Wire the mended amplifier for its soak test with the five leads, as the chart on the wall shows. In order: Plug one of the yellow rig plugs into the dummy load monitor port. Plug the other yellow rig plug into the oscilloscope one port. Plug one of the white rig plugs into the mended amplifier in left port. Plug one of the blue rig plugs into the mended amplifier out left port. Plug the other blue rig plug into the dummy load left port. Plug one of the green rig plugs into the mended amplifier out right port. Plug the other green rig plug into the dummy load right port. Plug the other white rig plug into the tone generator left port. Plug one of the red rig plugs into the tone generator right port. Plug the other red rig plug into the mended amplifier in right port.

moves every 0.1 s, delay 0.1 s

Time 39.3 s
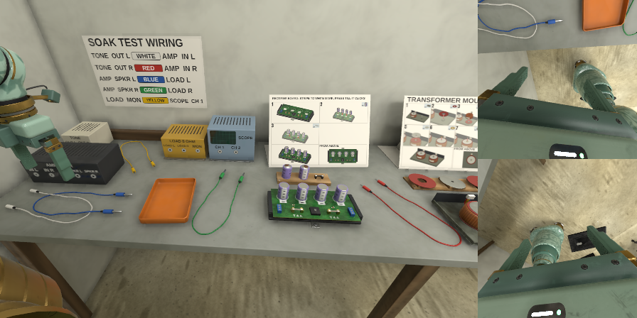C533 R606575266500600500580500439110e624530197 L397572349500600500594500465110e376549286 E538533

hold
R500503500 L500503500
R500511500e501502500 L500510500e501509500
R501520500e502506500 L500518500e502517500
R501523501e503510500 L501522501e503521500
R500521500500500500500e503512501 L501521500e503520499
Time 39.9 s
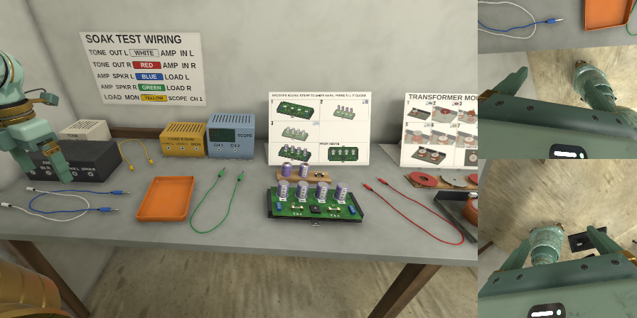C533 R605577265499600499580500439110e623527195 L396573347500600500594500465110e376550284 E538533

R499516499e503513500 L499517499e503517499
R499506498e502506499 L499508498e502509500
Re500500499
hold
L499501499
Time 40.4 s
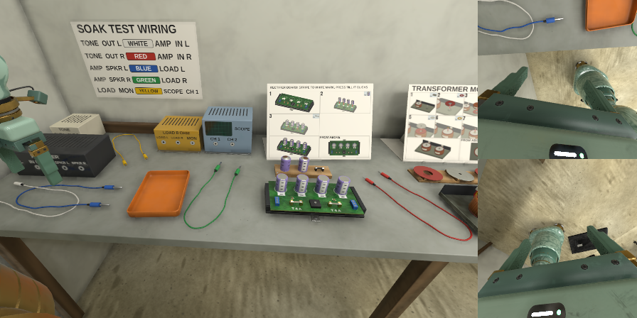C533 R602575262500600499580500439110e622524193 L394571344500600500594500465110e375548281 E538533

hold
L500500500500500500494
L509497498501501500500
L523494495502504499474
L540490493505510497500
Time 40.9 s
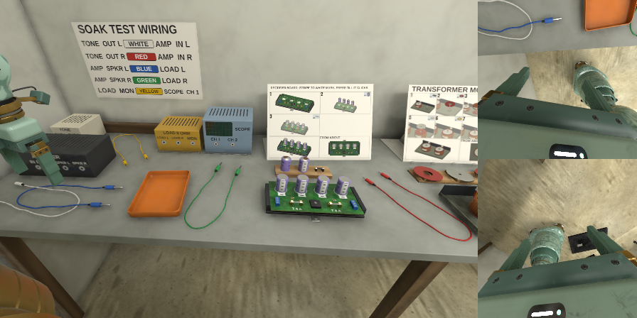C533 R603575262500600499580500439110e622524193 L397571344500600501593500464089e375548281 E538533

L554487491509518495471e502512507
L562486489512523493500
L565485488512524491489
L566484488511524490500
L567484488510525489500
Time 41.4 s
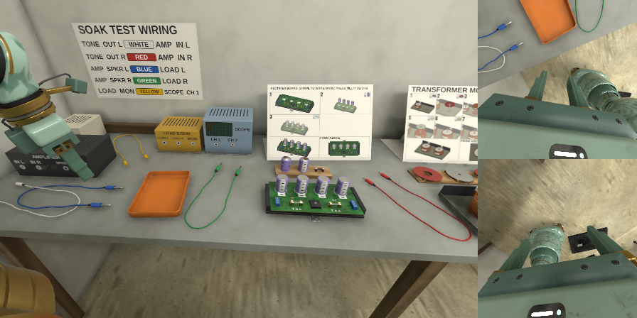C533 R603575262500600499580500439110e622524193 L431563338517597518572501430039e377553289 E538533

L564484487508523489500
L559485488507521489500
L547488490504515491500
L534491492502508495500
L520494495
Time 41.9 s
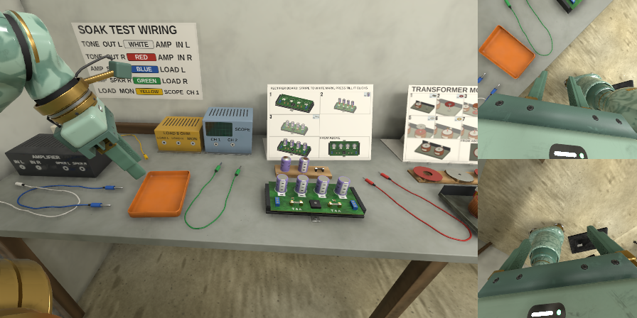C533 R603575262500600499580500439110e622524193 L458557332536591520547500412039e383551302 E538533

hold
L501499499500501499500
hold
hold
B501501501
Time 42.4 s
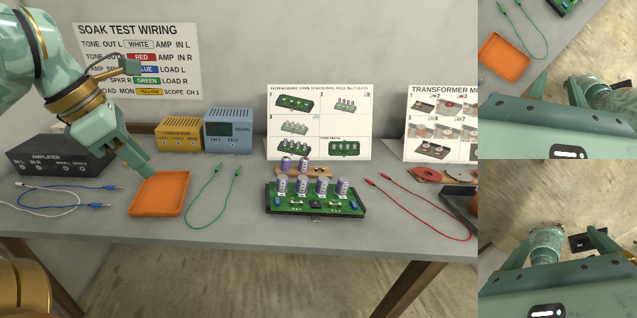C533 R603575262499600499580500439110e622524193 L460556331537591519546500411039e384550304 E538533

B503502505
B505503510
B507505514
B509508518
B511509523
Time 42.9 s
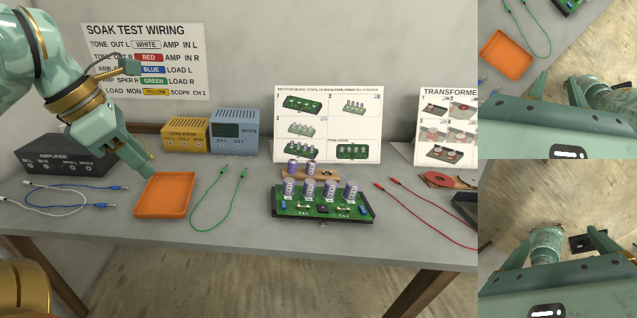C533 R603575262499600499580500439110e622524192 L460556331537591519546500411039e384550304 E538533

B514511528
B516512531
B518514535
B520516539
B521517542
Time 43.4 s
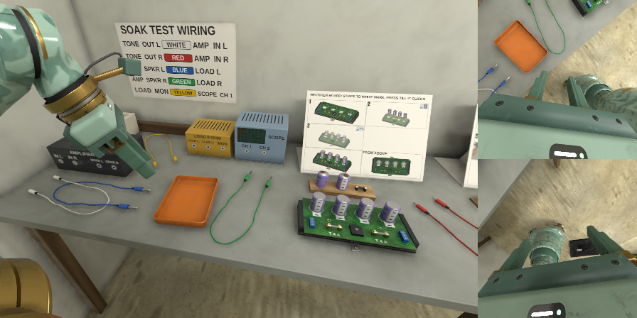C533 R603575262499600499580500439110e622524193 L460556331537591519546500411039e384550304 E538533

B522518545
B524519548
B526521551
B526522552
B527522554
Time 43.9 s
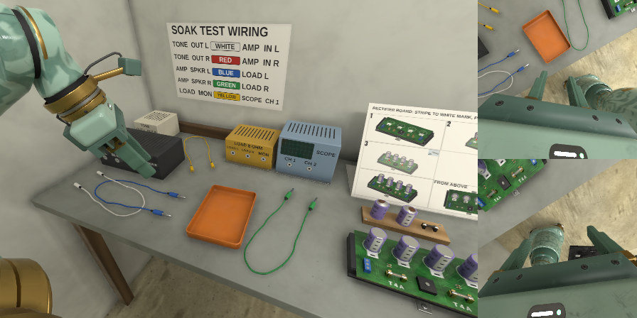C533 R603575262499600499580500439110e622524188 L460556331537591519546500411039e385550304 E538533

B528523556
B528523557
B529524558
B529524559
B529524558
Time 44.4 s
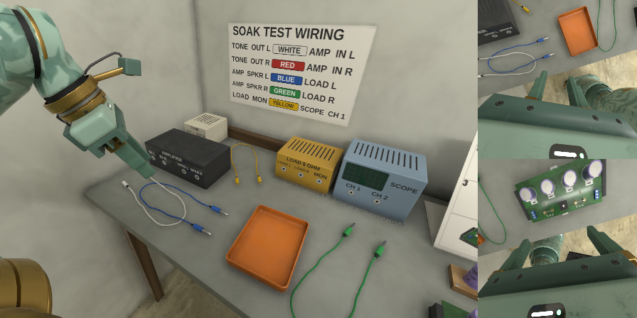C533 R603575262499600499580500439110e622524188 L460556331537591519546500411039e386550304 E538533

B529524557
B528523557
B527523557
B527523555
B527522553
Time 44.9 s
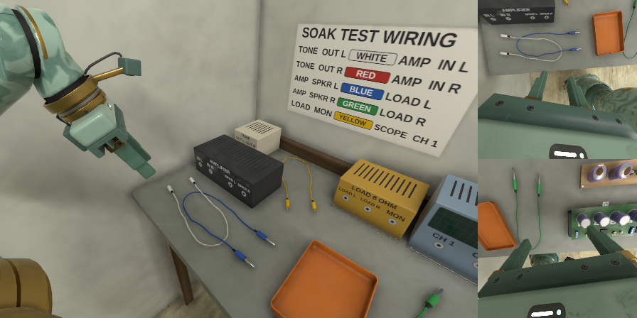C533 R603575262499600499580500439110e622524188 L460556331537591519546500411039e386550304 E538533

B526520551
B524519548
B523519546
B521517542
B520516539
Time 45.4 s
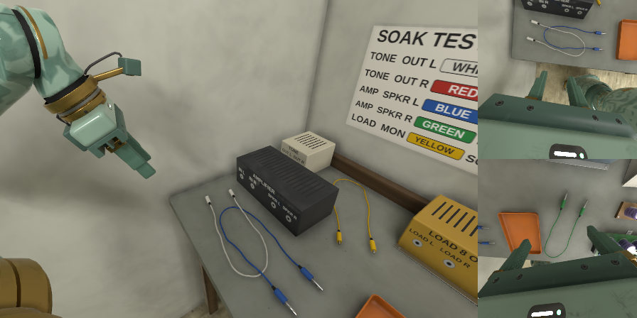C533 R603575262499600499580500439110e622524189 L460556331537591519546500411039e385550304 E538533

B518514536
B516513532
B514511527
B512509523
B510508520
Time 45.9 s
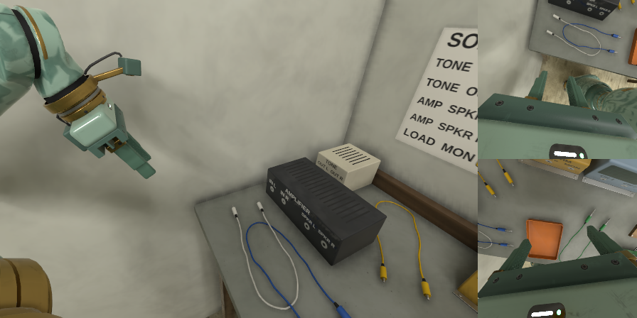C533 R603575262500600499580500439110e622524191 L460556331537591519546500411039e385550303 E538533

B508506515
B505504510
B503502506
hold
hold
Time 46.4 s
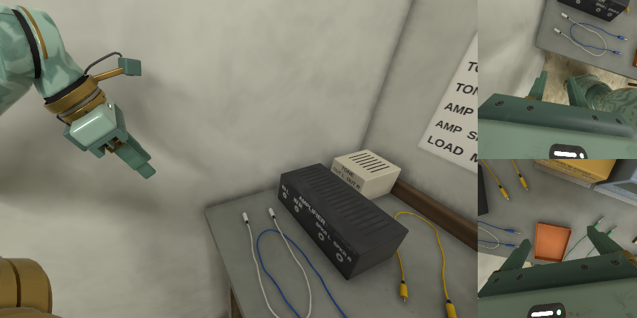C533 R603575262499600499580500439110e622524193 L460556331537591519546500411039e384550304 E538533

hold
hold
R497503510501494500500
R494506520501486499492
R493507523502477498500
R493506523504469498494
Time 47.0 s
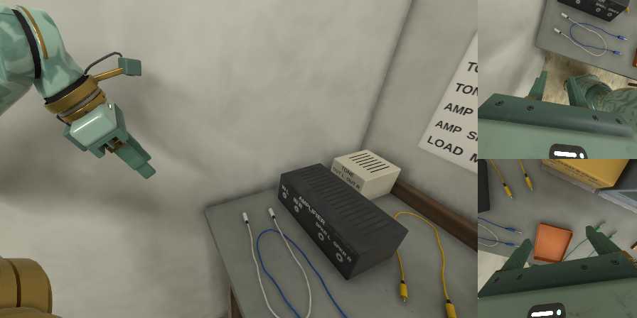C533 R601577266500600500585500448102e622525197 L460556331537591519546500411039e384550304 E538533

R493506522505465499500
R494507522505463499494
R493507522505463500500
R493507521505463501493
R493507520505463501500
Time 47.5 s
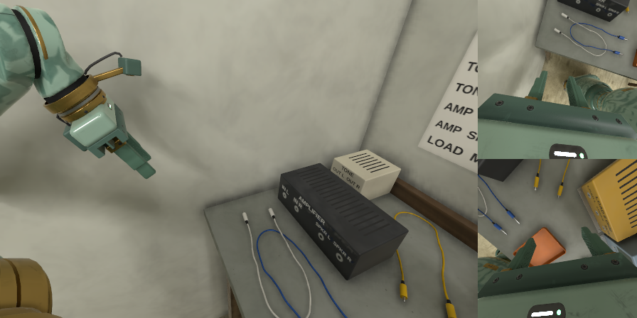C533 R597581280498600509599501517083e622535208 L460556331537591519546500411039e384550304 E538533

R493508520505463501494
R492509520504463502500
R492510519504463503494
R492511518504463503500
R492512517503463504500
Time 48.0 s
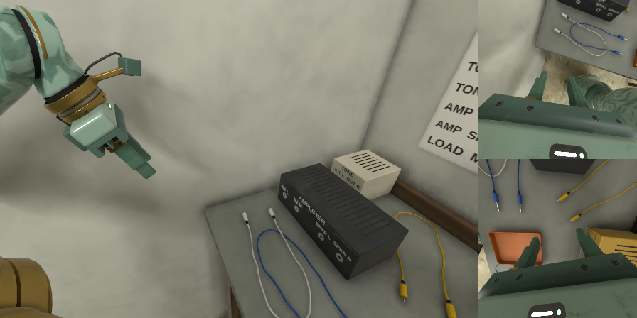C533 R594586291486598511565501576071e619546217 L460556331537591519546500411039e384550304 E538533

R492512516503463504500
R493513515502463504500
R494515513501463504500
R494516512501462504500
R495517510500463504500
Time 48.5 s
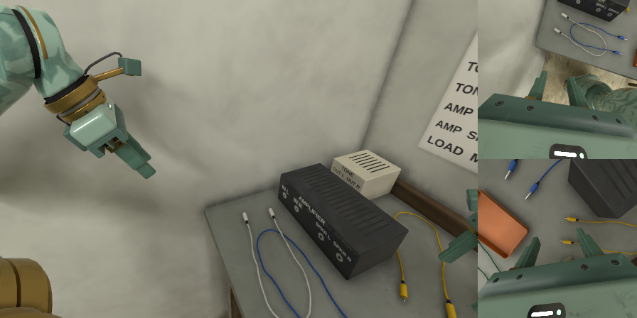C533 R590593299474597501506501600071e614553228 L460556331537591519546500411039e384550304 E538533

R496519508499464504500
R497523506499467504500
R498526504499471503500
R499525502500482501500
R499522501500493500500
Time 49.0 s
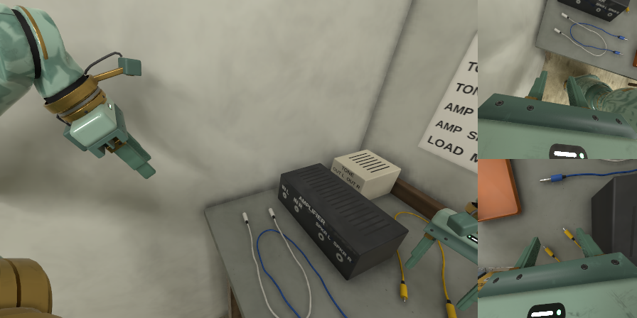C533 R588606303472594480442500582071e601561242 L460556331537591519546500411039e384550304 E538533

R500513500
hold
hold
hold
hold
hold
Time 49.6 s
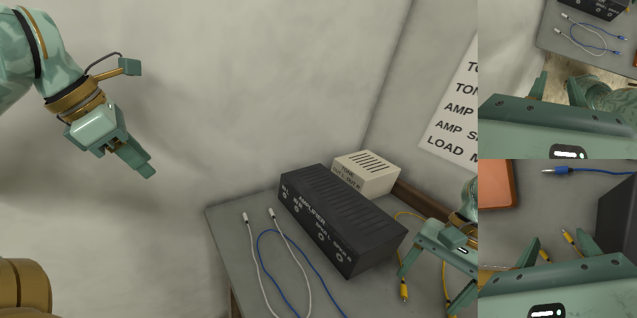C533 R588610303472594479440500580071e600563243 L460556331537591519546500411039e384550304 E538533

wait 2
R502507503
R505516507
R505523507
R503525505
R502521503
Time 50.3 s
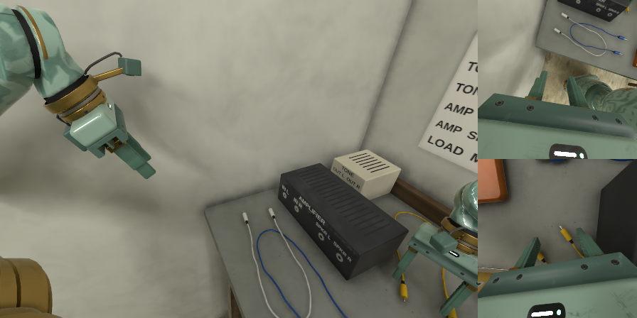C533 R590618306472594479440500580071e597565245 L460556331537591519546500411039e384550303 E538533

R501515501
R500507500
R500502499
hold
hold
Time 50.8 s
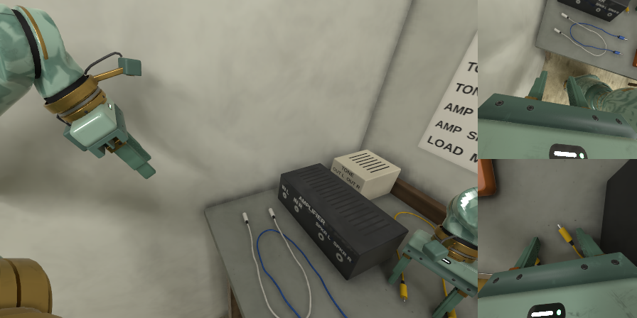C533 R590623306472594479440500580071e594568246 L460556331537591519546500411039e384550304 E538533

hold
R500501499500500500460
R500501499500500500460
R500501499500500500460
R499501500500500500468
hold
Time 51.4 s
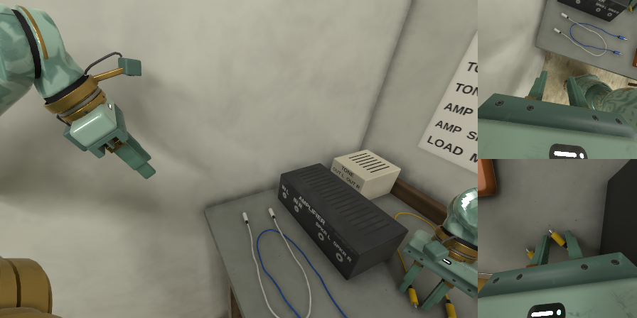C533 R590623306473594479440500580011e594568246 L460556331537591519546500411039e384550304 E538533

hold
hold
hold
E492503
E469511
E436522
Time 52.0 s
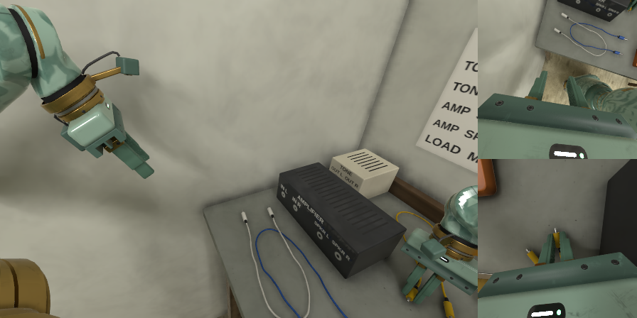C534 R587623310473594478437500578011e594568250 L457556330537591521549500413039e381550299 E536534

E405532
E386539
E385539
E403533
E436522
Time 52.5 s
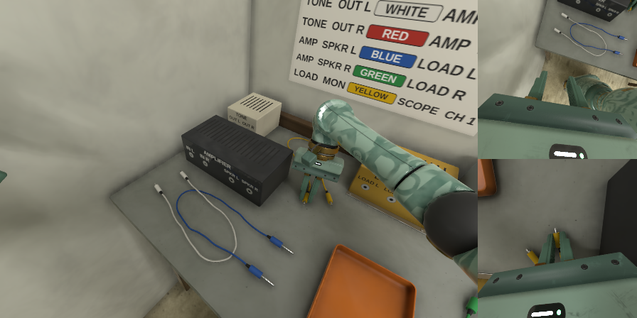C545 R533619345488594468406500534011e569564297 L410552294521591537587500451039e362546229 E504545

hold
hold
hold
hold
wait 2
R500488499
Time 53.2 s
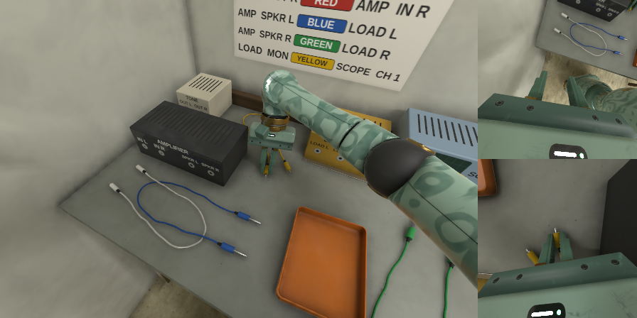C547 R519618348492594467403500523011e561563305 L404551284516591539592500461039e363545214 E498547

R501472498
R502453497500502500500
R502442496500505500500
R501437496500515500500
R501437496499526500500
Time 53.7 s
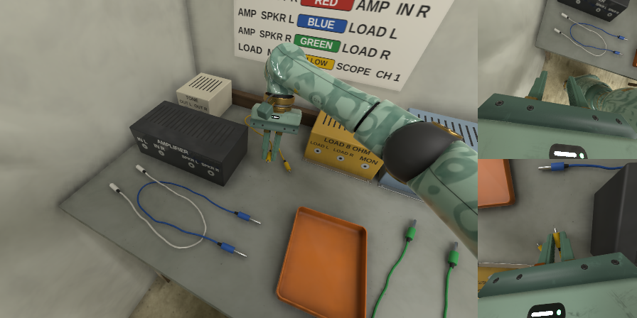C547 R520600347491594468403500526013e567555307 L404551284516591539592500461039e363545213 E498547

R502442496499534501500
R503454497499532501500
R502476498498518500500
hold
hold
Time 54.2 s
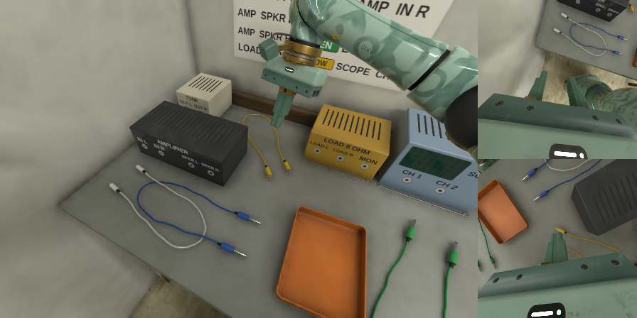C547 R521575346477594475426500568000e579540307 L404551284516591539592500461039e363545214 E498547

hold
R500501499500499500510
R499509499500493500509
R499520499500485501520
R499527500501475501500
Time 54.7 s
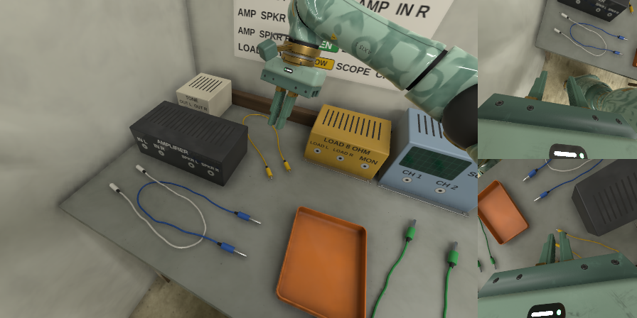C547 R520578346479594473422500562008e577542307 L404551284516591539592500461039e363545214 E498547

R499531499501467500532
R500533499500463499500
R501534499500462499500
R501533500501464500500e478515499
R501531500501469500500e483513499
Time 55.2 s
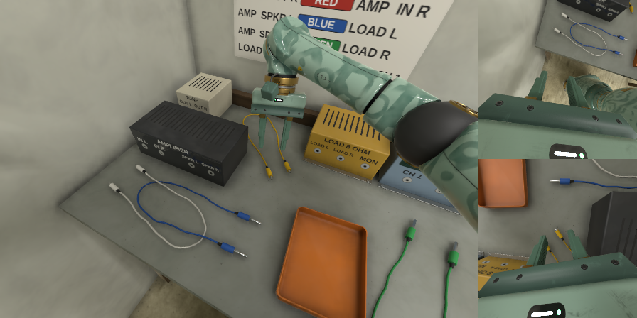C547 R520594346497594465400500510040e566550308 L404551284516591539592500461039e363545213 E498547

R501528500501480500500e489511499
R501524499500491500500
R501513500
hold
hold
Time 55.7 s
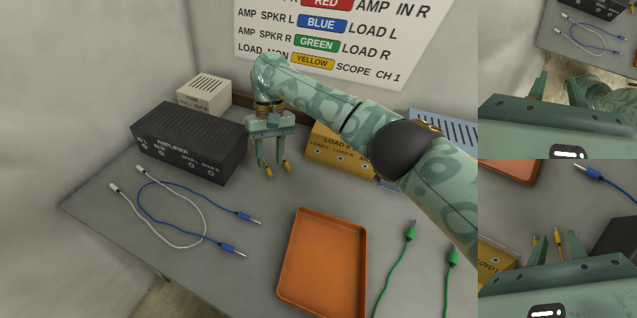C547 R521608346508594466402500478040e560556307 L404551284516591539592500461039e363545213 E498547

hold
R501507502501500500493
R502515504500500500492
R502520504
R501521503500499500500
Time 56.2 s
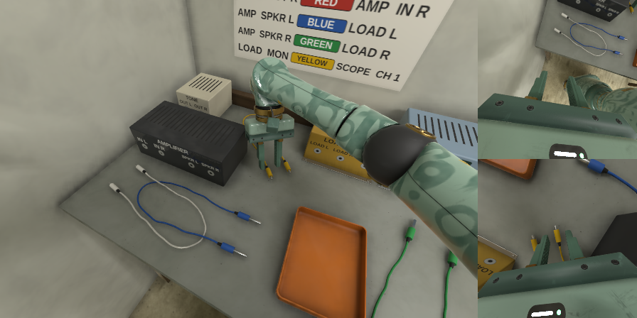C547 R521612347507594466402500478032e559558307 L404552284516591539592500461039e363545213 E498547

R500517501501499500500
R500512500
R501506500
hold
R501502500500500500468
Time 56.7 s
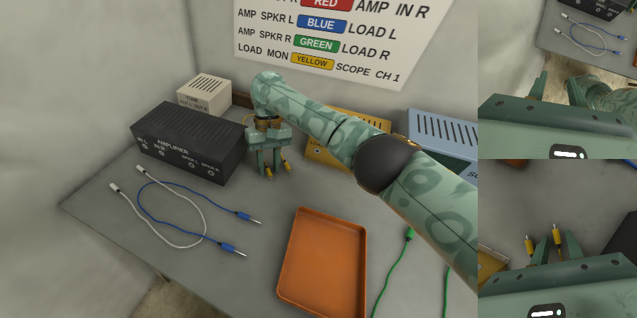C547 R521618348508594467403500477032e556561306 L404552284516591539592500461039e363545214 E498547

hold
hold
hold
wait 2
R500489499
R501474498
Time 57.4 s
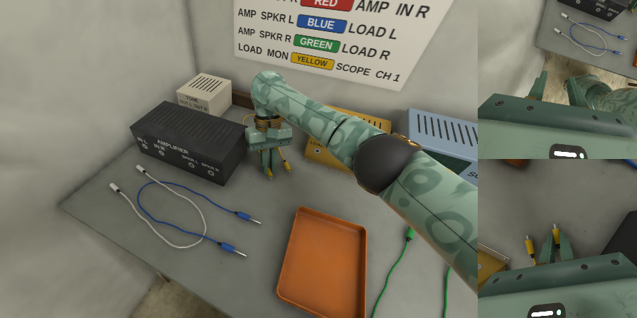C547 R521617348508594467403500477011e557561306 L404552284516591539592500461039e363545213 E498547

R502456497500501500500
R502445495500505500500
R501439495499515500500
R500440495499525500500
R501446496499533500500
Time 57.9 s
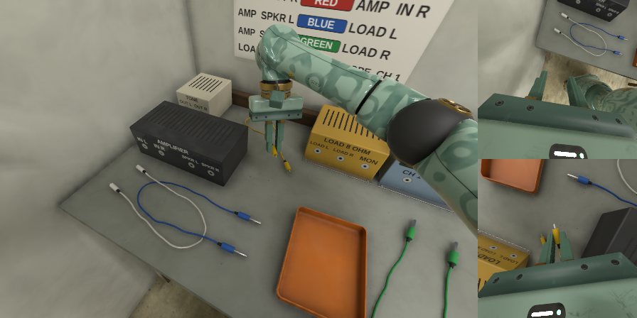C547 R522589346501594467400500498011e567544308 L404552284516591539592500461039e363545213 E498547

R502452496499537501500
R504457495499538501500
R507458494499539501500
R512461493499539500500
R517463492499539500500
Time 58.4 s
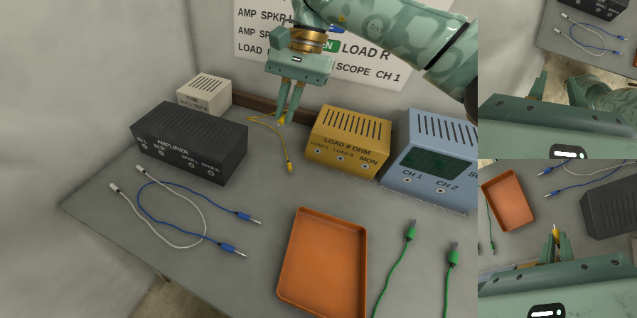C547 R525566343479594474423500563011e584529305 L404552284516591539592500461039e363545213 E498547

R523467491500539501500
R527471490500539501500
R532477489499539500500
R535483488499538500500
R537488487499538501500
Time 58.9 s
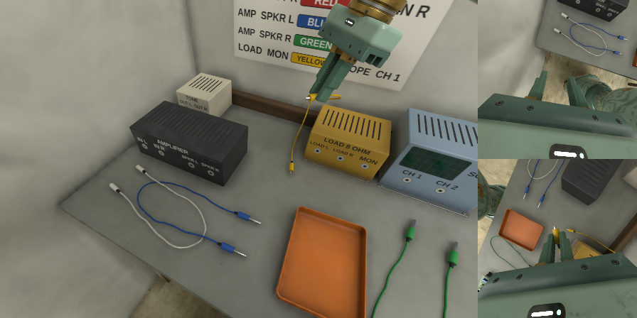C547 R538554339467594493477500597011e602522295 L404552284516591539592500461039e363545213 E498547

R539493487500538501500
R540498487500539500500
R540501487499538500500
R539505488499538500500
R539510488499538500500
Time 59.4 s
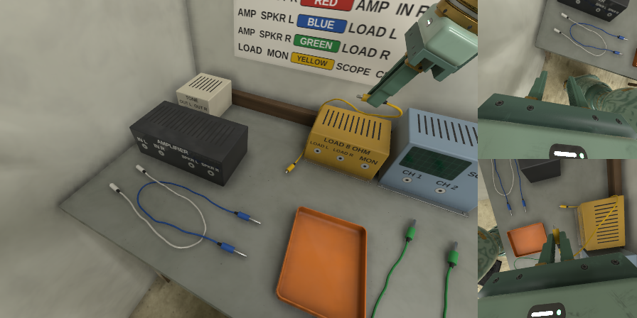C547 R561552331471594519554500584011e626522272 L404552284516591539592500461039e363545214 E498547

R537516488499538500500
R535522489500538500500
R530528491500538499500
R526532493499538499500
R520535494499538500500
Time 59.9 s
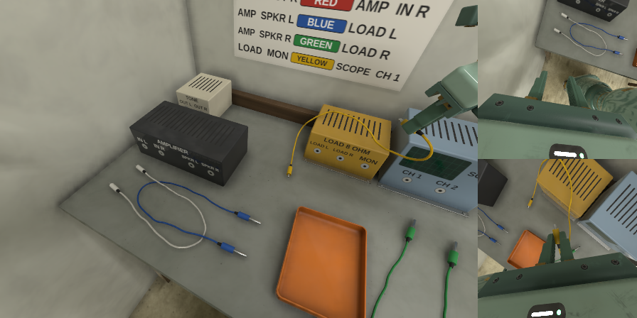C547 R579566326491594533596500527011e634529258 L404551284516591539592500461039e363545214 E498547

R516538495500538500500
R512543496500538500500e500504504
R508546497500537500500
R504547499501529500500
R502547499501520500500
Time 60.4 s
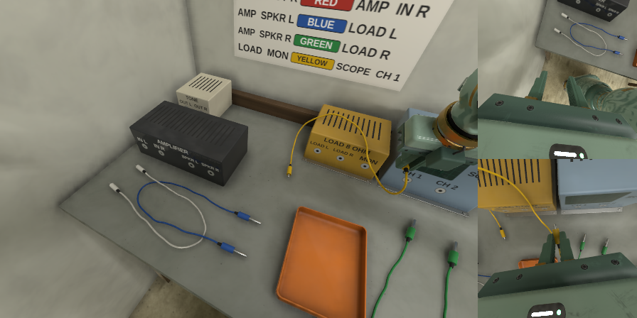C547 R584589324513594531593499463011e633532261 L404551284516591539592500461039e363545213 E498547

R501539499500511500500
R500527499
R499513499
hold
R500500500
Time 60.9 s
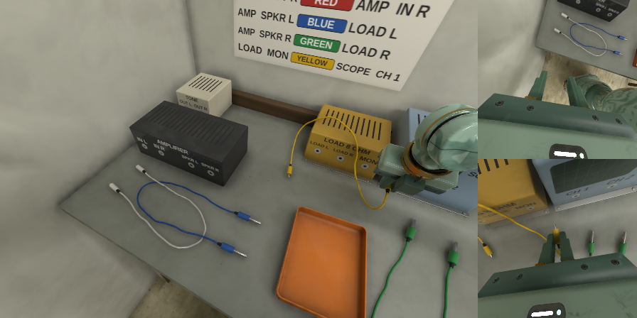C547 R585602324516594530589499454011e632535264 L404551284516591539592500461039e363545214 E498547

hold
R499500501
R496503505
R492507510
R488511515501500500500
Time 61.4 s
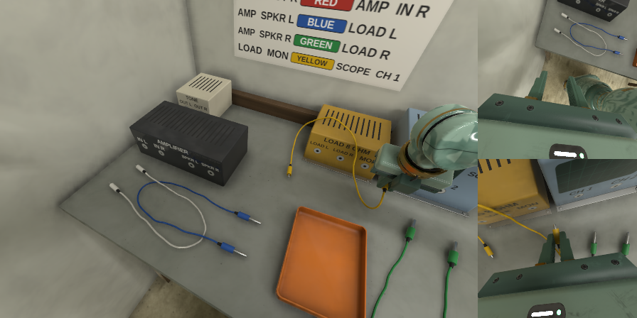C547 R583604326516594530589499454011e630536268 L404551284516591539592500461039e363545214 E498547

R486513518
R489511520e488499520
R494508519501500500500
R499504516
R504501512
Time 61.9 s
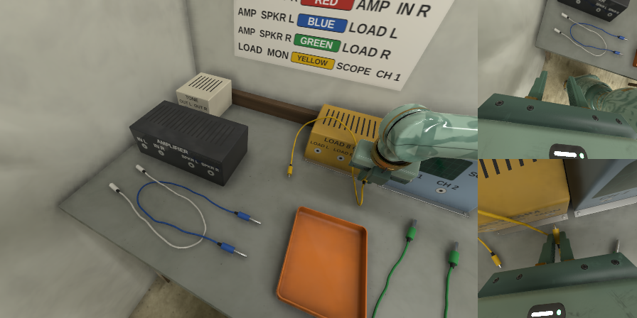C547 R579609336517594531589499454011e624536277 L404551284516591539592500461039e363545213 E498547

R505499510
R504499507
R502500504
hold
hold
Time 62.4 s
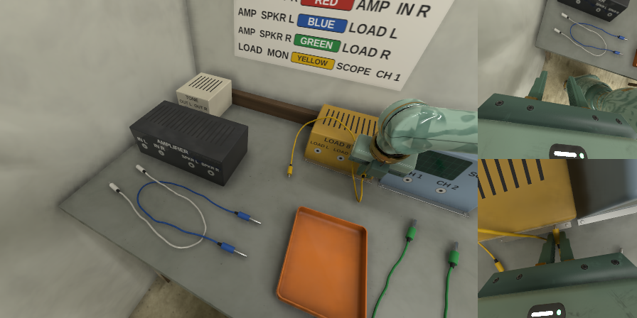C547 R580609339516594531589500454011e624536278 L404551284516591539592500461039e363545214 E498547

hold
R504500506
R507500511501500499500
R506500510
R505500508
hold
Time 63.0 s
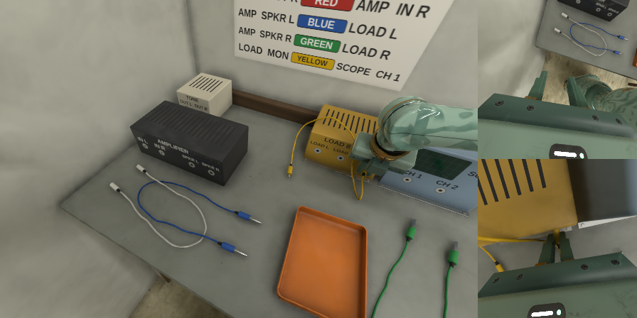C547 R581609342516594530589499454011e623536279 L404551284516591539592500461039e363545214 E498547

hold
R502500503
R502500501
R501500500
R500500498
hold
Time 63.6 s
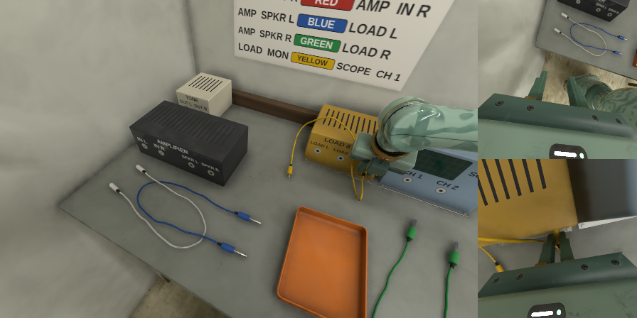C547 R581609341517594531589499454011e623536278 L404551284516591539592500461039e363545214 E498547

hold
hold
R499500498500501500519
hold
hold
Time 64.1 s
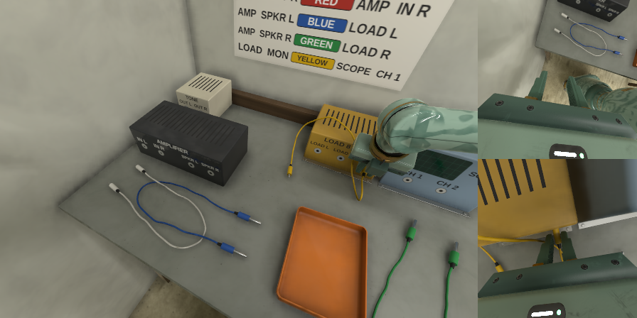C547 R581609341517593532588500453030e623536278 L404551284516591539592500461039e363545214 E498547

hold
R500494498
R498483496
R494475492501494500503
R489471487501483500500
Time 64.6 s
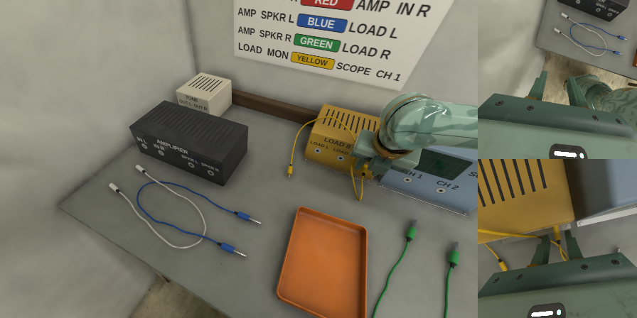C547 R580604340517593532589500454030e624535277 L404551284516591539592500461039e363545213 E498547

R485471484501474500505
R483475481502469499500
R480480480502467499500
R478483478502466500500
R479485478502468500500e508498483
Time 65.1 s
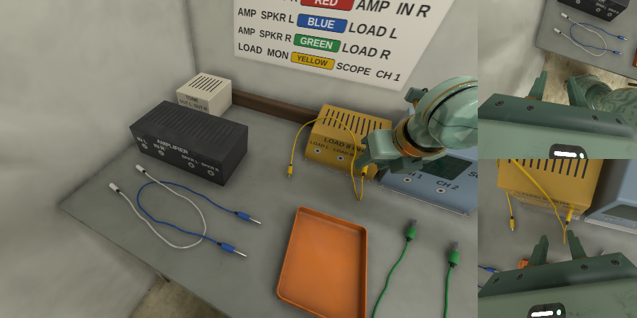C547 R570590329496592540599500511038e631533265 L404551284516591539592500461039e363545214 E498547

R481488480501471500500
R483491482501478501503
R486493484500486501500
R490495488500492500500
R495497495
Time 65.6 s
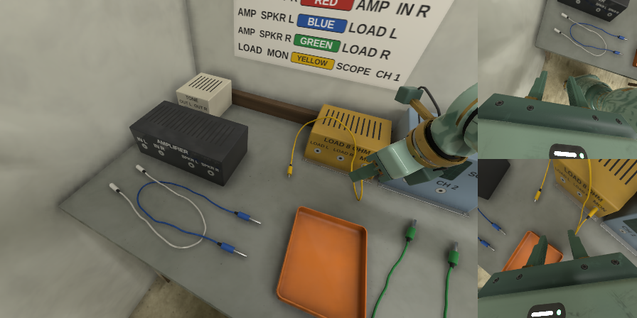C547 R562586320482591538589500545041e633533261 L404551284516591539592500461039e363545214 E498547

R499499499
hold
hold
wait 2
B499501505
B497503518
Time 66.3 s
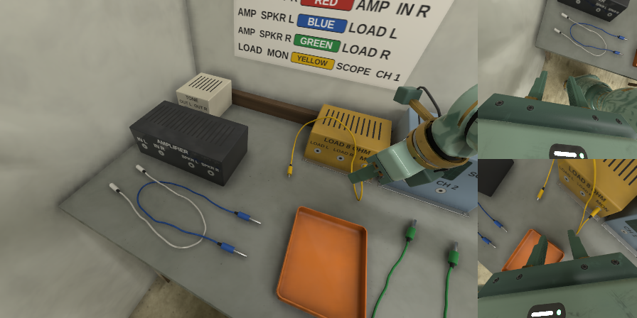C547 R561586320481591538589500546041e633533261 L404551284516591539592500461039e363545213 E498547

B493506536
B490508550
B488510558
B488510559
B490509553
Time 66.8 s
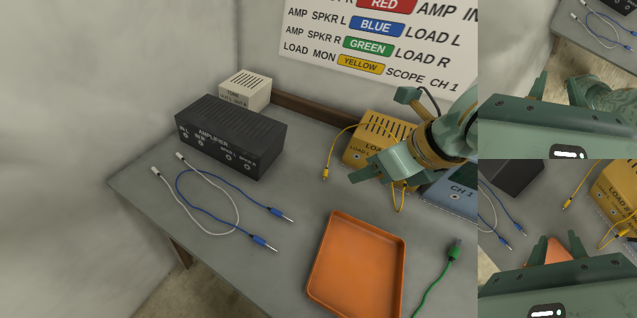C547 R561586320481591538589500546041e635533259 L404551284516591539592500461039e364545217 E498547

B493506539
B496503520
hold
hold
hold
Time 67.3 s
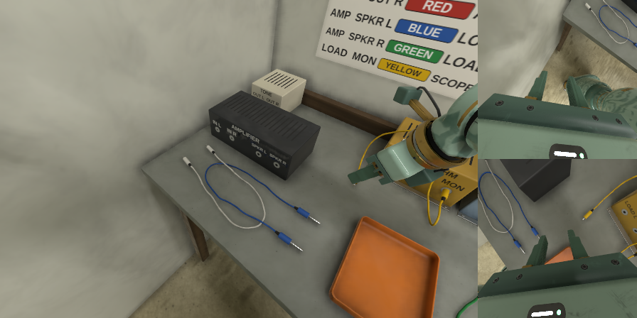C547 R561586320481591538589500546041e633533261 L404551284516591539592500461039e363545213 E498547

hold
hold
hold
R502502507500493500505
R503505514499484500516
R504507515498474500500
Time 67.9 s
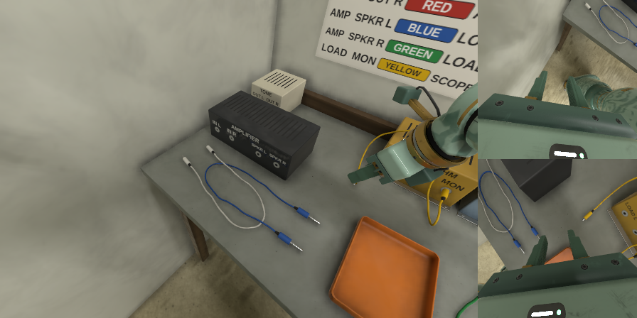C547 R561586321480591537587499549043e633533261 L404551284516591539592500461039e363545214 E498547

R504507514499466499513
R504506514500463499500
R503506514499462499512
R504507514499461498500
R505507513500461498512
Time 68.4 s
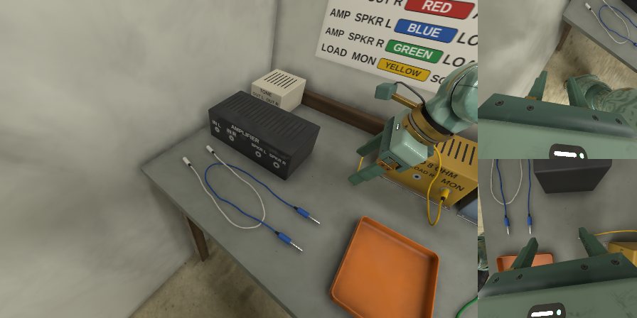C547 R564590330463592514537501593082e629536268 L404551284516591539592500461039e363545214 E498547

R506508513501461499500e484501526
R506509513501461499500
R506509513501461498500
R507510512501462498500
R507511512501462498500
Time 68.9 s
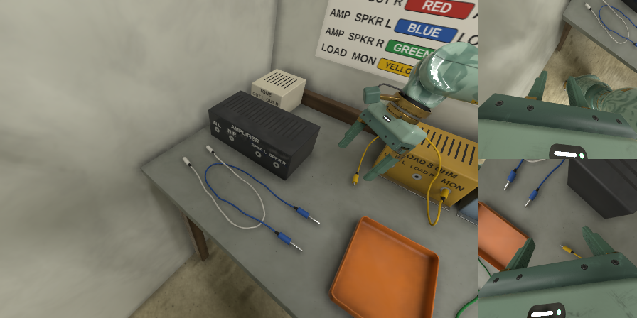C547 R567595337465593486464500593094e619538283 L404551284516591539592500461039e363545214 E498547

R507512512502462498503
R507514512502464498500
R507515511501469499500
R505519508501480499500
R503521504501491499500e492508505
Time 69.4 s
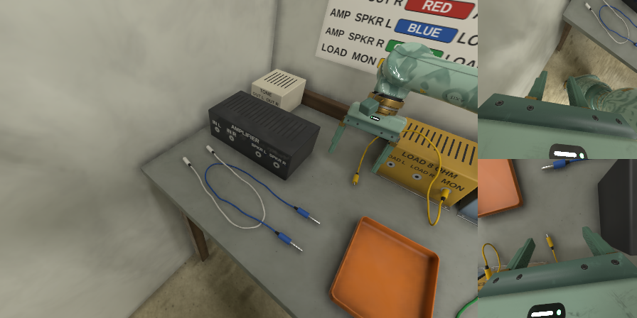C547 R570602343480593471418500557094e609542293 L404551284516591539592500461039e363545213 E498547

R501513502
R501504501501500499500
R500500500
hold
hold
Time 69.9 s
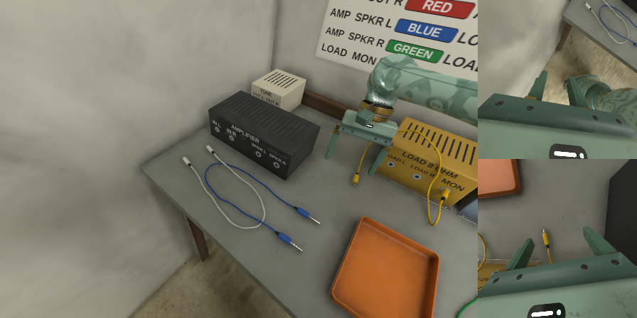C547 R571607344483594470413500550097e606544294 L404551284516591539592500461039e363545214 E498547

hold
R501503498500495500496
R503506497500490500492
R503508497500486500500
R503508497500484500500
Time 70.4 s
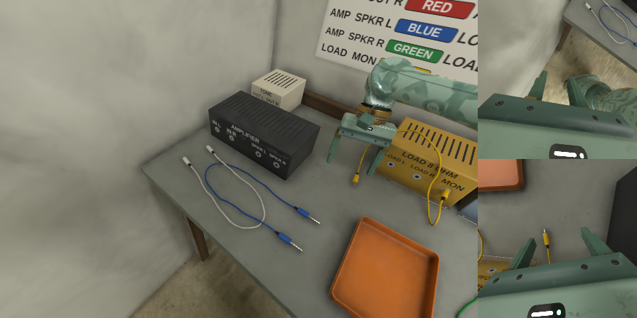C547 R572610344487594468408500538089e605546295 L404551284516591539592500461039e363545214 E498547

R503509497500483500500
R503509498500484500500
R502511499500486500500
R502513498501489500500
R501513498501494500500
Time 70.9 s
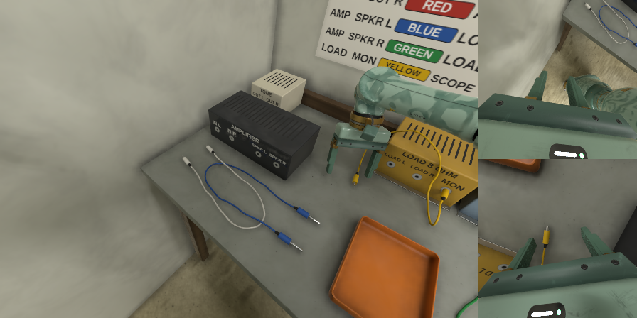C547 R573615343495594466401500513089e603549296 L404551284516591539592500461039e363545214 E498547

R501510499
R500506500
hold
hold
R500502500500500500460
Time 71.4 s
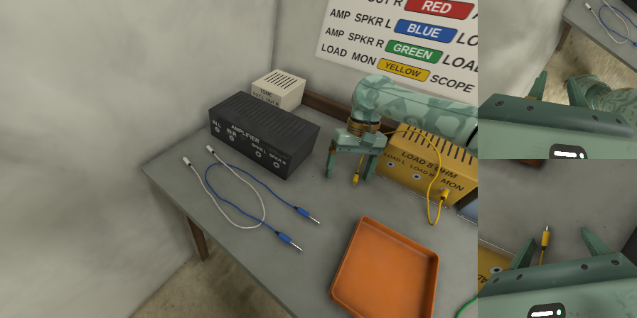C547 R574618343497594466400500510089e602551296 L404551284516591539592500461039e363545214 E498547

R500502500500500500460
R500503500500500500460
R503503500500500500460
R502502499500500500460
R500503500500500500485
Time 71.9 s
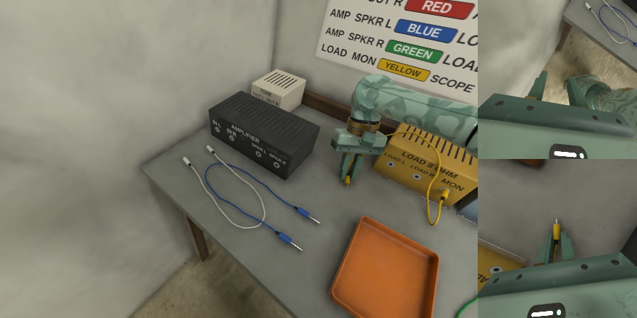C547 R573618343497594466400500509012e602551296 L404551284516591539592500461039e363545214 E498547

hold
hold
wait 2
R498490499
R496476499500501500500
R496458500500503500500
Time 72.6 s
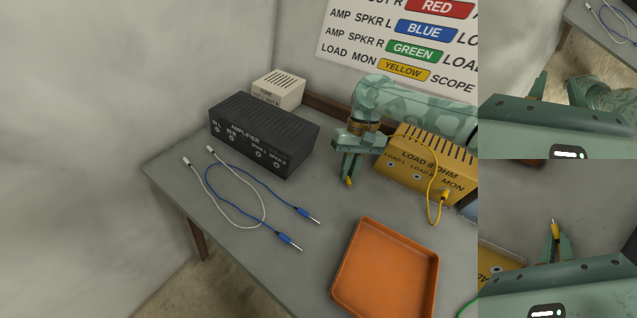C547 R573615342497594466400500509011e603548296 L404551284516591539592500461039e363545213 E498547

R497449501500508500500e504469500
R498454502499519500500
R499464504498531501500
R501472505498536501500
R502475506498537501500
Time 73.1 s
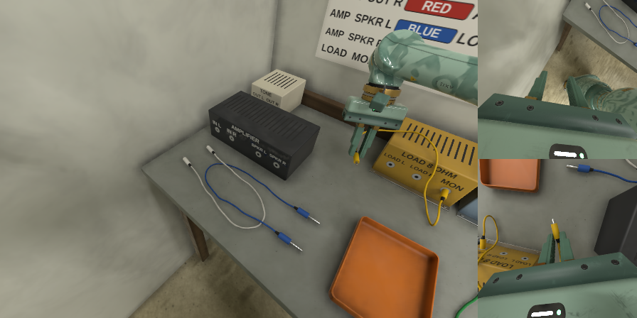C547 R572594344485594468410500543011e607536294 L404552284516591539592500461039e363545213 E498547

R502476506499537501500
R503476507499537501500
R505476509499537501500
R506477510500536502500e514487486
R506478510500536502500e513485486
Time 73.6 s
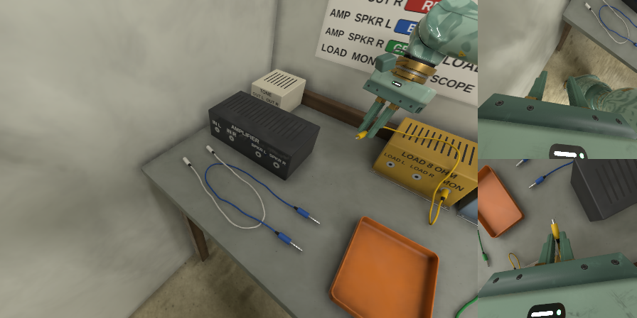C547 R573582348468593482453501588011e613531289 L404552284516591539592500461039e363545213 E498547

R508478511500537501500e513488484
R509478511500537501500
R510478512500536502500
R511479513500536502500
R512479513501537501500
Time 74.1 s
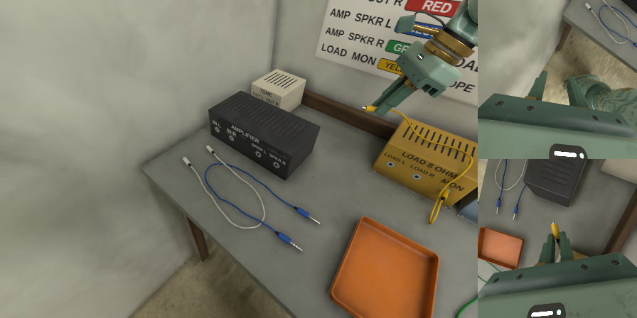C547 R577570354461592508520500598011e619525281 L404551284516591539592500461039e363545214 E498547

R513480512501537501500
R514480512501536501500e503487491
R514481513501533501500e500484493
R514481512501529501500e498485496
R513482510500521500500e496491501
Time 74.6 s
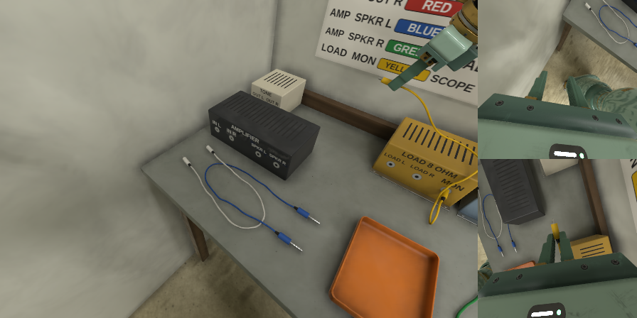C547 R585558362475591534580500560011e621517275 L404551284516591539592500461039e363545213 E498547

R511484509500512500500e495494503
R507490506500505500500
hold
hold
hold
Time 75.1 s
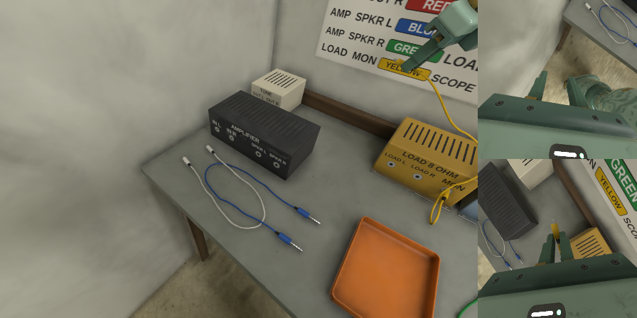C547 R589553365480591537589501546011e620515276 L404551284516591539592500461039e363545214 E498547

hold
hold
R499501499
hold
R500500500500501500500
hold
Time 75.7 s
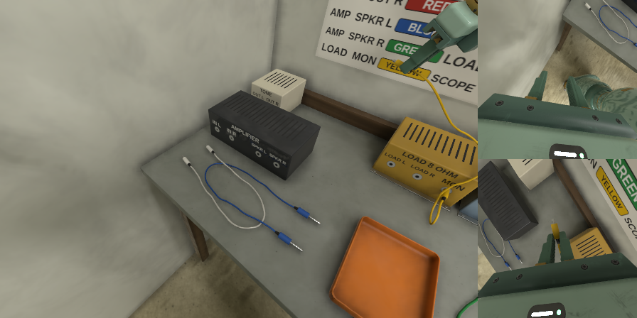C547 R589553365480591537589500546011e620515276 L404551284516591539592500461039e363545214 E498547

hold
hold
B498499493
B495499480
B492498465
R501499498 B490496452
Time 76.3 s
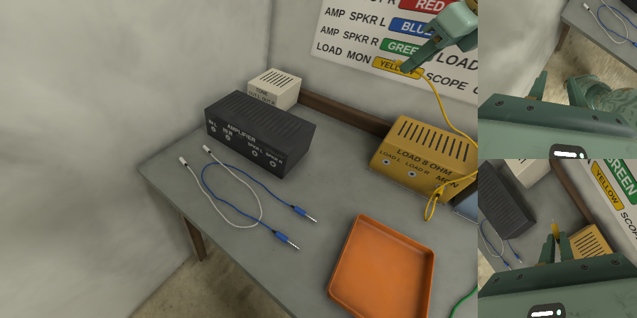C547 R589553365481591537589500545011e622515274 L404551284516591539592500461039e364545215 E498547

B488496442
B485496434
B484495429
B484495427
B484495429
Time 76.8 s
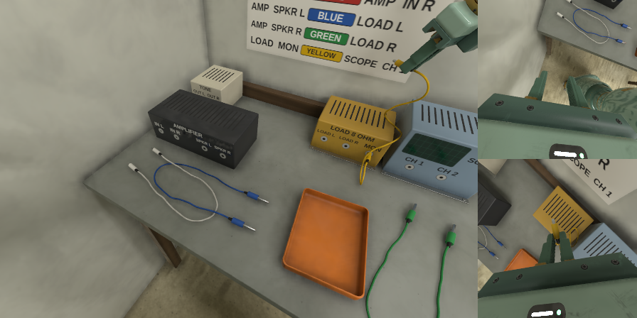C547 R589553365481591537589500545011e620515276 L404551284516591539592500461039e363545214 E498547

B485496434
B487496442
B490496452
B493497465
B495499479
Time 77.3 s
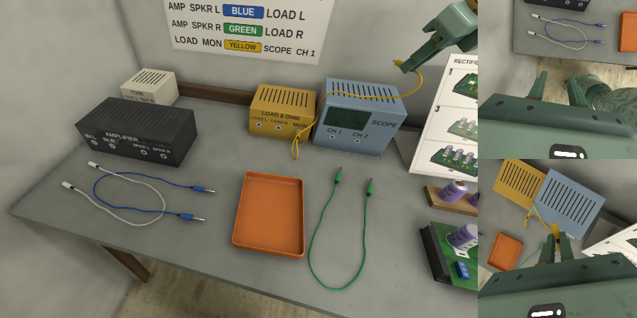C547 R589553365480591537589501545011e621515275 L404551284516591539592500461039e363545215 E498547

hold
hold
hold
hold
hold
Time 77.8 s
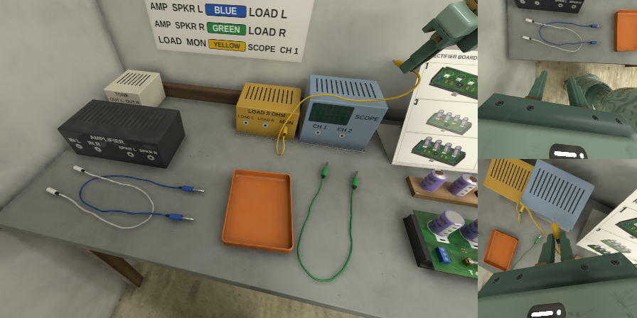C547 R589553365481591537589500545011e620515276 L404551284516591539592500461039e363545213 E498547

hold
hold
hold
hold
R494508499500502500500
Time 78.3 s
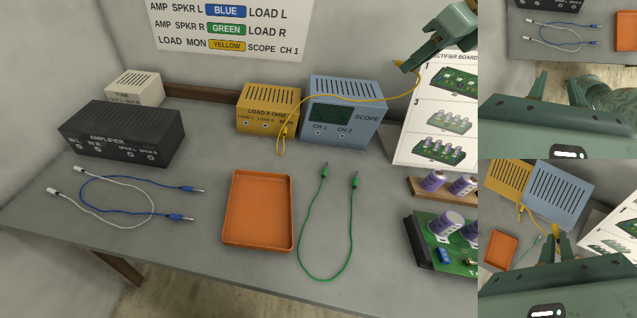C547 R589553365481591537589500545011e620515276 L404551284516591539592500461039e363545214 E498547

R487519498500505499500
R480530498499512499500
R475538497498519499500
R473544496497523499500
R474546496497525500500
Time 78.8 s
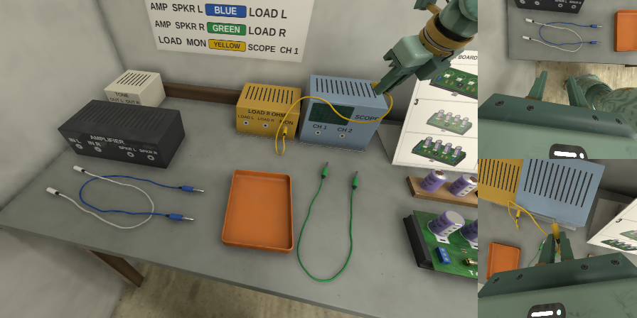C547 R578571364493592538598499520011e617516280 L404551284516591539592500461039e363545214 E498547

R477548496498525500500e480498520
R480549496498524500500e480505523
R485546497498520501500e485517519
R490541498498515501500
R496531499499508501500
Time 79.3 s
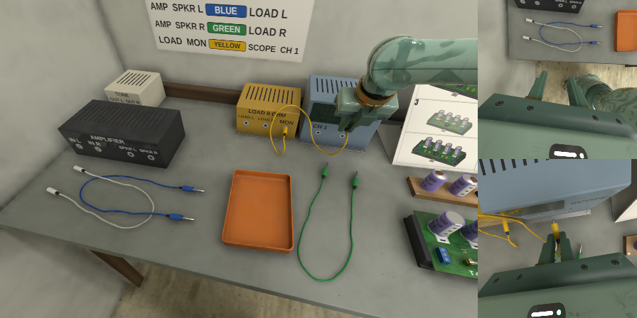C547 R569596363507594533598500481011e608522291 L404551284516591539592500461039e363545213 E498547

R499522499500503500500
R500511499
R500503499
hold
hold
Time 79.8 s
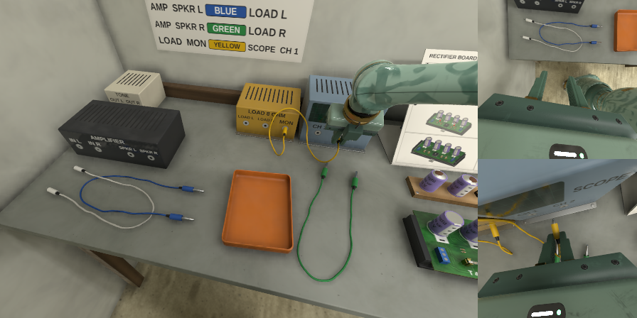C547 R568603362508594533598500478011e607524292 L404551284516591539592500461039e363545214 E498547

hold
hold
R501499500
R501498500
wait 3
R491505501501500500500
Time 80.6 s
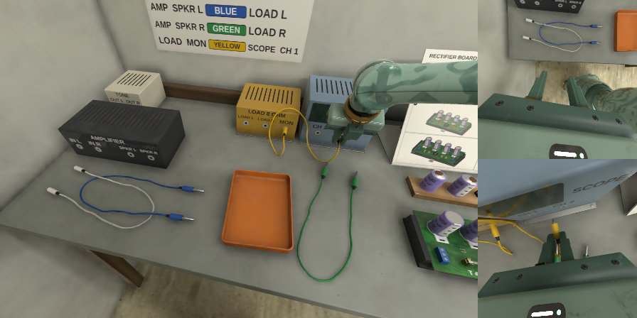C547 R569602362508594533598500478011e607524292 L404551284516591539592500461039e363545213 E498547

R482511503
R476515506502500500500
R476515509503500500500
R486510513
R496504515
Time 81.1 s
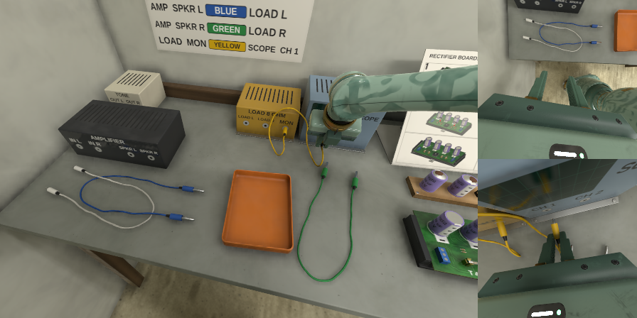C547 R559609366508593536598500478011e600527297 L404551284516591539592500461039e363545213 E498547

R501500512
R502499508
R501499504
R501499502
hold
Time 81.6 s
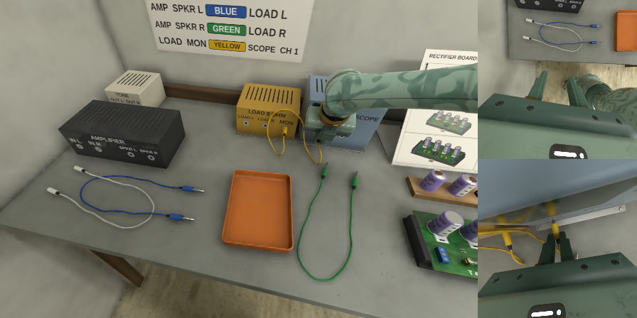C547 R559610371508593536598500478011e597530300 L404551284516591539592500461039e363545214 E498547

hold
R503499508501500499500
R504499513502500499500
R504499512
hold
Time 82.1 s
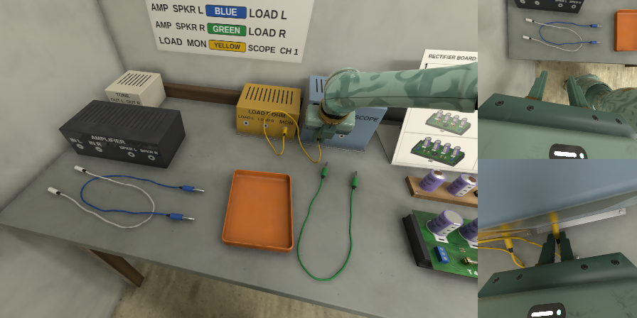C547 R559610373508593536598500478011e596531301 L404551284516591539592500461039e363545214 E498547

hold
R502499504
R502499502
R501499500
R501499498
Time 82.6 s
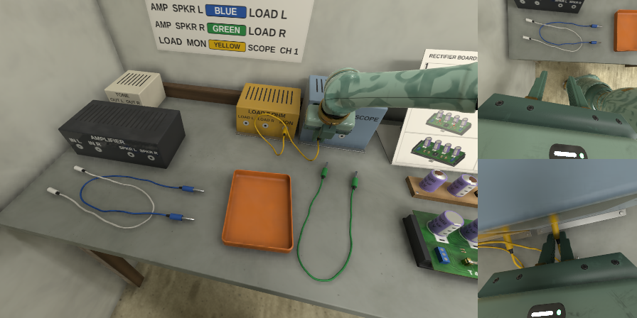C547 R559610373508593536598500478011e596531300 L404551284516591539592500461039e363545214 E498547

hold
R500499498
hold
hold
R500499498500500500519
hold
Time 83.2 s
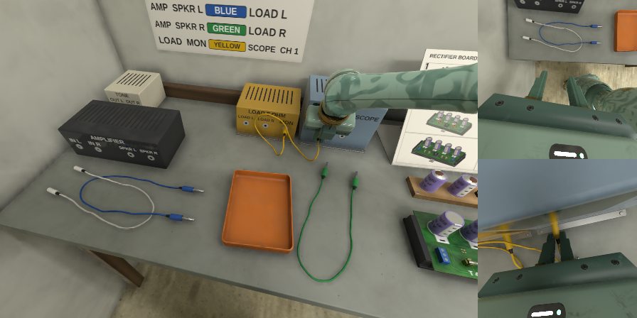C547 R559610372508592537598500478012e596530300 L404551284516591539592500461039e363545213 E498547

hold
hold
R500493498 L498503506500499500503
R500481495e504486496 L495507517500497500500
R500469486500500500507e509476491 L491513530499489500509
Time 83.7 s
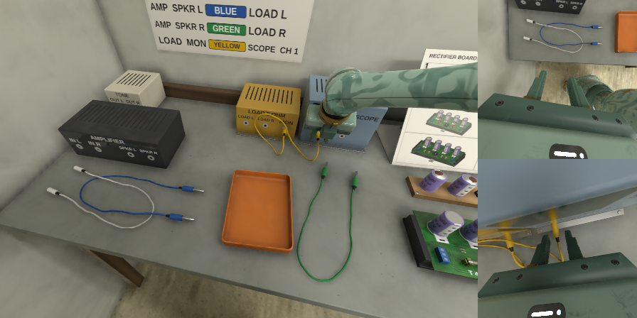C547 R559606371508592538598500478030e597527299 L403553287516591539593500463042e363544215 E498547

R501460474 L485520543497477501500
R503460465500500500505 L482523550496468501512
R505467461 L482524553496464500500
R505476464 L481526554497462500512
R504484471 L481528553497462500500
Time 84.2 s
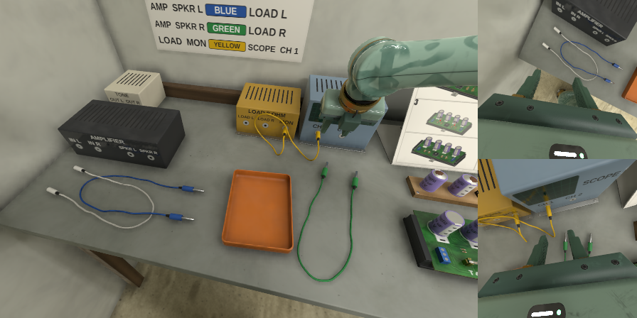C547 R560587354508592538598500479040e609515288 L394566314494594534598500519075e362533234 E498547

R502492481 L482530551497462499505
R501497491e503498496 L484534548497462498500e517477550
Re499498500 L486541543497461498500e521479548
L487546536498461498500e525485548
L490549527499466498500e524492543
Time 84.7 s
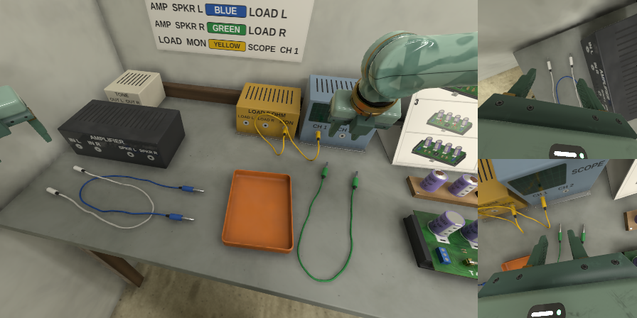C547 R561585349508592538598500478040e611513285 L386587338479596515562501579080e372523262 E498547

L494549517500474498500e522497535
L497543509500484498500e517500524
L498533503501493499500e510502514
L499520500e504503506
L500508499e500503501
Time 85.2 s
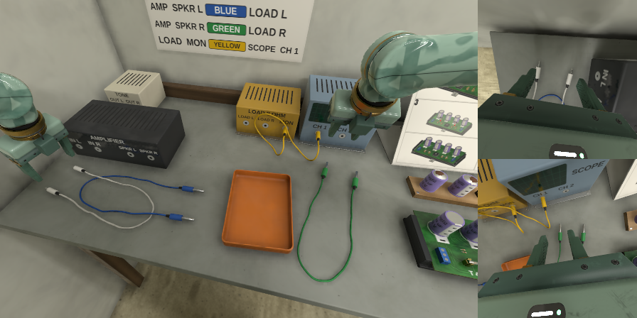C547 R561585349508592537598500478040e611513285 L384606343477597509539501592080e380523273 E498547

hold
hold
hold
hold
L502502501502505503497
L504505503503510507493
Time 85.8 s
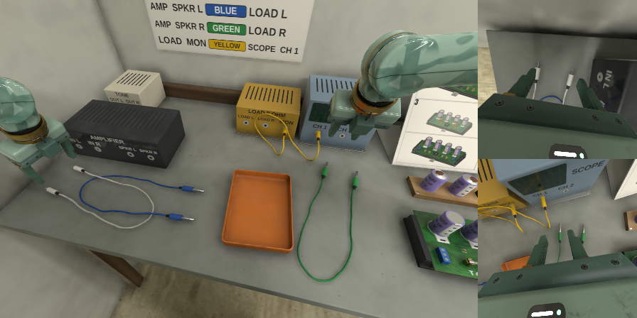C547 R561585349508592537598500478040e611513285 L384607344477597510540500592079e380523274 E498547

L504506504504513509500
L504506505506515510500
L504506505507516510500e500497499
L503507504507516509500e500497499
L502508504507515508500
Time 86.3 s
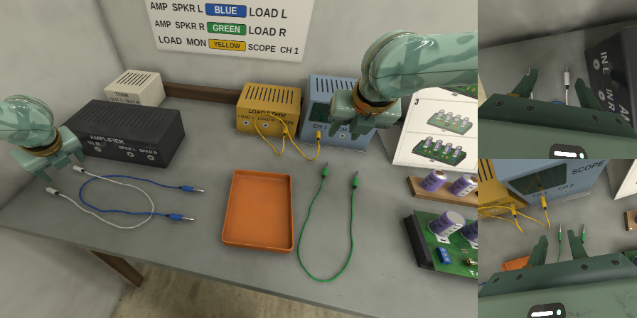C547 R561585349508592537598500478040e611513285 L386611346465589529565500576073e381522274 E498547

L502511503507513506497
L502513501504507504500
L501512501
L501507500
hold
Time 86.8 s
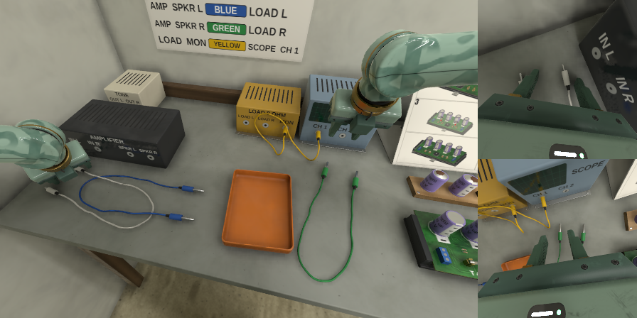C547 R561585349508592537598500478040e611513285 L387617347464585539574500568070e380525275 E498547

L500502499
L500502499500500499500
L500502499500500499460
L500502499500500499460
L500502500500500499460
L500502502500500500469
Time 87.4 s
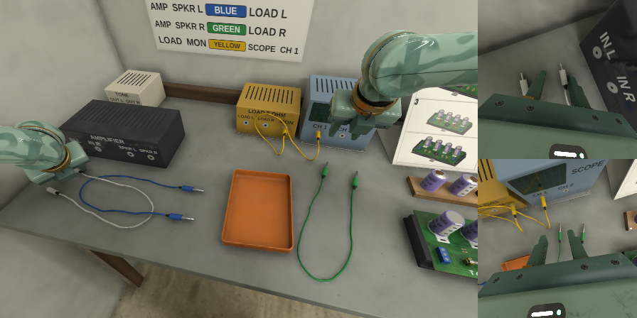C547 R561585349508592538598500478040e611513286 L387617347464585539574500568021e380525275 E498547

hold
hold
hold
hold
hold
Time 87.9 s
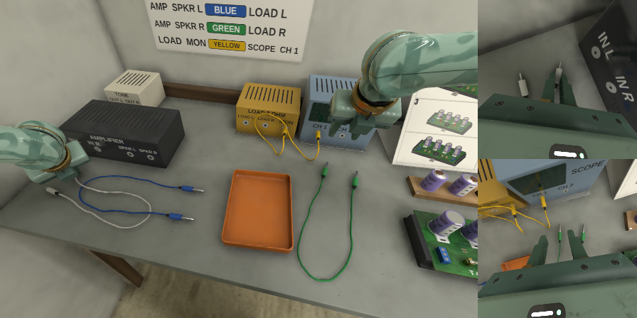C547 R561585349508592538598500478040e611513285 L387617347464584539574500567010e380525275 E498547

L500489500
L502475499500501499500
L507462498500505500500
L512459496500512500500
L515469496500523500500
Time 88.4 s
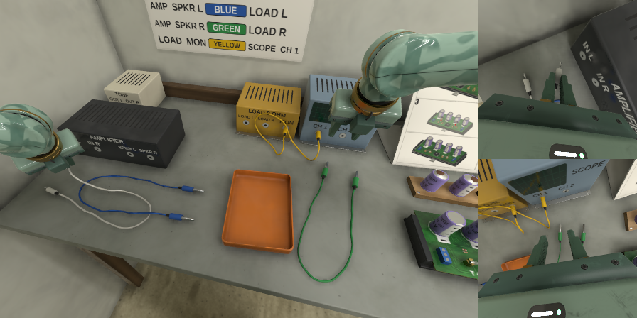C547 R561585349508592537598500478040e611513285 L389605347466585542578500563010e379520271 E498547

L516482497500533500500e481505471
L517488498500538500500e481511471
L518491496501538500500
L518495495501535500500
L517499495501531500500
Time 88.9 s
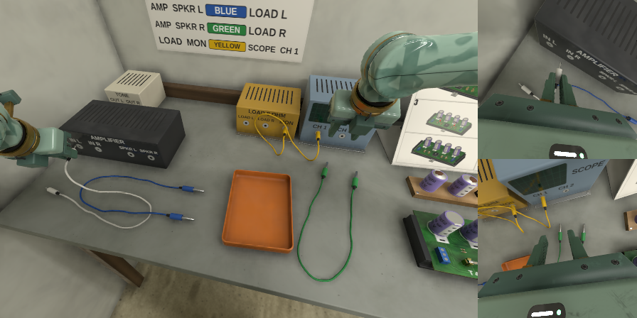C547 R561585349508592537598500478040e611513286 L398597345497585553600500506010e370522257 E498547

L512508497500521500500
L506515497500510500500
L503511498
L501503499500501500500
hold
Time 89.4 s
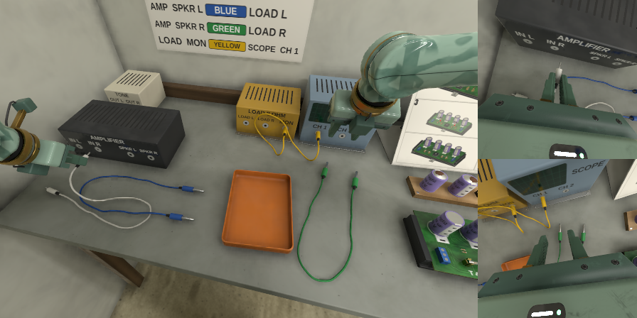C547 R561585349508592537598500478040e611513285 L403601344511584553598500480010e369524255 E498547

hold
L491504503
L481507507
L473510510
L470510513
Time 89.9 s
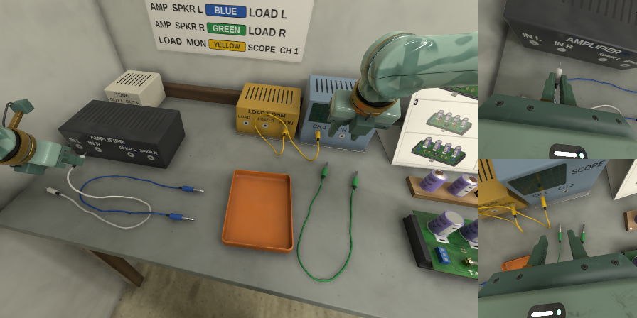C547 R561585349508592537598500478040e611513285 L396604347511585552598500479010e369526256 E498547

L471510515
L475509516
L485506516
L495502516
L501499513
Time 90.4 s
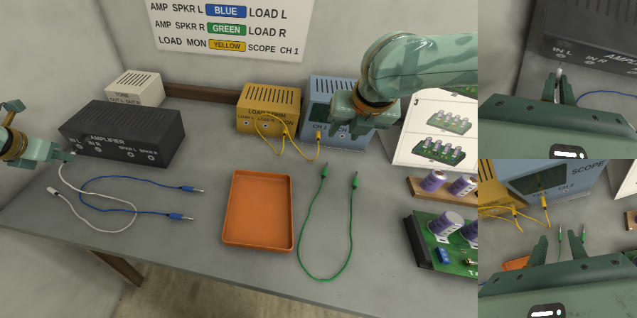C547 R561585349508592537598500478040e611513285 L386608356511585552598500479010e372529262 E498547

L502499509
L501499505500500500500
hold
hold
L501499505
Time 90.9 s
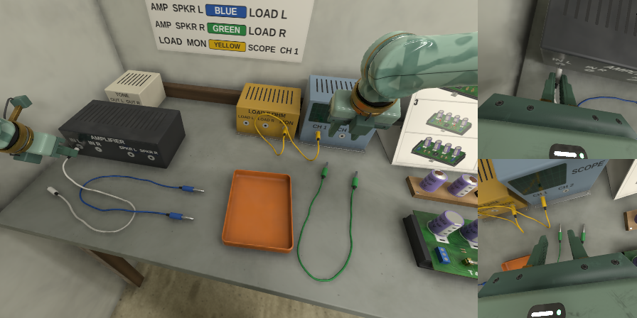C547 R561585349508592537598500478040e611513286 L386608358511585552598500479010e373529265 E498547

L501499508
L502500510502499500500e506497510
L502500511e506497509
L501499510e504500506
Le503500505
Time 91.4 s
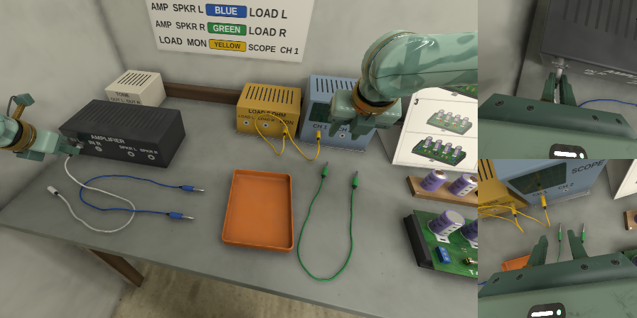C547 R561585349508592538598500478040e611513286 L387608360511585551598500479010e374528268 E498547

hold
hold
L500499504
L500499502
L500499500
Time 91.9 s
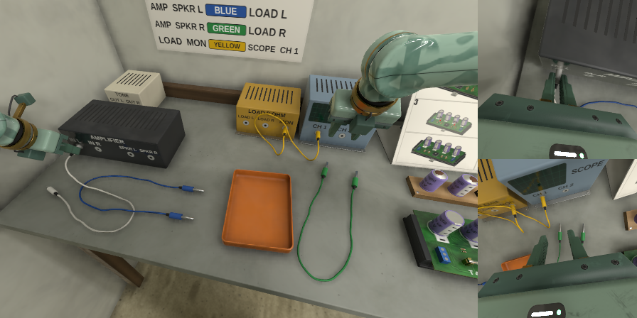C547 R561585349508592538598500478040e611513285 L387608360511585552598500480010e375527267 E498547

L500499498
hold
hold
L500499498
hold
L499499497
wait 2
L500499499
hold
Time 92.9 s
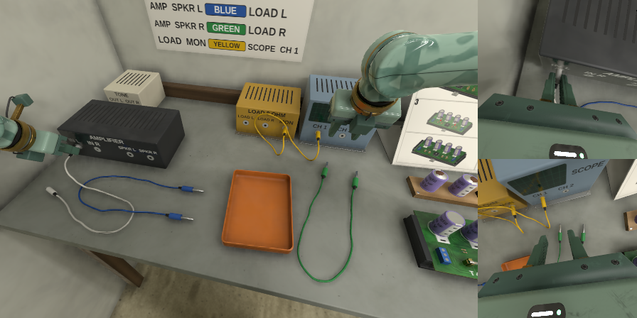C547 R561585349508592537598500478040e611513285 L387608360511584553598500480010e374527266 E498547

hold
hold
L500499499
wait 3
L500499499500500500519
hold
hold
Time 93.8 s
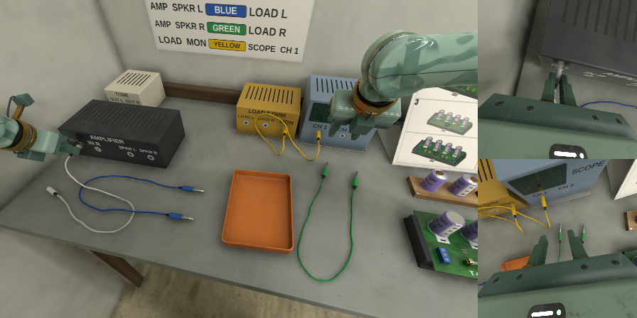C547 R561585349508592537598500478040e611513285 L387608360511584553598500480022e374527267 E498547

hold
L501497499
L505487495
L511476490500502500500
L524467483499508500500
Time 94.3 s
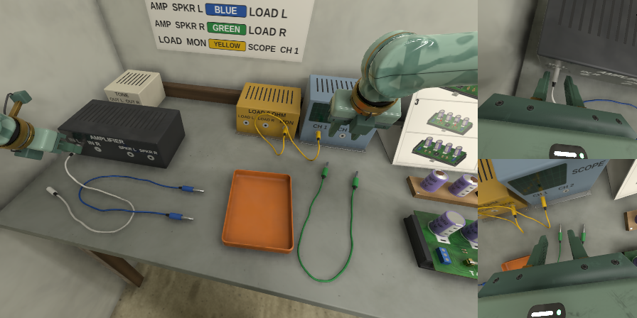C547 R561585349508592537598500478040e611513285 L388604359511584553598500480029e374525265 E498547

L537466477498516500504
L547471472496525501500
L553479468495532502503
L556487466496535503500
L558493464496536503503
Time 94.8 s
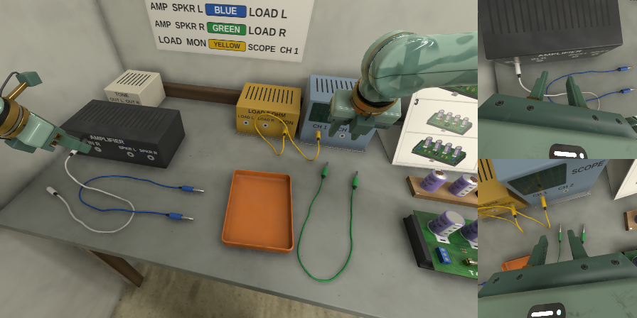C547 R561585349508592537598500478040e611513285 L410590345528587541582501442036e371520257 E498547

L558496464496536503500
L556499464496535504500
L555502464497535504500e513496521
L555505464498535504500e516495524
L553511465499535505500e522495530
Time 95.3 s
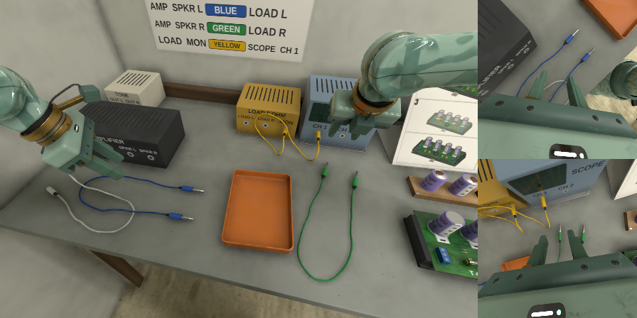C547 R561585349508592537598500478040e611513285 L440589326538591513530501405039e375517263 E498547

L550517468499534505500e524500533
L541526474499527503500e523508532
L529532481500517501500e520510527
L515530489500509500500e512513517
L505523495
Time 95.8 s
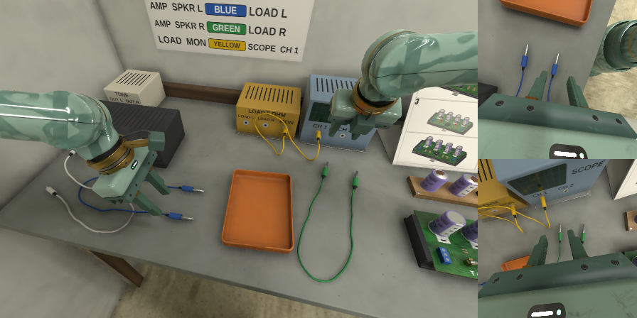C547 R561585349508592537598500478040e611512285 L462602312534594494484500401039e387517279 E498547

L501513499
L500504499
hold
hold
L502507502500500500494
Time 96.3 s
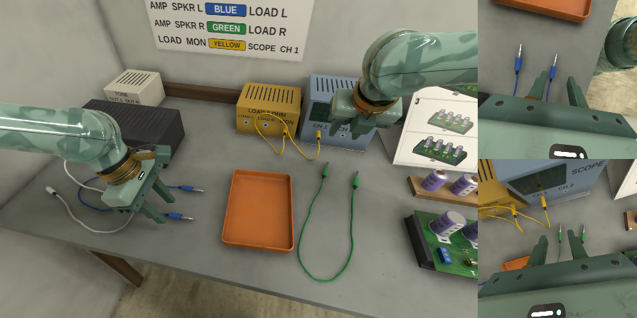C547 R561584349508592537598500478040e611513285 L462606312534594494482500402039e388520281 E498547

L504515505500500500493
L504520505
L502520503
L501517501
L500511500
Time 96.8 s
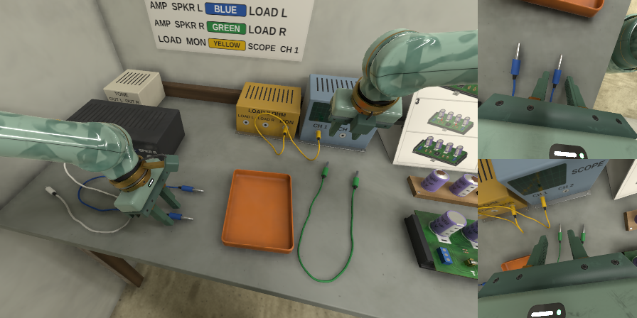C547 R561585349508592537598500478040e611512285 L464615313534594493482500402032e391524285 E498547

L500506500
hold
hold
L500502500500500501468
hold
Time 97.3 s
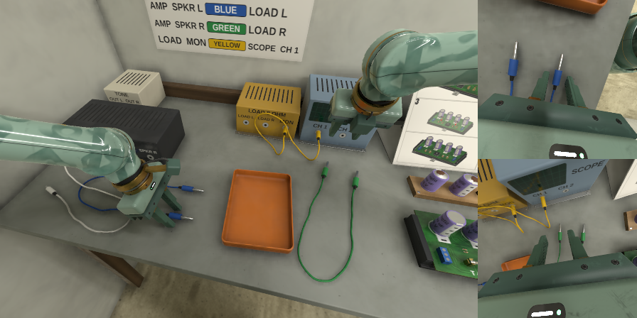C547 R561585349508592537598500478040e611513285 L464617314534594493482499402012e392526286 E498547

hold
hold
hold
hold
L500488501
L500472501500499499500
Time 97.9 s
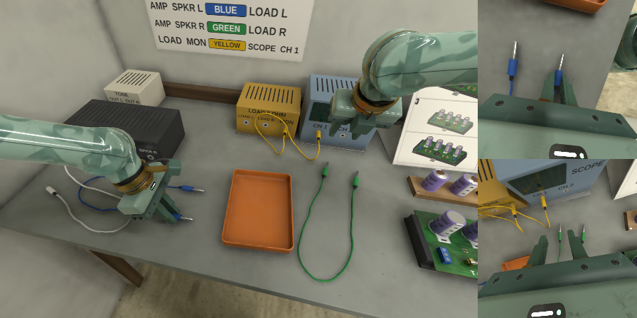C547 R561585349508592537598500478040e611513285 L464617313533594493482499402012e392526286 E498547

L497454502500490500500
L492443505500480500500e487466476
L482442511500471500500e484465469
L472447517499464500500e484468466
L459459523499461500500e483478466
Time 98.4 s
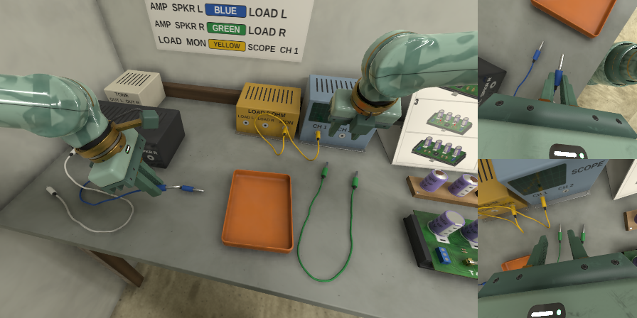C547 R561585349508592537598500478040e611513285 L458591318534594506516500401012e386512276 E498547

L449472528499460500500
L443486531500460500500
L440498532500460501500
L440510531500459501500
L443520529500460501500
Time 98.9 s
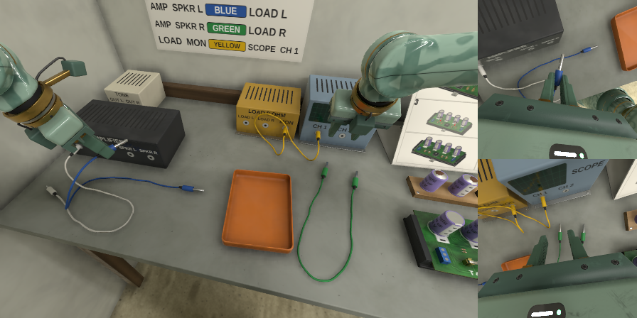C547 R561585349508592537598500478040e611513285 L426583335519594528583499445012e380505262 E498547

L455532523500467501500
L469541515500476500500
L484538507500486500500
L494528501
L498515499
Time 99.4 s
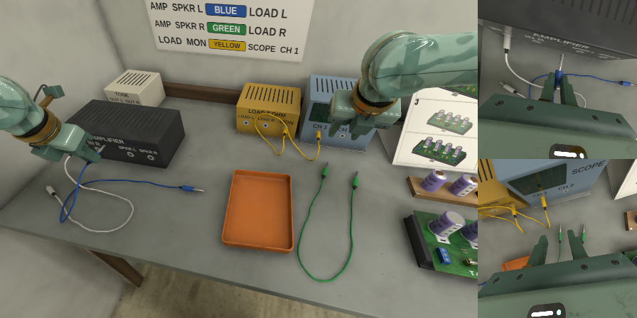C547 R561585349508592537598500478040e611513285 L412600343508594533598499479012e382508269 E498547

hold
hold
hold
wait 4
L509505497
L519511494501499500500e507500509
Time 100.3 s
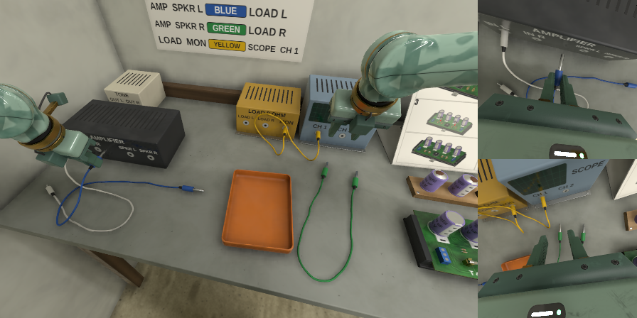C547 R561585349508592537598500478040e611513285 L412602342508594533598499479012e382509269 E498547

L525514495e507506512
L525514498501500500500e508508514
L519510505e510507515
L510503512e506509511
L505500512e502510507
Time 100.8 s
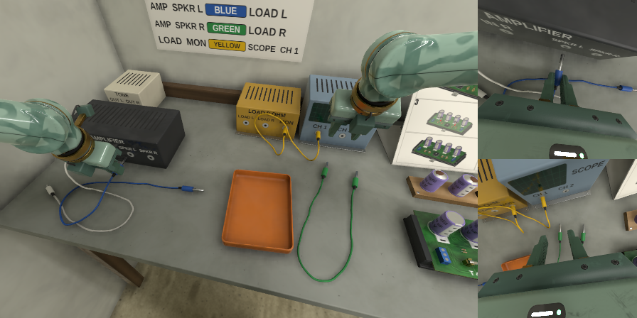C547 R561585349508592537598500478040e611513285 L424608343507594534598500480012e387511276 E498547

L502500509e499508503
L501499505e500504502
Le499502500
hold
hold
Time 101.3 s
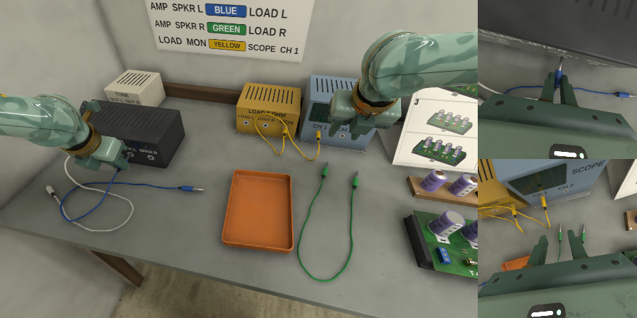C547 R561585349508592537598500478040e611513285 L425609346507594534598500479012e387515278 E498547

L501499505501500500500
L502499510
L502499512501500500500
L502499513
L502499513502500500500
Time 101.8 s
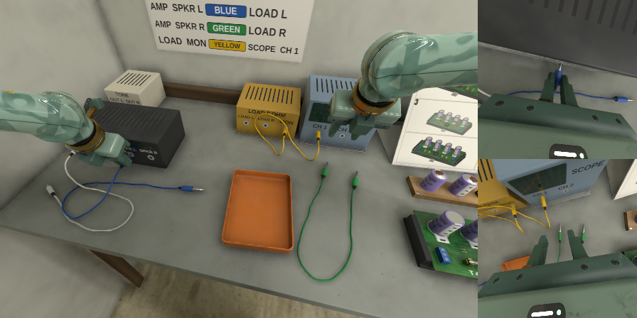C547 R561585349508592538598500478040e611513286 L426609350507594534598500479012e389516281 E498547

L502499514
L502499513
hold
hold
hold
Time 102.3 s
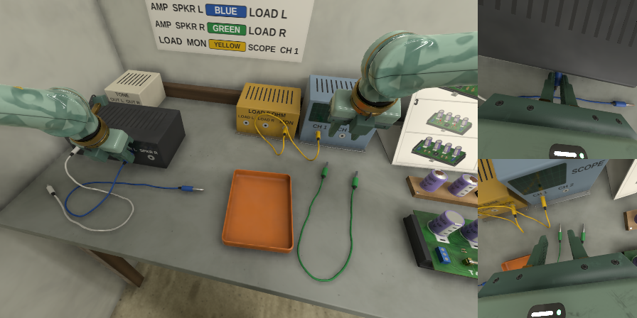C547 R561585349508592538598500478040e611513286 L426609353507594534598500479012e391516283 E498547

L500499503
L499499501
L499498500
L499498498
hold
hold
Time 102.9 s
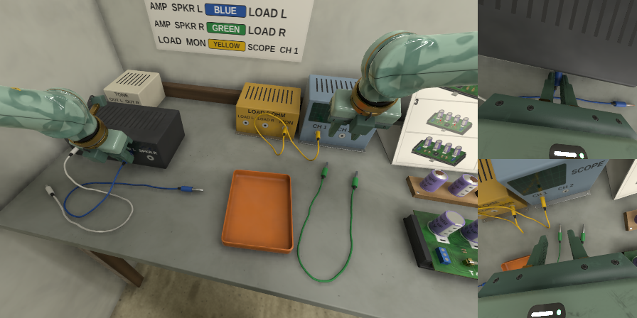C547 R561585349508592537598500478040e611513285 L426609352507594535598500479012e390516281 E498547

L500499499500500500500
hold
hold
hold
L500499499
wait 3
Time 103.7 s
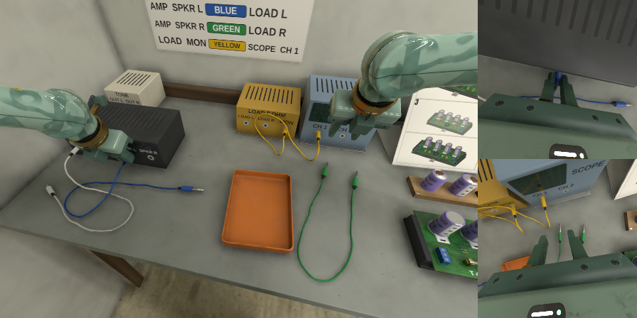C547 R561585349508592537598500478040e611513285 L426609352507594534598500479012e391516282 E498547

L500499499500500500517
hold
hold
hold
hold
L499492498501500500500
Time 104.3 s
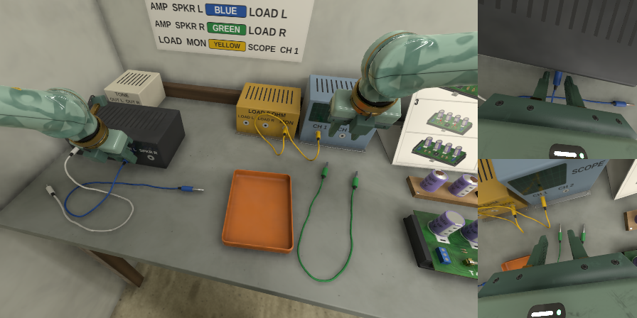C547 R561585349508592537598500478040e611513285 L426609352507594534598500479029e391516282 E498547

L498481495
L496470486501504500503
L492463475500511500506
L488465464499519500500
L485472455499525500504
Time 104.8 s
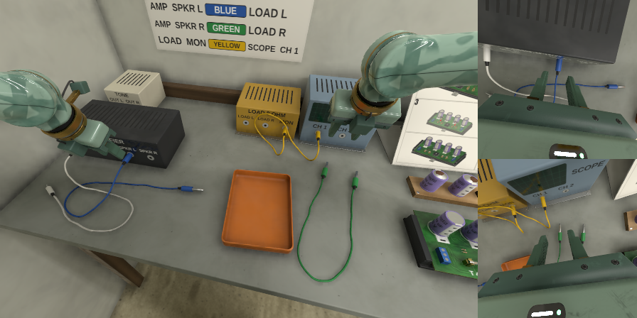C547 R561585349508592537598500478040e611513285 L422594342512593534594501465035e381510268 E498547

L483481449499529500500
L482487446499530500500e465531443
L481492445499530500500e471541444
L480495444499530501500
L481497447499527501500
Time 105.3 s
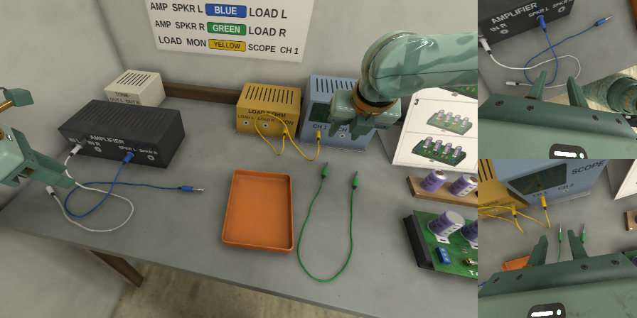C547 R561585349508592537598500478040e611513285 L413586317526593524566501425039e365523243 E498547

L483497453499523501500
L486499462498516501500
L489499472498509501500
L493500483499504501500
L497500492
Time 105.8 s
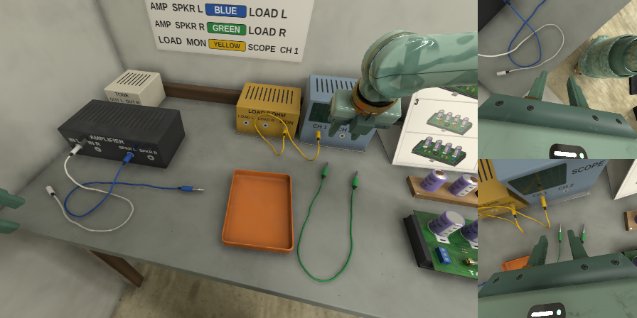C547 R561585349508592537598500478040e611513285 L405585296531594515541501409039e363552222 E498547

L499500498
L500500500499500500500
hold
B501499496
B503497485
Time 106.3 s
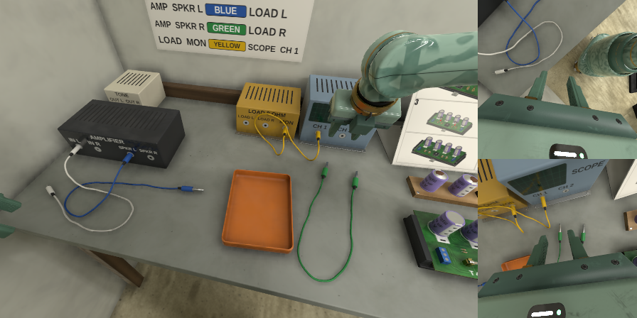C547 R561585349508592538598500478040e611513285 L405585296531594514540500408039e363552222 E498547

B505495471
B506492457
B508490445
B510488436
B511487430
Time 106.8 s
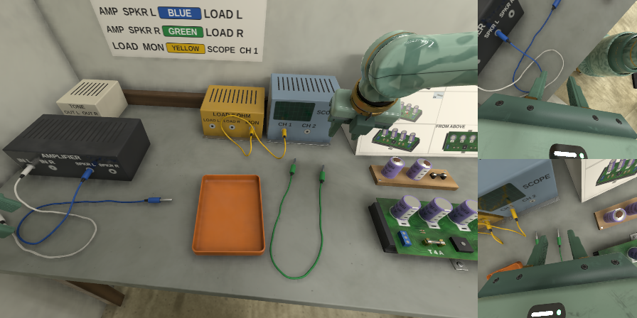C547 R561585349508592538598500478040e608513288 L405585296531594514540500408039e362552218 E498547

B511486427
B511486428
B511487432
B510489439
B508491449
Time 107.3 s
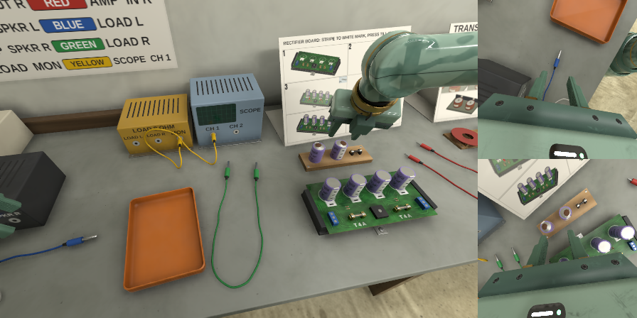C547 R561585349508592537598500478040e611513285 L405585296531594514540500408039e363552222 E498547

B506493462
B504495476
hold
hold
hold
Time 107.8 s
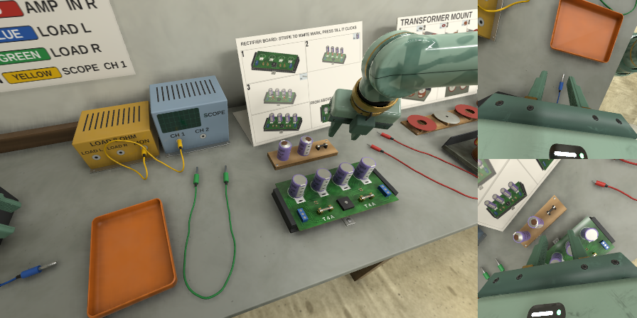C547 R561585349508592537598500478040e611513285 L405585296531594514540500409039e363552222 E498547

hold
hold
L496505492
L491513484
L487522476
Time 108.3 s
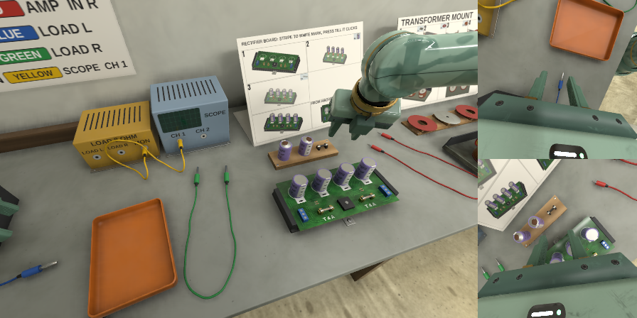C547 R561585349508592537598500478040e611513285 L403587293531594514540500409039e363554220 E498547

L485528472
L486532476
L490533483
L495528490
L499521496
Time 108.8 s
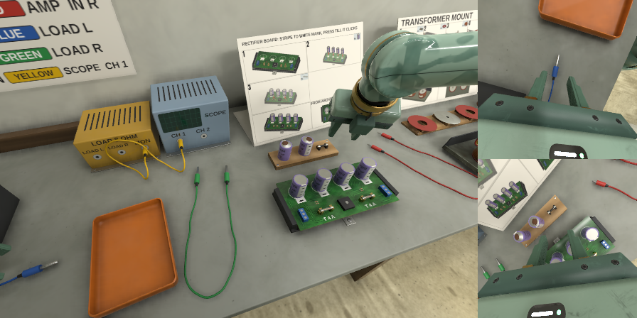C547 R561585349508592537598500478040e611513285 L397604282532594514540500408039e373574205 E498547

L500511499
hold
hold
L502507503500500500493e503507503
L504515505e505511505
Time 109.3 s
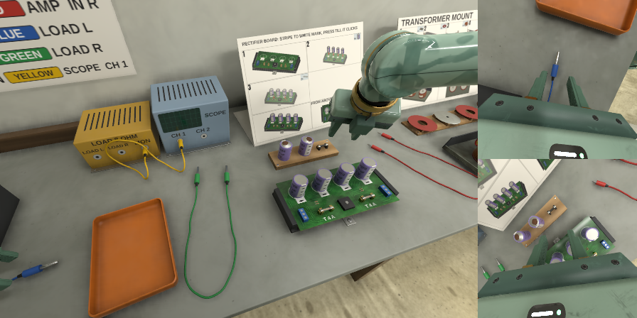C547 R561585349508592537598500478040e611513285 L397607282531594514540500408039e374575204 E498547

L504519505e507513504
L503519504e508514502
L502516502
L501512500
hold
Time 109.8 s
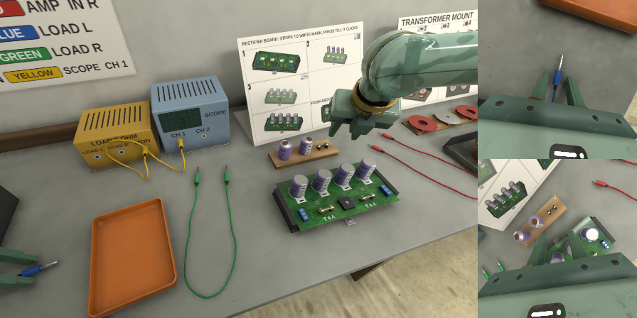C547 R561585349508592537598500478040e611513285 L398617284532594514540500408032e378582206 E498547

L500503499500500500467
hold
hold
hold
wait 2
L500490501
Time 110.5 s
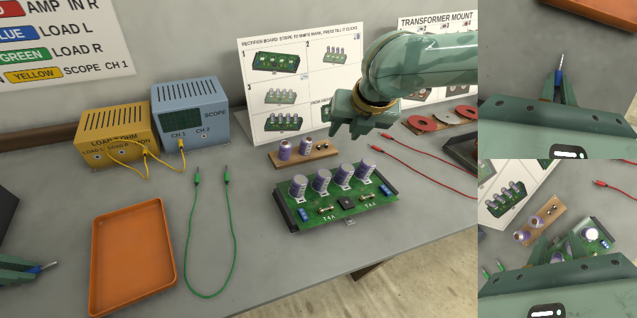C547 R561585349508592538598500478040e611513286 L398617284532594513540500408012e378582206 E498547

L500475503
L500457507500497500500
L500448513500492500500e477464518
L501453524500480500500e480466522
L501465534500468499500e483466523
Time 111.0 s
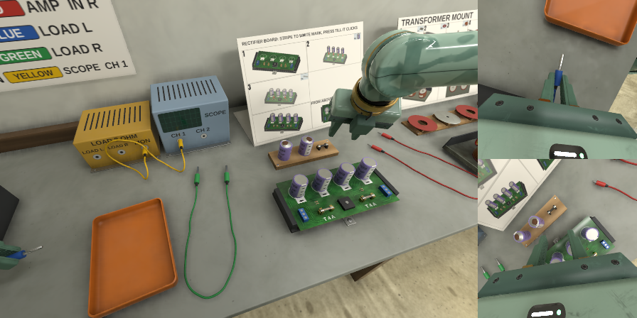C547 R561585349508592538598500478040e611513285 L398601287530594516546500411012e370570210 E498547

L501476540500462499500e485464527
L500485543500461499500
L500492546501461500500
L500498546501461500500
L498502545501460500500e506420547
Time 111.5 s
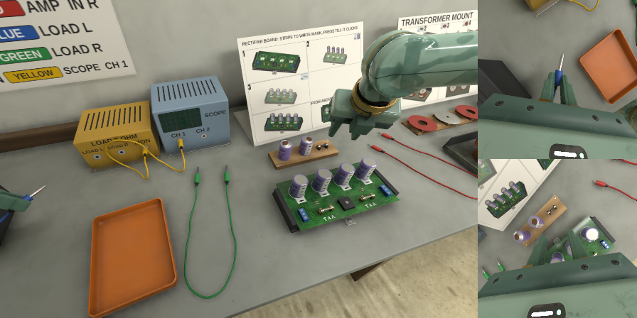C547 R561585349508592537598500478040e611513285 L399589311511594531594500466012e362536231 E498547

L497506543501461500500
L499515540501466500500
L500522533501471500500
L500524520501482499500
L500522508
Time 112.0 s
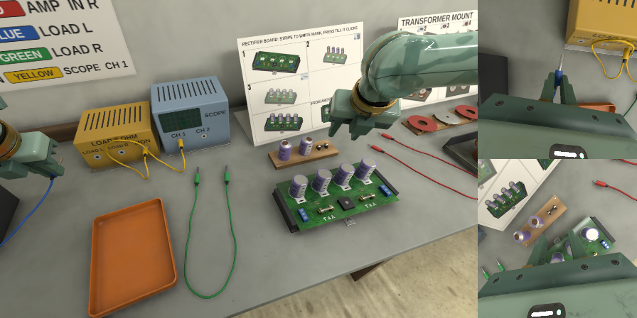C547 R561585349508592537598500478040e611513285 L399597332490594532596501526012e373514257 E498547

L499513501501499500500
hold
L500500499
hold
L501501500
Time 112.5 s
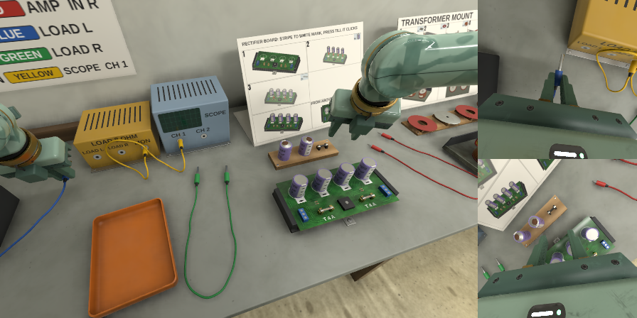C547 R561585349508592537598500478040e611513285 L399602333490594533596500529012e373515259 E498547

L508505503
L517509507
L523512511
L523513514
L513509516e512506520
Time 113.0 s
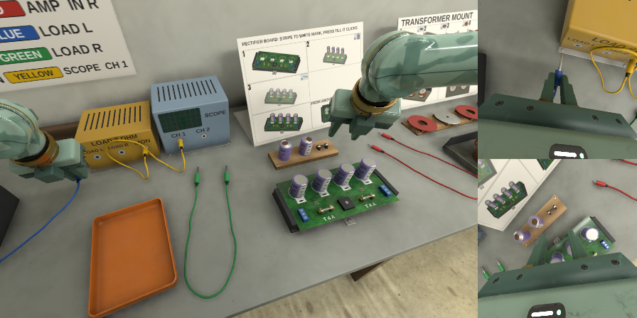C547 R561585349508592537598500478040e611513285 L406607337490594532596500529012e380514270 E498547

L502503516
L497500513
L497499509
L498499505
hold
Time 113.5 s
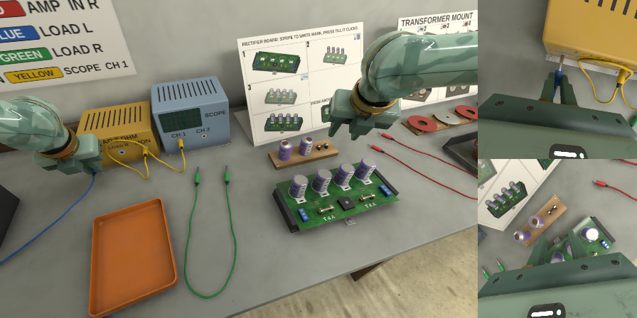C547 R561585349508592537598500478040e611513285 L408609344491594532596500528012e382516273 E498547

hold
hold
L497499504
L496499510
L495499512501499501500
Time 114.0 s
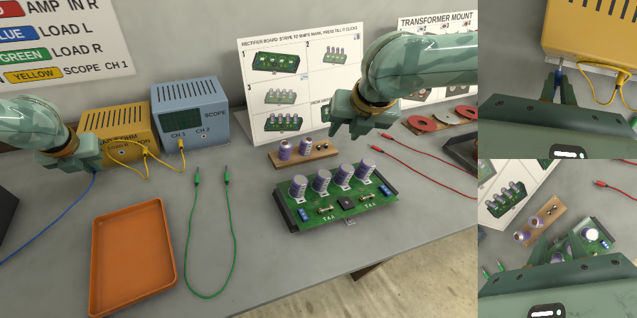C547 R561585349508592537598500478040e611513285 L407609345491594533596500528012e382516274 E498547

L494499514
L494499514502499501500
L493499515
L495499511
hold
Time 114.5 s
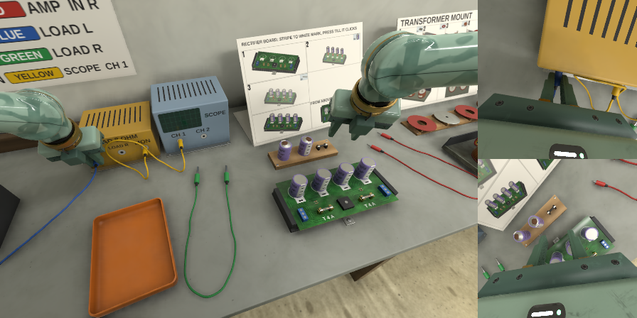C547 R561585349508592538598500478040e610513286 L406609351491594532596500529012e385518277 E498547

hold
hold
L496499504
L497499502
L498499500
L499499498
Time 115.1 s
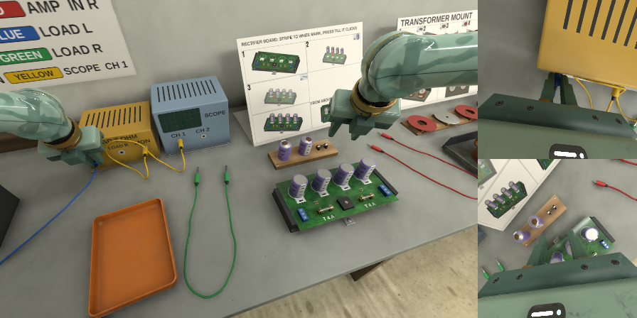C547 R561585349508592537598500478040e611513285 L406609350490594533596500529012e385517277 E498547

hold
hold
hold
L500499499500500500500
hold
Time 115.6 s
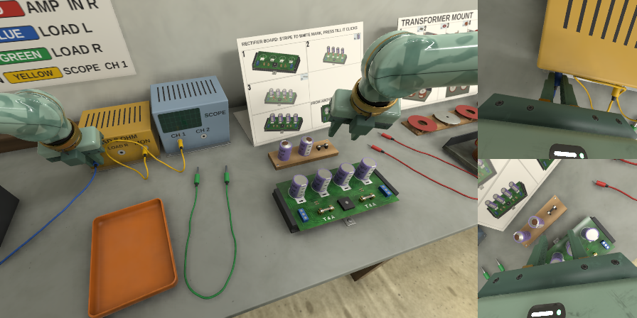C547 R561585349508592537598500478040e611513285 L406609350490594533596500529012e384517276 E498547

hold
hold
L500499499500500500500
hold
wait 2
L500499499500500500517
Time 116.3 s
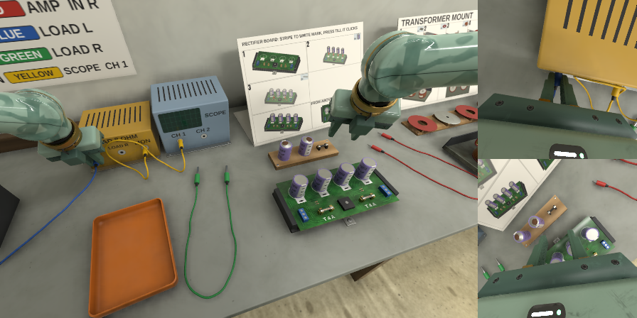C547 R561585349508592537598500478040e611513285 L406609350491594533596500529012e385517277 E498547

hold
hold
hold
R497500499 L500497499
R485500497 L500486496501500501500
R471501496500498500500 L500474490501500501507
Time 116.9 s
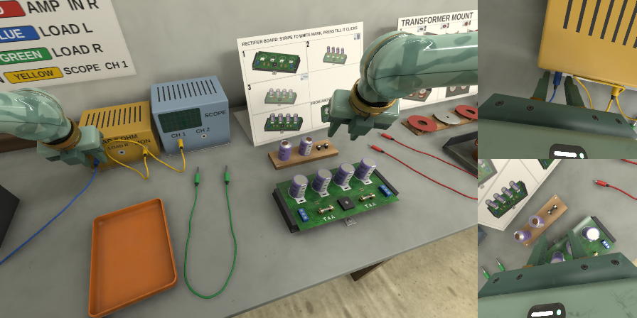C547 R558585348508592537598500478040e609512286 L406606349490594534596500529029e384516275 E498547

R454502494499495500500 L497464479
R442503492499494500500 L494460469500500500505
R436502491499493500500 L491465462
R435503491499492501500 L490474462e478498458
R435505491499491501500 L492483469e482505466
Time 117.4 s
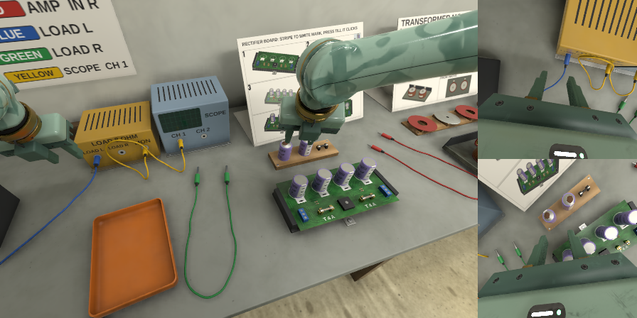C547 R528587345504593536599500490040e588510298 L402588334490593535596500529039e374509256 E498547

R436508492499491500500 L494490478
R437513492499492500500 L497495488
R441518492499492501500
R452527493499493501500
R465534496500495501500
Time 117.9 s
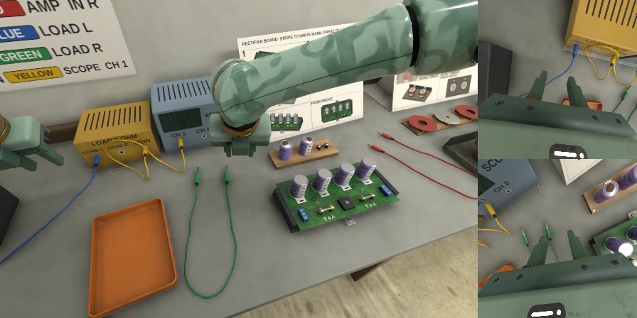C547 R499594341500594534600499503040e566513305 L401585328489593534596500529039e371510250 E498547

R481532498500497501500
R494524499
R500513500
R501504500
hold
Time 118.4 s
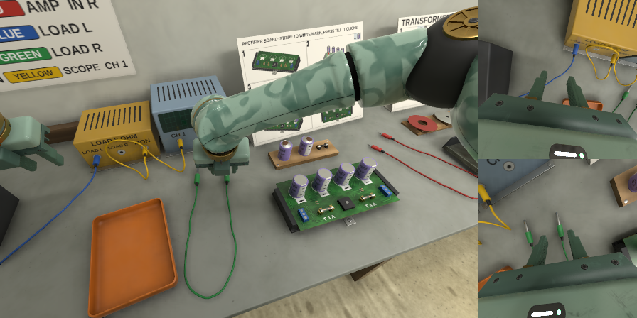C547 R491607340498594534600500507040e556524307 L401585328489593534596500529039e371510250 E498547

hold
R502508501500500500493
R504516502500500500492e499508501
R504520502
R503519501
R501517500
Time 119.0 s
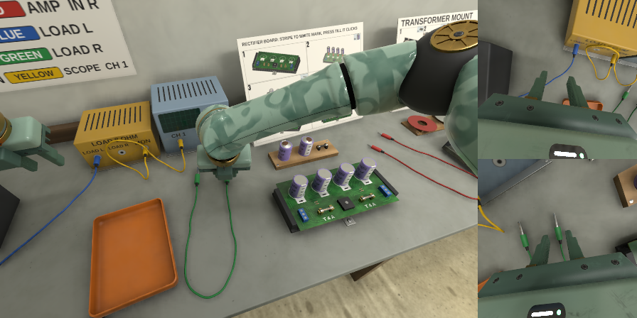C547 R493614341498594534600500507032e556529308 L401586328489593534596500529039e371510250 E498547

R500512500
hold
hold
hold
R501501500500500500468
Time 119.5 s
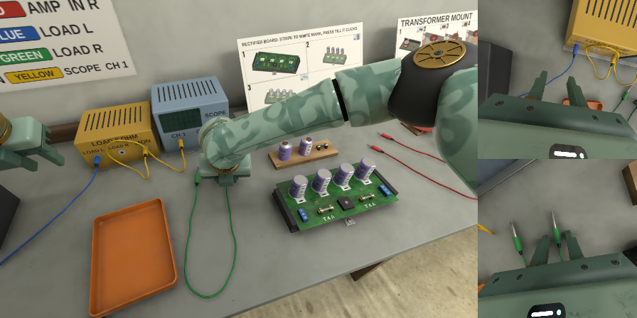C547 R493618341498594534600500507032e555531308 L401586328489593534596500529039e371510250 E498547

hold
hold
hold
hold
hold
R500489500 L511494500
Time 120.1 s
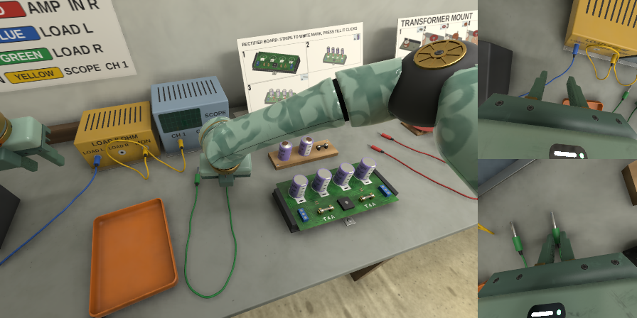C547 R493618341498594534600500507013e555531308 L401586328489593534596500529039e371510250 E498547

R501474500500502500500 L523488500
R505457504500514500500 L537480500
R508448506500526500500 L545476500e524473519
R511448510500530500500 L546476501
R513454513500529500500 L542480501
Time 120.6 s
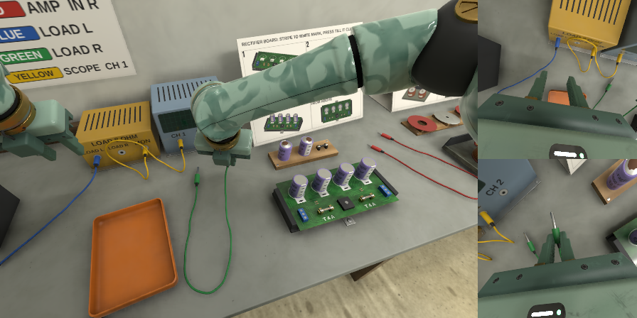C547 R496597344508594534597500476013e555516305 L420576328489593534596501529039e382497258 E498547

R512465512500522500500 L533484501
R508475509500513500500 L523488500e511493508
R504487505 L512493500500500499500e502501504
hold
R501499500500501500500
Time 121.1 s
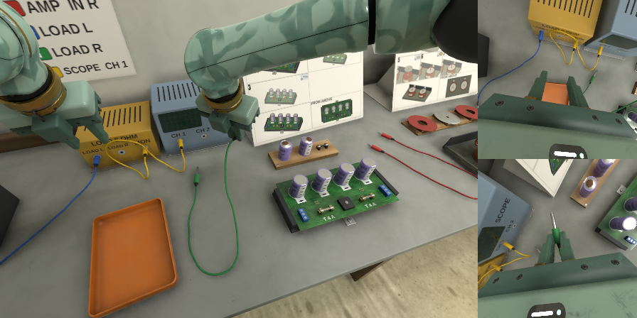C547 R500585349515594531589500455013e553510303 L431571328489593534596500529039e388492262 E498547

hold
hold
R500500500
B499501505
B497504515
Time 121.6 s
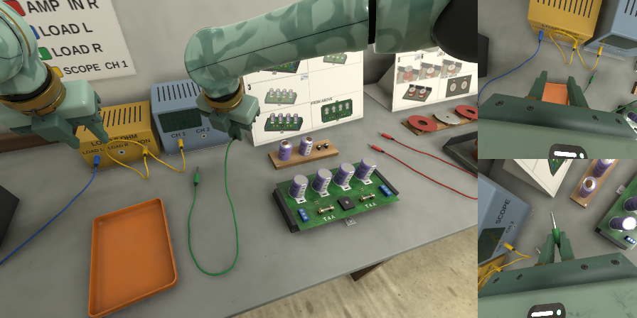C547 R500585349515594530589500455013e553510303 L431570328490593534596500529039e388492262 E498547

B495507527
B492509538
B490511548
B489513557
B487515565
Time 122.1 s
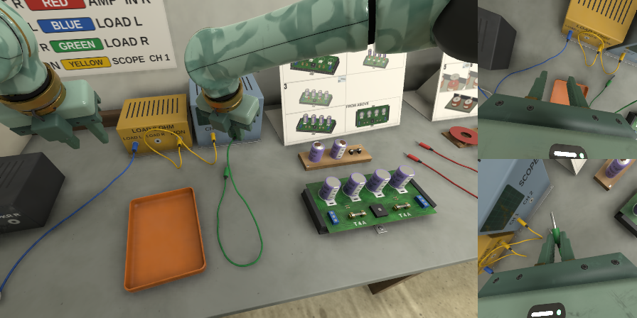C547 R500585349515594530589500455013e556510302 L431570329490593534596500529039e390492265 E498547

B485516570
B484517575
B484518578
R500499499 B483518579
B483518577
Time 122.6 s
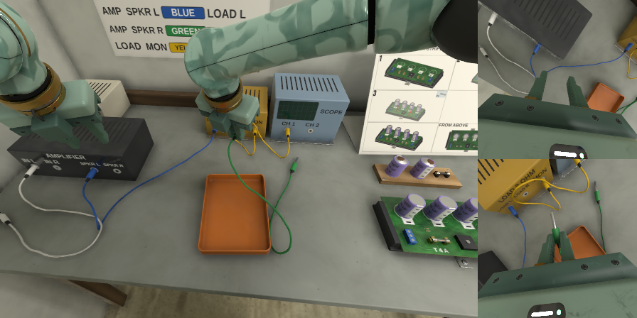C547 R500585349515594530589500455013e553510303 L431571328490594534596500529039e388492261 E498547

B485517574
B486516569
B487515562
B489513554
B491511545
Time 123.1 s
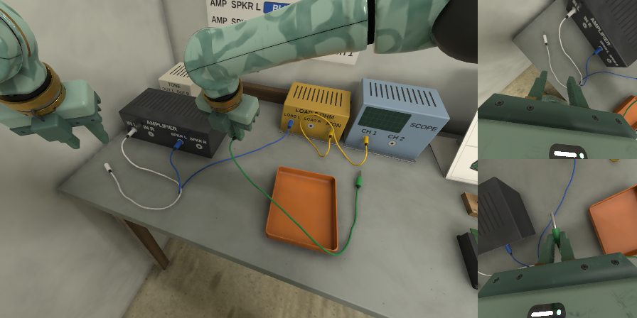C547 R500585349515594530589500455013e556510302 L431571329490593534596500529039e390493265 E498547

B493508535
B495505523
B498503511
hold
hold
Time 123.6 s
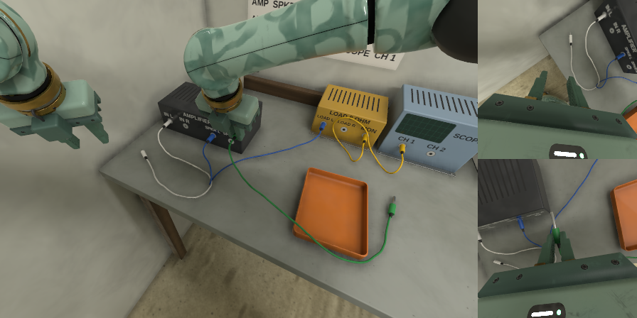C547 R500585349515594531589500455013e553510303 L431570329490593534596500529039e388493262 E498547

hold
hold
hold
hold
R499509500
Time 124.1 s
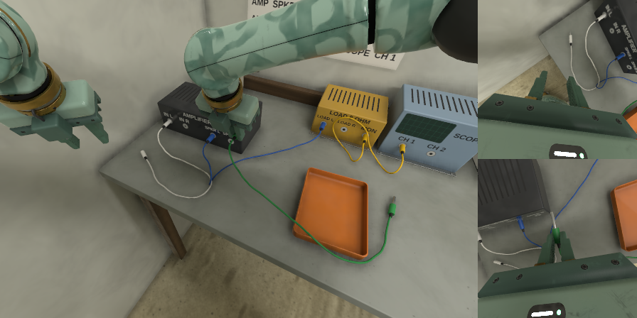C547 R500585349515594530589500455013e553510303 L431570329490593534596500529039e388492262 E498547

R497519500
R496528500500499500500
R496531500
R497527500
R499519499
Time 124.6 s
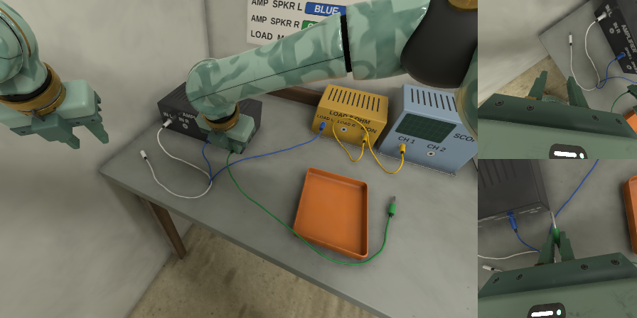C547 R498598349515594530589500455013e551516305 L431570329490593534596500529039e388492262 E498547

R500510499
hold
hold
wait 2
R492505503
R483512506501500499500
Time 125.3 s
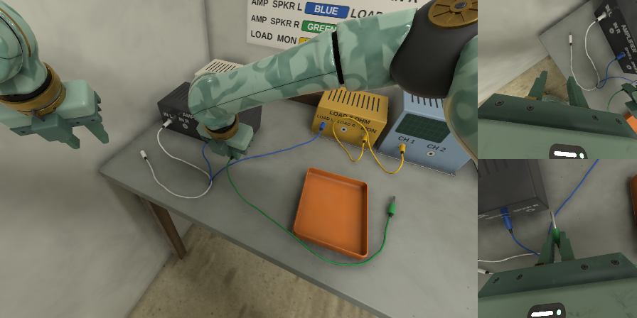C547 R498602349515594530589500455013e549521306 L431570329490593534596500529039e388492262 E498547

R477516510
R478516513502499500500
R488510515
R500504516
R505501513
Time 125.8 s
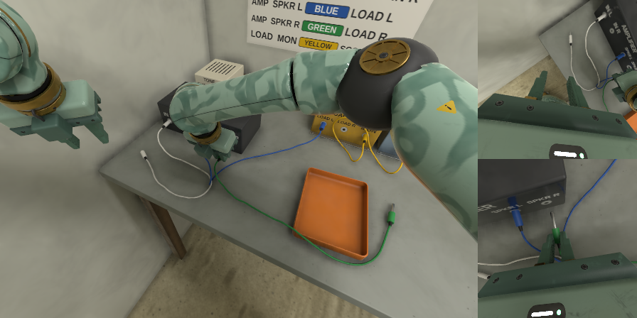C547 R489609356516593532590500456013e539531305 L431570329490593534596500529039e388492262 E498547

R504499509
R502499505
hold
hold
hold
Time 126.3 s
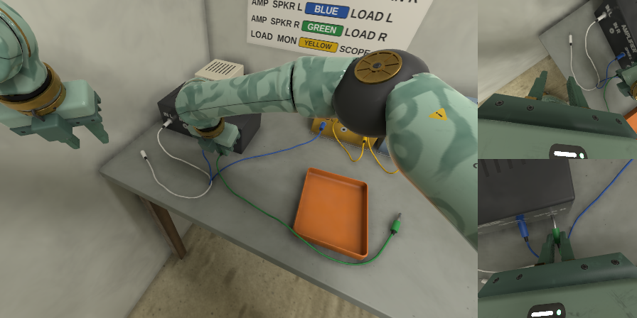C547 R490609359515593533590500456013e539532306 L431571329490593534596500529039e388493262 E498547

R503500504
R505500508500501499500
R506500510
R508500513
R509500516502500500500
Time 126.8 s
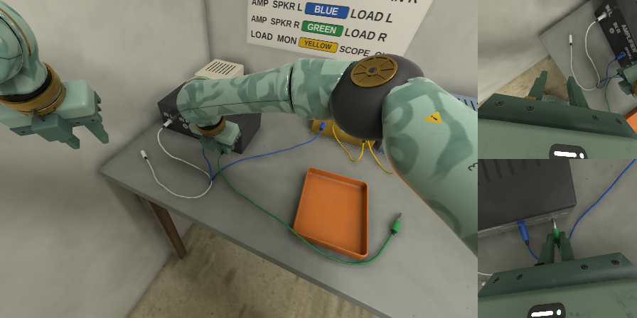C547 R491610361516594531590500456013e539534306 L431570329490593534596500529039e388493262 E498547

R509500516
R509500514
hold
R506501509
hold
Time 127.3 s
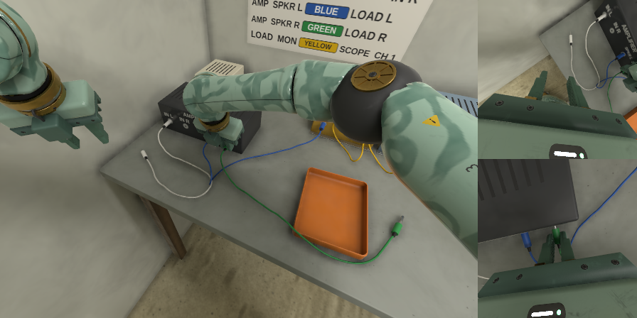C547 R493609365515594531590500456013e539535306 L431570329490593534596500529039e388493262 E498547

hold
R506500509
R507500510
hold
hold
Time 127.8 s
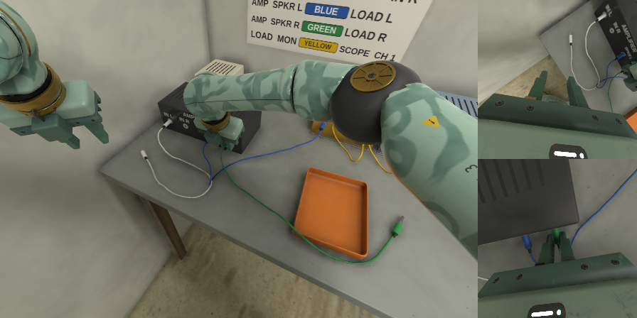C547 R493609365515594531590500456013e539535306 L431570329490593534596500529039e388493262 E498547

R505500507
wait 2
R504500505
R503500503
R502500500
R501500499
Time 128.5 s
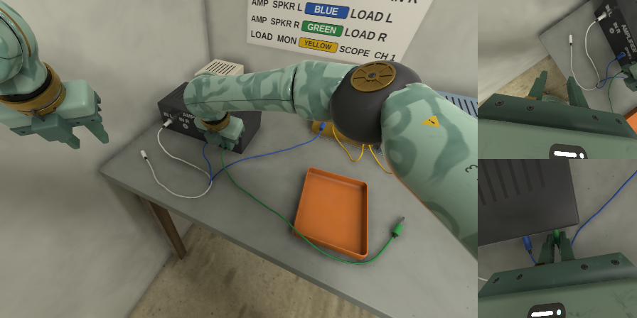C547 R493609365515594532590500456013e539535306 L431570329490593534596500529039e388493262 E498547

R501500498
hold
hold
R500499499500500500500
hold
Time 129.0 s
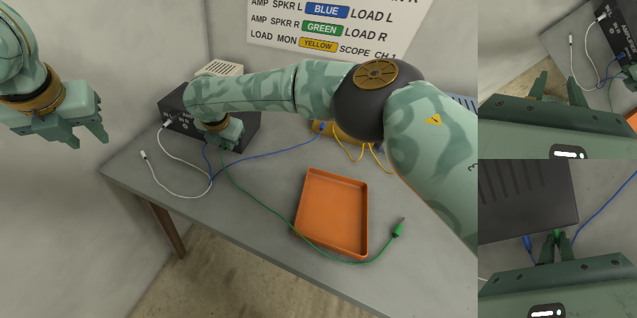C547 R493609365515593533590501456013e540534306 L431571329490593534596500529039e388492262 E498547

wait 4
R500499499
hold
R500499499500500500517
hold
hold
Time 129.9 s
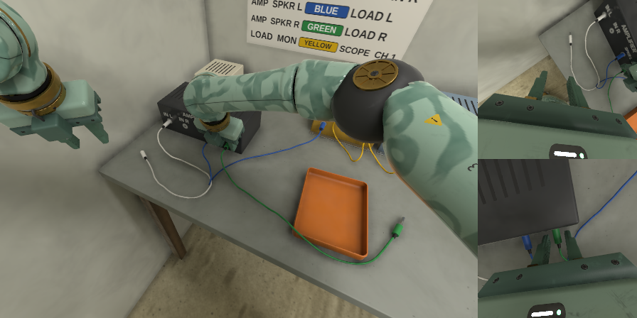C547 R493609365515593532590501457030e540535306 L431570329490593534596500529039e388493262 E498547

R500491498501501499500
R500479495501501499503
R507468488
R519460480500501500505
R532462472499502500500
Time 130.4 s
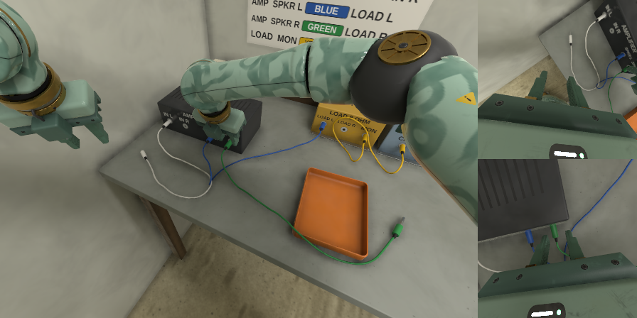C547 R497597360516593534590501455038e547523306 L431571329490593534596500529039e388493262 E498547

R541470467
R548480464498502500500e550464490 Le500500500
R551487463498503500500
R550492464498503500500
R546495467498503500503
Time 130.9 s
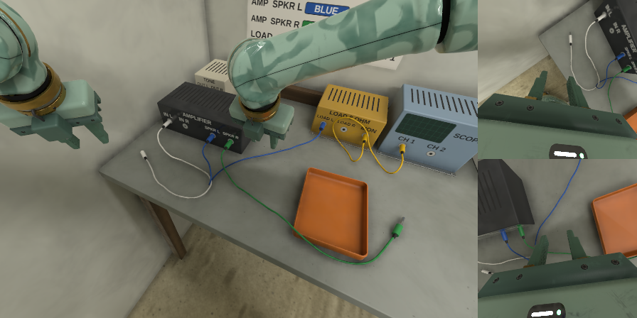C547 R521586341516593532588501452038e574505300 L431571329490594534596500529039e388493262 E498547

R538497474
R528498480
R517499488
hold
R502500499
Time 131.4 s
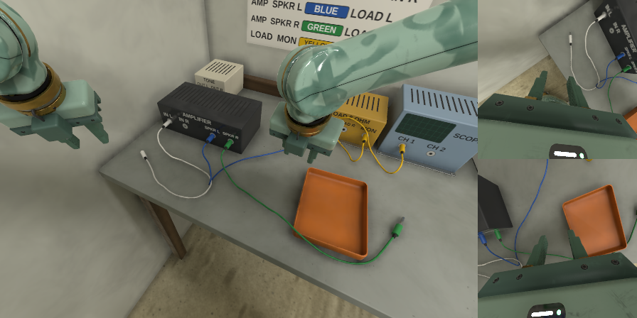C547 R533585333516594531587501451041e586502295 L431570329490593534596500529039e388493262 E498547

hold
R500500499
B501497494
B503491480
B506484463
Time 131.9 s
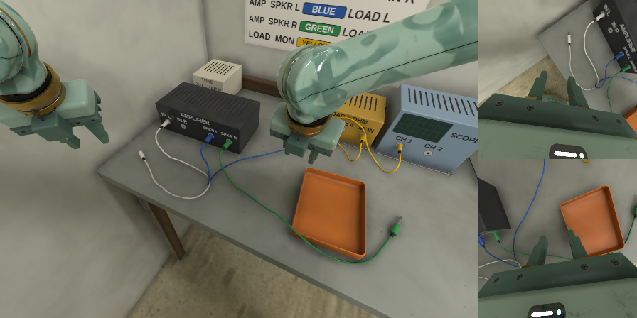C547 R534585333517594530587500451041e587502296 L431571329490593534596500529039e389493262 E498547

B508478449
B509474442
B508475443
B507479452
B505485466
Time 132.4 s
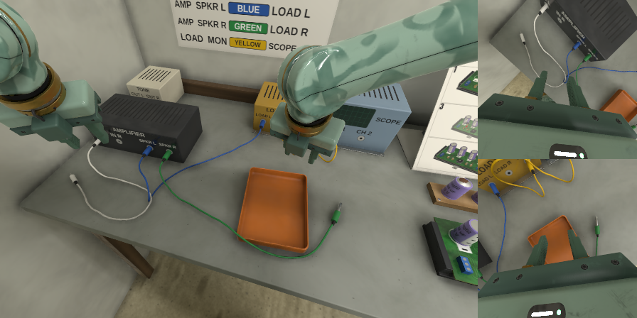C547 R533586332517594530587500451041e583502296 L431570328489594534596500529039e385492259 E498547

B503493484
hold
hold
hold
hold
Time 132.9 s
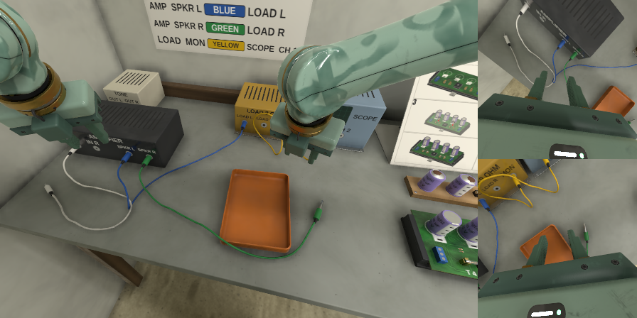C547 R534585333517594530587500451041e586502295 L431571329490593534596500529039e388493262 E498547

hold
hold
R506504490
R513511480
R519519470
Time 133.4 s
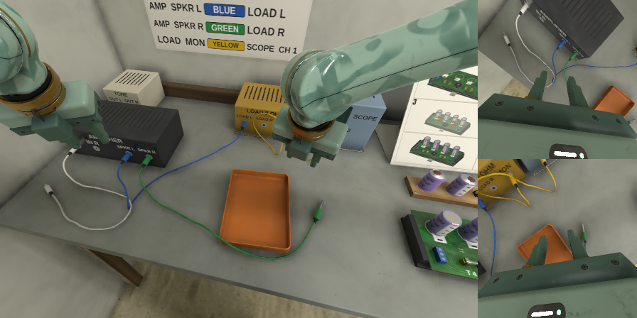C547 R536588328517594530587500451041e589502294 L431571329490593534596500529039e388493262 E498547

R522526464
R521531466
R517533473
R510529484e507524507
R504523493e507527508
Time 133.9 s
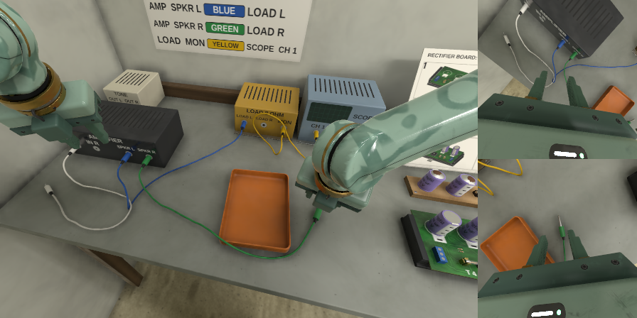C547 R545602314517594530587500451041e595508294 L431570329490593534596500529039e388492262 E498547

R501513498e504518505 Le500501501
Re500505502
hold
hold
R501507501500500500492e503514502
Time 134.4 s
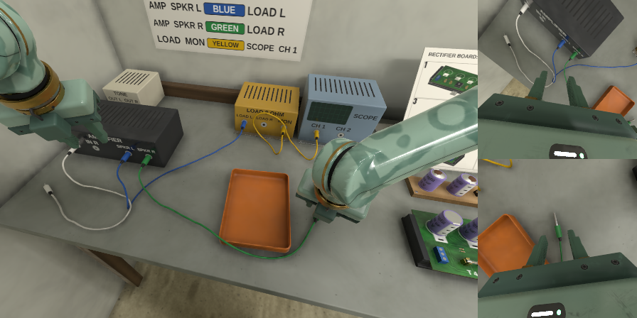C547 R546606313517594530587500451041e597514296 L431570328490593534596500529039e388493261 E498547

R501516501e508526504
R501521501e508532504
R501521501e505529503
R501517500e503520502
R500511500e499511502
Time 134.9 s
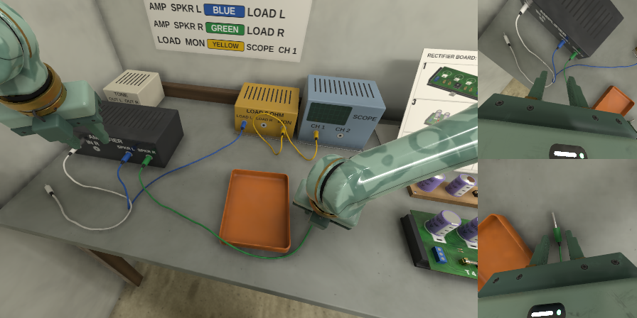C547 R546617314517594530587500451033e599529298 L431571329490593534596500529039e388493262 E498547

R500505500e500505501
hold
R500503499500499500467
hold
hold
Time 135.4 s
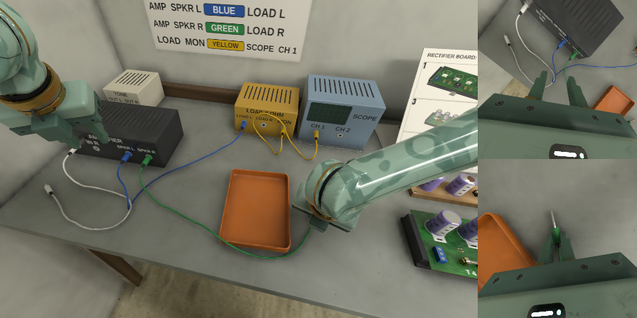C547 R546618314517594530587499451013e599529299 L431570329490593534596500529039e388493262 E498547

hold
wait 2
R498489501
R496472502
R495453505500499500500
R493443509500496500500
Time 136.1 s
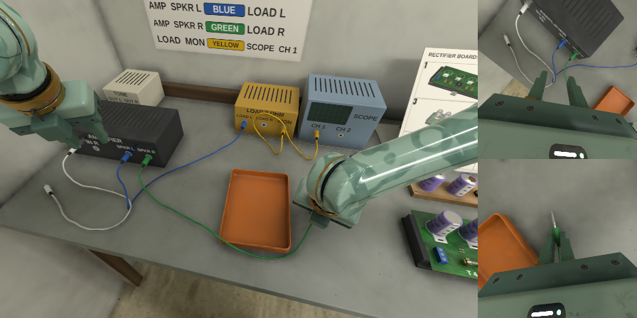C547 R545612314517594530587500451013e600525297 L431570328490594534596500529039e388493261 E498547

R490442519499494500500
R487446531499494499500
R484458544500493499500
R482471553501492500500
R482486559501493501500
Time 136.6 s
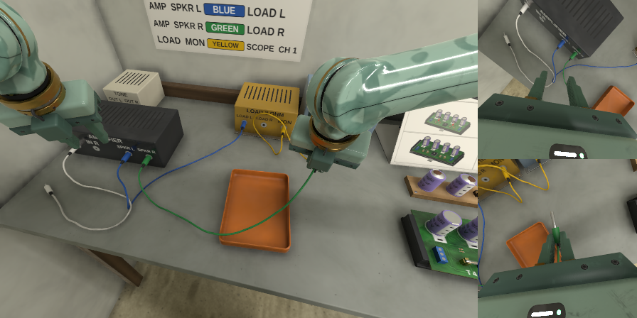C547 R539584328514594531592499461013e598510293 L431570328490593534596500529039e388493262 E498547

R482497562501493500500
R482509562501492500500
R483519558501492500500
R488532545502494501500
R492541530502496501500
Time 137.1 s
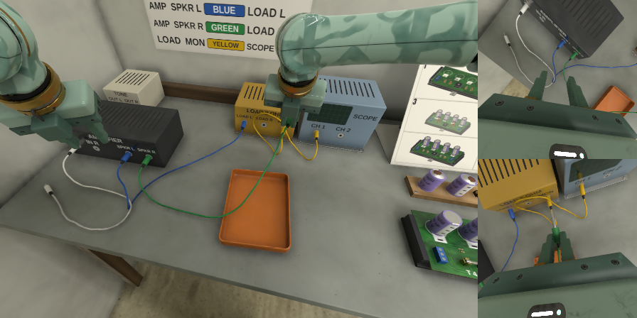C547 R530585360510594532596499474013e583519303 L431570328490593534596500529039e388493262 E498547

R496538516502497500500
R498529505
R500516500
R500506499
hold
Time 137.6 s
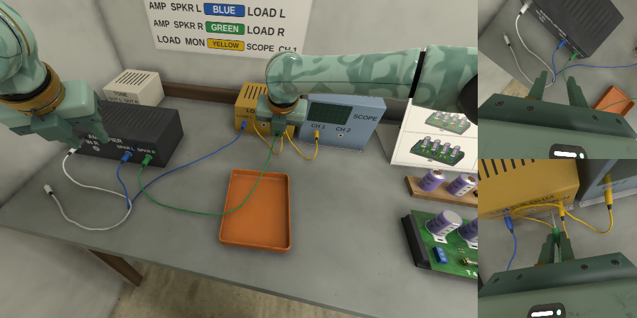C547 R527601369508594534598500478013e578531307 L431570328490593534596500529039e388493262 E498547

R500500499
hold
hold
R491506500
R481512502501500500500
R475516504502500500500
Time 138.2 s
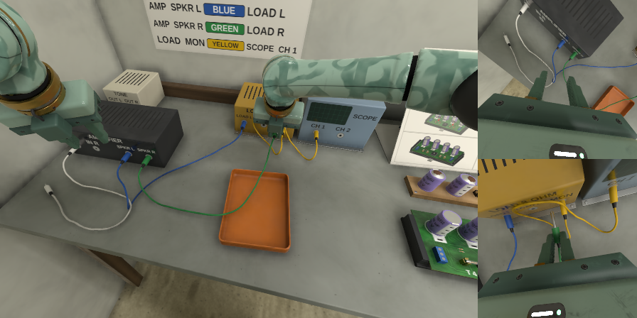C547 R525603369508594534598500478013e576532307 L431570328490593534596500529039e388493262 E498547

R475517507502500500500
R485511511502500500500
R496504515
R502501514
R502500510
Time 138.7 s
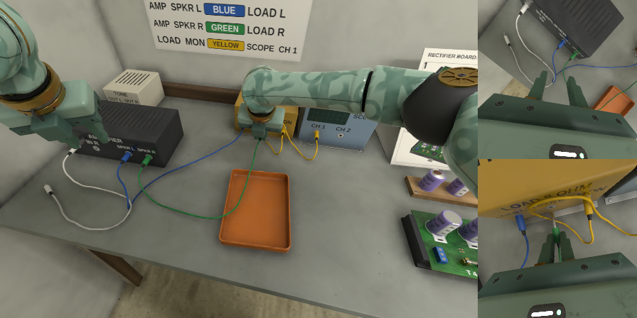C547 R517609376508593536598500478013e564539309 L431570328490593534596500529039e388493262 E498547

hold
R501499502
hold
hold
R501500505
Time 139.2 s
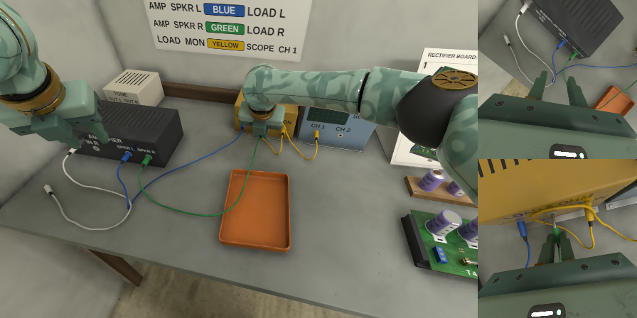C547 R518609377508593537597500478013e564540309 L431570328490593534596500529039e388493262 E498547

R502500510
R502500512501500500500
R503499515
R503500517
R504500518
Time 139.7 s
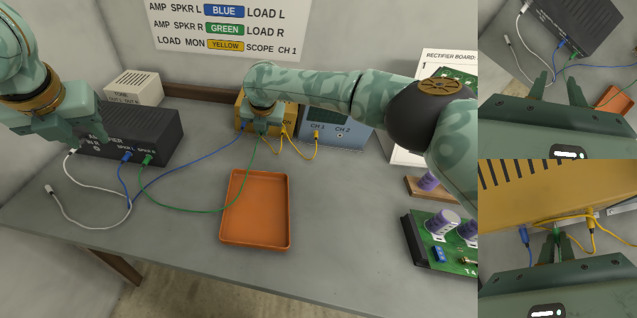C547 R518609382508593535597500478013e559542310 L431570329490593534596500529039e388493263 E498547

R503501516
hold
hold
hold
R502500509
R502500510503500500500
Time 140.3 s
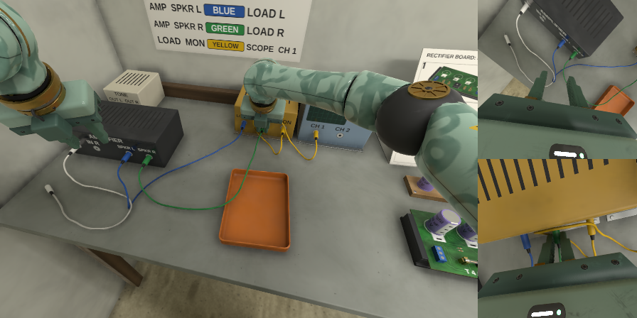C547 R519609384509593535598499478013e558543309 L431570329490593534596500529039e388493263 E498547

R502500510
hold
hold
hold
R501500506
R501500503
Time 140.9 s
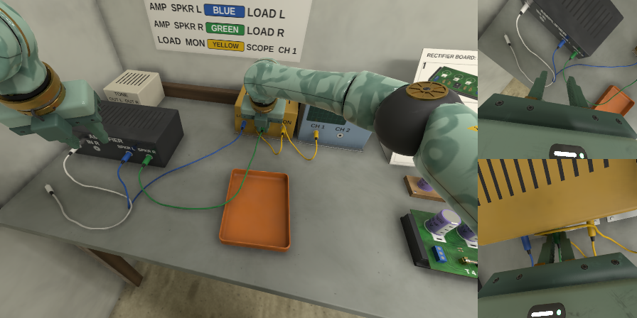C547 R519609384509593535597499478013e558543309 L431570329490593534596500529039e388493263 E498547

R500500500
R499500497
hold
hold
hold
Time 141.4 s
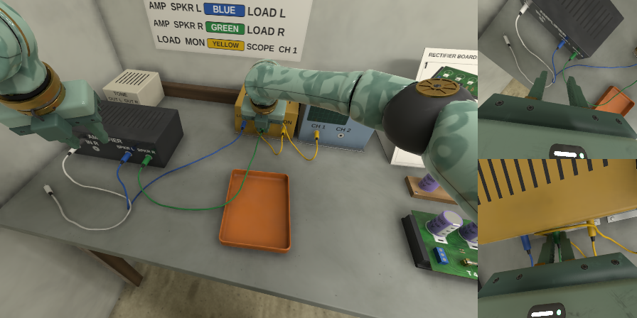C547 R519609383508592537598500478013e560542309 L431570328490594534596500529039e388493262 E498547

R500499499
hold
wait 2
R500499499500500500500
hold
hold
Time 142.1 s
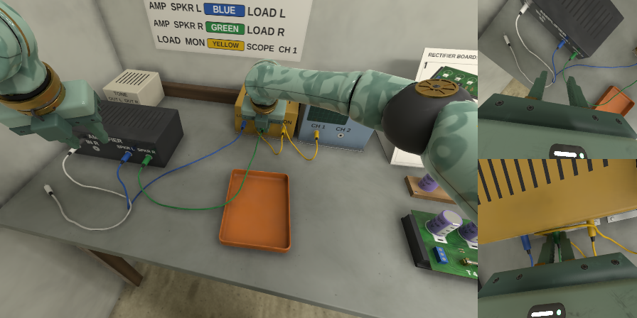C547 R519609383508592537598500478013e560542309 L431570328490593534596500529039e388493262 E498547

hold
R500499499500500500517
hold
hold
hold
R501497499
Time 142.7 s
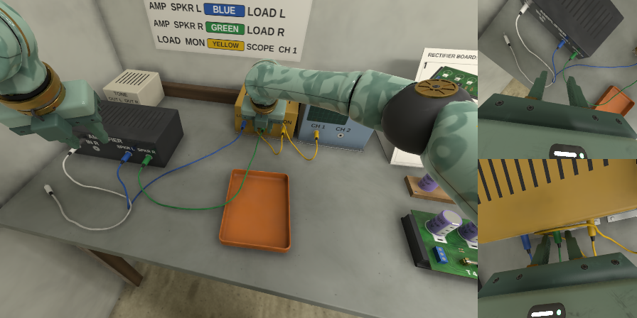C547 R519609383508593537598500478030e560542309 L431570328490593534596500529039e388493262 E498547

R500487495501501500500
R499476488501501499504
R498467476
R497464464500500500508
R496467455
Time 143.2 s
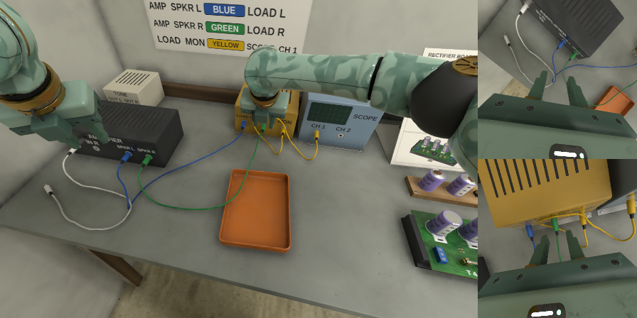C547 R519598376509592538597500477039e566536309 L431570328490594534596500529039e388493262 E498547

R496473449e521468493
R497480450
R498485456499500500500
R498490466
R499493476
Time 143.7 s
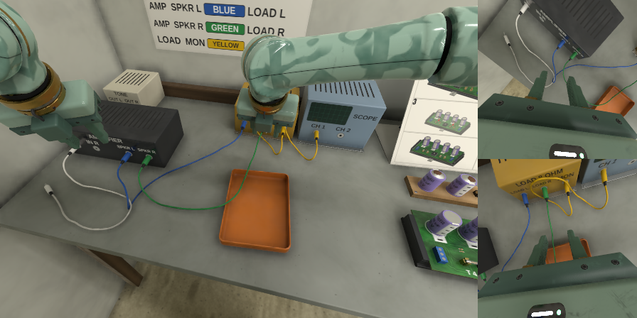C547 R517586352508592539598501478040e577520305 L431570329490593534596500529039e388493262 E498547

R499497487
R500499495
hold
hold
hold
B503501495
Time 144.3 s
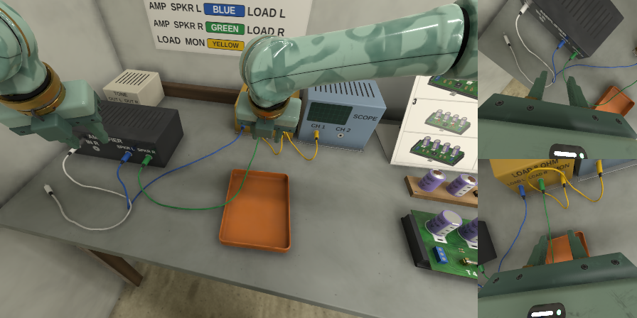C547 R517585347509592538597500478040e578517304 L431570328490593534596500529039e388493262 E498547

B507502487
B510503479
B514505472
B517506465
B519506461
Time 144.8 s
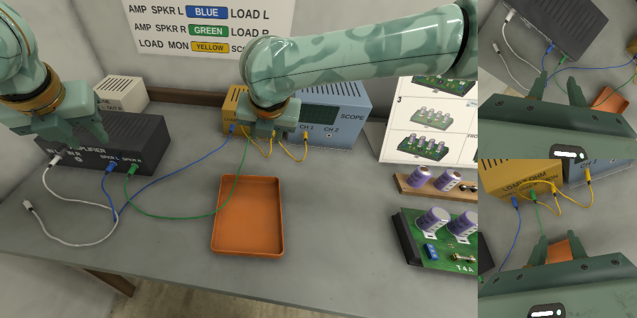C547 R516585347509592538597500478040e577517304 L431570329490593534596500529039e387493260 E498547

B521506458
B522506457
B521506458
B519506462
B517506466
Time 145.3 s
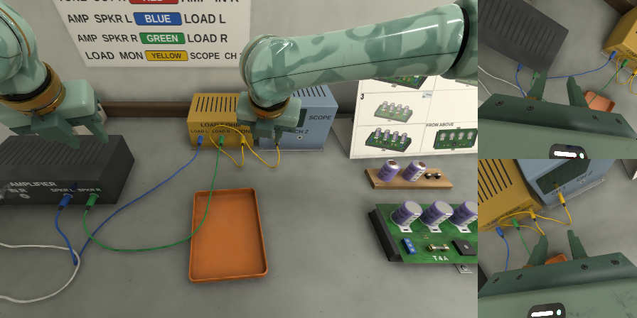C547 R516585347509592538597500478040e578517304 L431570328490594534596500529039e388493262 E498547

B514505472
B510503480
R500499499 B506502488
hold
hold
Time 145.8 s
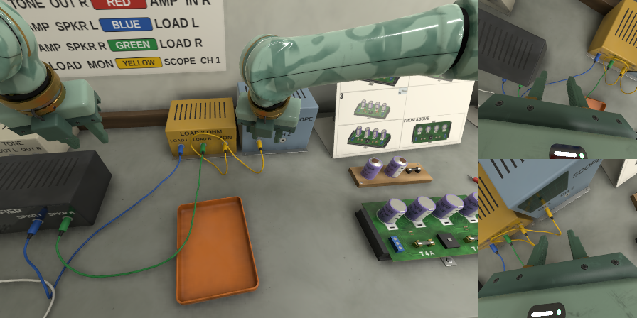C547 R516585347509592538597500478040e578517304 L431570328490594534596500529039e388493262 E498547

hold
hold
L500488500
L496474500499501500493
L485465504497501499500
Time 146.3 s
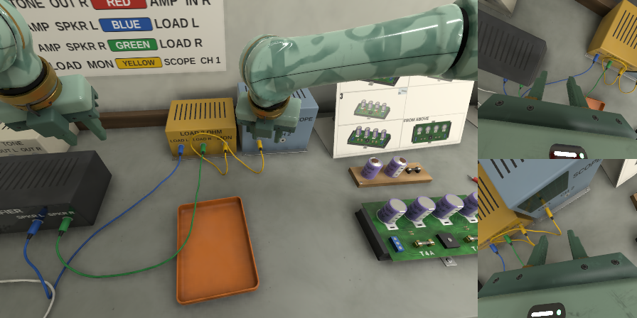C547 R516585347509592538597500478040e578517304 L430565329490594534596500528033e388491259 E498547

L472464509496502499490
L458472514495503499500e486511491
L449482517494503498491e485516497
L445491518493503498500e489516503
L445498518493504499494e493516508
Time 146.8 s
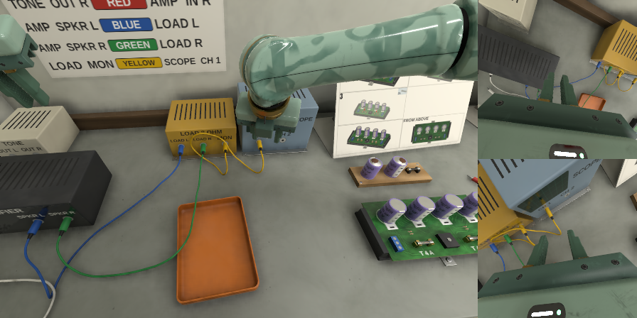C547 R516585347509592538597500478040e578518304 L411552335495597526597499524014e382495255 E498547

L445506518494504500500
L446514517494503500494
L450526515494503500500
L457537513494503500500
L468548509493503500500
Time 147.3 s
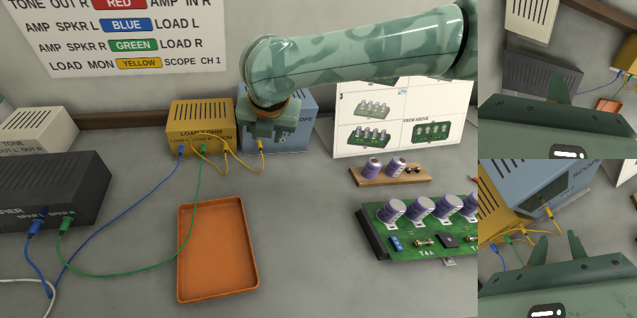C547 R516585347509592538597500478040e578517304 L381562345499599512599499516000e381506265 E498547

L478554506494503500500
L487558503494503501500
L493558500494503501500
L498555499496502500500
L500549499498502500500
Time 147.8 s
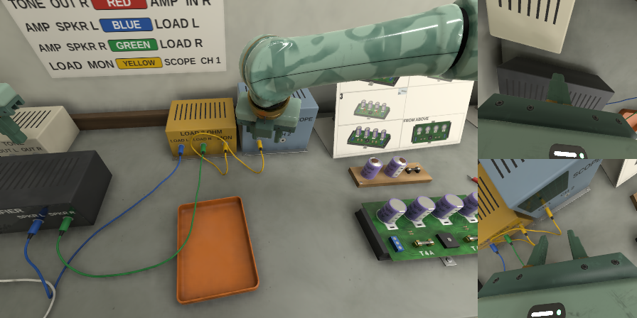C547 R516585347509592538597500478040e578517304 L374592347500600501599500511000e383520276 E498547

L500538499
L500526499500500501500
L500513499
hold
hold
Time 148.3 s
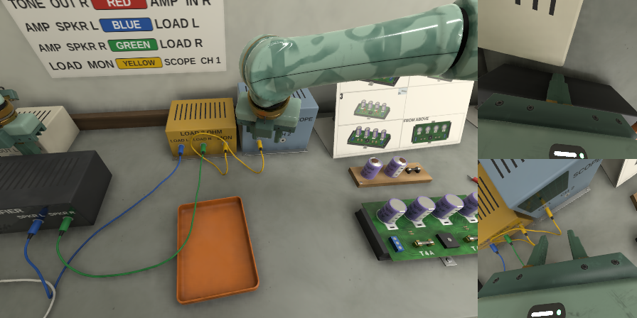C547 R516585347509592538597500478040e578517304 L374604347500600500599500510000e383526278 E498547

hold
L501500494
L501500489e490500489
L501499486e489498487
L501499484
L502499479
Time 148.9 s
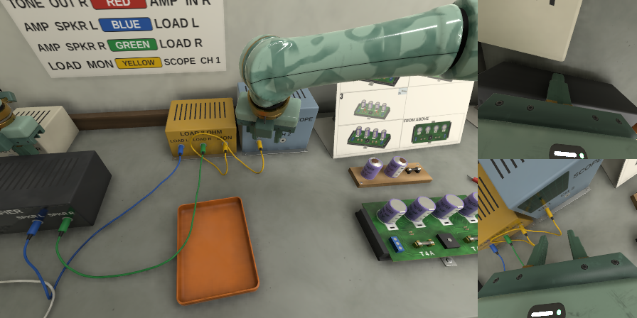C547 R517586347509592538597500478040e579517303 L375605344500600500599500510000e381525274 E498547

L502499476
L502502474
L502504473
L502499477
L502498481
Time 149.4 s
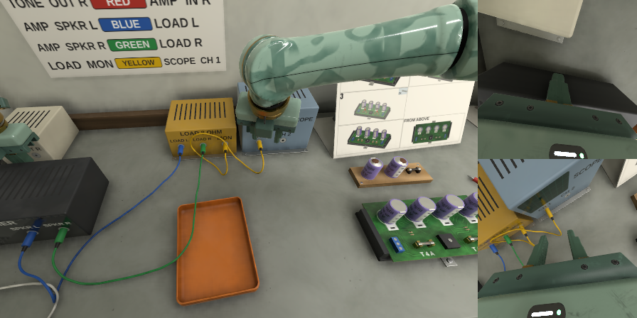C547 R516586347509592538597500478040e579517303 L375605337499600500599501511000e377523268 E498547

L501501482
L501501485
L500501491
L499500498
hold
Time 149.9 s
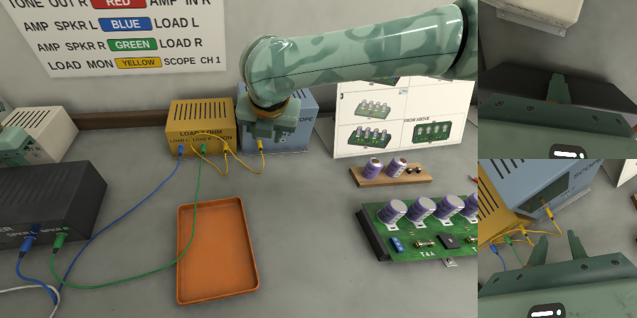C547 R517586347509592538597500478040e579517303 L375605335500600500599500511000e375523266 E498547

L499497498
hold
hold
E509500
L499498498 E532500
E564500
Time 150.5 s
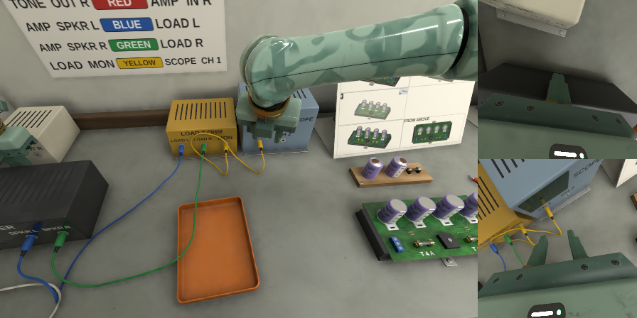C547 R517585347509592538597500477040e579517303 L375605337499600500600501510000e376523268 E498547

E593500
E607500
E602500
E577500
hold
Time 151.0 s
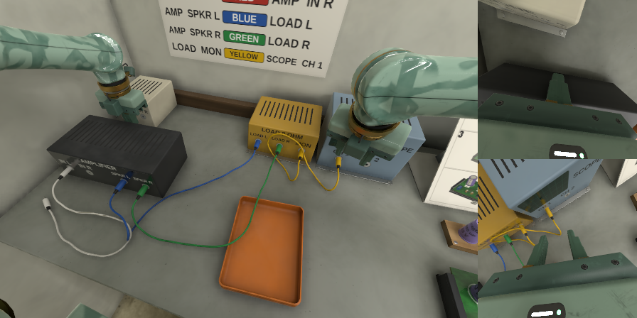C547 R570585325526592529575500433040e604517257 L440605384500600500592501461000e409523323 E526547

hold
hold
hold
hold
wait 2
L499485499
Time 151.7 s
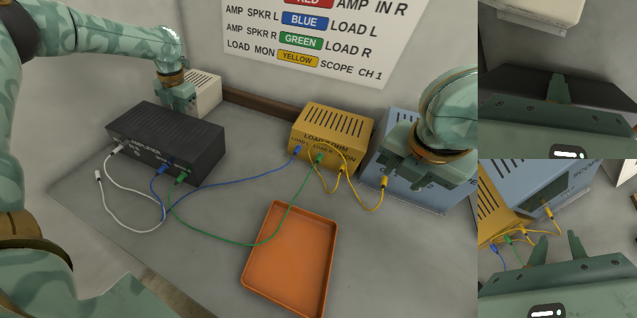C547 R580585317529592526567500426040e606517246 L457605389500600500587501452000e419523332 E533547

L499469499500500500510
L500452498500498499506
L500442498501495499500
L497436496502490499500
L492436491502486499515e485479484
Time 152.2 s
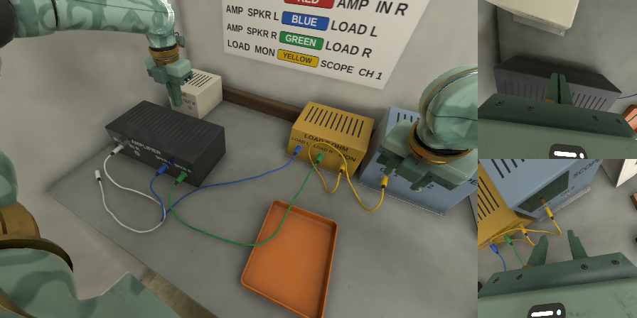C547 R580585317529592526567500426040e606517246 L457583389501600502590500456002e415513327 E533547

L484441483503485499500e476483479
L476448475503484499511
L467459466503484499500
L463471461502485500507
L468485465501487500500e464520475
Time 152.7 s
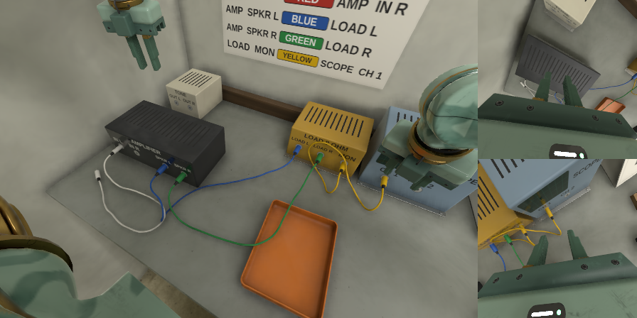C547 R580585317529592526567500426040e606517246 L446556378502600509598500481025e401508316 E533547

L474494472501490500500e472527483
L477498476500492501500e478530487
L479499477500492501507e483532490
L482501481501493501500e488527492
L487502485501495501500e491514491
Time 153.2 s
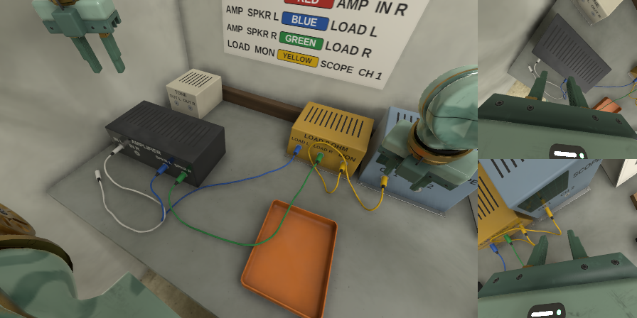C547 R580585317529592526567500426040e606518246 L431552363501599513600499500039e385524306 E533547

L488503486500496501500e490498484
L486504485500495501500
L485505486500495501500
L486503487500496501500
L484506485501495500500
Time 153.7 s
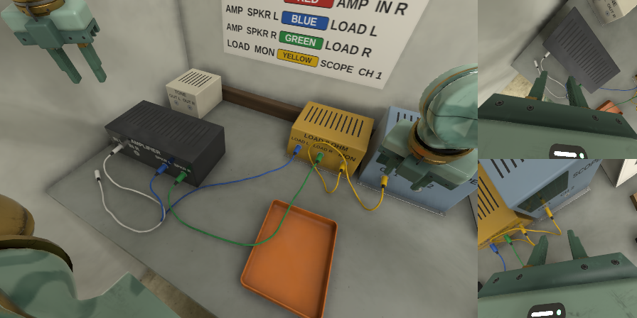C547 R580585317529592526567500426040e606517246 L424554356498599515600500510039e379523297 E533547

L474519477502490500500
L466533472503486500500
L467545475503484501500e487504455
L474554484503484501500e492510470
L482560494503485501500e495512485
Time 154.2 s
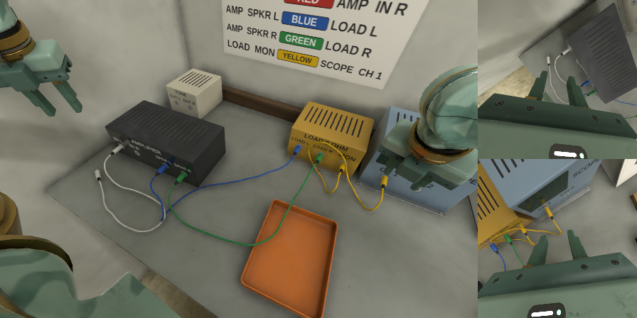C547 R580585317529592526567500426040e606518247 L408571344494598519594500533039e372522273 E533547

L487562499503486501500e498512499
L491558501502489501500e499511507
L493552502501493501500e500511511
L495540502e501509511
L497526502e501506509
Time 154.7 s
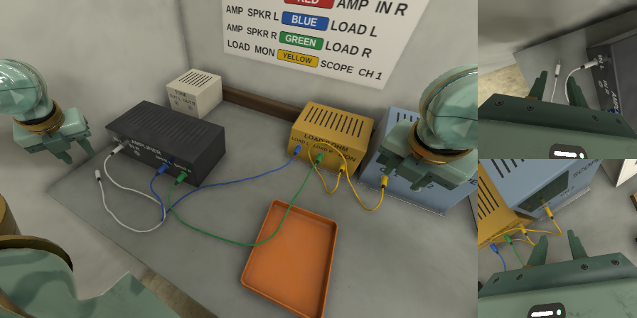C547 R580585317529592526567500426040e606517246 L402600343488597521586500550039e371527274 E533547

L498512501
hold
L500500499
hold
L500501500500500500494
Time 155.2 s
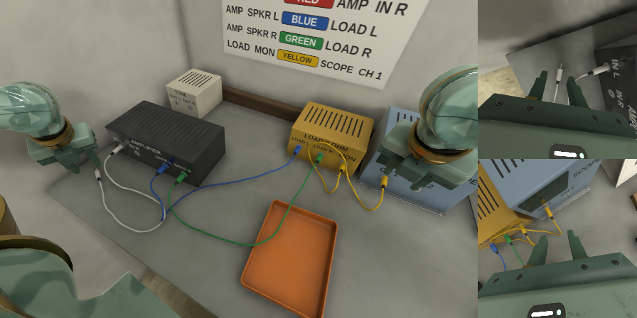C547 R580585317529592526567500426040e606517246 L401607344488597521586500551039e371529276 E533547

L503507500500499500500
L505514499
L505519499500499500500
L503519499
L502515499
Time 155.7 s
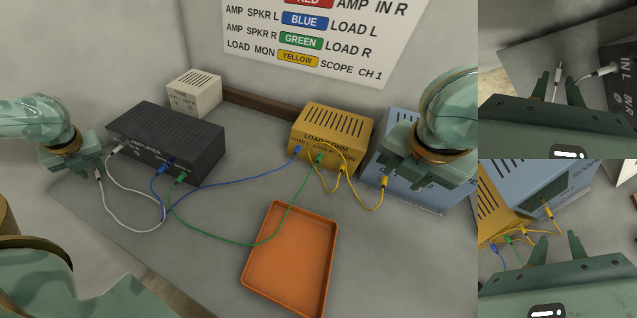C547 R580585317529592526567500426040e606517246 L403614344488597520585500552033e372530279 E533547

L500510499
L500505499
L500502499
hold
L500502499500499500467
hold
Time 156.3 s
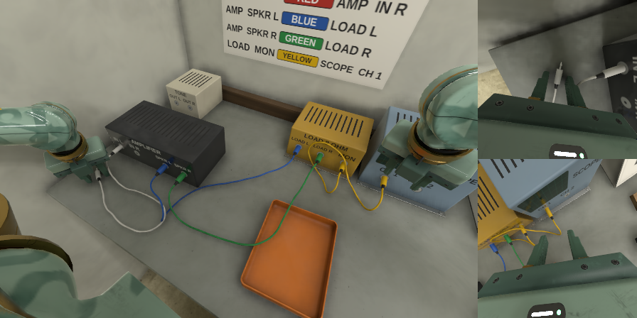C547 R580585317529592526567500426040e606517246 L403617344487597521585500552032e372530282 E533547

L501502500500500499500
hold
hold
hold
L501489500e499501495
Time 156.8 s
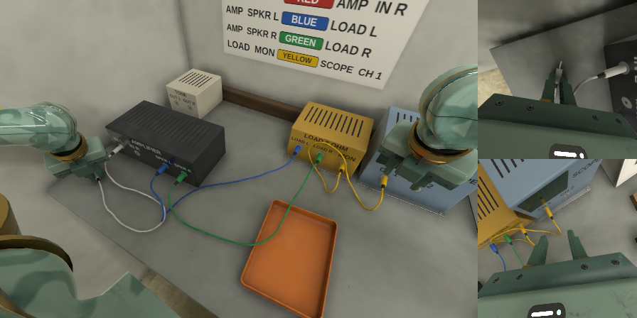C547 R580585317529592526567500426040e606517246 L403617344487597521585500553010e372530282 E533547

L502475500500501500500e498498490
L503458499500503500500e498493486
L505447499500506500500e498490484
L509442503500511500500e499491489
L514443509500516500500e501494500
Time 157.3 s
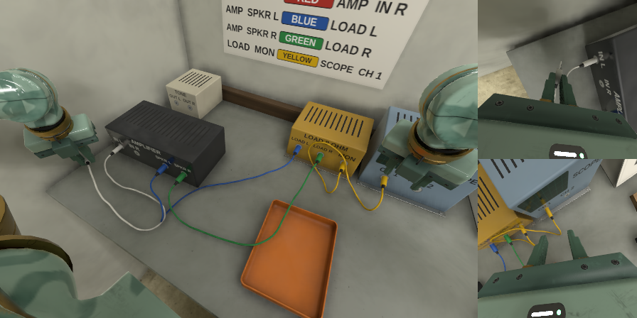C547 R580585317529592526567500426040e606517246 L405598344489597522588500547010e371528275 E533547

L521447518500519500500e505498518
L528454526500519501500e507502532
L534464534500519501500e512509546
L539474540500519500500e518516555
L541484544500519500500
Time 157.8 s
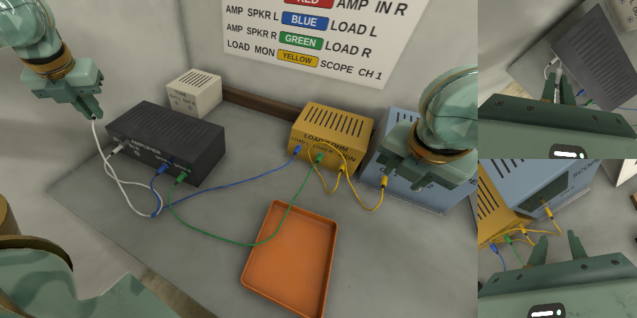C547 R580585317529592526567500426040e606517246 L419573357496597524599500514010e374528286 E533547

L542492546501519500500
L543499546501519500500
L542503546501519500500
L541510545502519500500
L540518543502518500500
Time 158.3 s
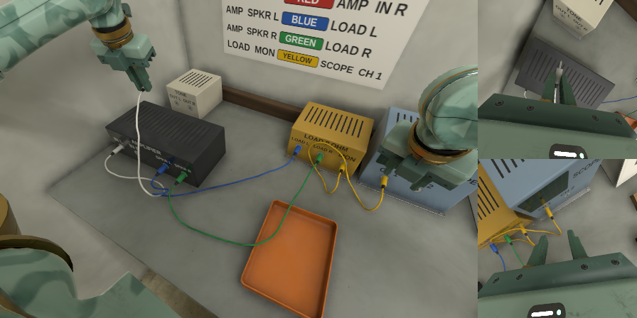C547 R580585317529592526567500426040e606518246 L442572382505597522598500479010e392540316 E533547

L535530537501518500500
L529541530501517500500
L519546519502513499500
L509546510502508499500
L503537504501504500500
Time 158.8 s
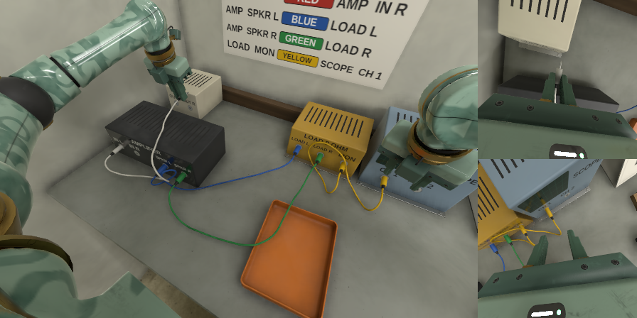C547 R580585317529592526567500426040e606517246 L456592398512597521588500452010e409551328 E533547

L501527501501502500500
L500515500
hold
hold
hold
hold
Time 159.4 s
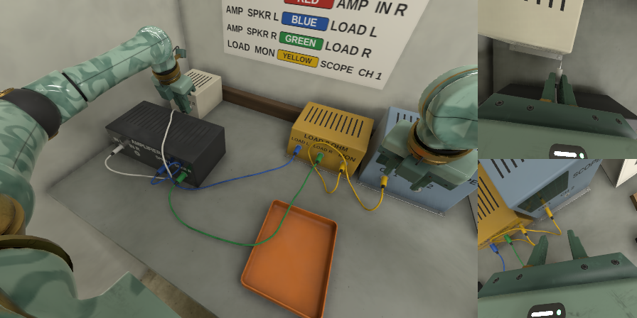C547 R580585317529592526567500426040e606518246 L457602398512597521586500450010e410556328 E533547

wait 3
L500486499
L500471499
L498457497
L495450493
L490449485
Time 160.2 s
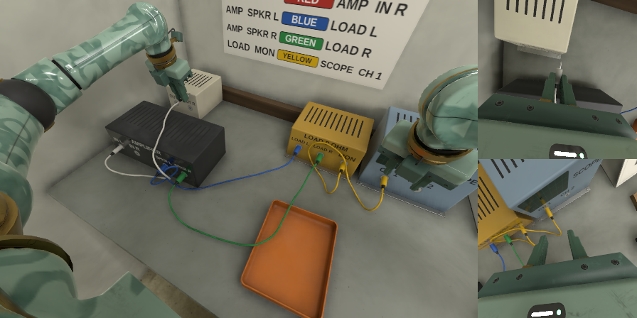C547 R580585317529592526567500426040e606518246 L456585397513597522586500450010e409550328 E533547

L484454477
L478463468
L474472461
L471479457
L469484455
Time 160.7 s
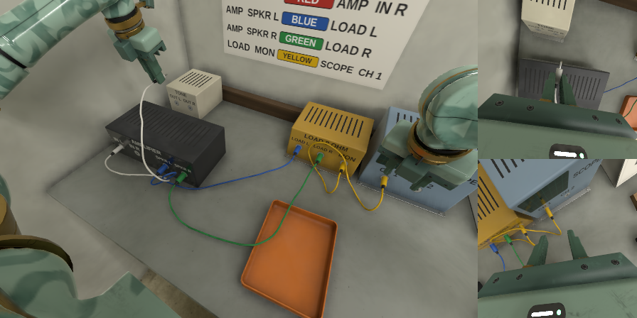C547 R580585317529592526567500426040e606518246 L446568382512597522586501450010e397542321 E533547

L469488454
L468489454498500500500
L468491455e472484453
L467493455
L466495455
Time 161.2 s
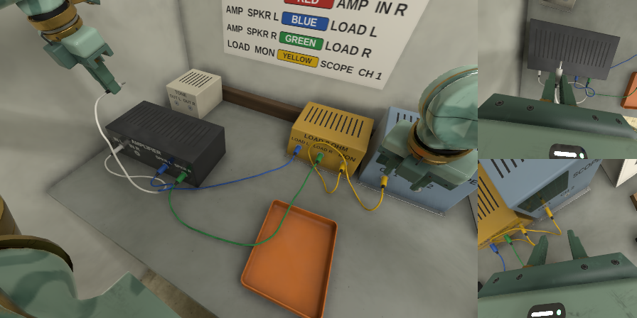C547 R580585317529592526567500426040e606518246 L427561356512597522587500450010e376530292 E533547

L466496455
L466498456e487497441
L465499456e492504442
L464501456e496507442
L464502457499500501500e501507444
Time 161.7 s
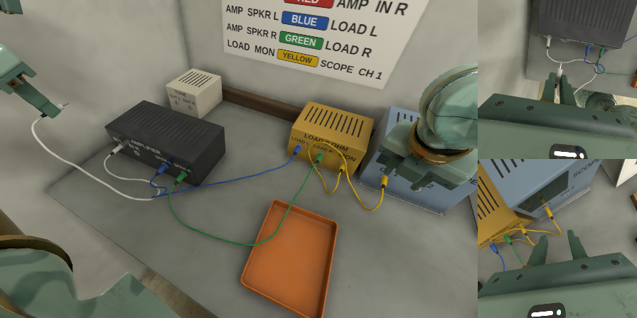C547 R580585317529592526567500426040e606517246 L409560332513597522587500450010e370529259 E533547

L466503458e505509447
L468504461e508512452
L474503469e508510463
L481502477e507508475
L489501487e504505488
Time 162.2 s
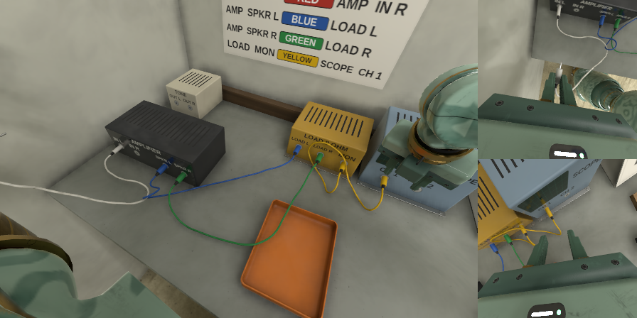C547 R580585317529592526567500426040e606517246 L394562314512597522587500450010e373536237 E533547

hold
hold
hold
L501485503501500499500
L501471506502500499500
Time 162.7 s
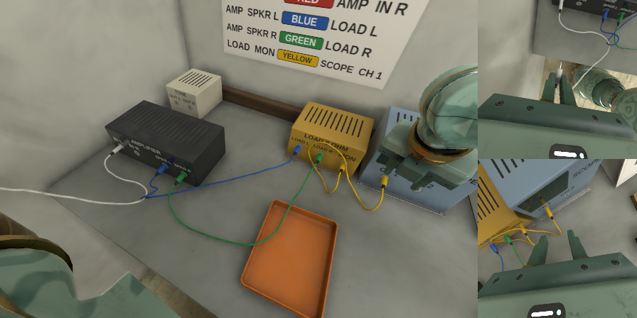C547 R580585317529592526567500426040e606517246 L393561313512597521587500450010e374536236 E533547

L503460510504500497500e499478509
L504453513507500496500e499481511
L506451517509500495500e499481514
L508453522509500494500e498482519
L512455527509500494500e498483525
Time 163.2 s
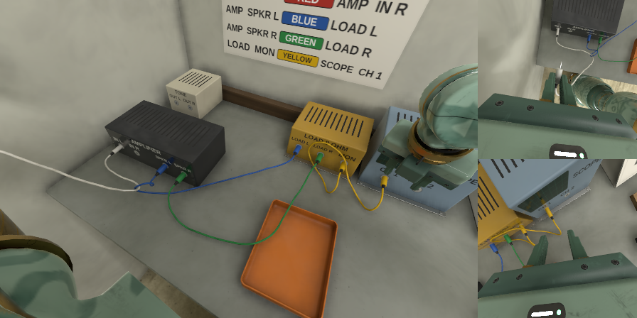C547 R580585317529592526567500426040e606517246 L396538320518593532587500450010e373525241 E533547

L514459531509500495500e498485529
L517464536509500495500e498489533
L519468539509500494500e499492537
L521473541509500495500
L521478540508500496500
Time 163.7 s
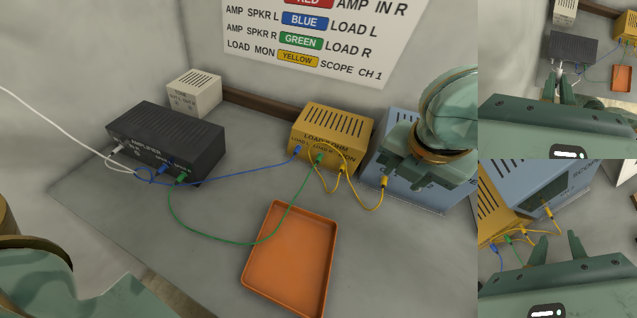C547 R580585317529592526567500426040e606517246 L404518339527585545586499450010e373516258 E533547

L517484532506500497500
L511490523504499498500
L506494512
L502497503501500499500
hold
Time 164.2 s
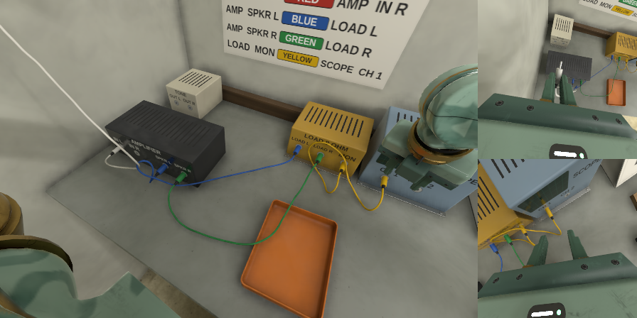C547 R580585317529592526567500426040e606517246 L411512352529581551587500450010e374513272 E533547

hold
L506504510
L513509523499500501500e503503524
L519515535498500502500
L523519542497500502500
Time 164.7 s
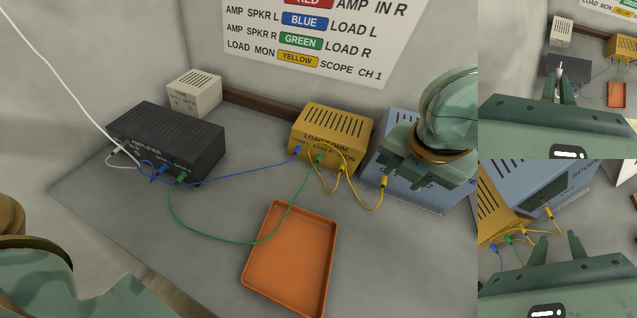C547 R580585317529592526567500426040e606518246 L415515358529582550586500450010e375514277 E533547

L525521544496500502500
L525521543496499502500
L525524542496499503500
L526527541496499503500
L527532538496500502500
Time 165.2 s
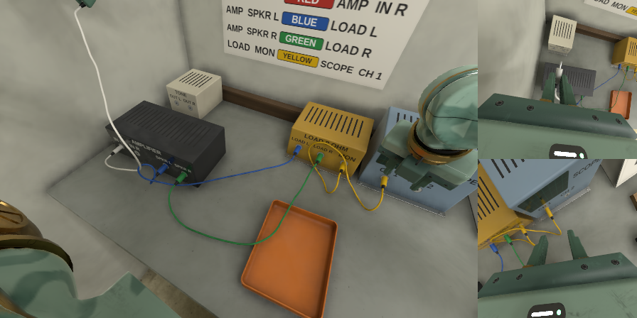C547 R580585317529592526567500426040e606518246 L429527382524588541587500450010e385510298 E533547

L527536534496500502500
L526540527496500503500
L526544521496500503500
L525548513496500503500
L523551507496500503500
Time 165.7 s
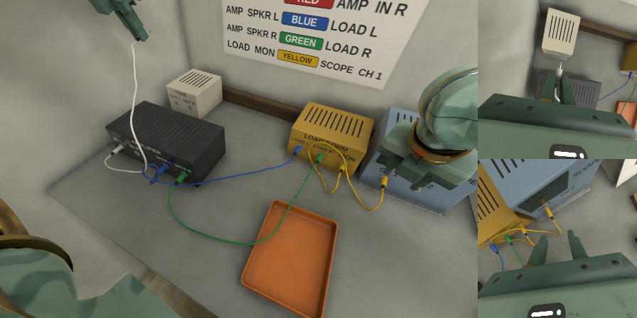C547 R580585317529592526567500426040e606518246 L444552398518593531587500450010e402504315 E533547

L522553502495500503500
L521553499495500502500
L518554499496500502500
L515555499496500502500
L511553499497501502500
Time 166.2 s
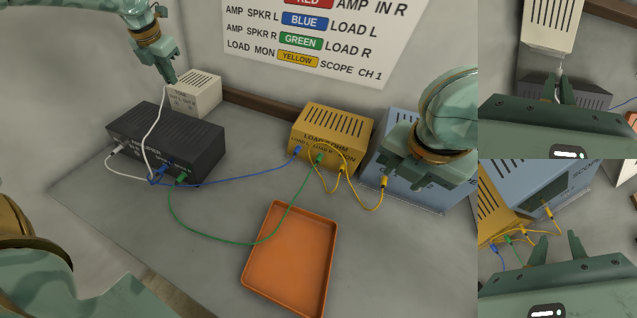C547 R580585317529592526567500426040e606518246 L454580399513596523587500450010e410508323 E533547

L507550499
L503539499500500500500
L501528499
L501515499
hold
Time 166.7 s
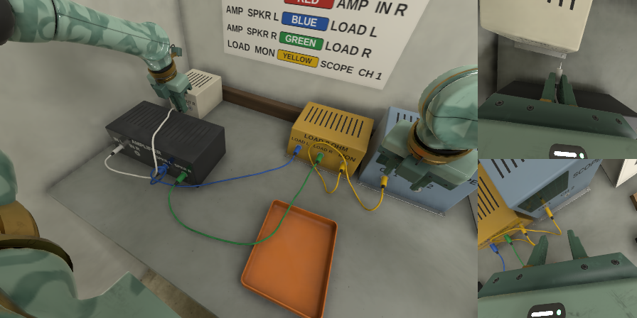C547 R580585317529592526567500426040e606518246 L457602398512597521587500450010e417517330 E533547

L500500499
hold
L498500500
L492502504
L483505508
L476509512
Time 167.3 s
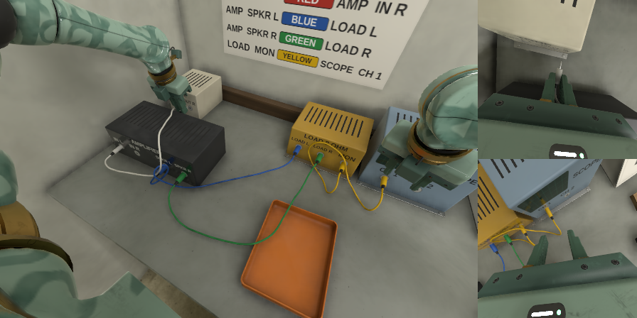C547 R580585317529592526567500426040e606518246 L454602400512597521587500450010e416519330 E533547

L471511515501500500500
L472510516
L476508517
L486506518501500500500
L498503517
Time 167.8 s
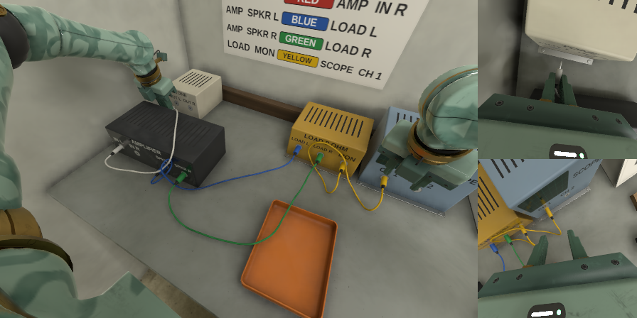C547 R580585317529592526567500426040e606518246 L442607407513597521587500450010e415526331 E533547

L504500513
L504499509
L503499505
hold
hold
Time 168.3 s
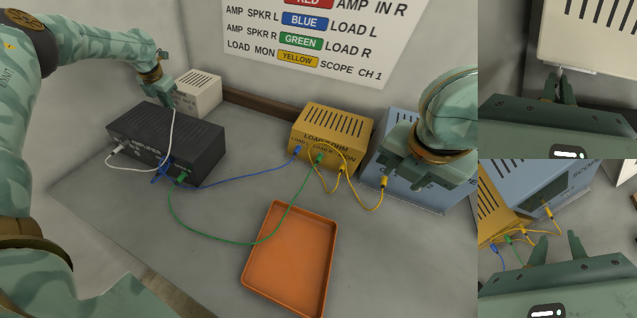C547 R580585317529592526567500426040e606518246 L443608413513597521586499450010e421530335 E533547

hold
L502499505
L504499509502500499500
L505499511
L505499511503499499500
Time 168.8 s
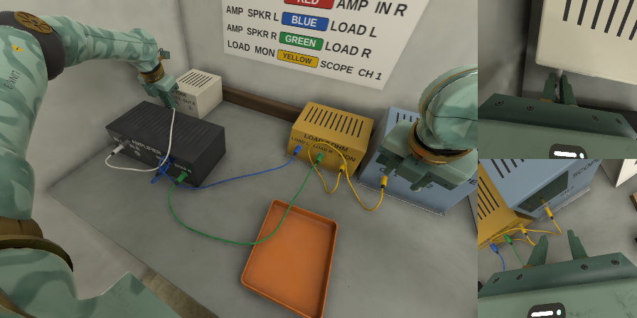C547 R580585317529592526567500426040e606518247 L444609414513597521586499449010e424532336 E533547

L504499511
hold
hold
hold
L501499505
L500499503
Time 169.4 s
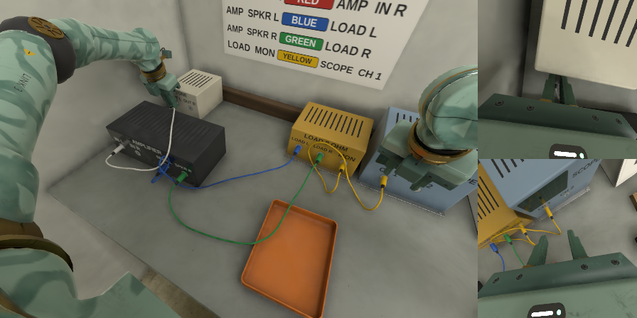C547 R580585317529592526567500426040e606518247 L445609416513597521586499449010e426533337 E533547

L499499500
L499499499
L499498499
L499498499
L499498499500500500500
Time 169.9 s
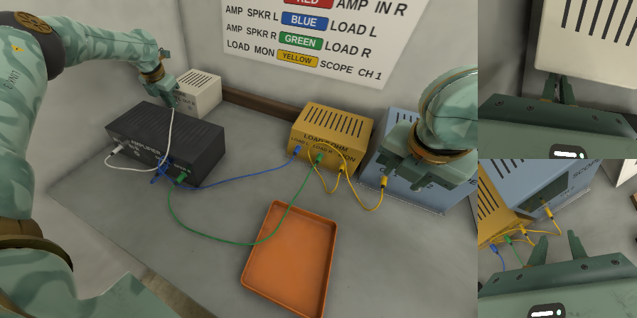C547 R580585317529592526567500426040e606518246 L444609415513596523587500450010e423531335 E533547

hold
hold
L500499499
hold
hold
hold
L500499499
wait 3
L500499499500500500519
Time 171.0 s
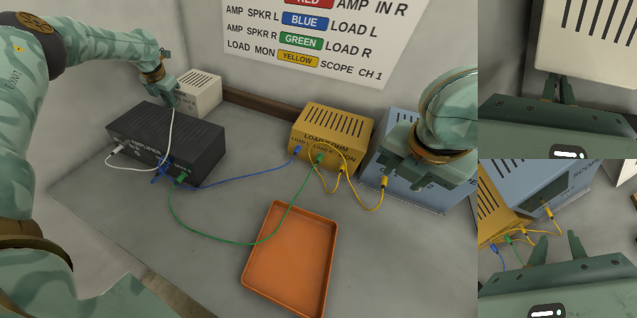C547 R580585317529592526567500426040e606518246 L444609415513596523587500450010e423531335 E533547

hold
hold
hold
hold
L500491498
L502479495
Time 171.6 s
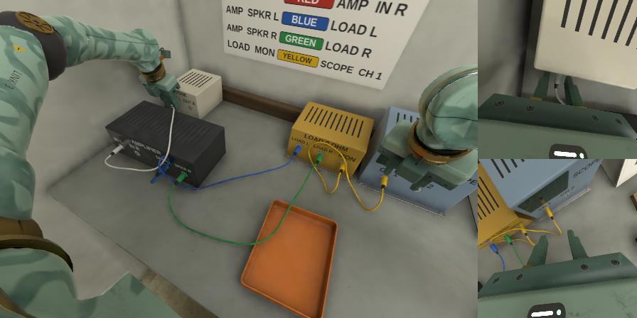C547 R580585317529592526567500426040e606518246 L444608415513597523587500450029e423530335 E533547

L504464491
L506452486500501500503
L504448477
L498451466
L488463455
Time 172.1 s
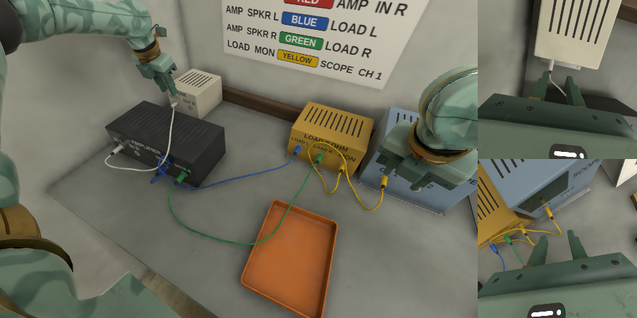C547 R580586317529592526567500426040e606518246 L446589409513596523586500450032e415518329 E533547

L480477447
L479489448e446532464
L481496453498501500500e454563471
L483499458498501500503e471587479
L482499455e488593481
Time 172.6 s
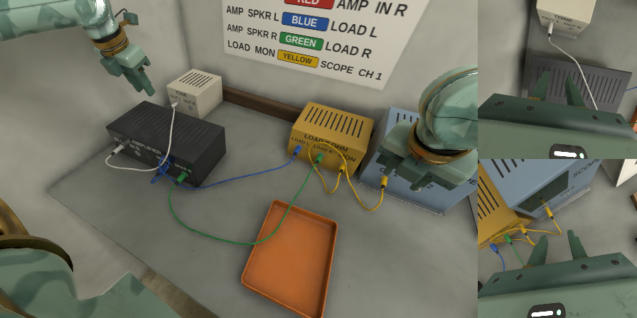C547 R580586317529592526567500426040e606518246 L437577384514596524586500450032e388529311 E533547

L479499449e494574475
L491498449500499501500
L514498453499499501503
L538498467
L554499484
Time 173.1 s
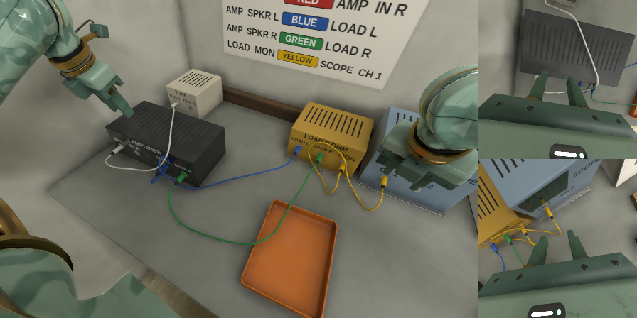C547 R580585317529592526567500426040e606518246 L433576359514596525587500450038e383561300 E533547

L561500494
L561500497
L560500497e531408527
L561501497500500499500e546422527
L563502496e555442527
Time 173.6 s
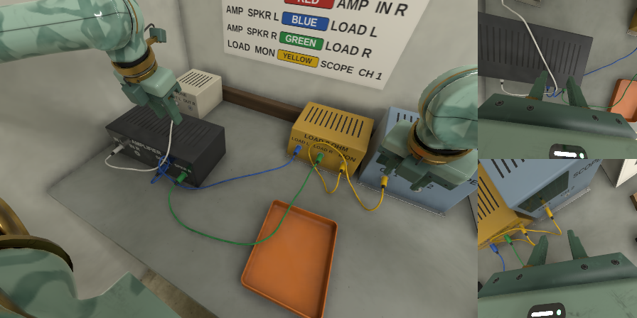C547 R580585317529592526567500426040e606518246 L468576354512597523587501451038e397515316 E533547

L563502495e558458524
L562503494e561470521
L562504493e563479518
L563504492e561490516
L563504492e557507518
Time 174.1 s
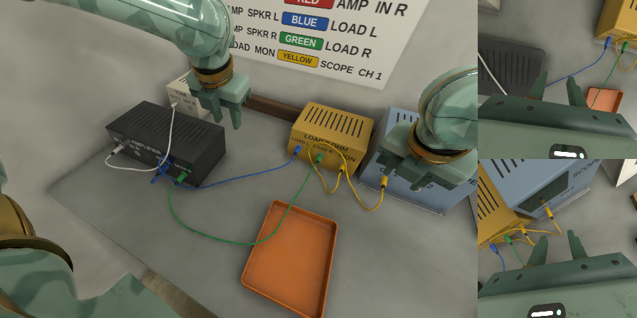C547 R580586317529592526567500426040e606518246 L498578352512596523587501450038e424500325 E533547

L559504493e549518518
L554504493e545527517
L543503493e534540518
L532503495500501500500e521555519
L518502499500500499500e512545513
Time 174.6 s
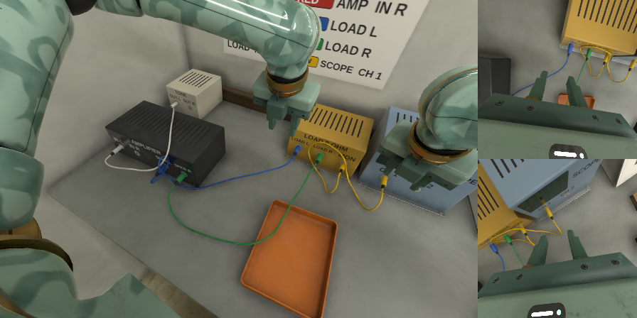C547 R580585317529592526567500426040e606518246 L527580347513597523587500450038e449510334 E533547

Le504521505
L501500499501500499500
L500500499
hold
hold
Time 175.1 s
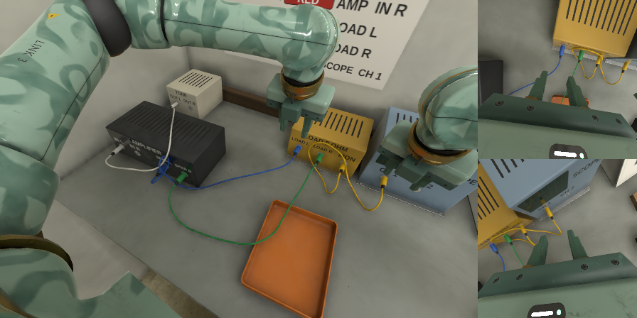C547 R580586317529592526567500426040e606518246 L532581347513596523586500450038e452522338 E533547

hold
L497498501
L492496506502499501500
L485492511504497502500
L478488515506496503500
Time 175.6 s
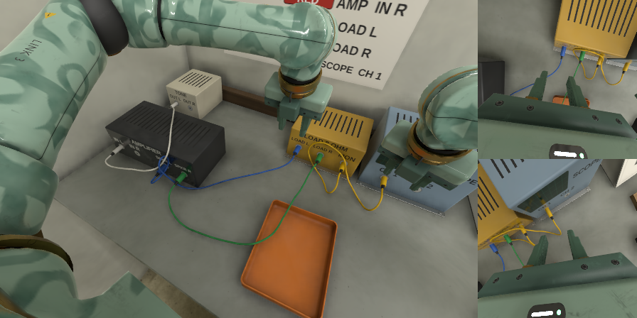C547 R580586317529592526567500426040e606518246 L530580349512596525587502451038e450520337 E533547

L471485519507496503500
Re500500500 L463481523508495504500e475480493
L456478525508493505500e472476490
L450476523508492505500e467479488
L444476522508491504500e462481485
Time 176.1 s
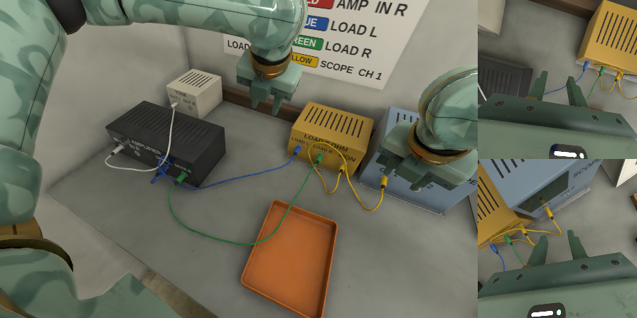C547 R580586317529592526567500426040e606518246 L514572360504593538590513459038e439513334 E533547

L439477519508490504500e458482481
L436478514507489503500e455486478
L435481507505489502500e454492476
L437487501503489501500e455498475
L442493497501490500500e456505475
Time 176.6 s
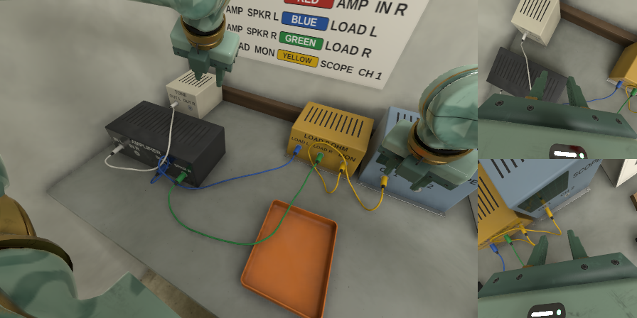C547 R580585317529592526567500426040e606518246 L481559369492587549595522479038e415505324 E533547

L447498494500492499500e459513476
L454503491498495499500e463519478
L463508489497498498500e468523480
L474513487496500497500e473527484
L485516485495502496500e479531489
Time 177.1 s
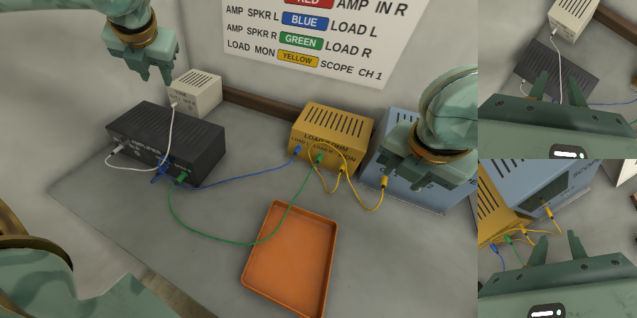C547 R580585317529592526567500426040e606518246 L454559366489587548598518489038e393514311 E533547

L495518484495505496500e485532493
L505517484496508495500e492532497
L513515484497509495500e497533501
L518513484497510496500e500530503
L521511485498512496500
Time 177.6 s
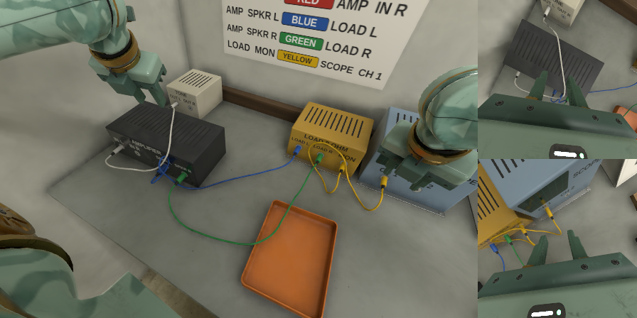C547 R580585317529592526567500426040e606518246 L454569357504591541597507476038e386536309 E533547

L523508487499512496500
L523504487500511497500
L522502487500511497500
L521501490500510497500
L517501493500508498500
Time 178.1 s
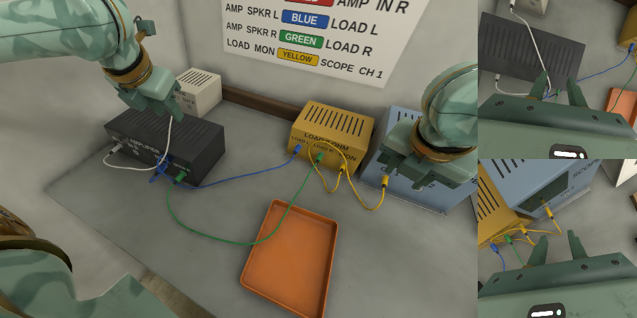C547 R579584317529592526567500426040e606517246 L465571350517591537590501456038e387525309 E533547

L513500494501506499500
L508499496
L503499498500502499500
L501499499
hold
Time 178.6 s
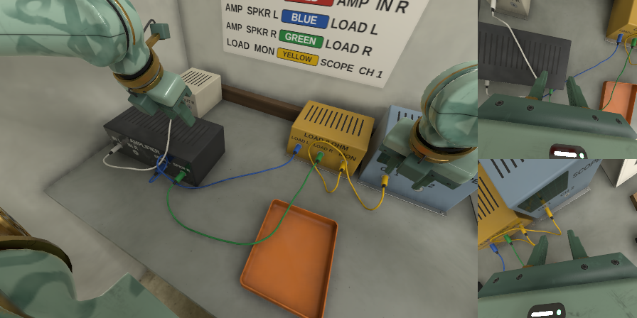C547 R579584316529592526567500426040e606517246 L470571347521591536586500449038e388521309 E533547

hold
hold
hold
L499500500
L498500500
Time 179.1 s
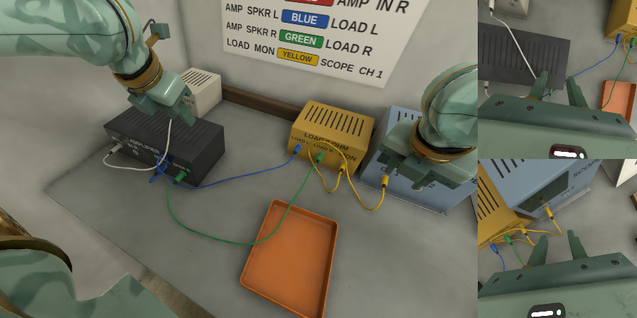C547 R579584316529592526567500426040e606517246 L470571347522591536586500449038e388521309 E533547

L498500500
hold
hold
hold
Le500507502
Le499516504
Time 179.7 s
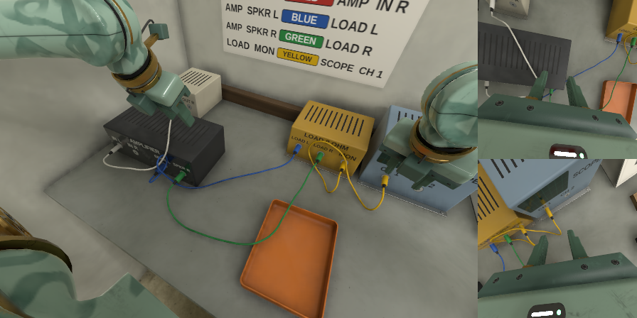C547 R579584316529592526567500426040e606517246 L470571347521591537586500449038e388523309 E533547

L499500500e499518504
Le499514503
L499499499500499500500e500511503
L499499499e500509503
L499500500e500507502
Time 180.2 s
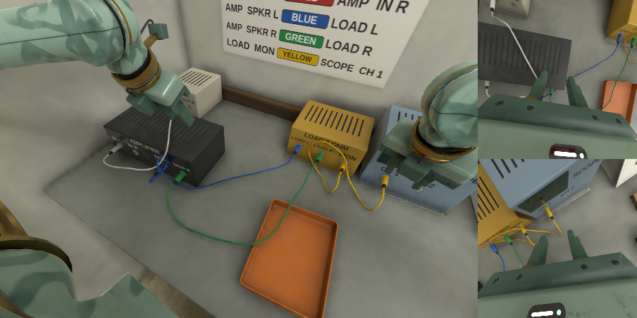C547 R579584316529592526567500426040e606517246 L470571347521591536586500449038e388531311 E533547

Le499505501
L499499500
Re499500500 Le500505501
hold
hold
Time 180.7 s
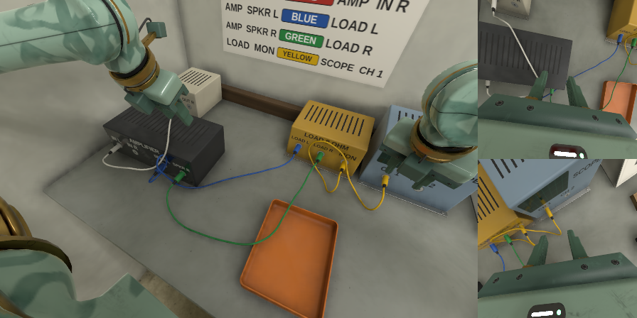C547 R579583316529592526567500426040e606516246 L469571347522591537586500449038e387532311 E533547

hold
hold
hold
hold
B500497499
B500490498
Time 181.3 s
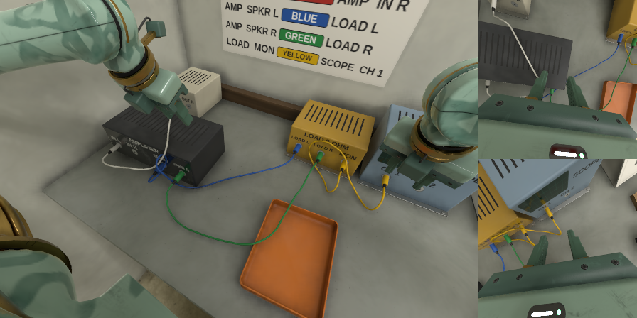C547 R579583316529592526567500426040e606516245 L469571347522591536586500449038e388532310 E533547

B500483497
B500476496
B500469494
B500462493
B499455492
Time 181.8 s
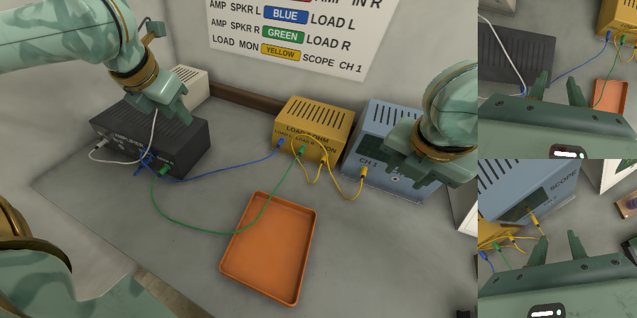C547 R579583316529592526567500426040e604516247 L469571347522591536586500449038e386533311 E533547

B499450491
B499445490
B499441489
B500438488
B500435488
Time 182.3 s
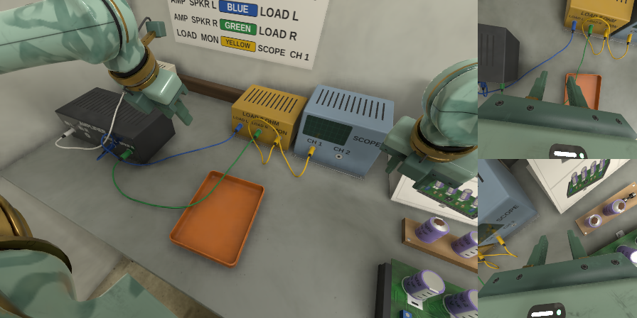C547 R579583316529592526567500426040e606516246 L469570347522591536586500449038e388533311 E533547

B499432488
B499431487
B499431487
B499432487
B499433488
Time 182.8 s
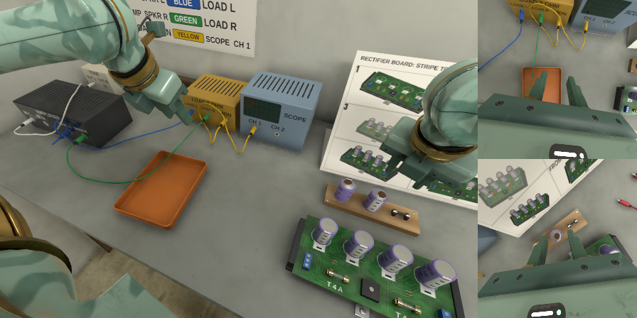C547 R579583316529592526567500426040e602516248 L469570347521591536586500449038e384532312 E533547

B499436488
B499438488
B499442489
B499447490
B500452491
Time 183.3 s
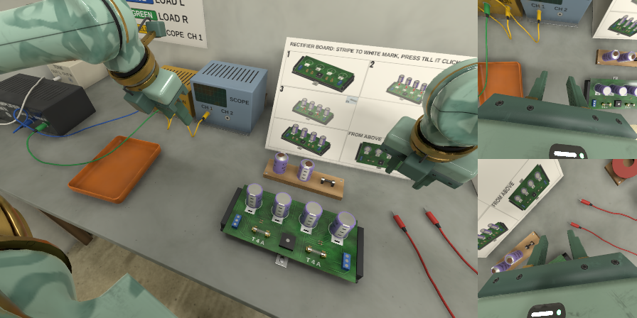C547 R579583316529592526567500426040e605516246 L469570347521591536586500449038e387532311 E533547

B500458493
B500464494
B500471494
B500478496
B500485497
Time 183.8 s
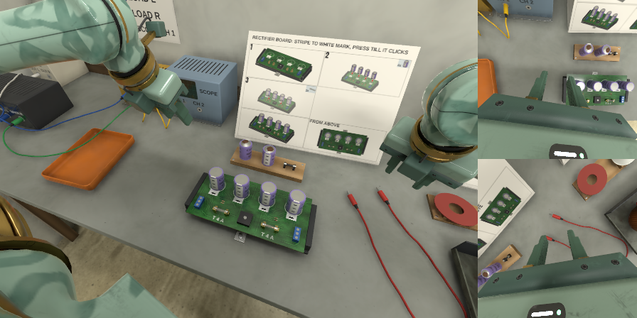C547 R579583316529592526567500426040e604516247 L469570347521591536586500449038e386532311 E533547

B500493498
hold
hold
hold
hold
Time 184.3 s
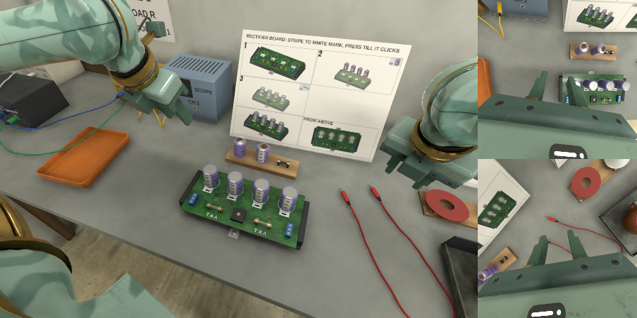C547 R579583316529592526567500426040e606516245 L469571347521591536586500449038e388532311 E533547

L499500499500499499500
L497500500499497499500
L497500500498496498500
L497501499498496498500
L496502499497495497500
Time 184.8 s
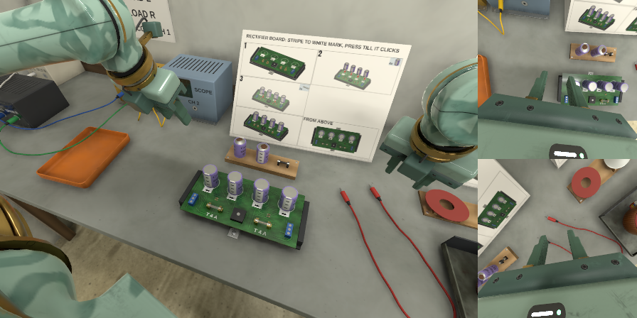C547 R579583316529592526567500426040e606516245 L468571347522591536588497453038e387534310 E533547

L496502499497494496500
L497502499496494496500
L498503498495493495500
L500504497495493494500e497510497
L502504496494493494500
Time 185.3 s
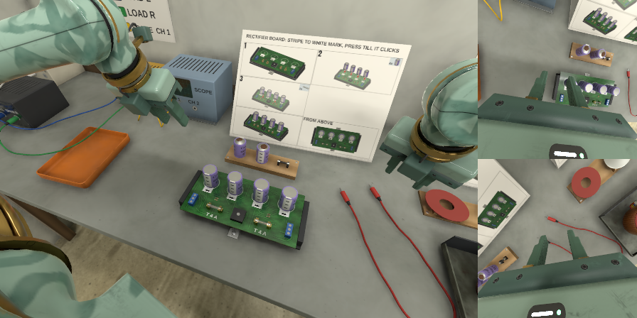C547 R579583316529592526567500426040e606516245 L467573346526591531593485466038e385539308 E533547

L505504496493493494500
L508504495493494493500
L511504493493495493500
L514504492492496493500e502496502
L518503491492497493500e504488505
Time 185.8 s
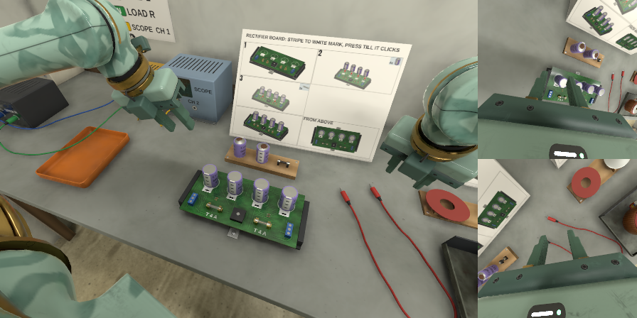C547 R579583316529592526567500426040e606516245 L471575344533591523593471478038e385539308 E533547

L522501490492498493500
L524500489492499494500
L527499488493501495500
L529496487494502496500
L529494485494502497500
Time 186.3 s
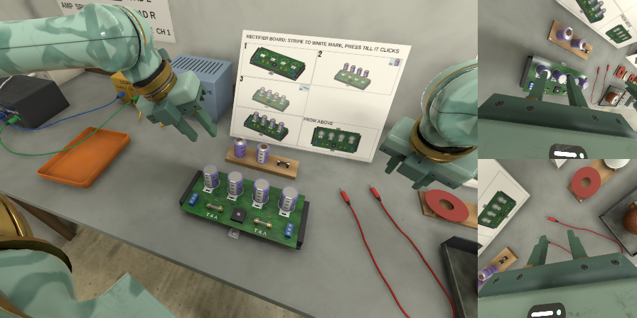C547 R579584316529592526567500426040e606516246 L486576338543590509590459485038e391527314 E533547

L528493484495503499500
L527492484496504501500
L526492483498504502500
L524492483499504503500
L521491485500504504500
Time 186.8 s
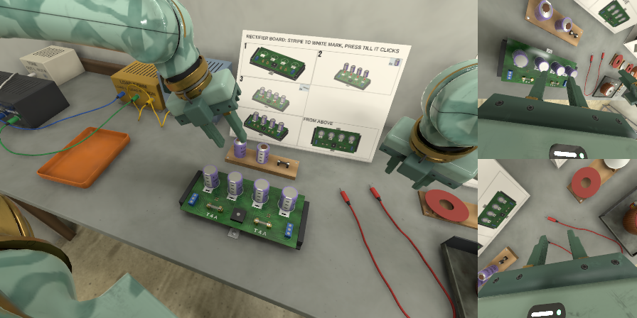C547 R579584316529592526567500426040e606516246 L500572329541591501590460482038e406510321 E533547

L517491487502503506500
L514492489503502507500
L510492491504502507500
L507493493505501508500
L504493496506499508500
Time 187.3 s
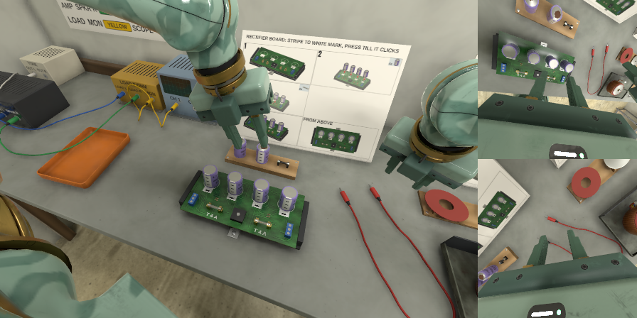C547 R579584316529592526567500426040e606516246 L507568324530595504593472477038e418499322 E533547

L502493498507498508500
L500494500507497508500
L499494502507497507500
L497493504507497507500
L496493505507496506500
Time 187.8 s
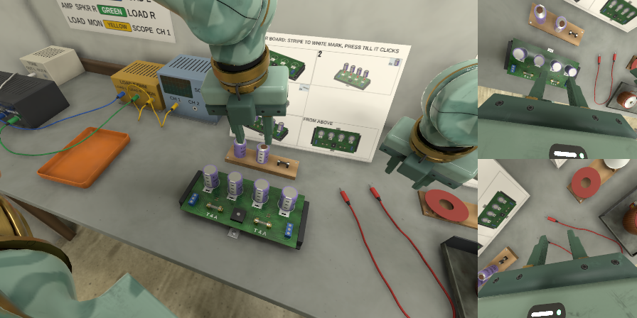C547 R579584316529592526567500426040e606516246 L508565324515597518597488479038e430487318 E533547

L495494504507496505500
L495494504506496505500
L495494504505497504500
L497495504504497503500e504495495
L497497503503498502500e502499499
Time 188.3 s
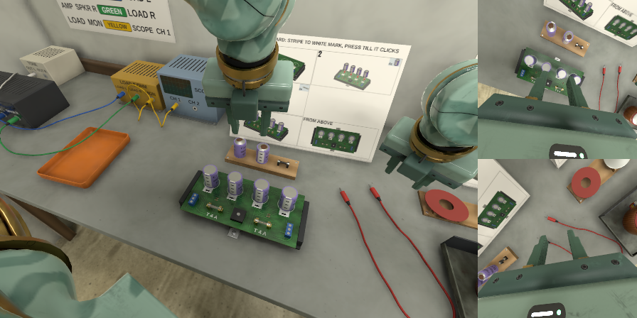C547 R579583316529592526567500426040e606516246 L505562327504595530599500486038e436480312 E533547

L498498501502499501500e501500500
Le500500500
Le500500500
Le500500500
Le500500500
Le500500500
L500499500e500500500
Le500500500
Le500500500
Le500500500
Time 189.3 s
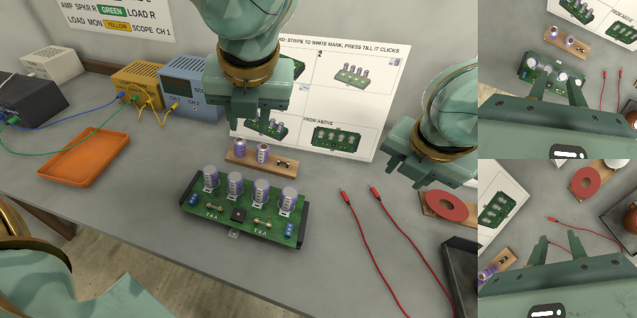C547 R579583316529592526567500426040e606516246 L505561327503595532599501487038e436480312 E533547

Le500500500
L499499501
hold
hold
L500499500
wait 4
R503505505499492501500 L488501503e483517513
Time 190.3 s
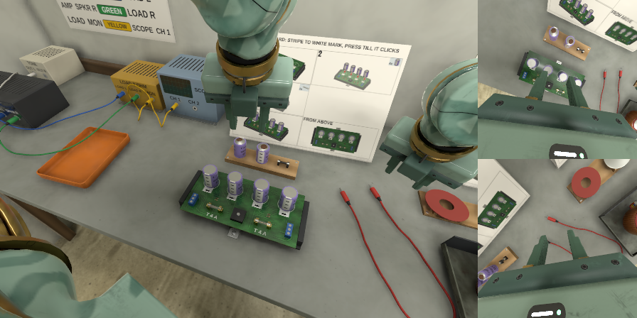C547 R579583316529592526567500426040e606516246 L505561328503595532599501487038e436480312 E533547

R507510511498483502500 L474504507500500499500e464531520
R508515515497474502500 L460507512499499499500e450536515
R507517515496466502500 L450508515499498500500e443536503
R507519513495462502500 L444509516499498501500e439540495
R507521512494462502500 L441510517498498501500e439548489
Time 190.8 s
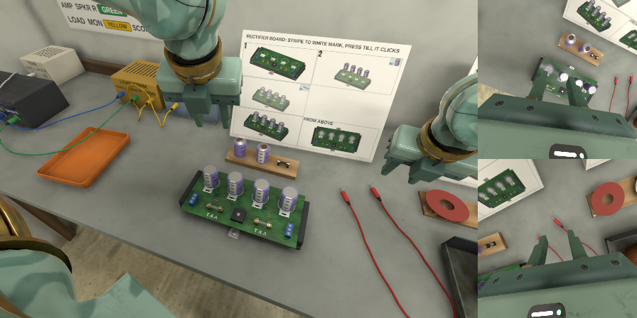C547 R583592323510595529595500469040e611530244 L483564335504595530599499489038e408500317 E533547

R506522509495464501500 L441511516e442557484
R504523506496468500500 L441513514499498501500e450571482
R503522504497479500500 L443515511499498502500e462590483
R501521502499490500500 L445519508498498502500e479604482
R500514500500496500500 L447523506e489593473
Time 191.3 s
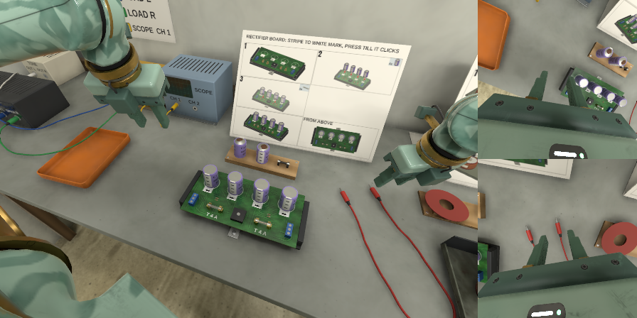C547 R585603327496597524599501514040e610540245 L454571342504596527600499491038e386533309 E533547

L445526503499498502500e489565460
R500499499 L443529498499497502500e487544450
L445531495499497502500e490533448
L451532493499498502500e494526450
R500500500 L459530491499498502500e497520456
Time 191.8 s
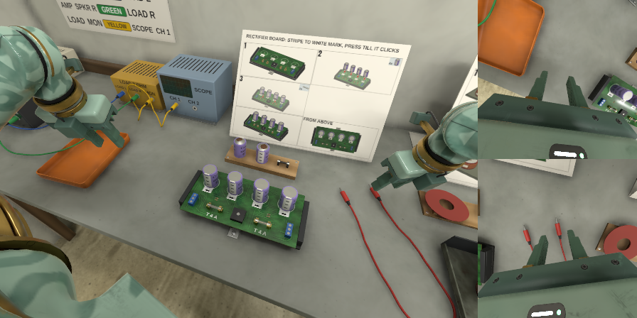C547 R585605327496597524599501516040e610543245 L423588341503597525600498495038e380572281 E533547

L468524492499499502500e499514466
L478518494e502512477
L488510496e503508488
hold
hold
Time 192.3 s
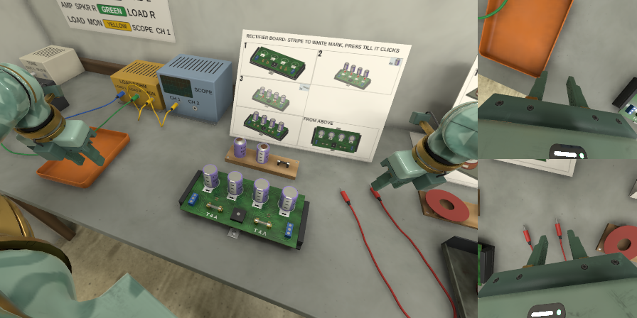C547 R585605327496597524599500516040e610543245 L413596339501597524600500495038e381578270 E533547

hold
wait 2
L501500499
L503500498
hold
L501499499
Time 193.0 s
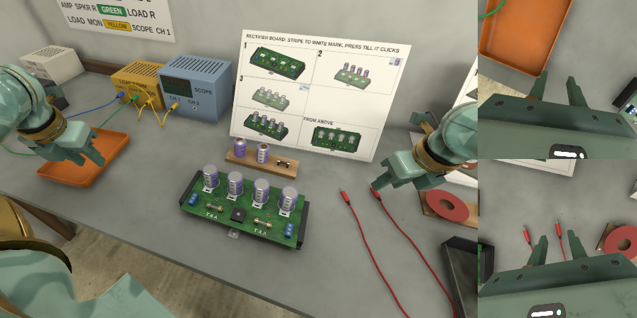C547 R585605327496597524599500516040e610543245 L414596338501597524600500496038e381578270 E533547

hold
hold
R500507501500500500493e495501501
R501516502500501500500
R500520501
R500522501
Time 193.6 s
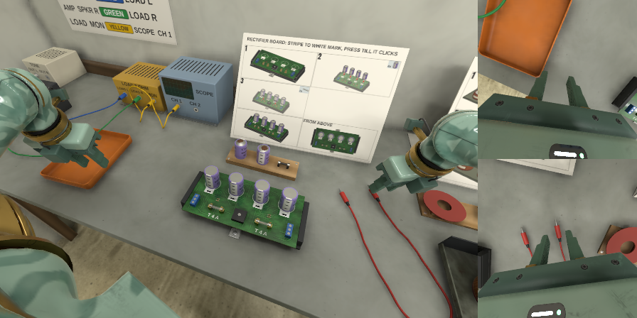C547 R586613328496597524599501516033e609547247 L414598339501597524600500496038e382580271 E533547

R501516501
R500511499
R500505499
hold
R500501500
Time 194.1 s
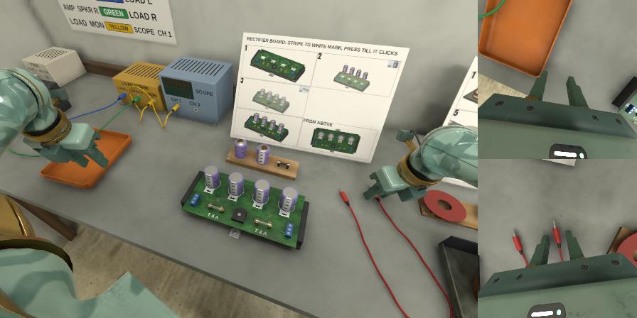C547 R586618328496597524599500516033e608550247 L414598339501597524600500496038e382579271 E533547

R500501500500500500468
hold
hold
R499501500500500500500
hold
hold
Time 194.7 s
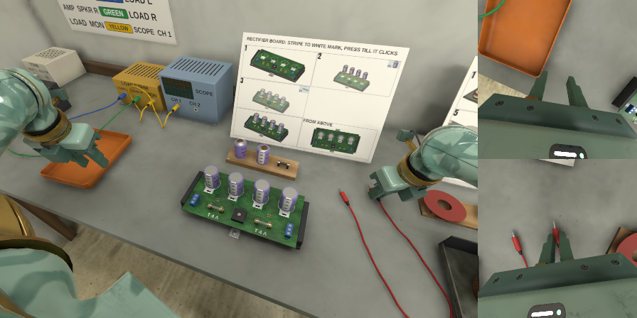C547 R586618329496597524599500515011e608550247 L414598339501597524600500496038e382579271 E533547

hold
hold
Le506508502
Le511515504
Le512516505
R499498499 L503500501e509511507
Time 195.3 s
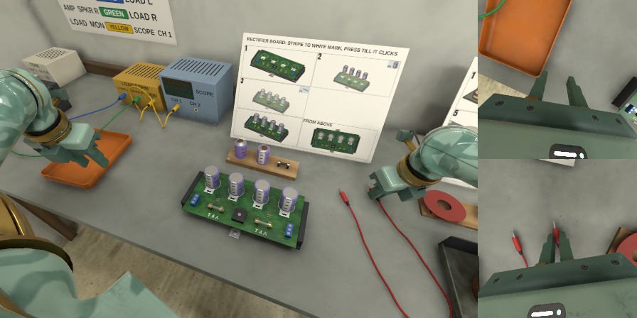C547 R586618329496597524599500515011e608550247 L414598339501597524600500496038e384583272 E533547

R499487499 L512497507
R501472499500502500500 L524494512
R504456498500507500500 L537490519500499500500
R510446495500514500500 L548488524e499471550
R520444490500520500500 L553487526500499499500e506466556
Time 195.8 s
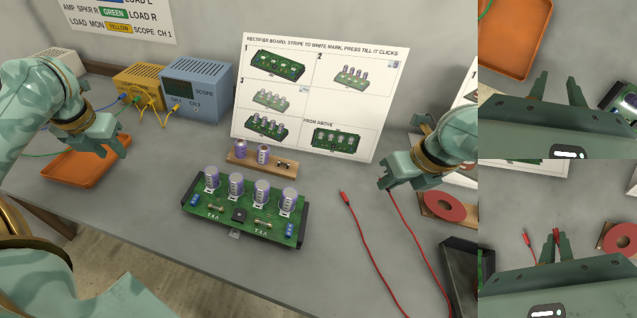C547 R587604328498597525600500508011e610544246 L427595346500597524600501497038e385579283 E533547

R527450485499522500500 L553487525e510461554
R527465484499519501500 L542489521501499499500e510463543
R525479485500515501500 L531492516501499499500e510471530
R524486486500513500500 L528493513e512478525
R524486486500513500500 L528492513501499498500
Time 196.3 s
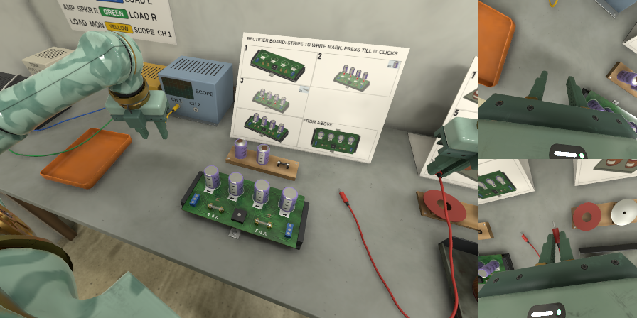C547 R602584320506597524596501472011e616529237 L450590358499597524600501500038e390557311 E533547

R531489483499515500500 L533492516
R538491479499518500500 L540490519500499499500
R543492476500519500500 L546489520
R544493474500519500500 L553487518501498500500
R540495476500516499500 L558487514
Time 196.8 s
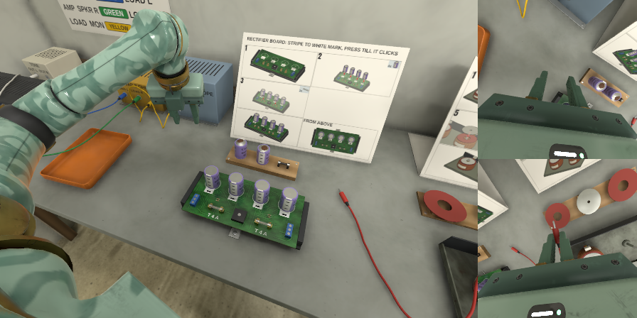C547 R620579310513597521584501446011e620526228 L469586367499597523600501502038e407561324 E533547

R531496482500509499500e505495485 L561489508501498499500
R520497488500504500500 L561491500501498499500
R509498494 L560492491501498499500e553492514
R502499498 L559494483501498499500e551492509
L557496476501498500500e548491505
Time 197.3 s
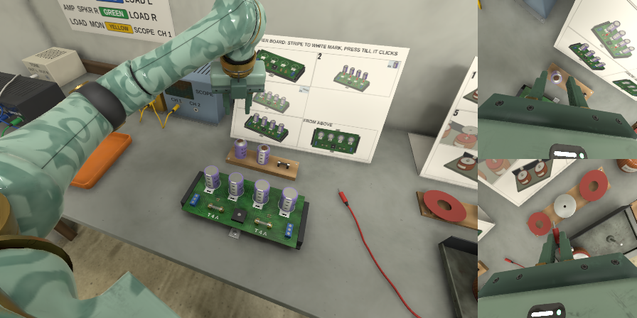C547 R632578303515597519576500435011e623524220 L501581368498597524600501507038e436557336 E533547

L555497470501498499500e546490502
L552499465500498499500e542485501
L550500462500498499500e540475499
L549500462500497499500e540468496
L549500462e545473491
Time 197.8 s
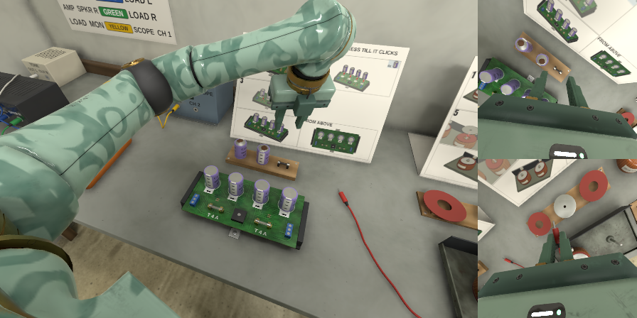C547 R632578303515597519576500436011e623524221 L533581349496597525599501512038e465544337 E533547

L550502461499498499500e546479487
L550506462499498499500
L549510463499498499500
L544517465
L536526471
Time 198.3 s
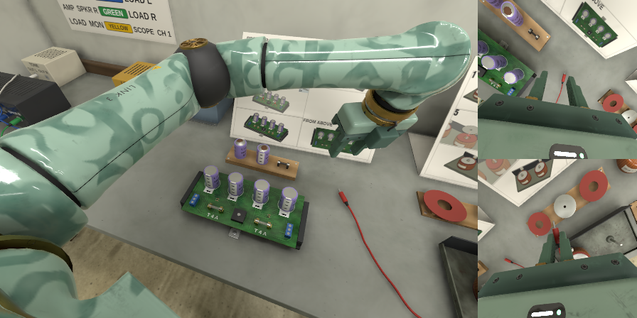C547 R631578303515597519576500436011e622524220 L557583332495597524599501516038e486538329 E533547

L525532480500500499500
L513530489
L504522495
L500511498
hold
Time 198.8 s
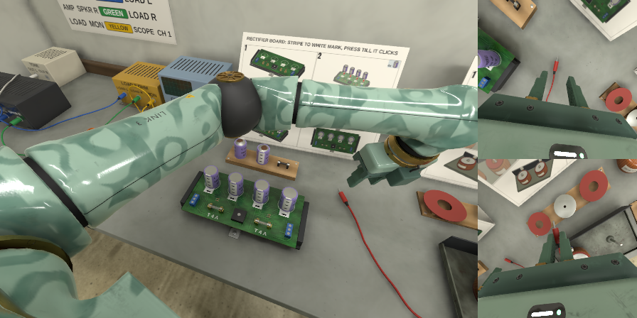C547 R632578303515597519576500436011e623524220 L566597325495597524599501516038e498546321 E533547

hold
hold
hold
L498509504500500499495e497511500
L497519507500500499494
L497525506
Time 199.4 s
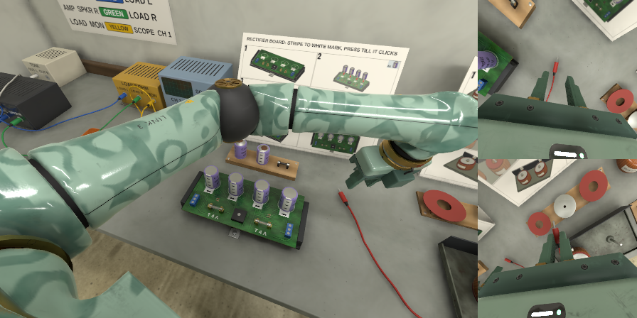C547 R632578303515597519576500436011e623525221 L565602327496597524599500516032e496551321 E533547

L498528504
L499529501500500500500
L499528500
L500521499
L500514499
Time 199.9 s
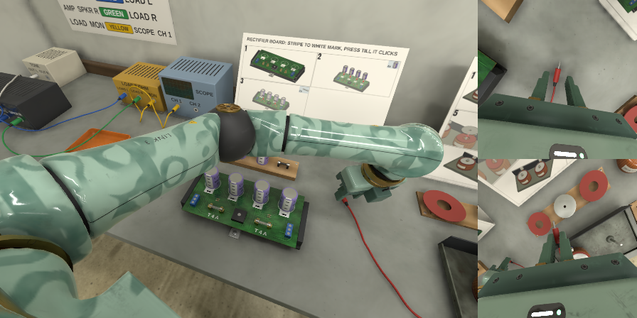C547 R632578303515597519576500436011e623525221 L565617328496597524599500516032e496559319 E533547

L500507499
hold
hold
hold
L499501500500500500468
hold
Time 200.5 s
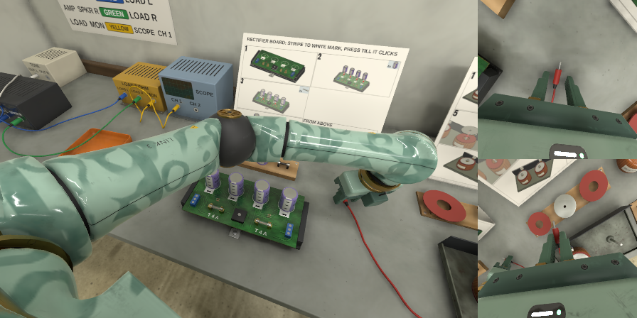C547 R632578303515597519576500436011e623525221 L565618328496597524599501516021e496560319 E533547

L500501500
hold
hold
hold
R503488493500504500500 L500490500
R507476484500510500500 L500476500500502500500
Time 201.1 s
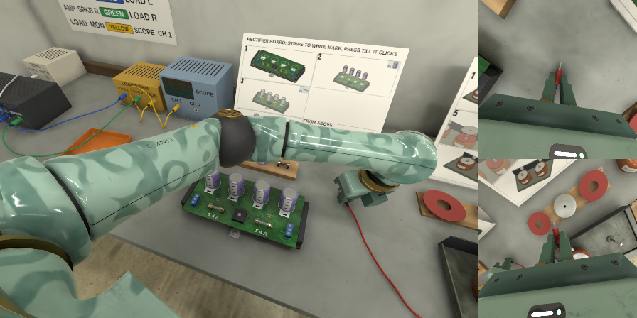C547 R632578303515597519576500436011e623525221 L565618328496597524599500516010e496560319 E533547

R510464475500521500500 L500460499500509500500
R512456469499531500500 L499451497500518500500
R513451466499537500500 L500449496500527500500
R513451466499538500500 L500452495500533501500
R512453467500536500500 L500453493500535501500
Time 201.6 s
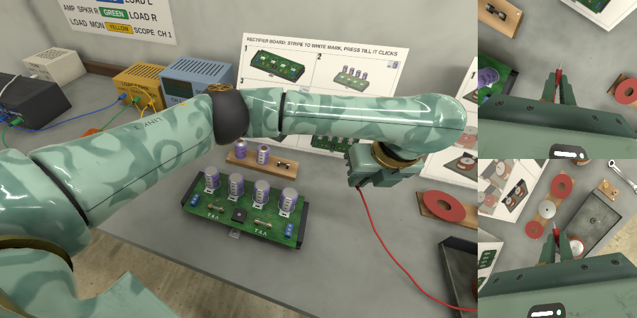C547 R638556288523597509536501407011e621510211 L565595326504597524599499484010e492548325 E533547

R511457470500531500500 L500453492500536501500e494486506
R508467477499521500500 L499453490500536501500e496487504
R506477484499511500500 L499454489500535500500
R503487492 L499455487501535500500
R501495497 L498455485501536501500
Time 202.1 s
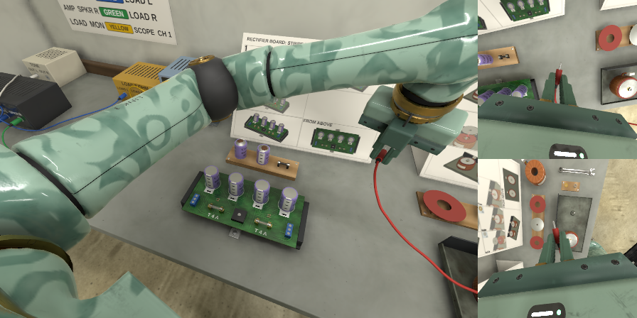C547 R643539276524597499496500400011e617500207 L565570321518597516567500426010e489540327 E533547

L498455483500536501500e503483498
L497456483500534500500e505483496
L496459483500530500500e503480496
L496462483500525501500e502474495
L497470486500516501500e499473496
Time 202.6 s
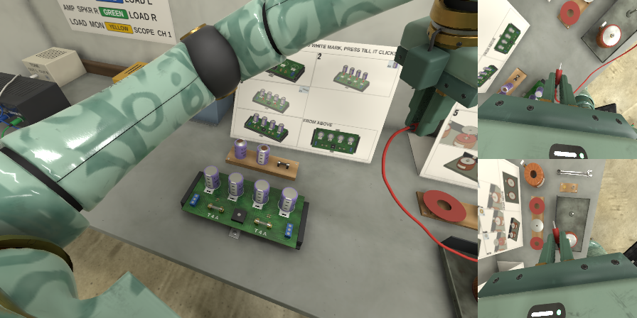C547 R643538276524597499496500400011e617500207 L564546313525597503511500401010e491528326 E533547

L498478491500507500500
L498488495500502500500
L499495498
hold
L500500500
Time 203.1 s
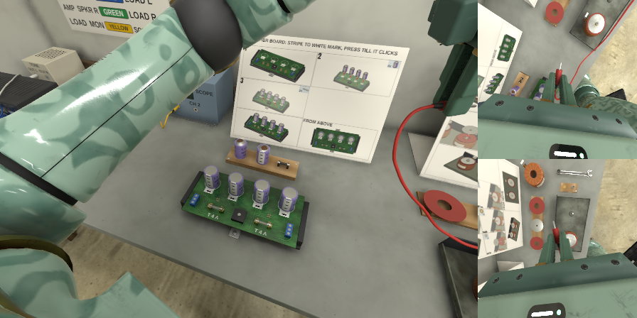C547 R643538276524597499496500400011e617500207 L563538309524597500500500400010e491522324 E533547

hold
hold
B500501502
B502508510
B504518522
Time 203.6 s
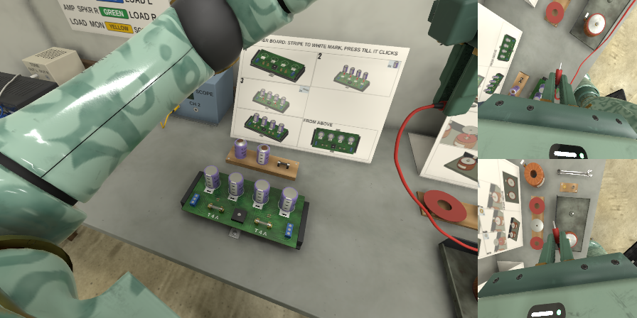C547 R643538276524597499496500400011e616500209 L563538309524597501500500400010e489522326 E533547

B505529534
B506540546
B508548556
B508555564
B508560571
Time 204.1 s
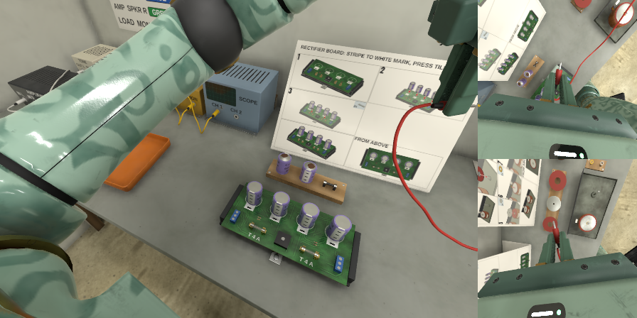C547 R643538276524597499496500400011e614500213 L563538309524597500500500400010e485522327 E533547

B509564575
B509565576
B509564575
B509561572
B509556565
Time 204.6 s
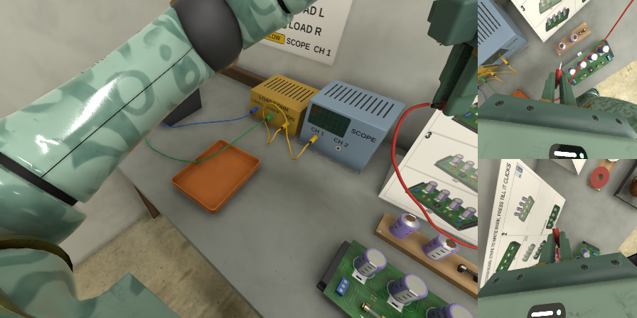C547 R643538276524597499496500400011e617500207 L563538309524597500500500400010e491522324 E533547

B508549557
B506541548
B505531536
B504520523
B502509511
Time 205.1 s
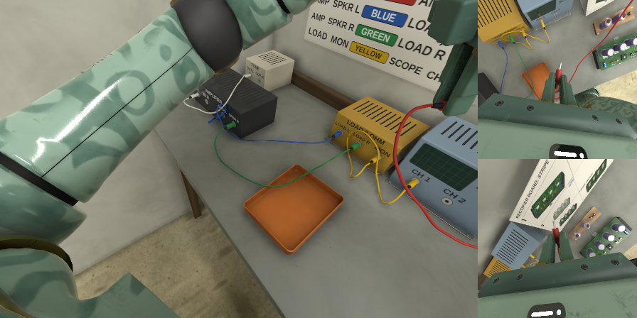C547 R643538276525597499496500400011e617500208 L563538309525597500500500400010e490522325 E533547

B501503504
B502502503
B505504507
B507506511
B509507513
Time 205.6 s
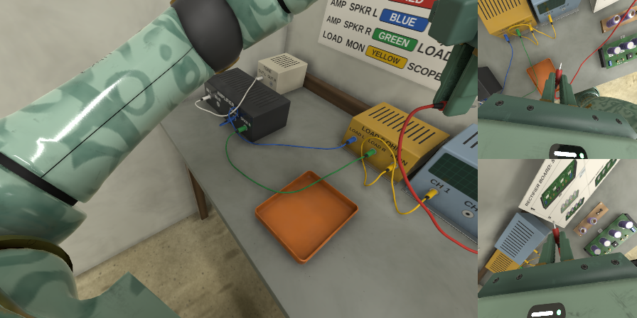C547 R643538276524597500496501400011e617500207 L563538309524597501500501400010e491522325 E533547

B510509516
B512512520
B514514523
B516515525
B517516527
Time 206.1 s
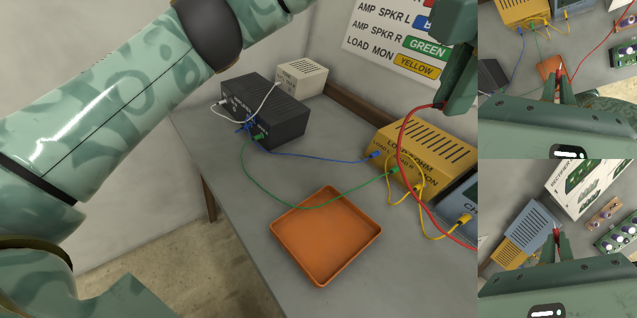C547 R643538276524597499496500400011e617500207 L563538309524597501500500400010e491522325 E533547

B518518530
B519519532
B520520533
B521521535
B522521536
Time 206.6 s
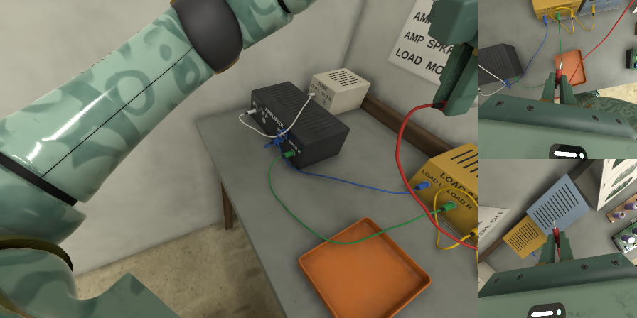C547 R643538276524597499496500400011e617500210 L563538309524597500500500400010e489522326 E533547

B523522537
B523523537
B522522537
B522522537
B522522536
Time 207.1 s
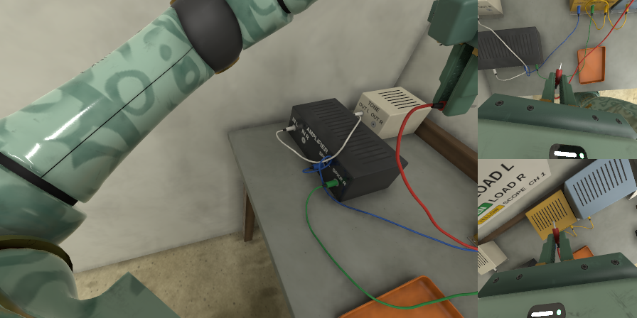C547 R643538276524597499496500400011e617500210 L563538309524597500500500400010e489522326 E533547

B522522536
B522521535
B521520534
B519519532
B518518530
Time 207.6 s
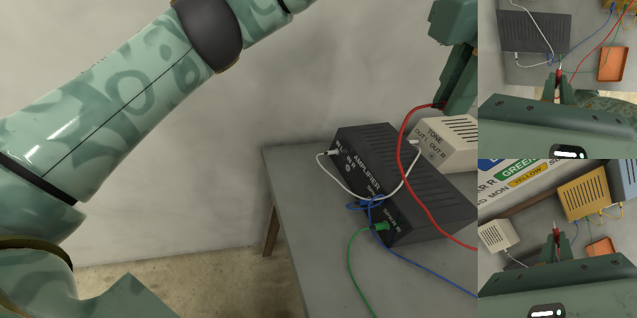C547 R643538276524597499496500400011e617500207 L563538309524597500500500400010e491522324 E533547

B517517528
B516516526
B515514524
B513512521
B511511518
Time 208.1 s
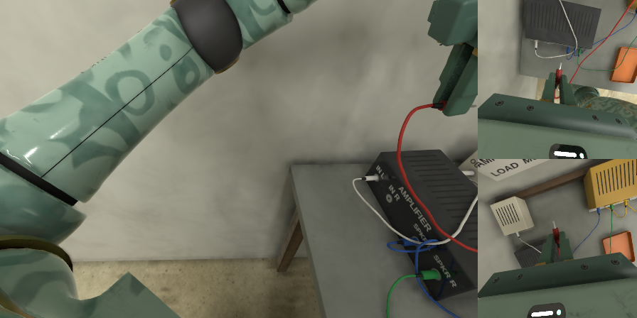C547 R643538276524597499496500400011e617500208 L563538309524597500500500400010e490522325 E533547

B509509515
B507507511
B505505508
B503503505
hold
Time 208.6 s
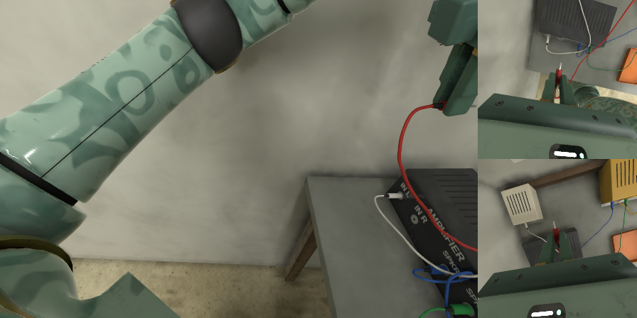C547 R643538276524597499496500400011e617500207 L563538309524597500500500400010e491522324 E533547

hold
hold
hold
hold
hold
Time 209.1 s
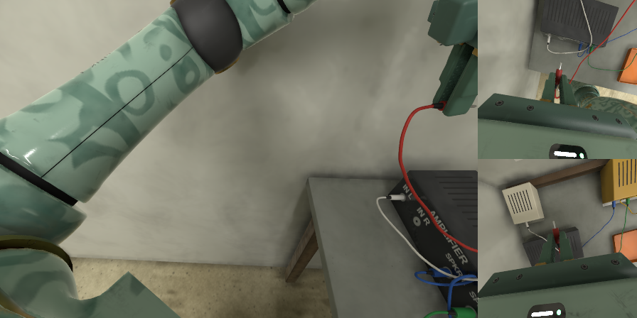C547 R643538276524597499496500400011e617500207 L563538309524597500500500400010e491522324 E533547

L504512502
L510527504
L516542507
L519552509e511548496
L520558510500501499500e512554492
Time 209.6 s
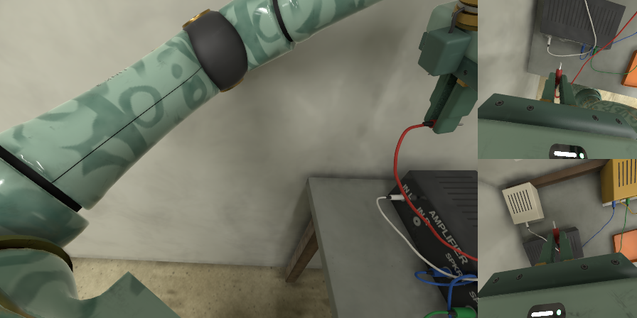C547 R643538276524597499496500400011e617500207 L567549311524597500500500400010e493531324 E533547

L520560510e510553488
L518561510
L515561511
L511557510
L507552509
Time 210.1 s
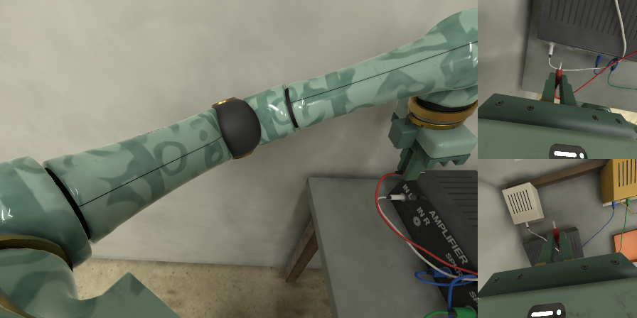C547 R643538276524597499496500400011e617500207 L578585317524597500499500400010e498560317 E533547

L504541507
L502529505
L500515503500500499500
hold
hold
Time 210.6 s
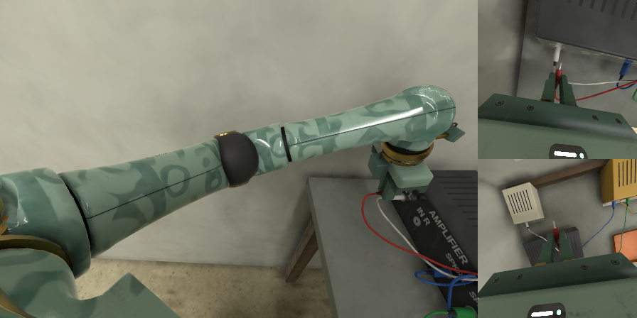C547 R643538276524597499496500400011e617500207 L579602320524597500499500400010e497568315 E533547

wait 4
L499499500
hold
hold
hold
L500503493
L501507485
L501511479500500499500
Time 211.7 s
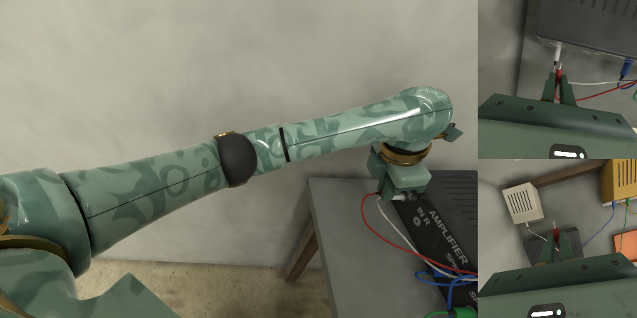C547 R643538276524597499496500400011e617500207 L579603320524597500499500400010e497568314 E533547

L502513476
L506511478500500499500
L510508482
L512505490
L512502496500501499500
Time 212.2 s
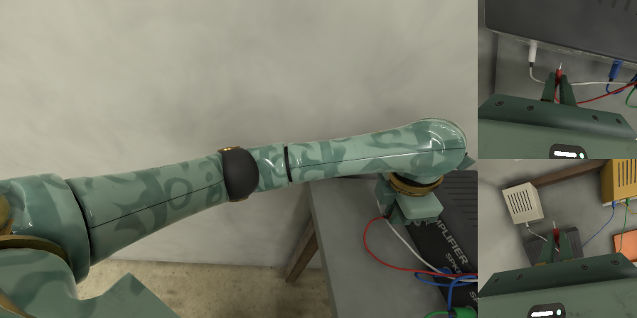C547 R643538276524597499496500400011e617500207 L583609308526597500499500400010e500572309 E533547

L510499499
L508499500
L505499500
hold
hold
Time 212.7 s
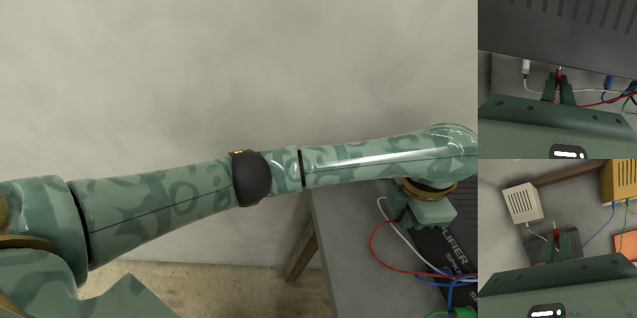C547 R643538276524597499496500400011e617500207 L587609308526597500498500400010e503571307 E533547

hold
L504499500
L508499500
L510499499500499498500
L511499499
hold
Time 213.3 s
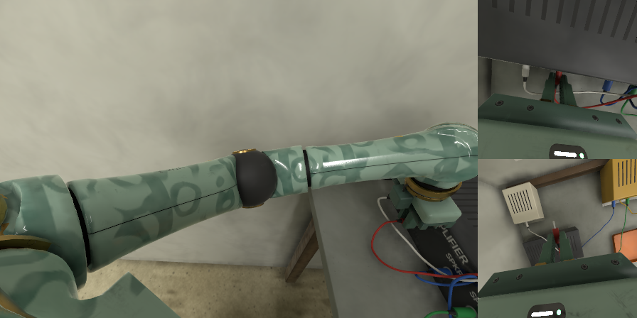C547 R643538276525597499496500400011e618500207 L589609308526597500499500400010e506569305 E533547

L506499500
hold
hold
L503499500
L501499500
L499499500
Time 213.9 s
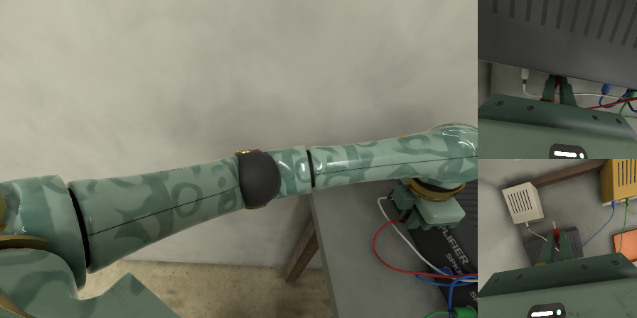C547 R643538276524597499496500400011e617500207 L589609308526597500499500400010e505569305 E533547

L497499500
hold
L497498499
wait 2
E498500
E482500
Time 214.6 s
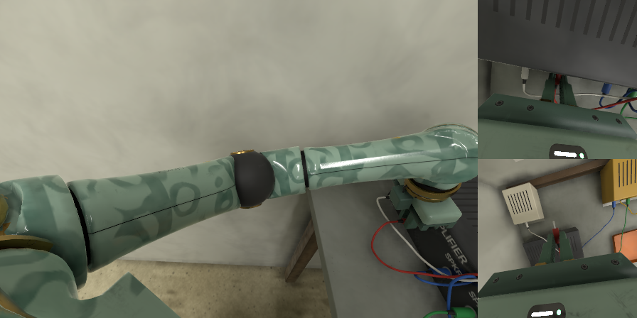C547 R643538276524597499496500400011e617500207 L589609308528596500500500400010e503570306 E533547

E452500
E420500
E397500
E393500
E408500
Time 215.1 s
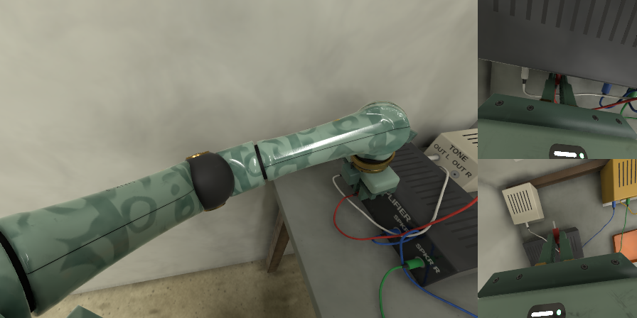C547 R620538321523597507530500404011e618500247 L558609333526596509533500406010e478570303 E513547

E440500
hold
hold
hold
hold
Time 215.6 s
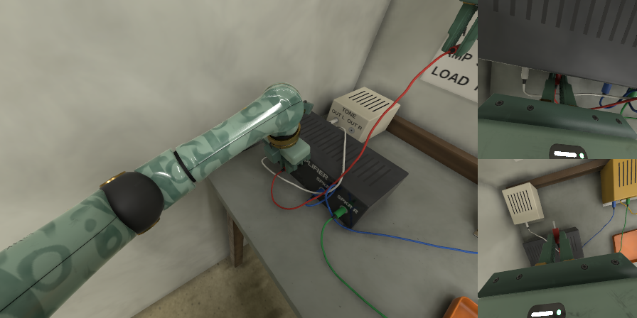C547 R592538349520597513554500416011e610500277 L530609344523596516557500418010e460570294 E498547

hold
hold
L499499499500500500500
hold
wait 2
L500499499
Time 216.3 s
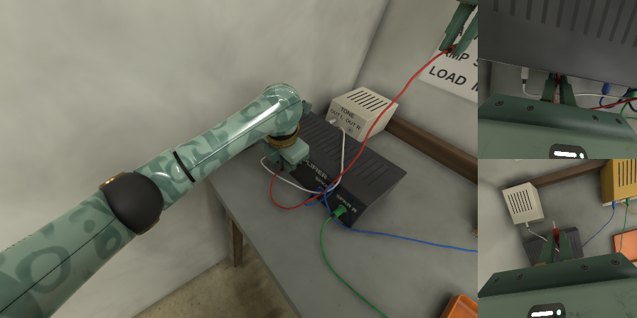C547 R592538349520597513554500416011e610500278 L530609345523596516557500418010e460570294 E498547

hold
hold
hold
hold
L500499499500500500519
hold
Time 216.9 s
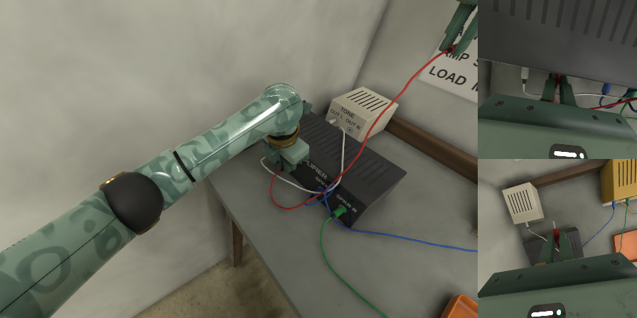C547 R592538349520597513554500416011e610500278 L530609345523596516557500418010e460570294 E498547

hold
hold
R498506502 L497494499
R496518506 L494484497
R492532512 L492472492500501500507
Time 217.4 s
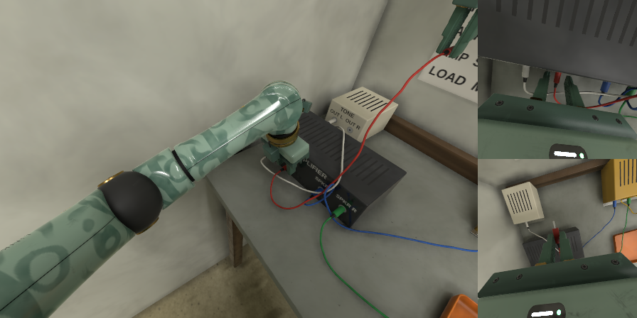C547 R591540350520597513554500416011e610501278 L529608344523596516557500418029e460570295 E498547

R488546517 L491462486
R486555519 L492460480500500500504
R486559519 L492465475
R488560517501501500500 L494474475
R489561515 L495482479
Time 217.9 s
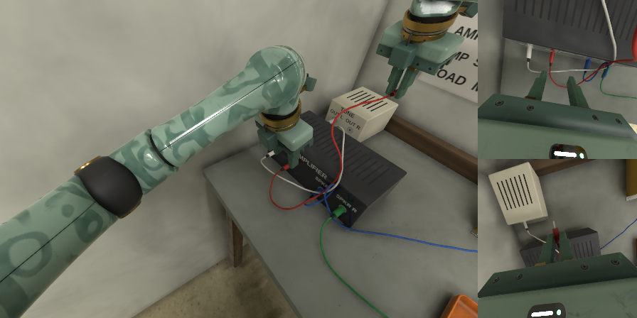C547 R585571360521597512553499415011e606515290 L525588334523596517557500418040e452564299 E498547

R491560512 L497489486
R494556509
R496547505 L500499498
R498536502
R499521500
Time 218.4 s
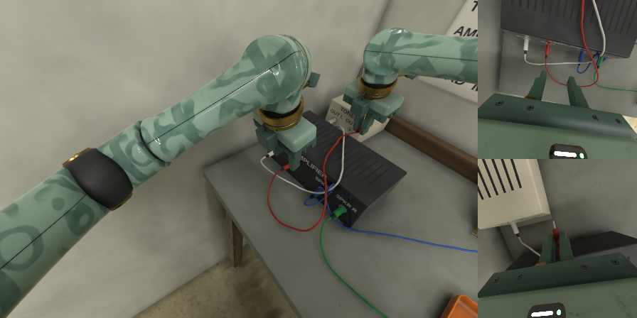C547 R581598365521597513553500415011e603528296 L524585330523596516557500418040e450562299 E498547

R500509499 L500499499
hold
hold
hold
hold
R494505507
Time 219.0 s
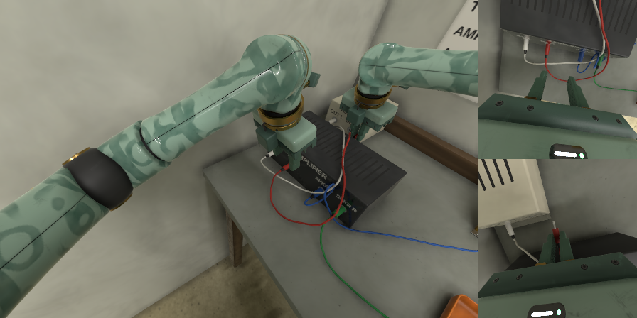C547 R581601365521597513553500415011e603529296 L524585330523596516557500418040e450562299 E498547

R488512514
R485517520
R487517521
R496511518
R506505514
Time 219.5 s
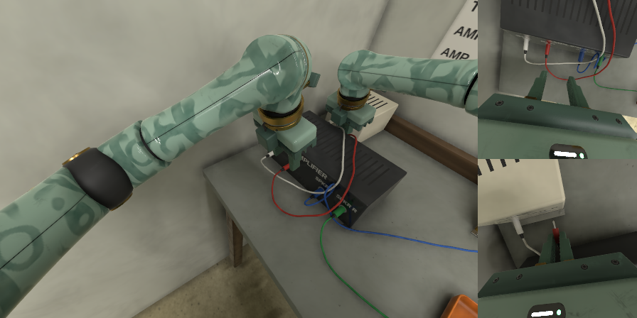C547 R576608373521597512553499415011e593535302 L524585330523596516557500418040e450562299 E498547

R509501509
R508500505
hold
R502499500
R501499500
hold
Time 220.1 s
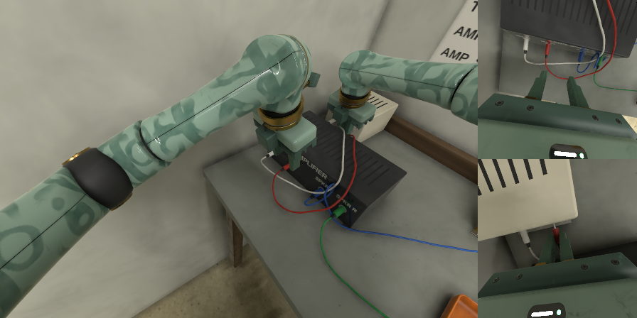C547 R579609377521597513553500415011e590538303 L524585330523596516557500418040e450562299 E498547

R501499500
R504499502501500499500
R508499504
R511499505501500498500
R511499505
R509499504501501498500
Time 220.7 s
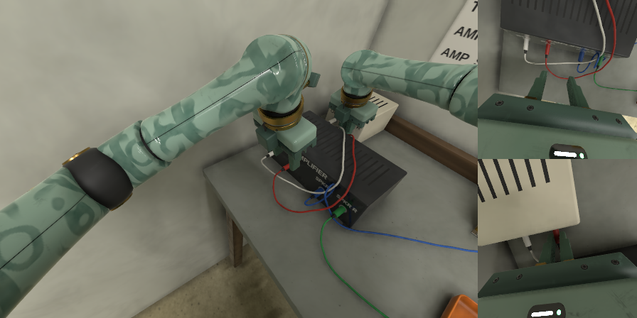C547 R581609378521597513554500416011e590539303 L524585330523596516557500418040e451562300 E498547

R508499504
hold
hold
R504499500
R502499499
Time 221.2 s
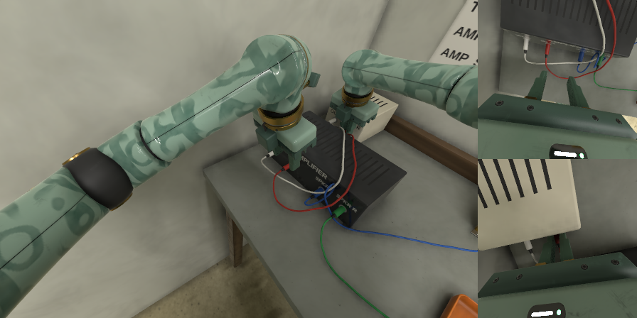C547 R582609379521597513553500415011e589539304 L524585330523596516557500418040e451562300 E498547

R500498498
R499498497
R498498497
hold
hold
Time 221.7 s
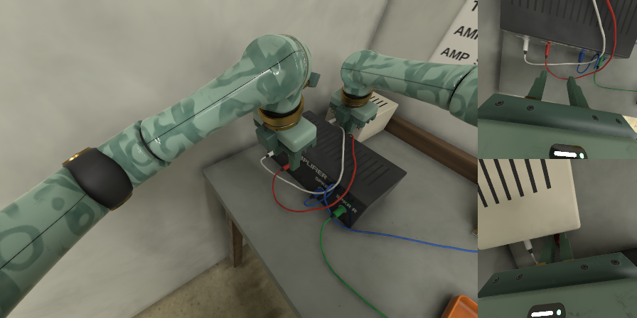C547 R582609379522596515553500415011e590539303 L524585330523596516557500418040e450562299 E498547

R500498499500500500500
hold
hold
hold
R500499499
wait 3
R500499499500500500520
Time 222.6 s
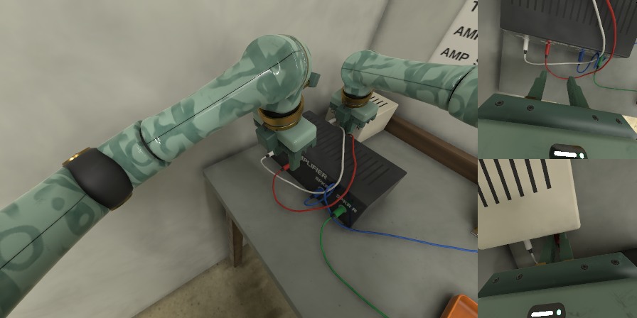C547 R582609379522596515554500416011e590539303 L524585330523596516557500418040e450562299 E498547

hold
hold
hold
R499496499 L499497499500500500507
R497484497 L496488497
R495469493500501500511 L492478494500500501513
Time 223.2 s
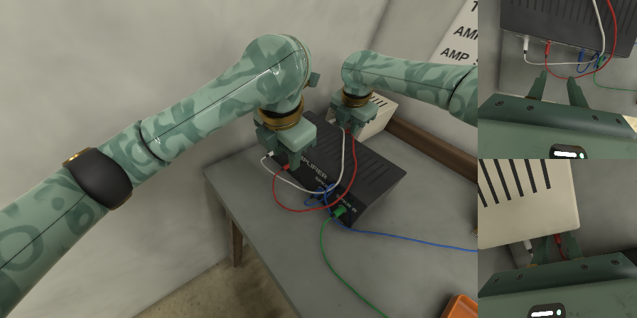C547 R581608379522596514554500416031e590537303 L524584330523596516557500418047e450561300 E498547

R495454487 L488470492
R497445480500500500514 L487467491
R500443472 L489471492
R502446465e524464478 L492479494e494485503
R503453463 L496489497
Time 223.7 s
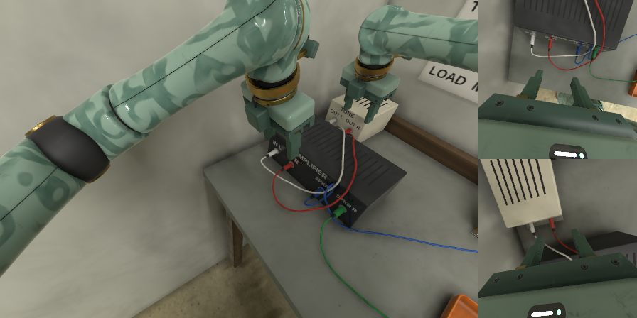C547 R580585371522596515553501415056e599524297 L519570327523596516557500418055e444550303 E498547

R503460464
R503470470
R503480479
R502490489
R500497496
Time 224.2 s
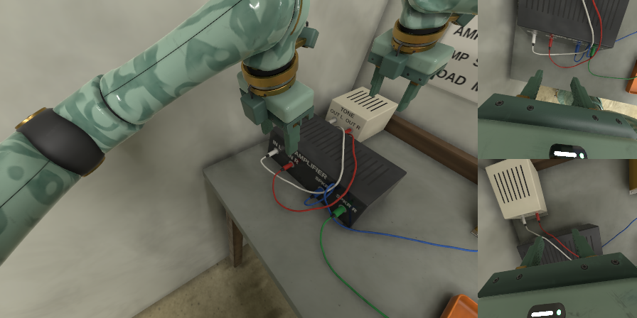C547 R581565354522596515553501415056e610512286 L518568326522596516557500418055e444548303 E498547

hold
hold
hold
hold
hold
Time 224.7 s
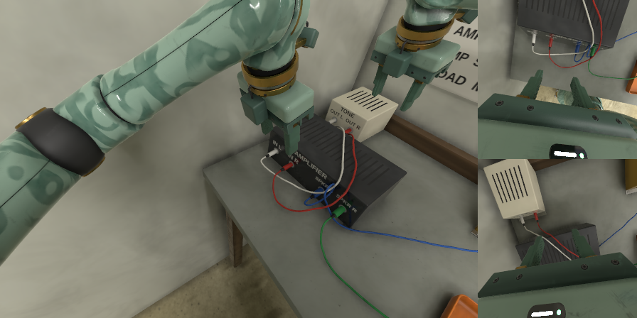C547 R581565353522597514553500415056e610512286 L518568326522596516557500418055e444548303 E498547

hold
hold
hold
hold
hold
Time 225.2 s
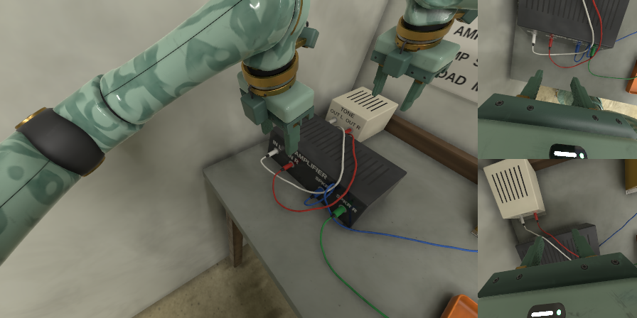C547 R581565353522597514553500415056e610512286 L518568326522596516557500418055e444548303 E498547

done
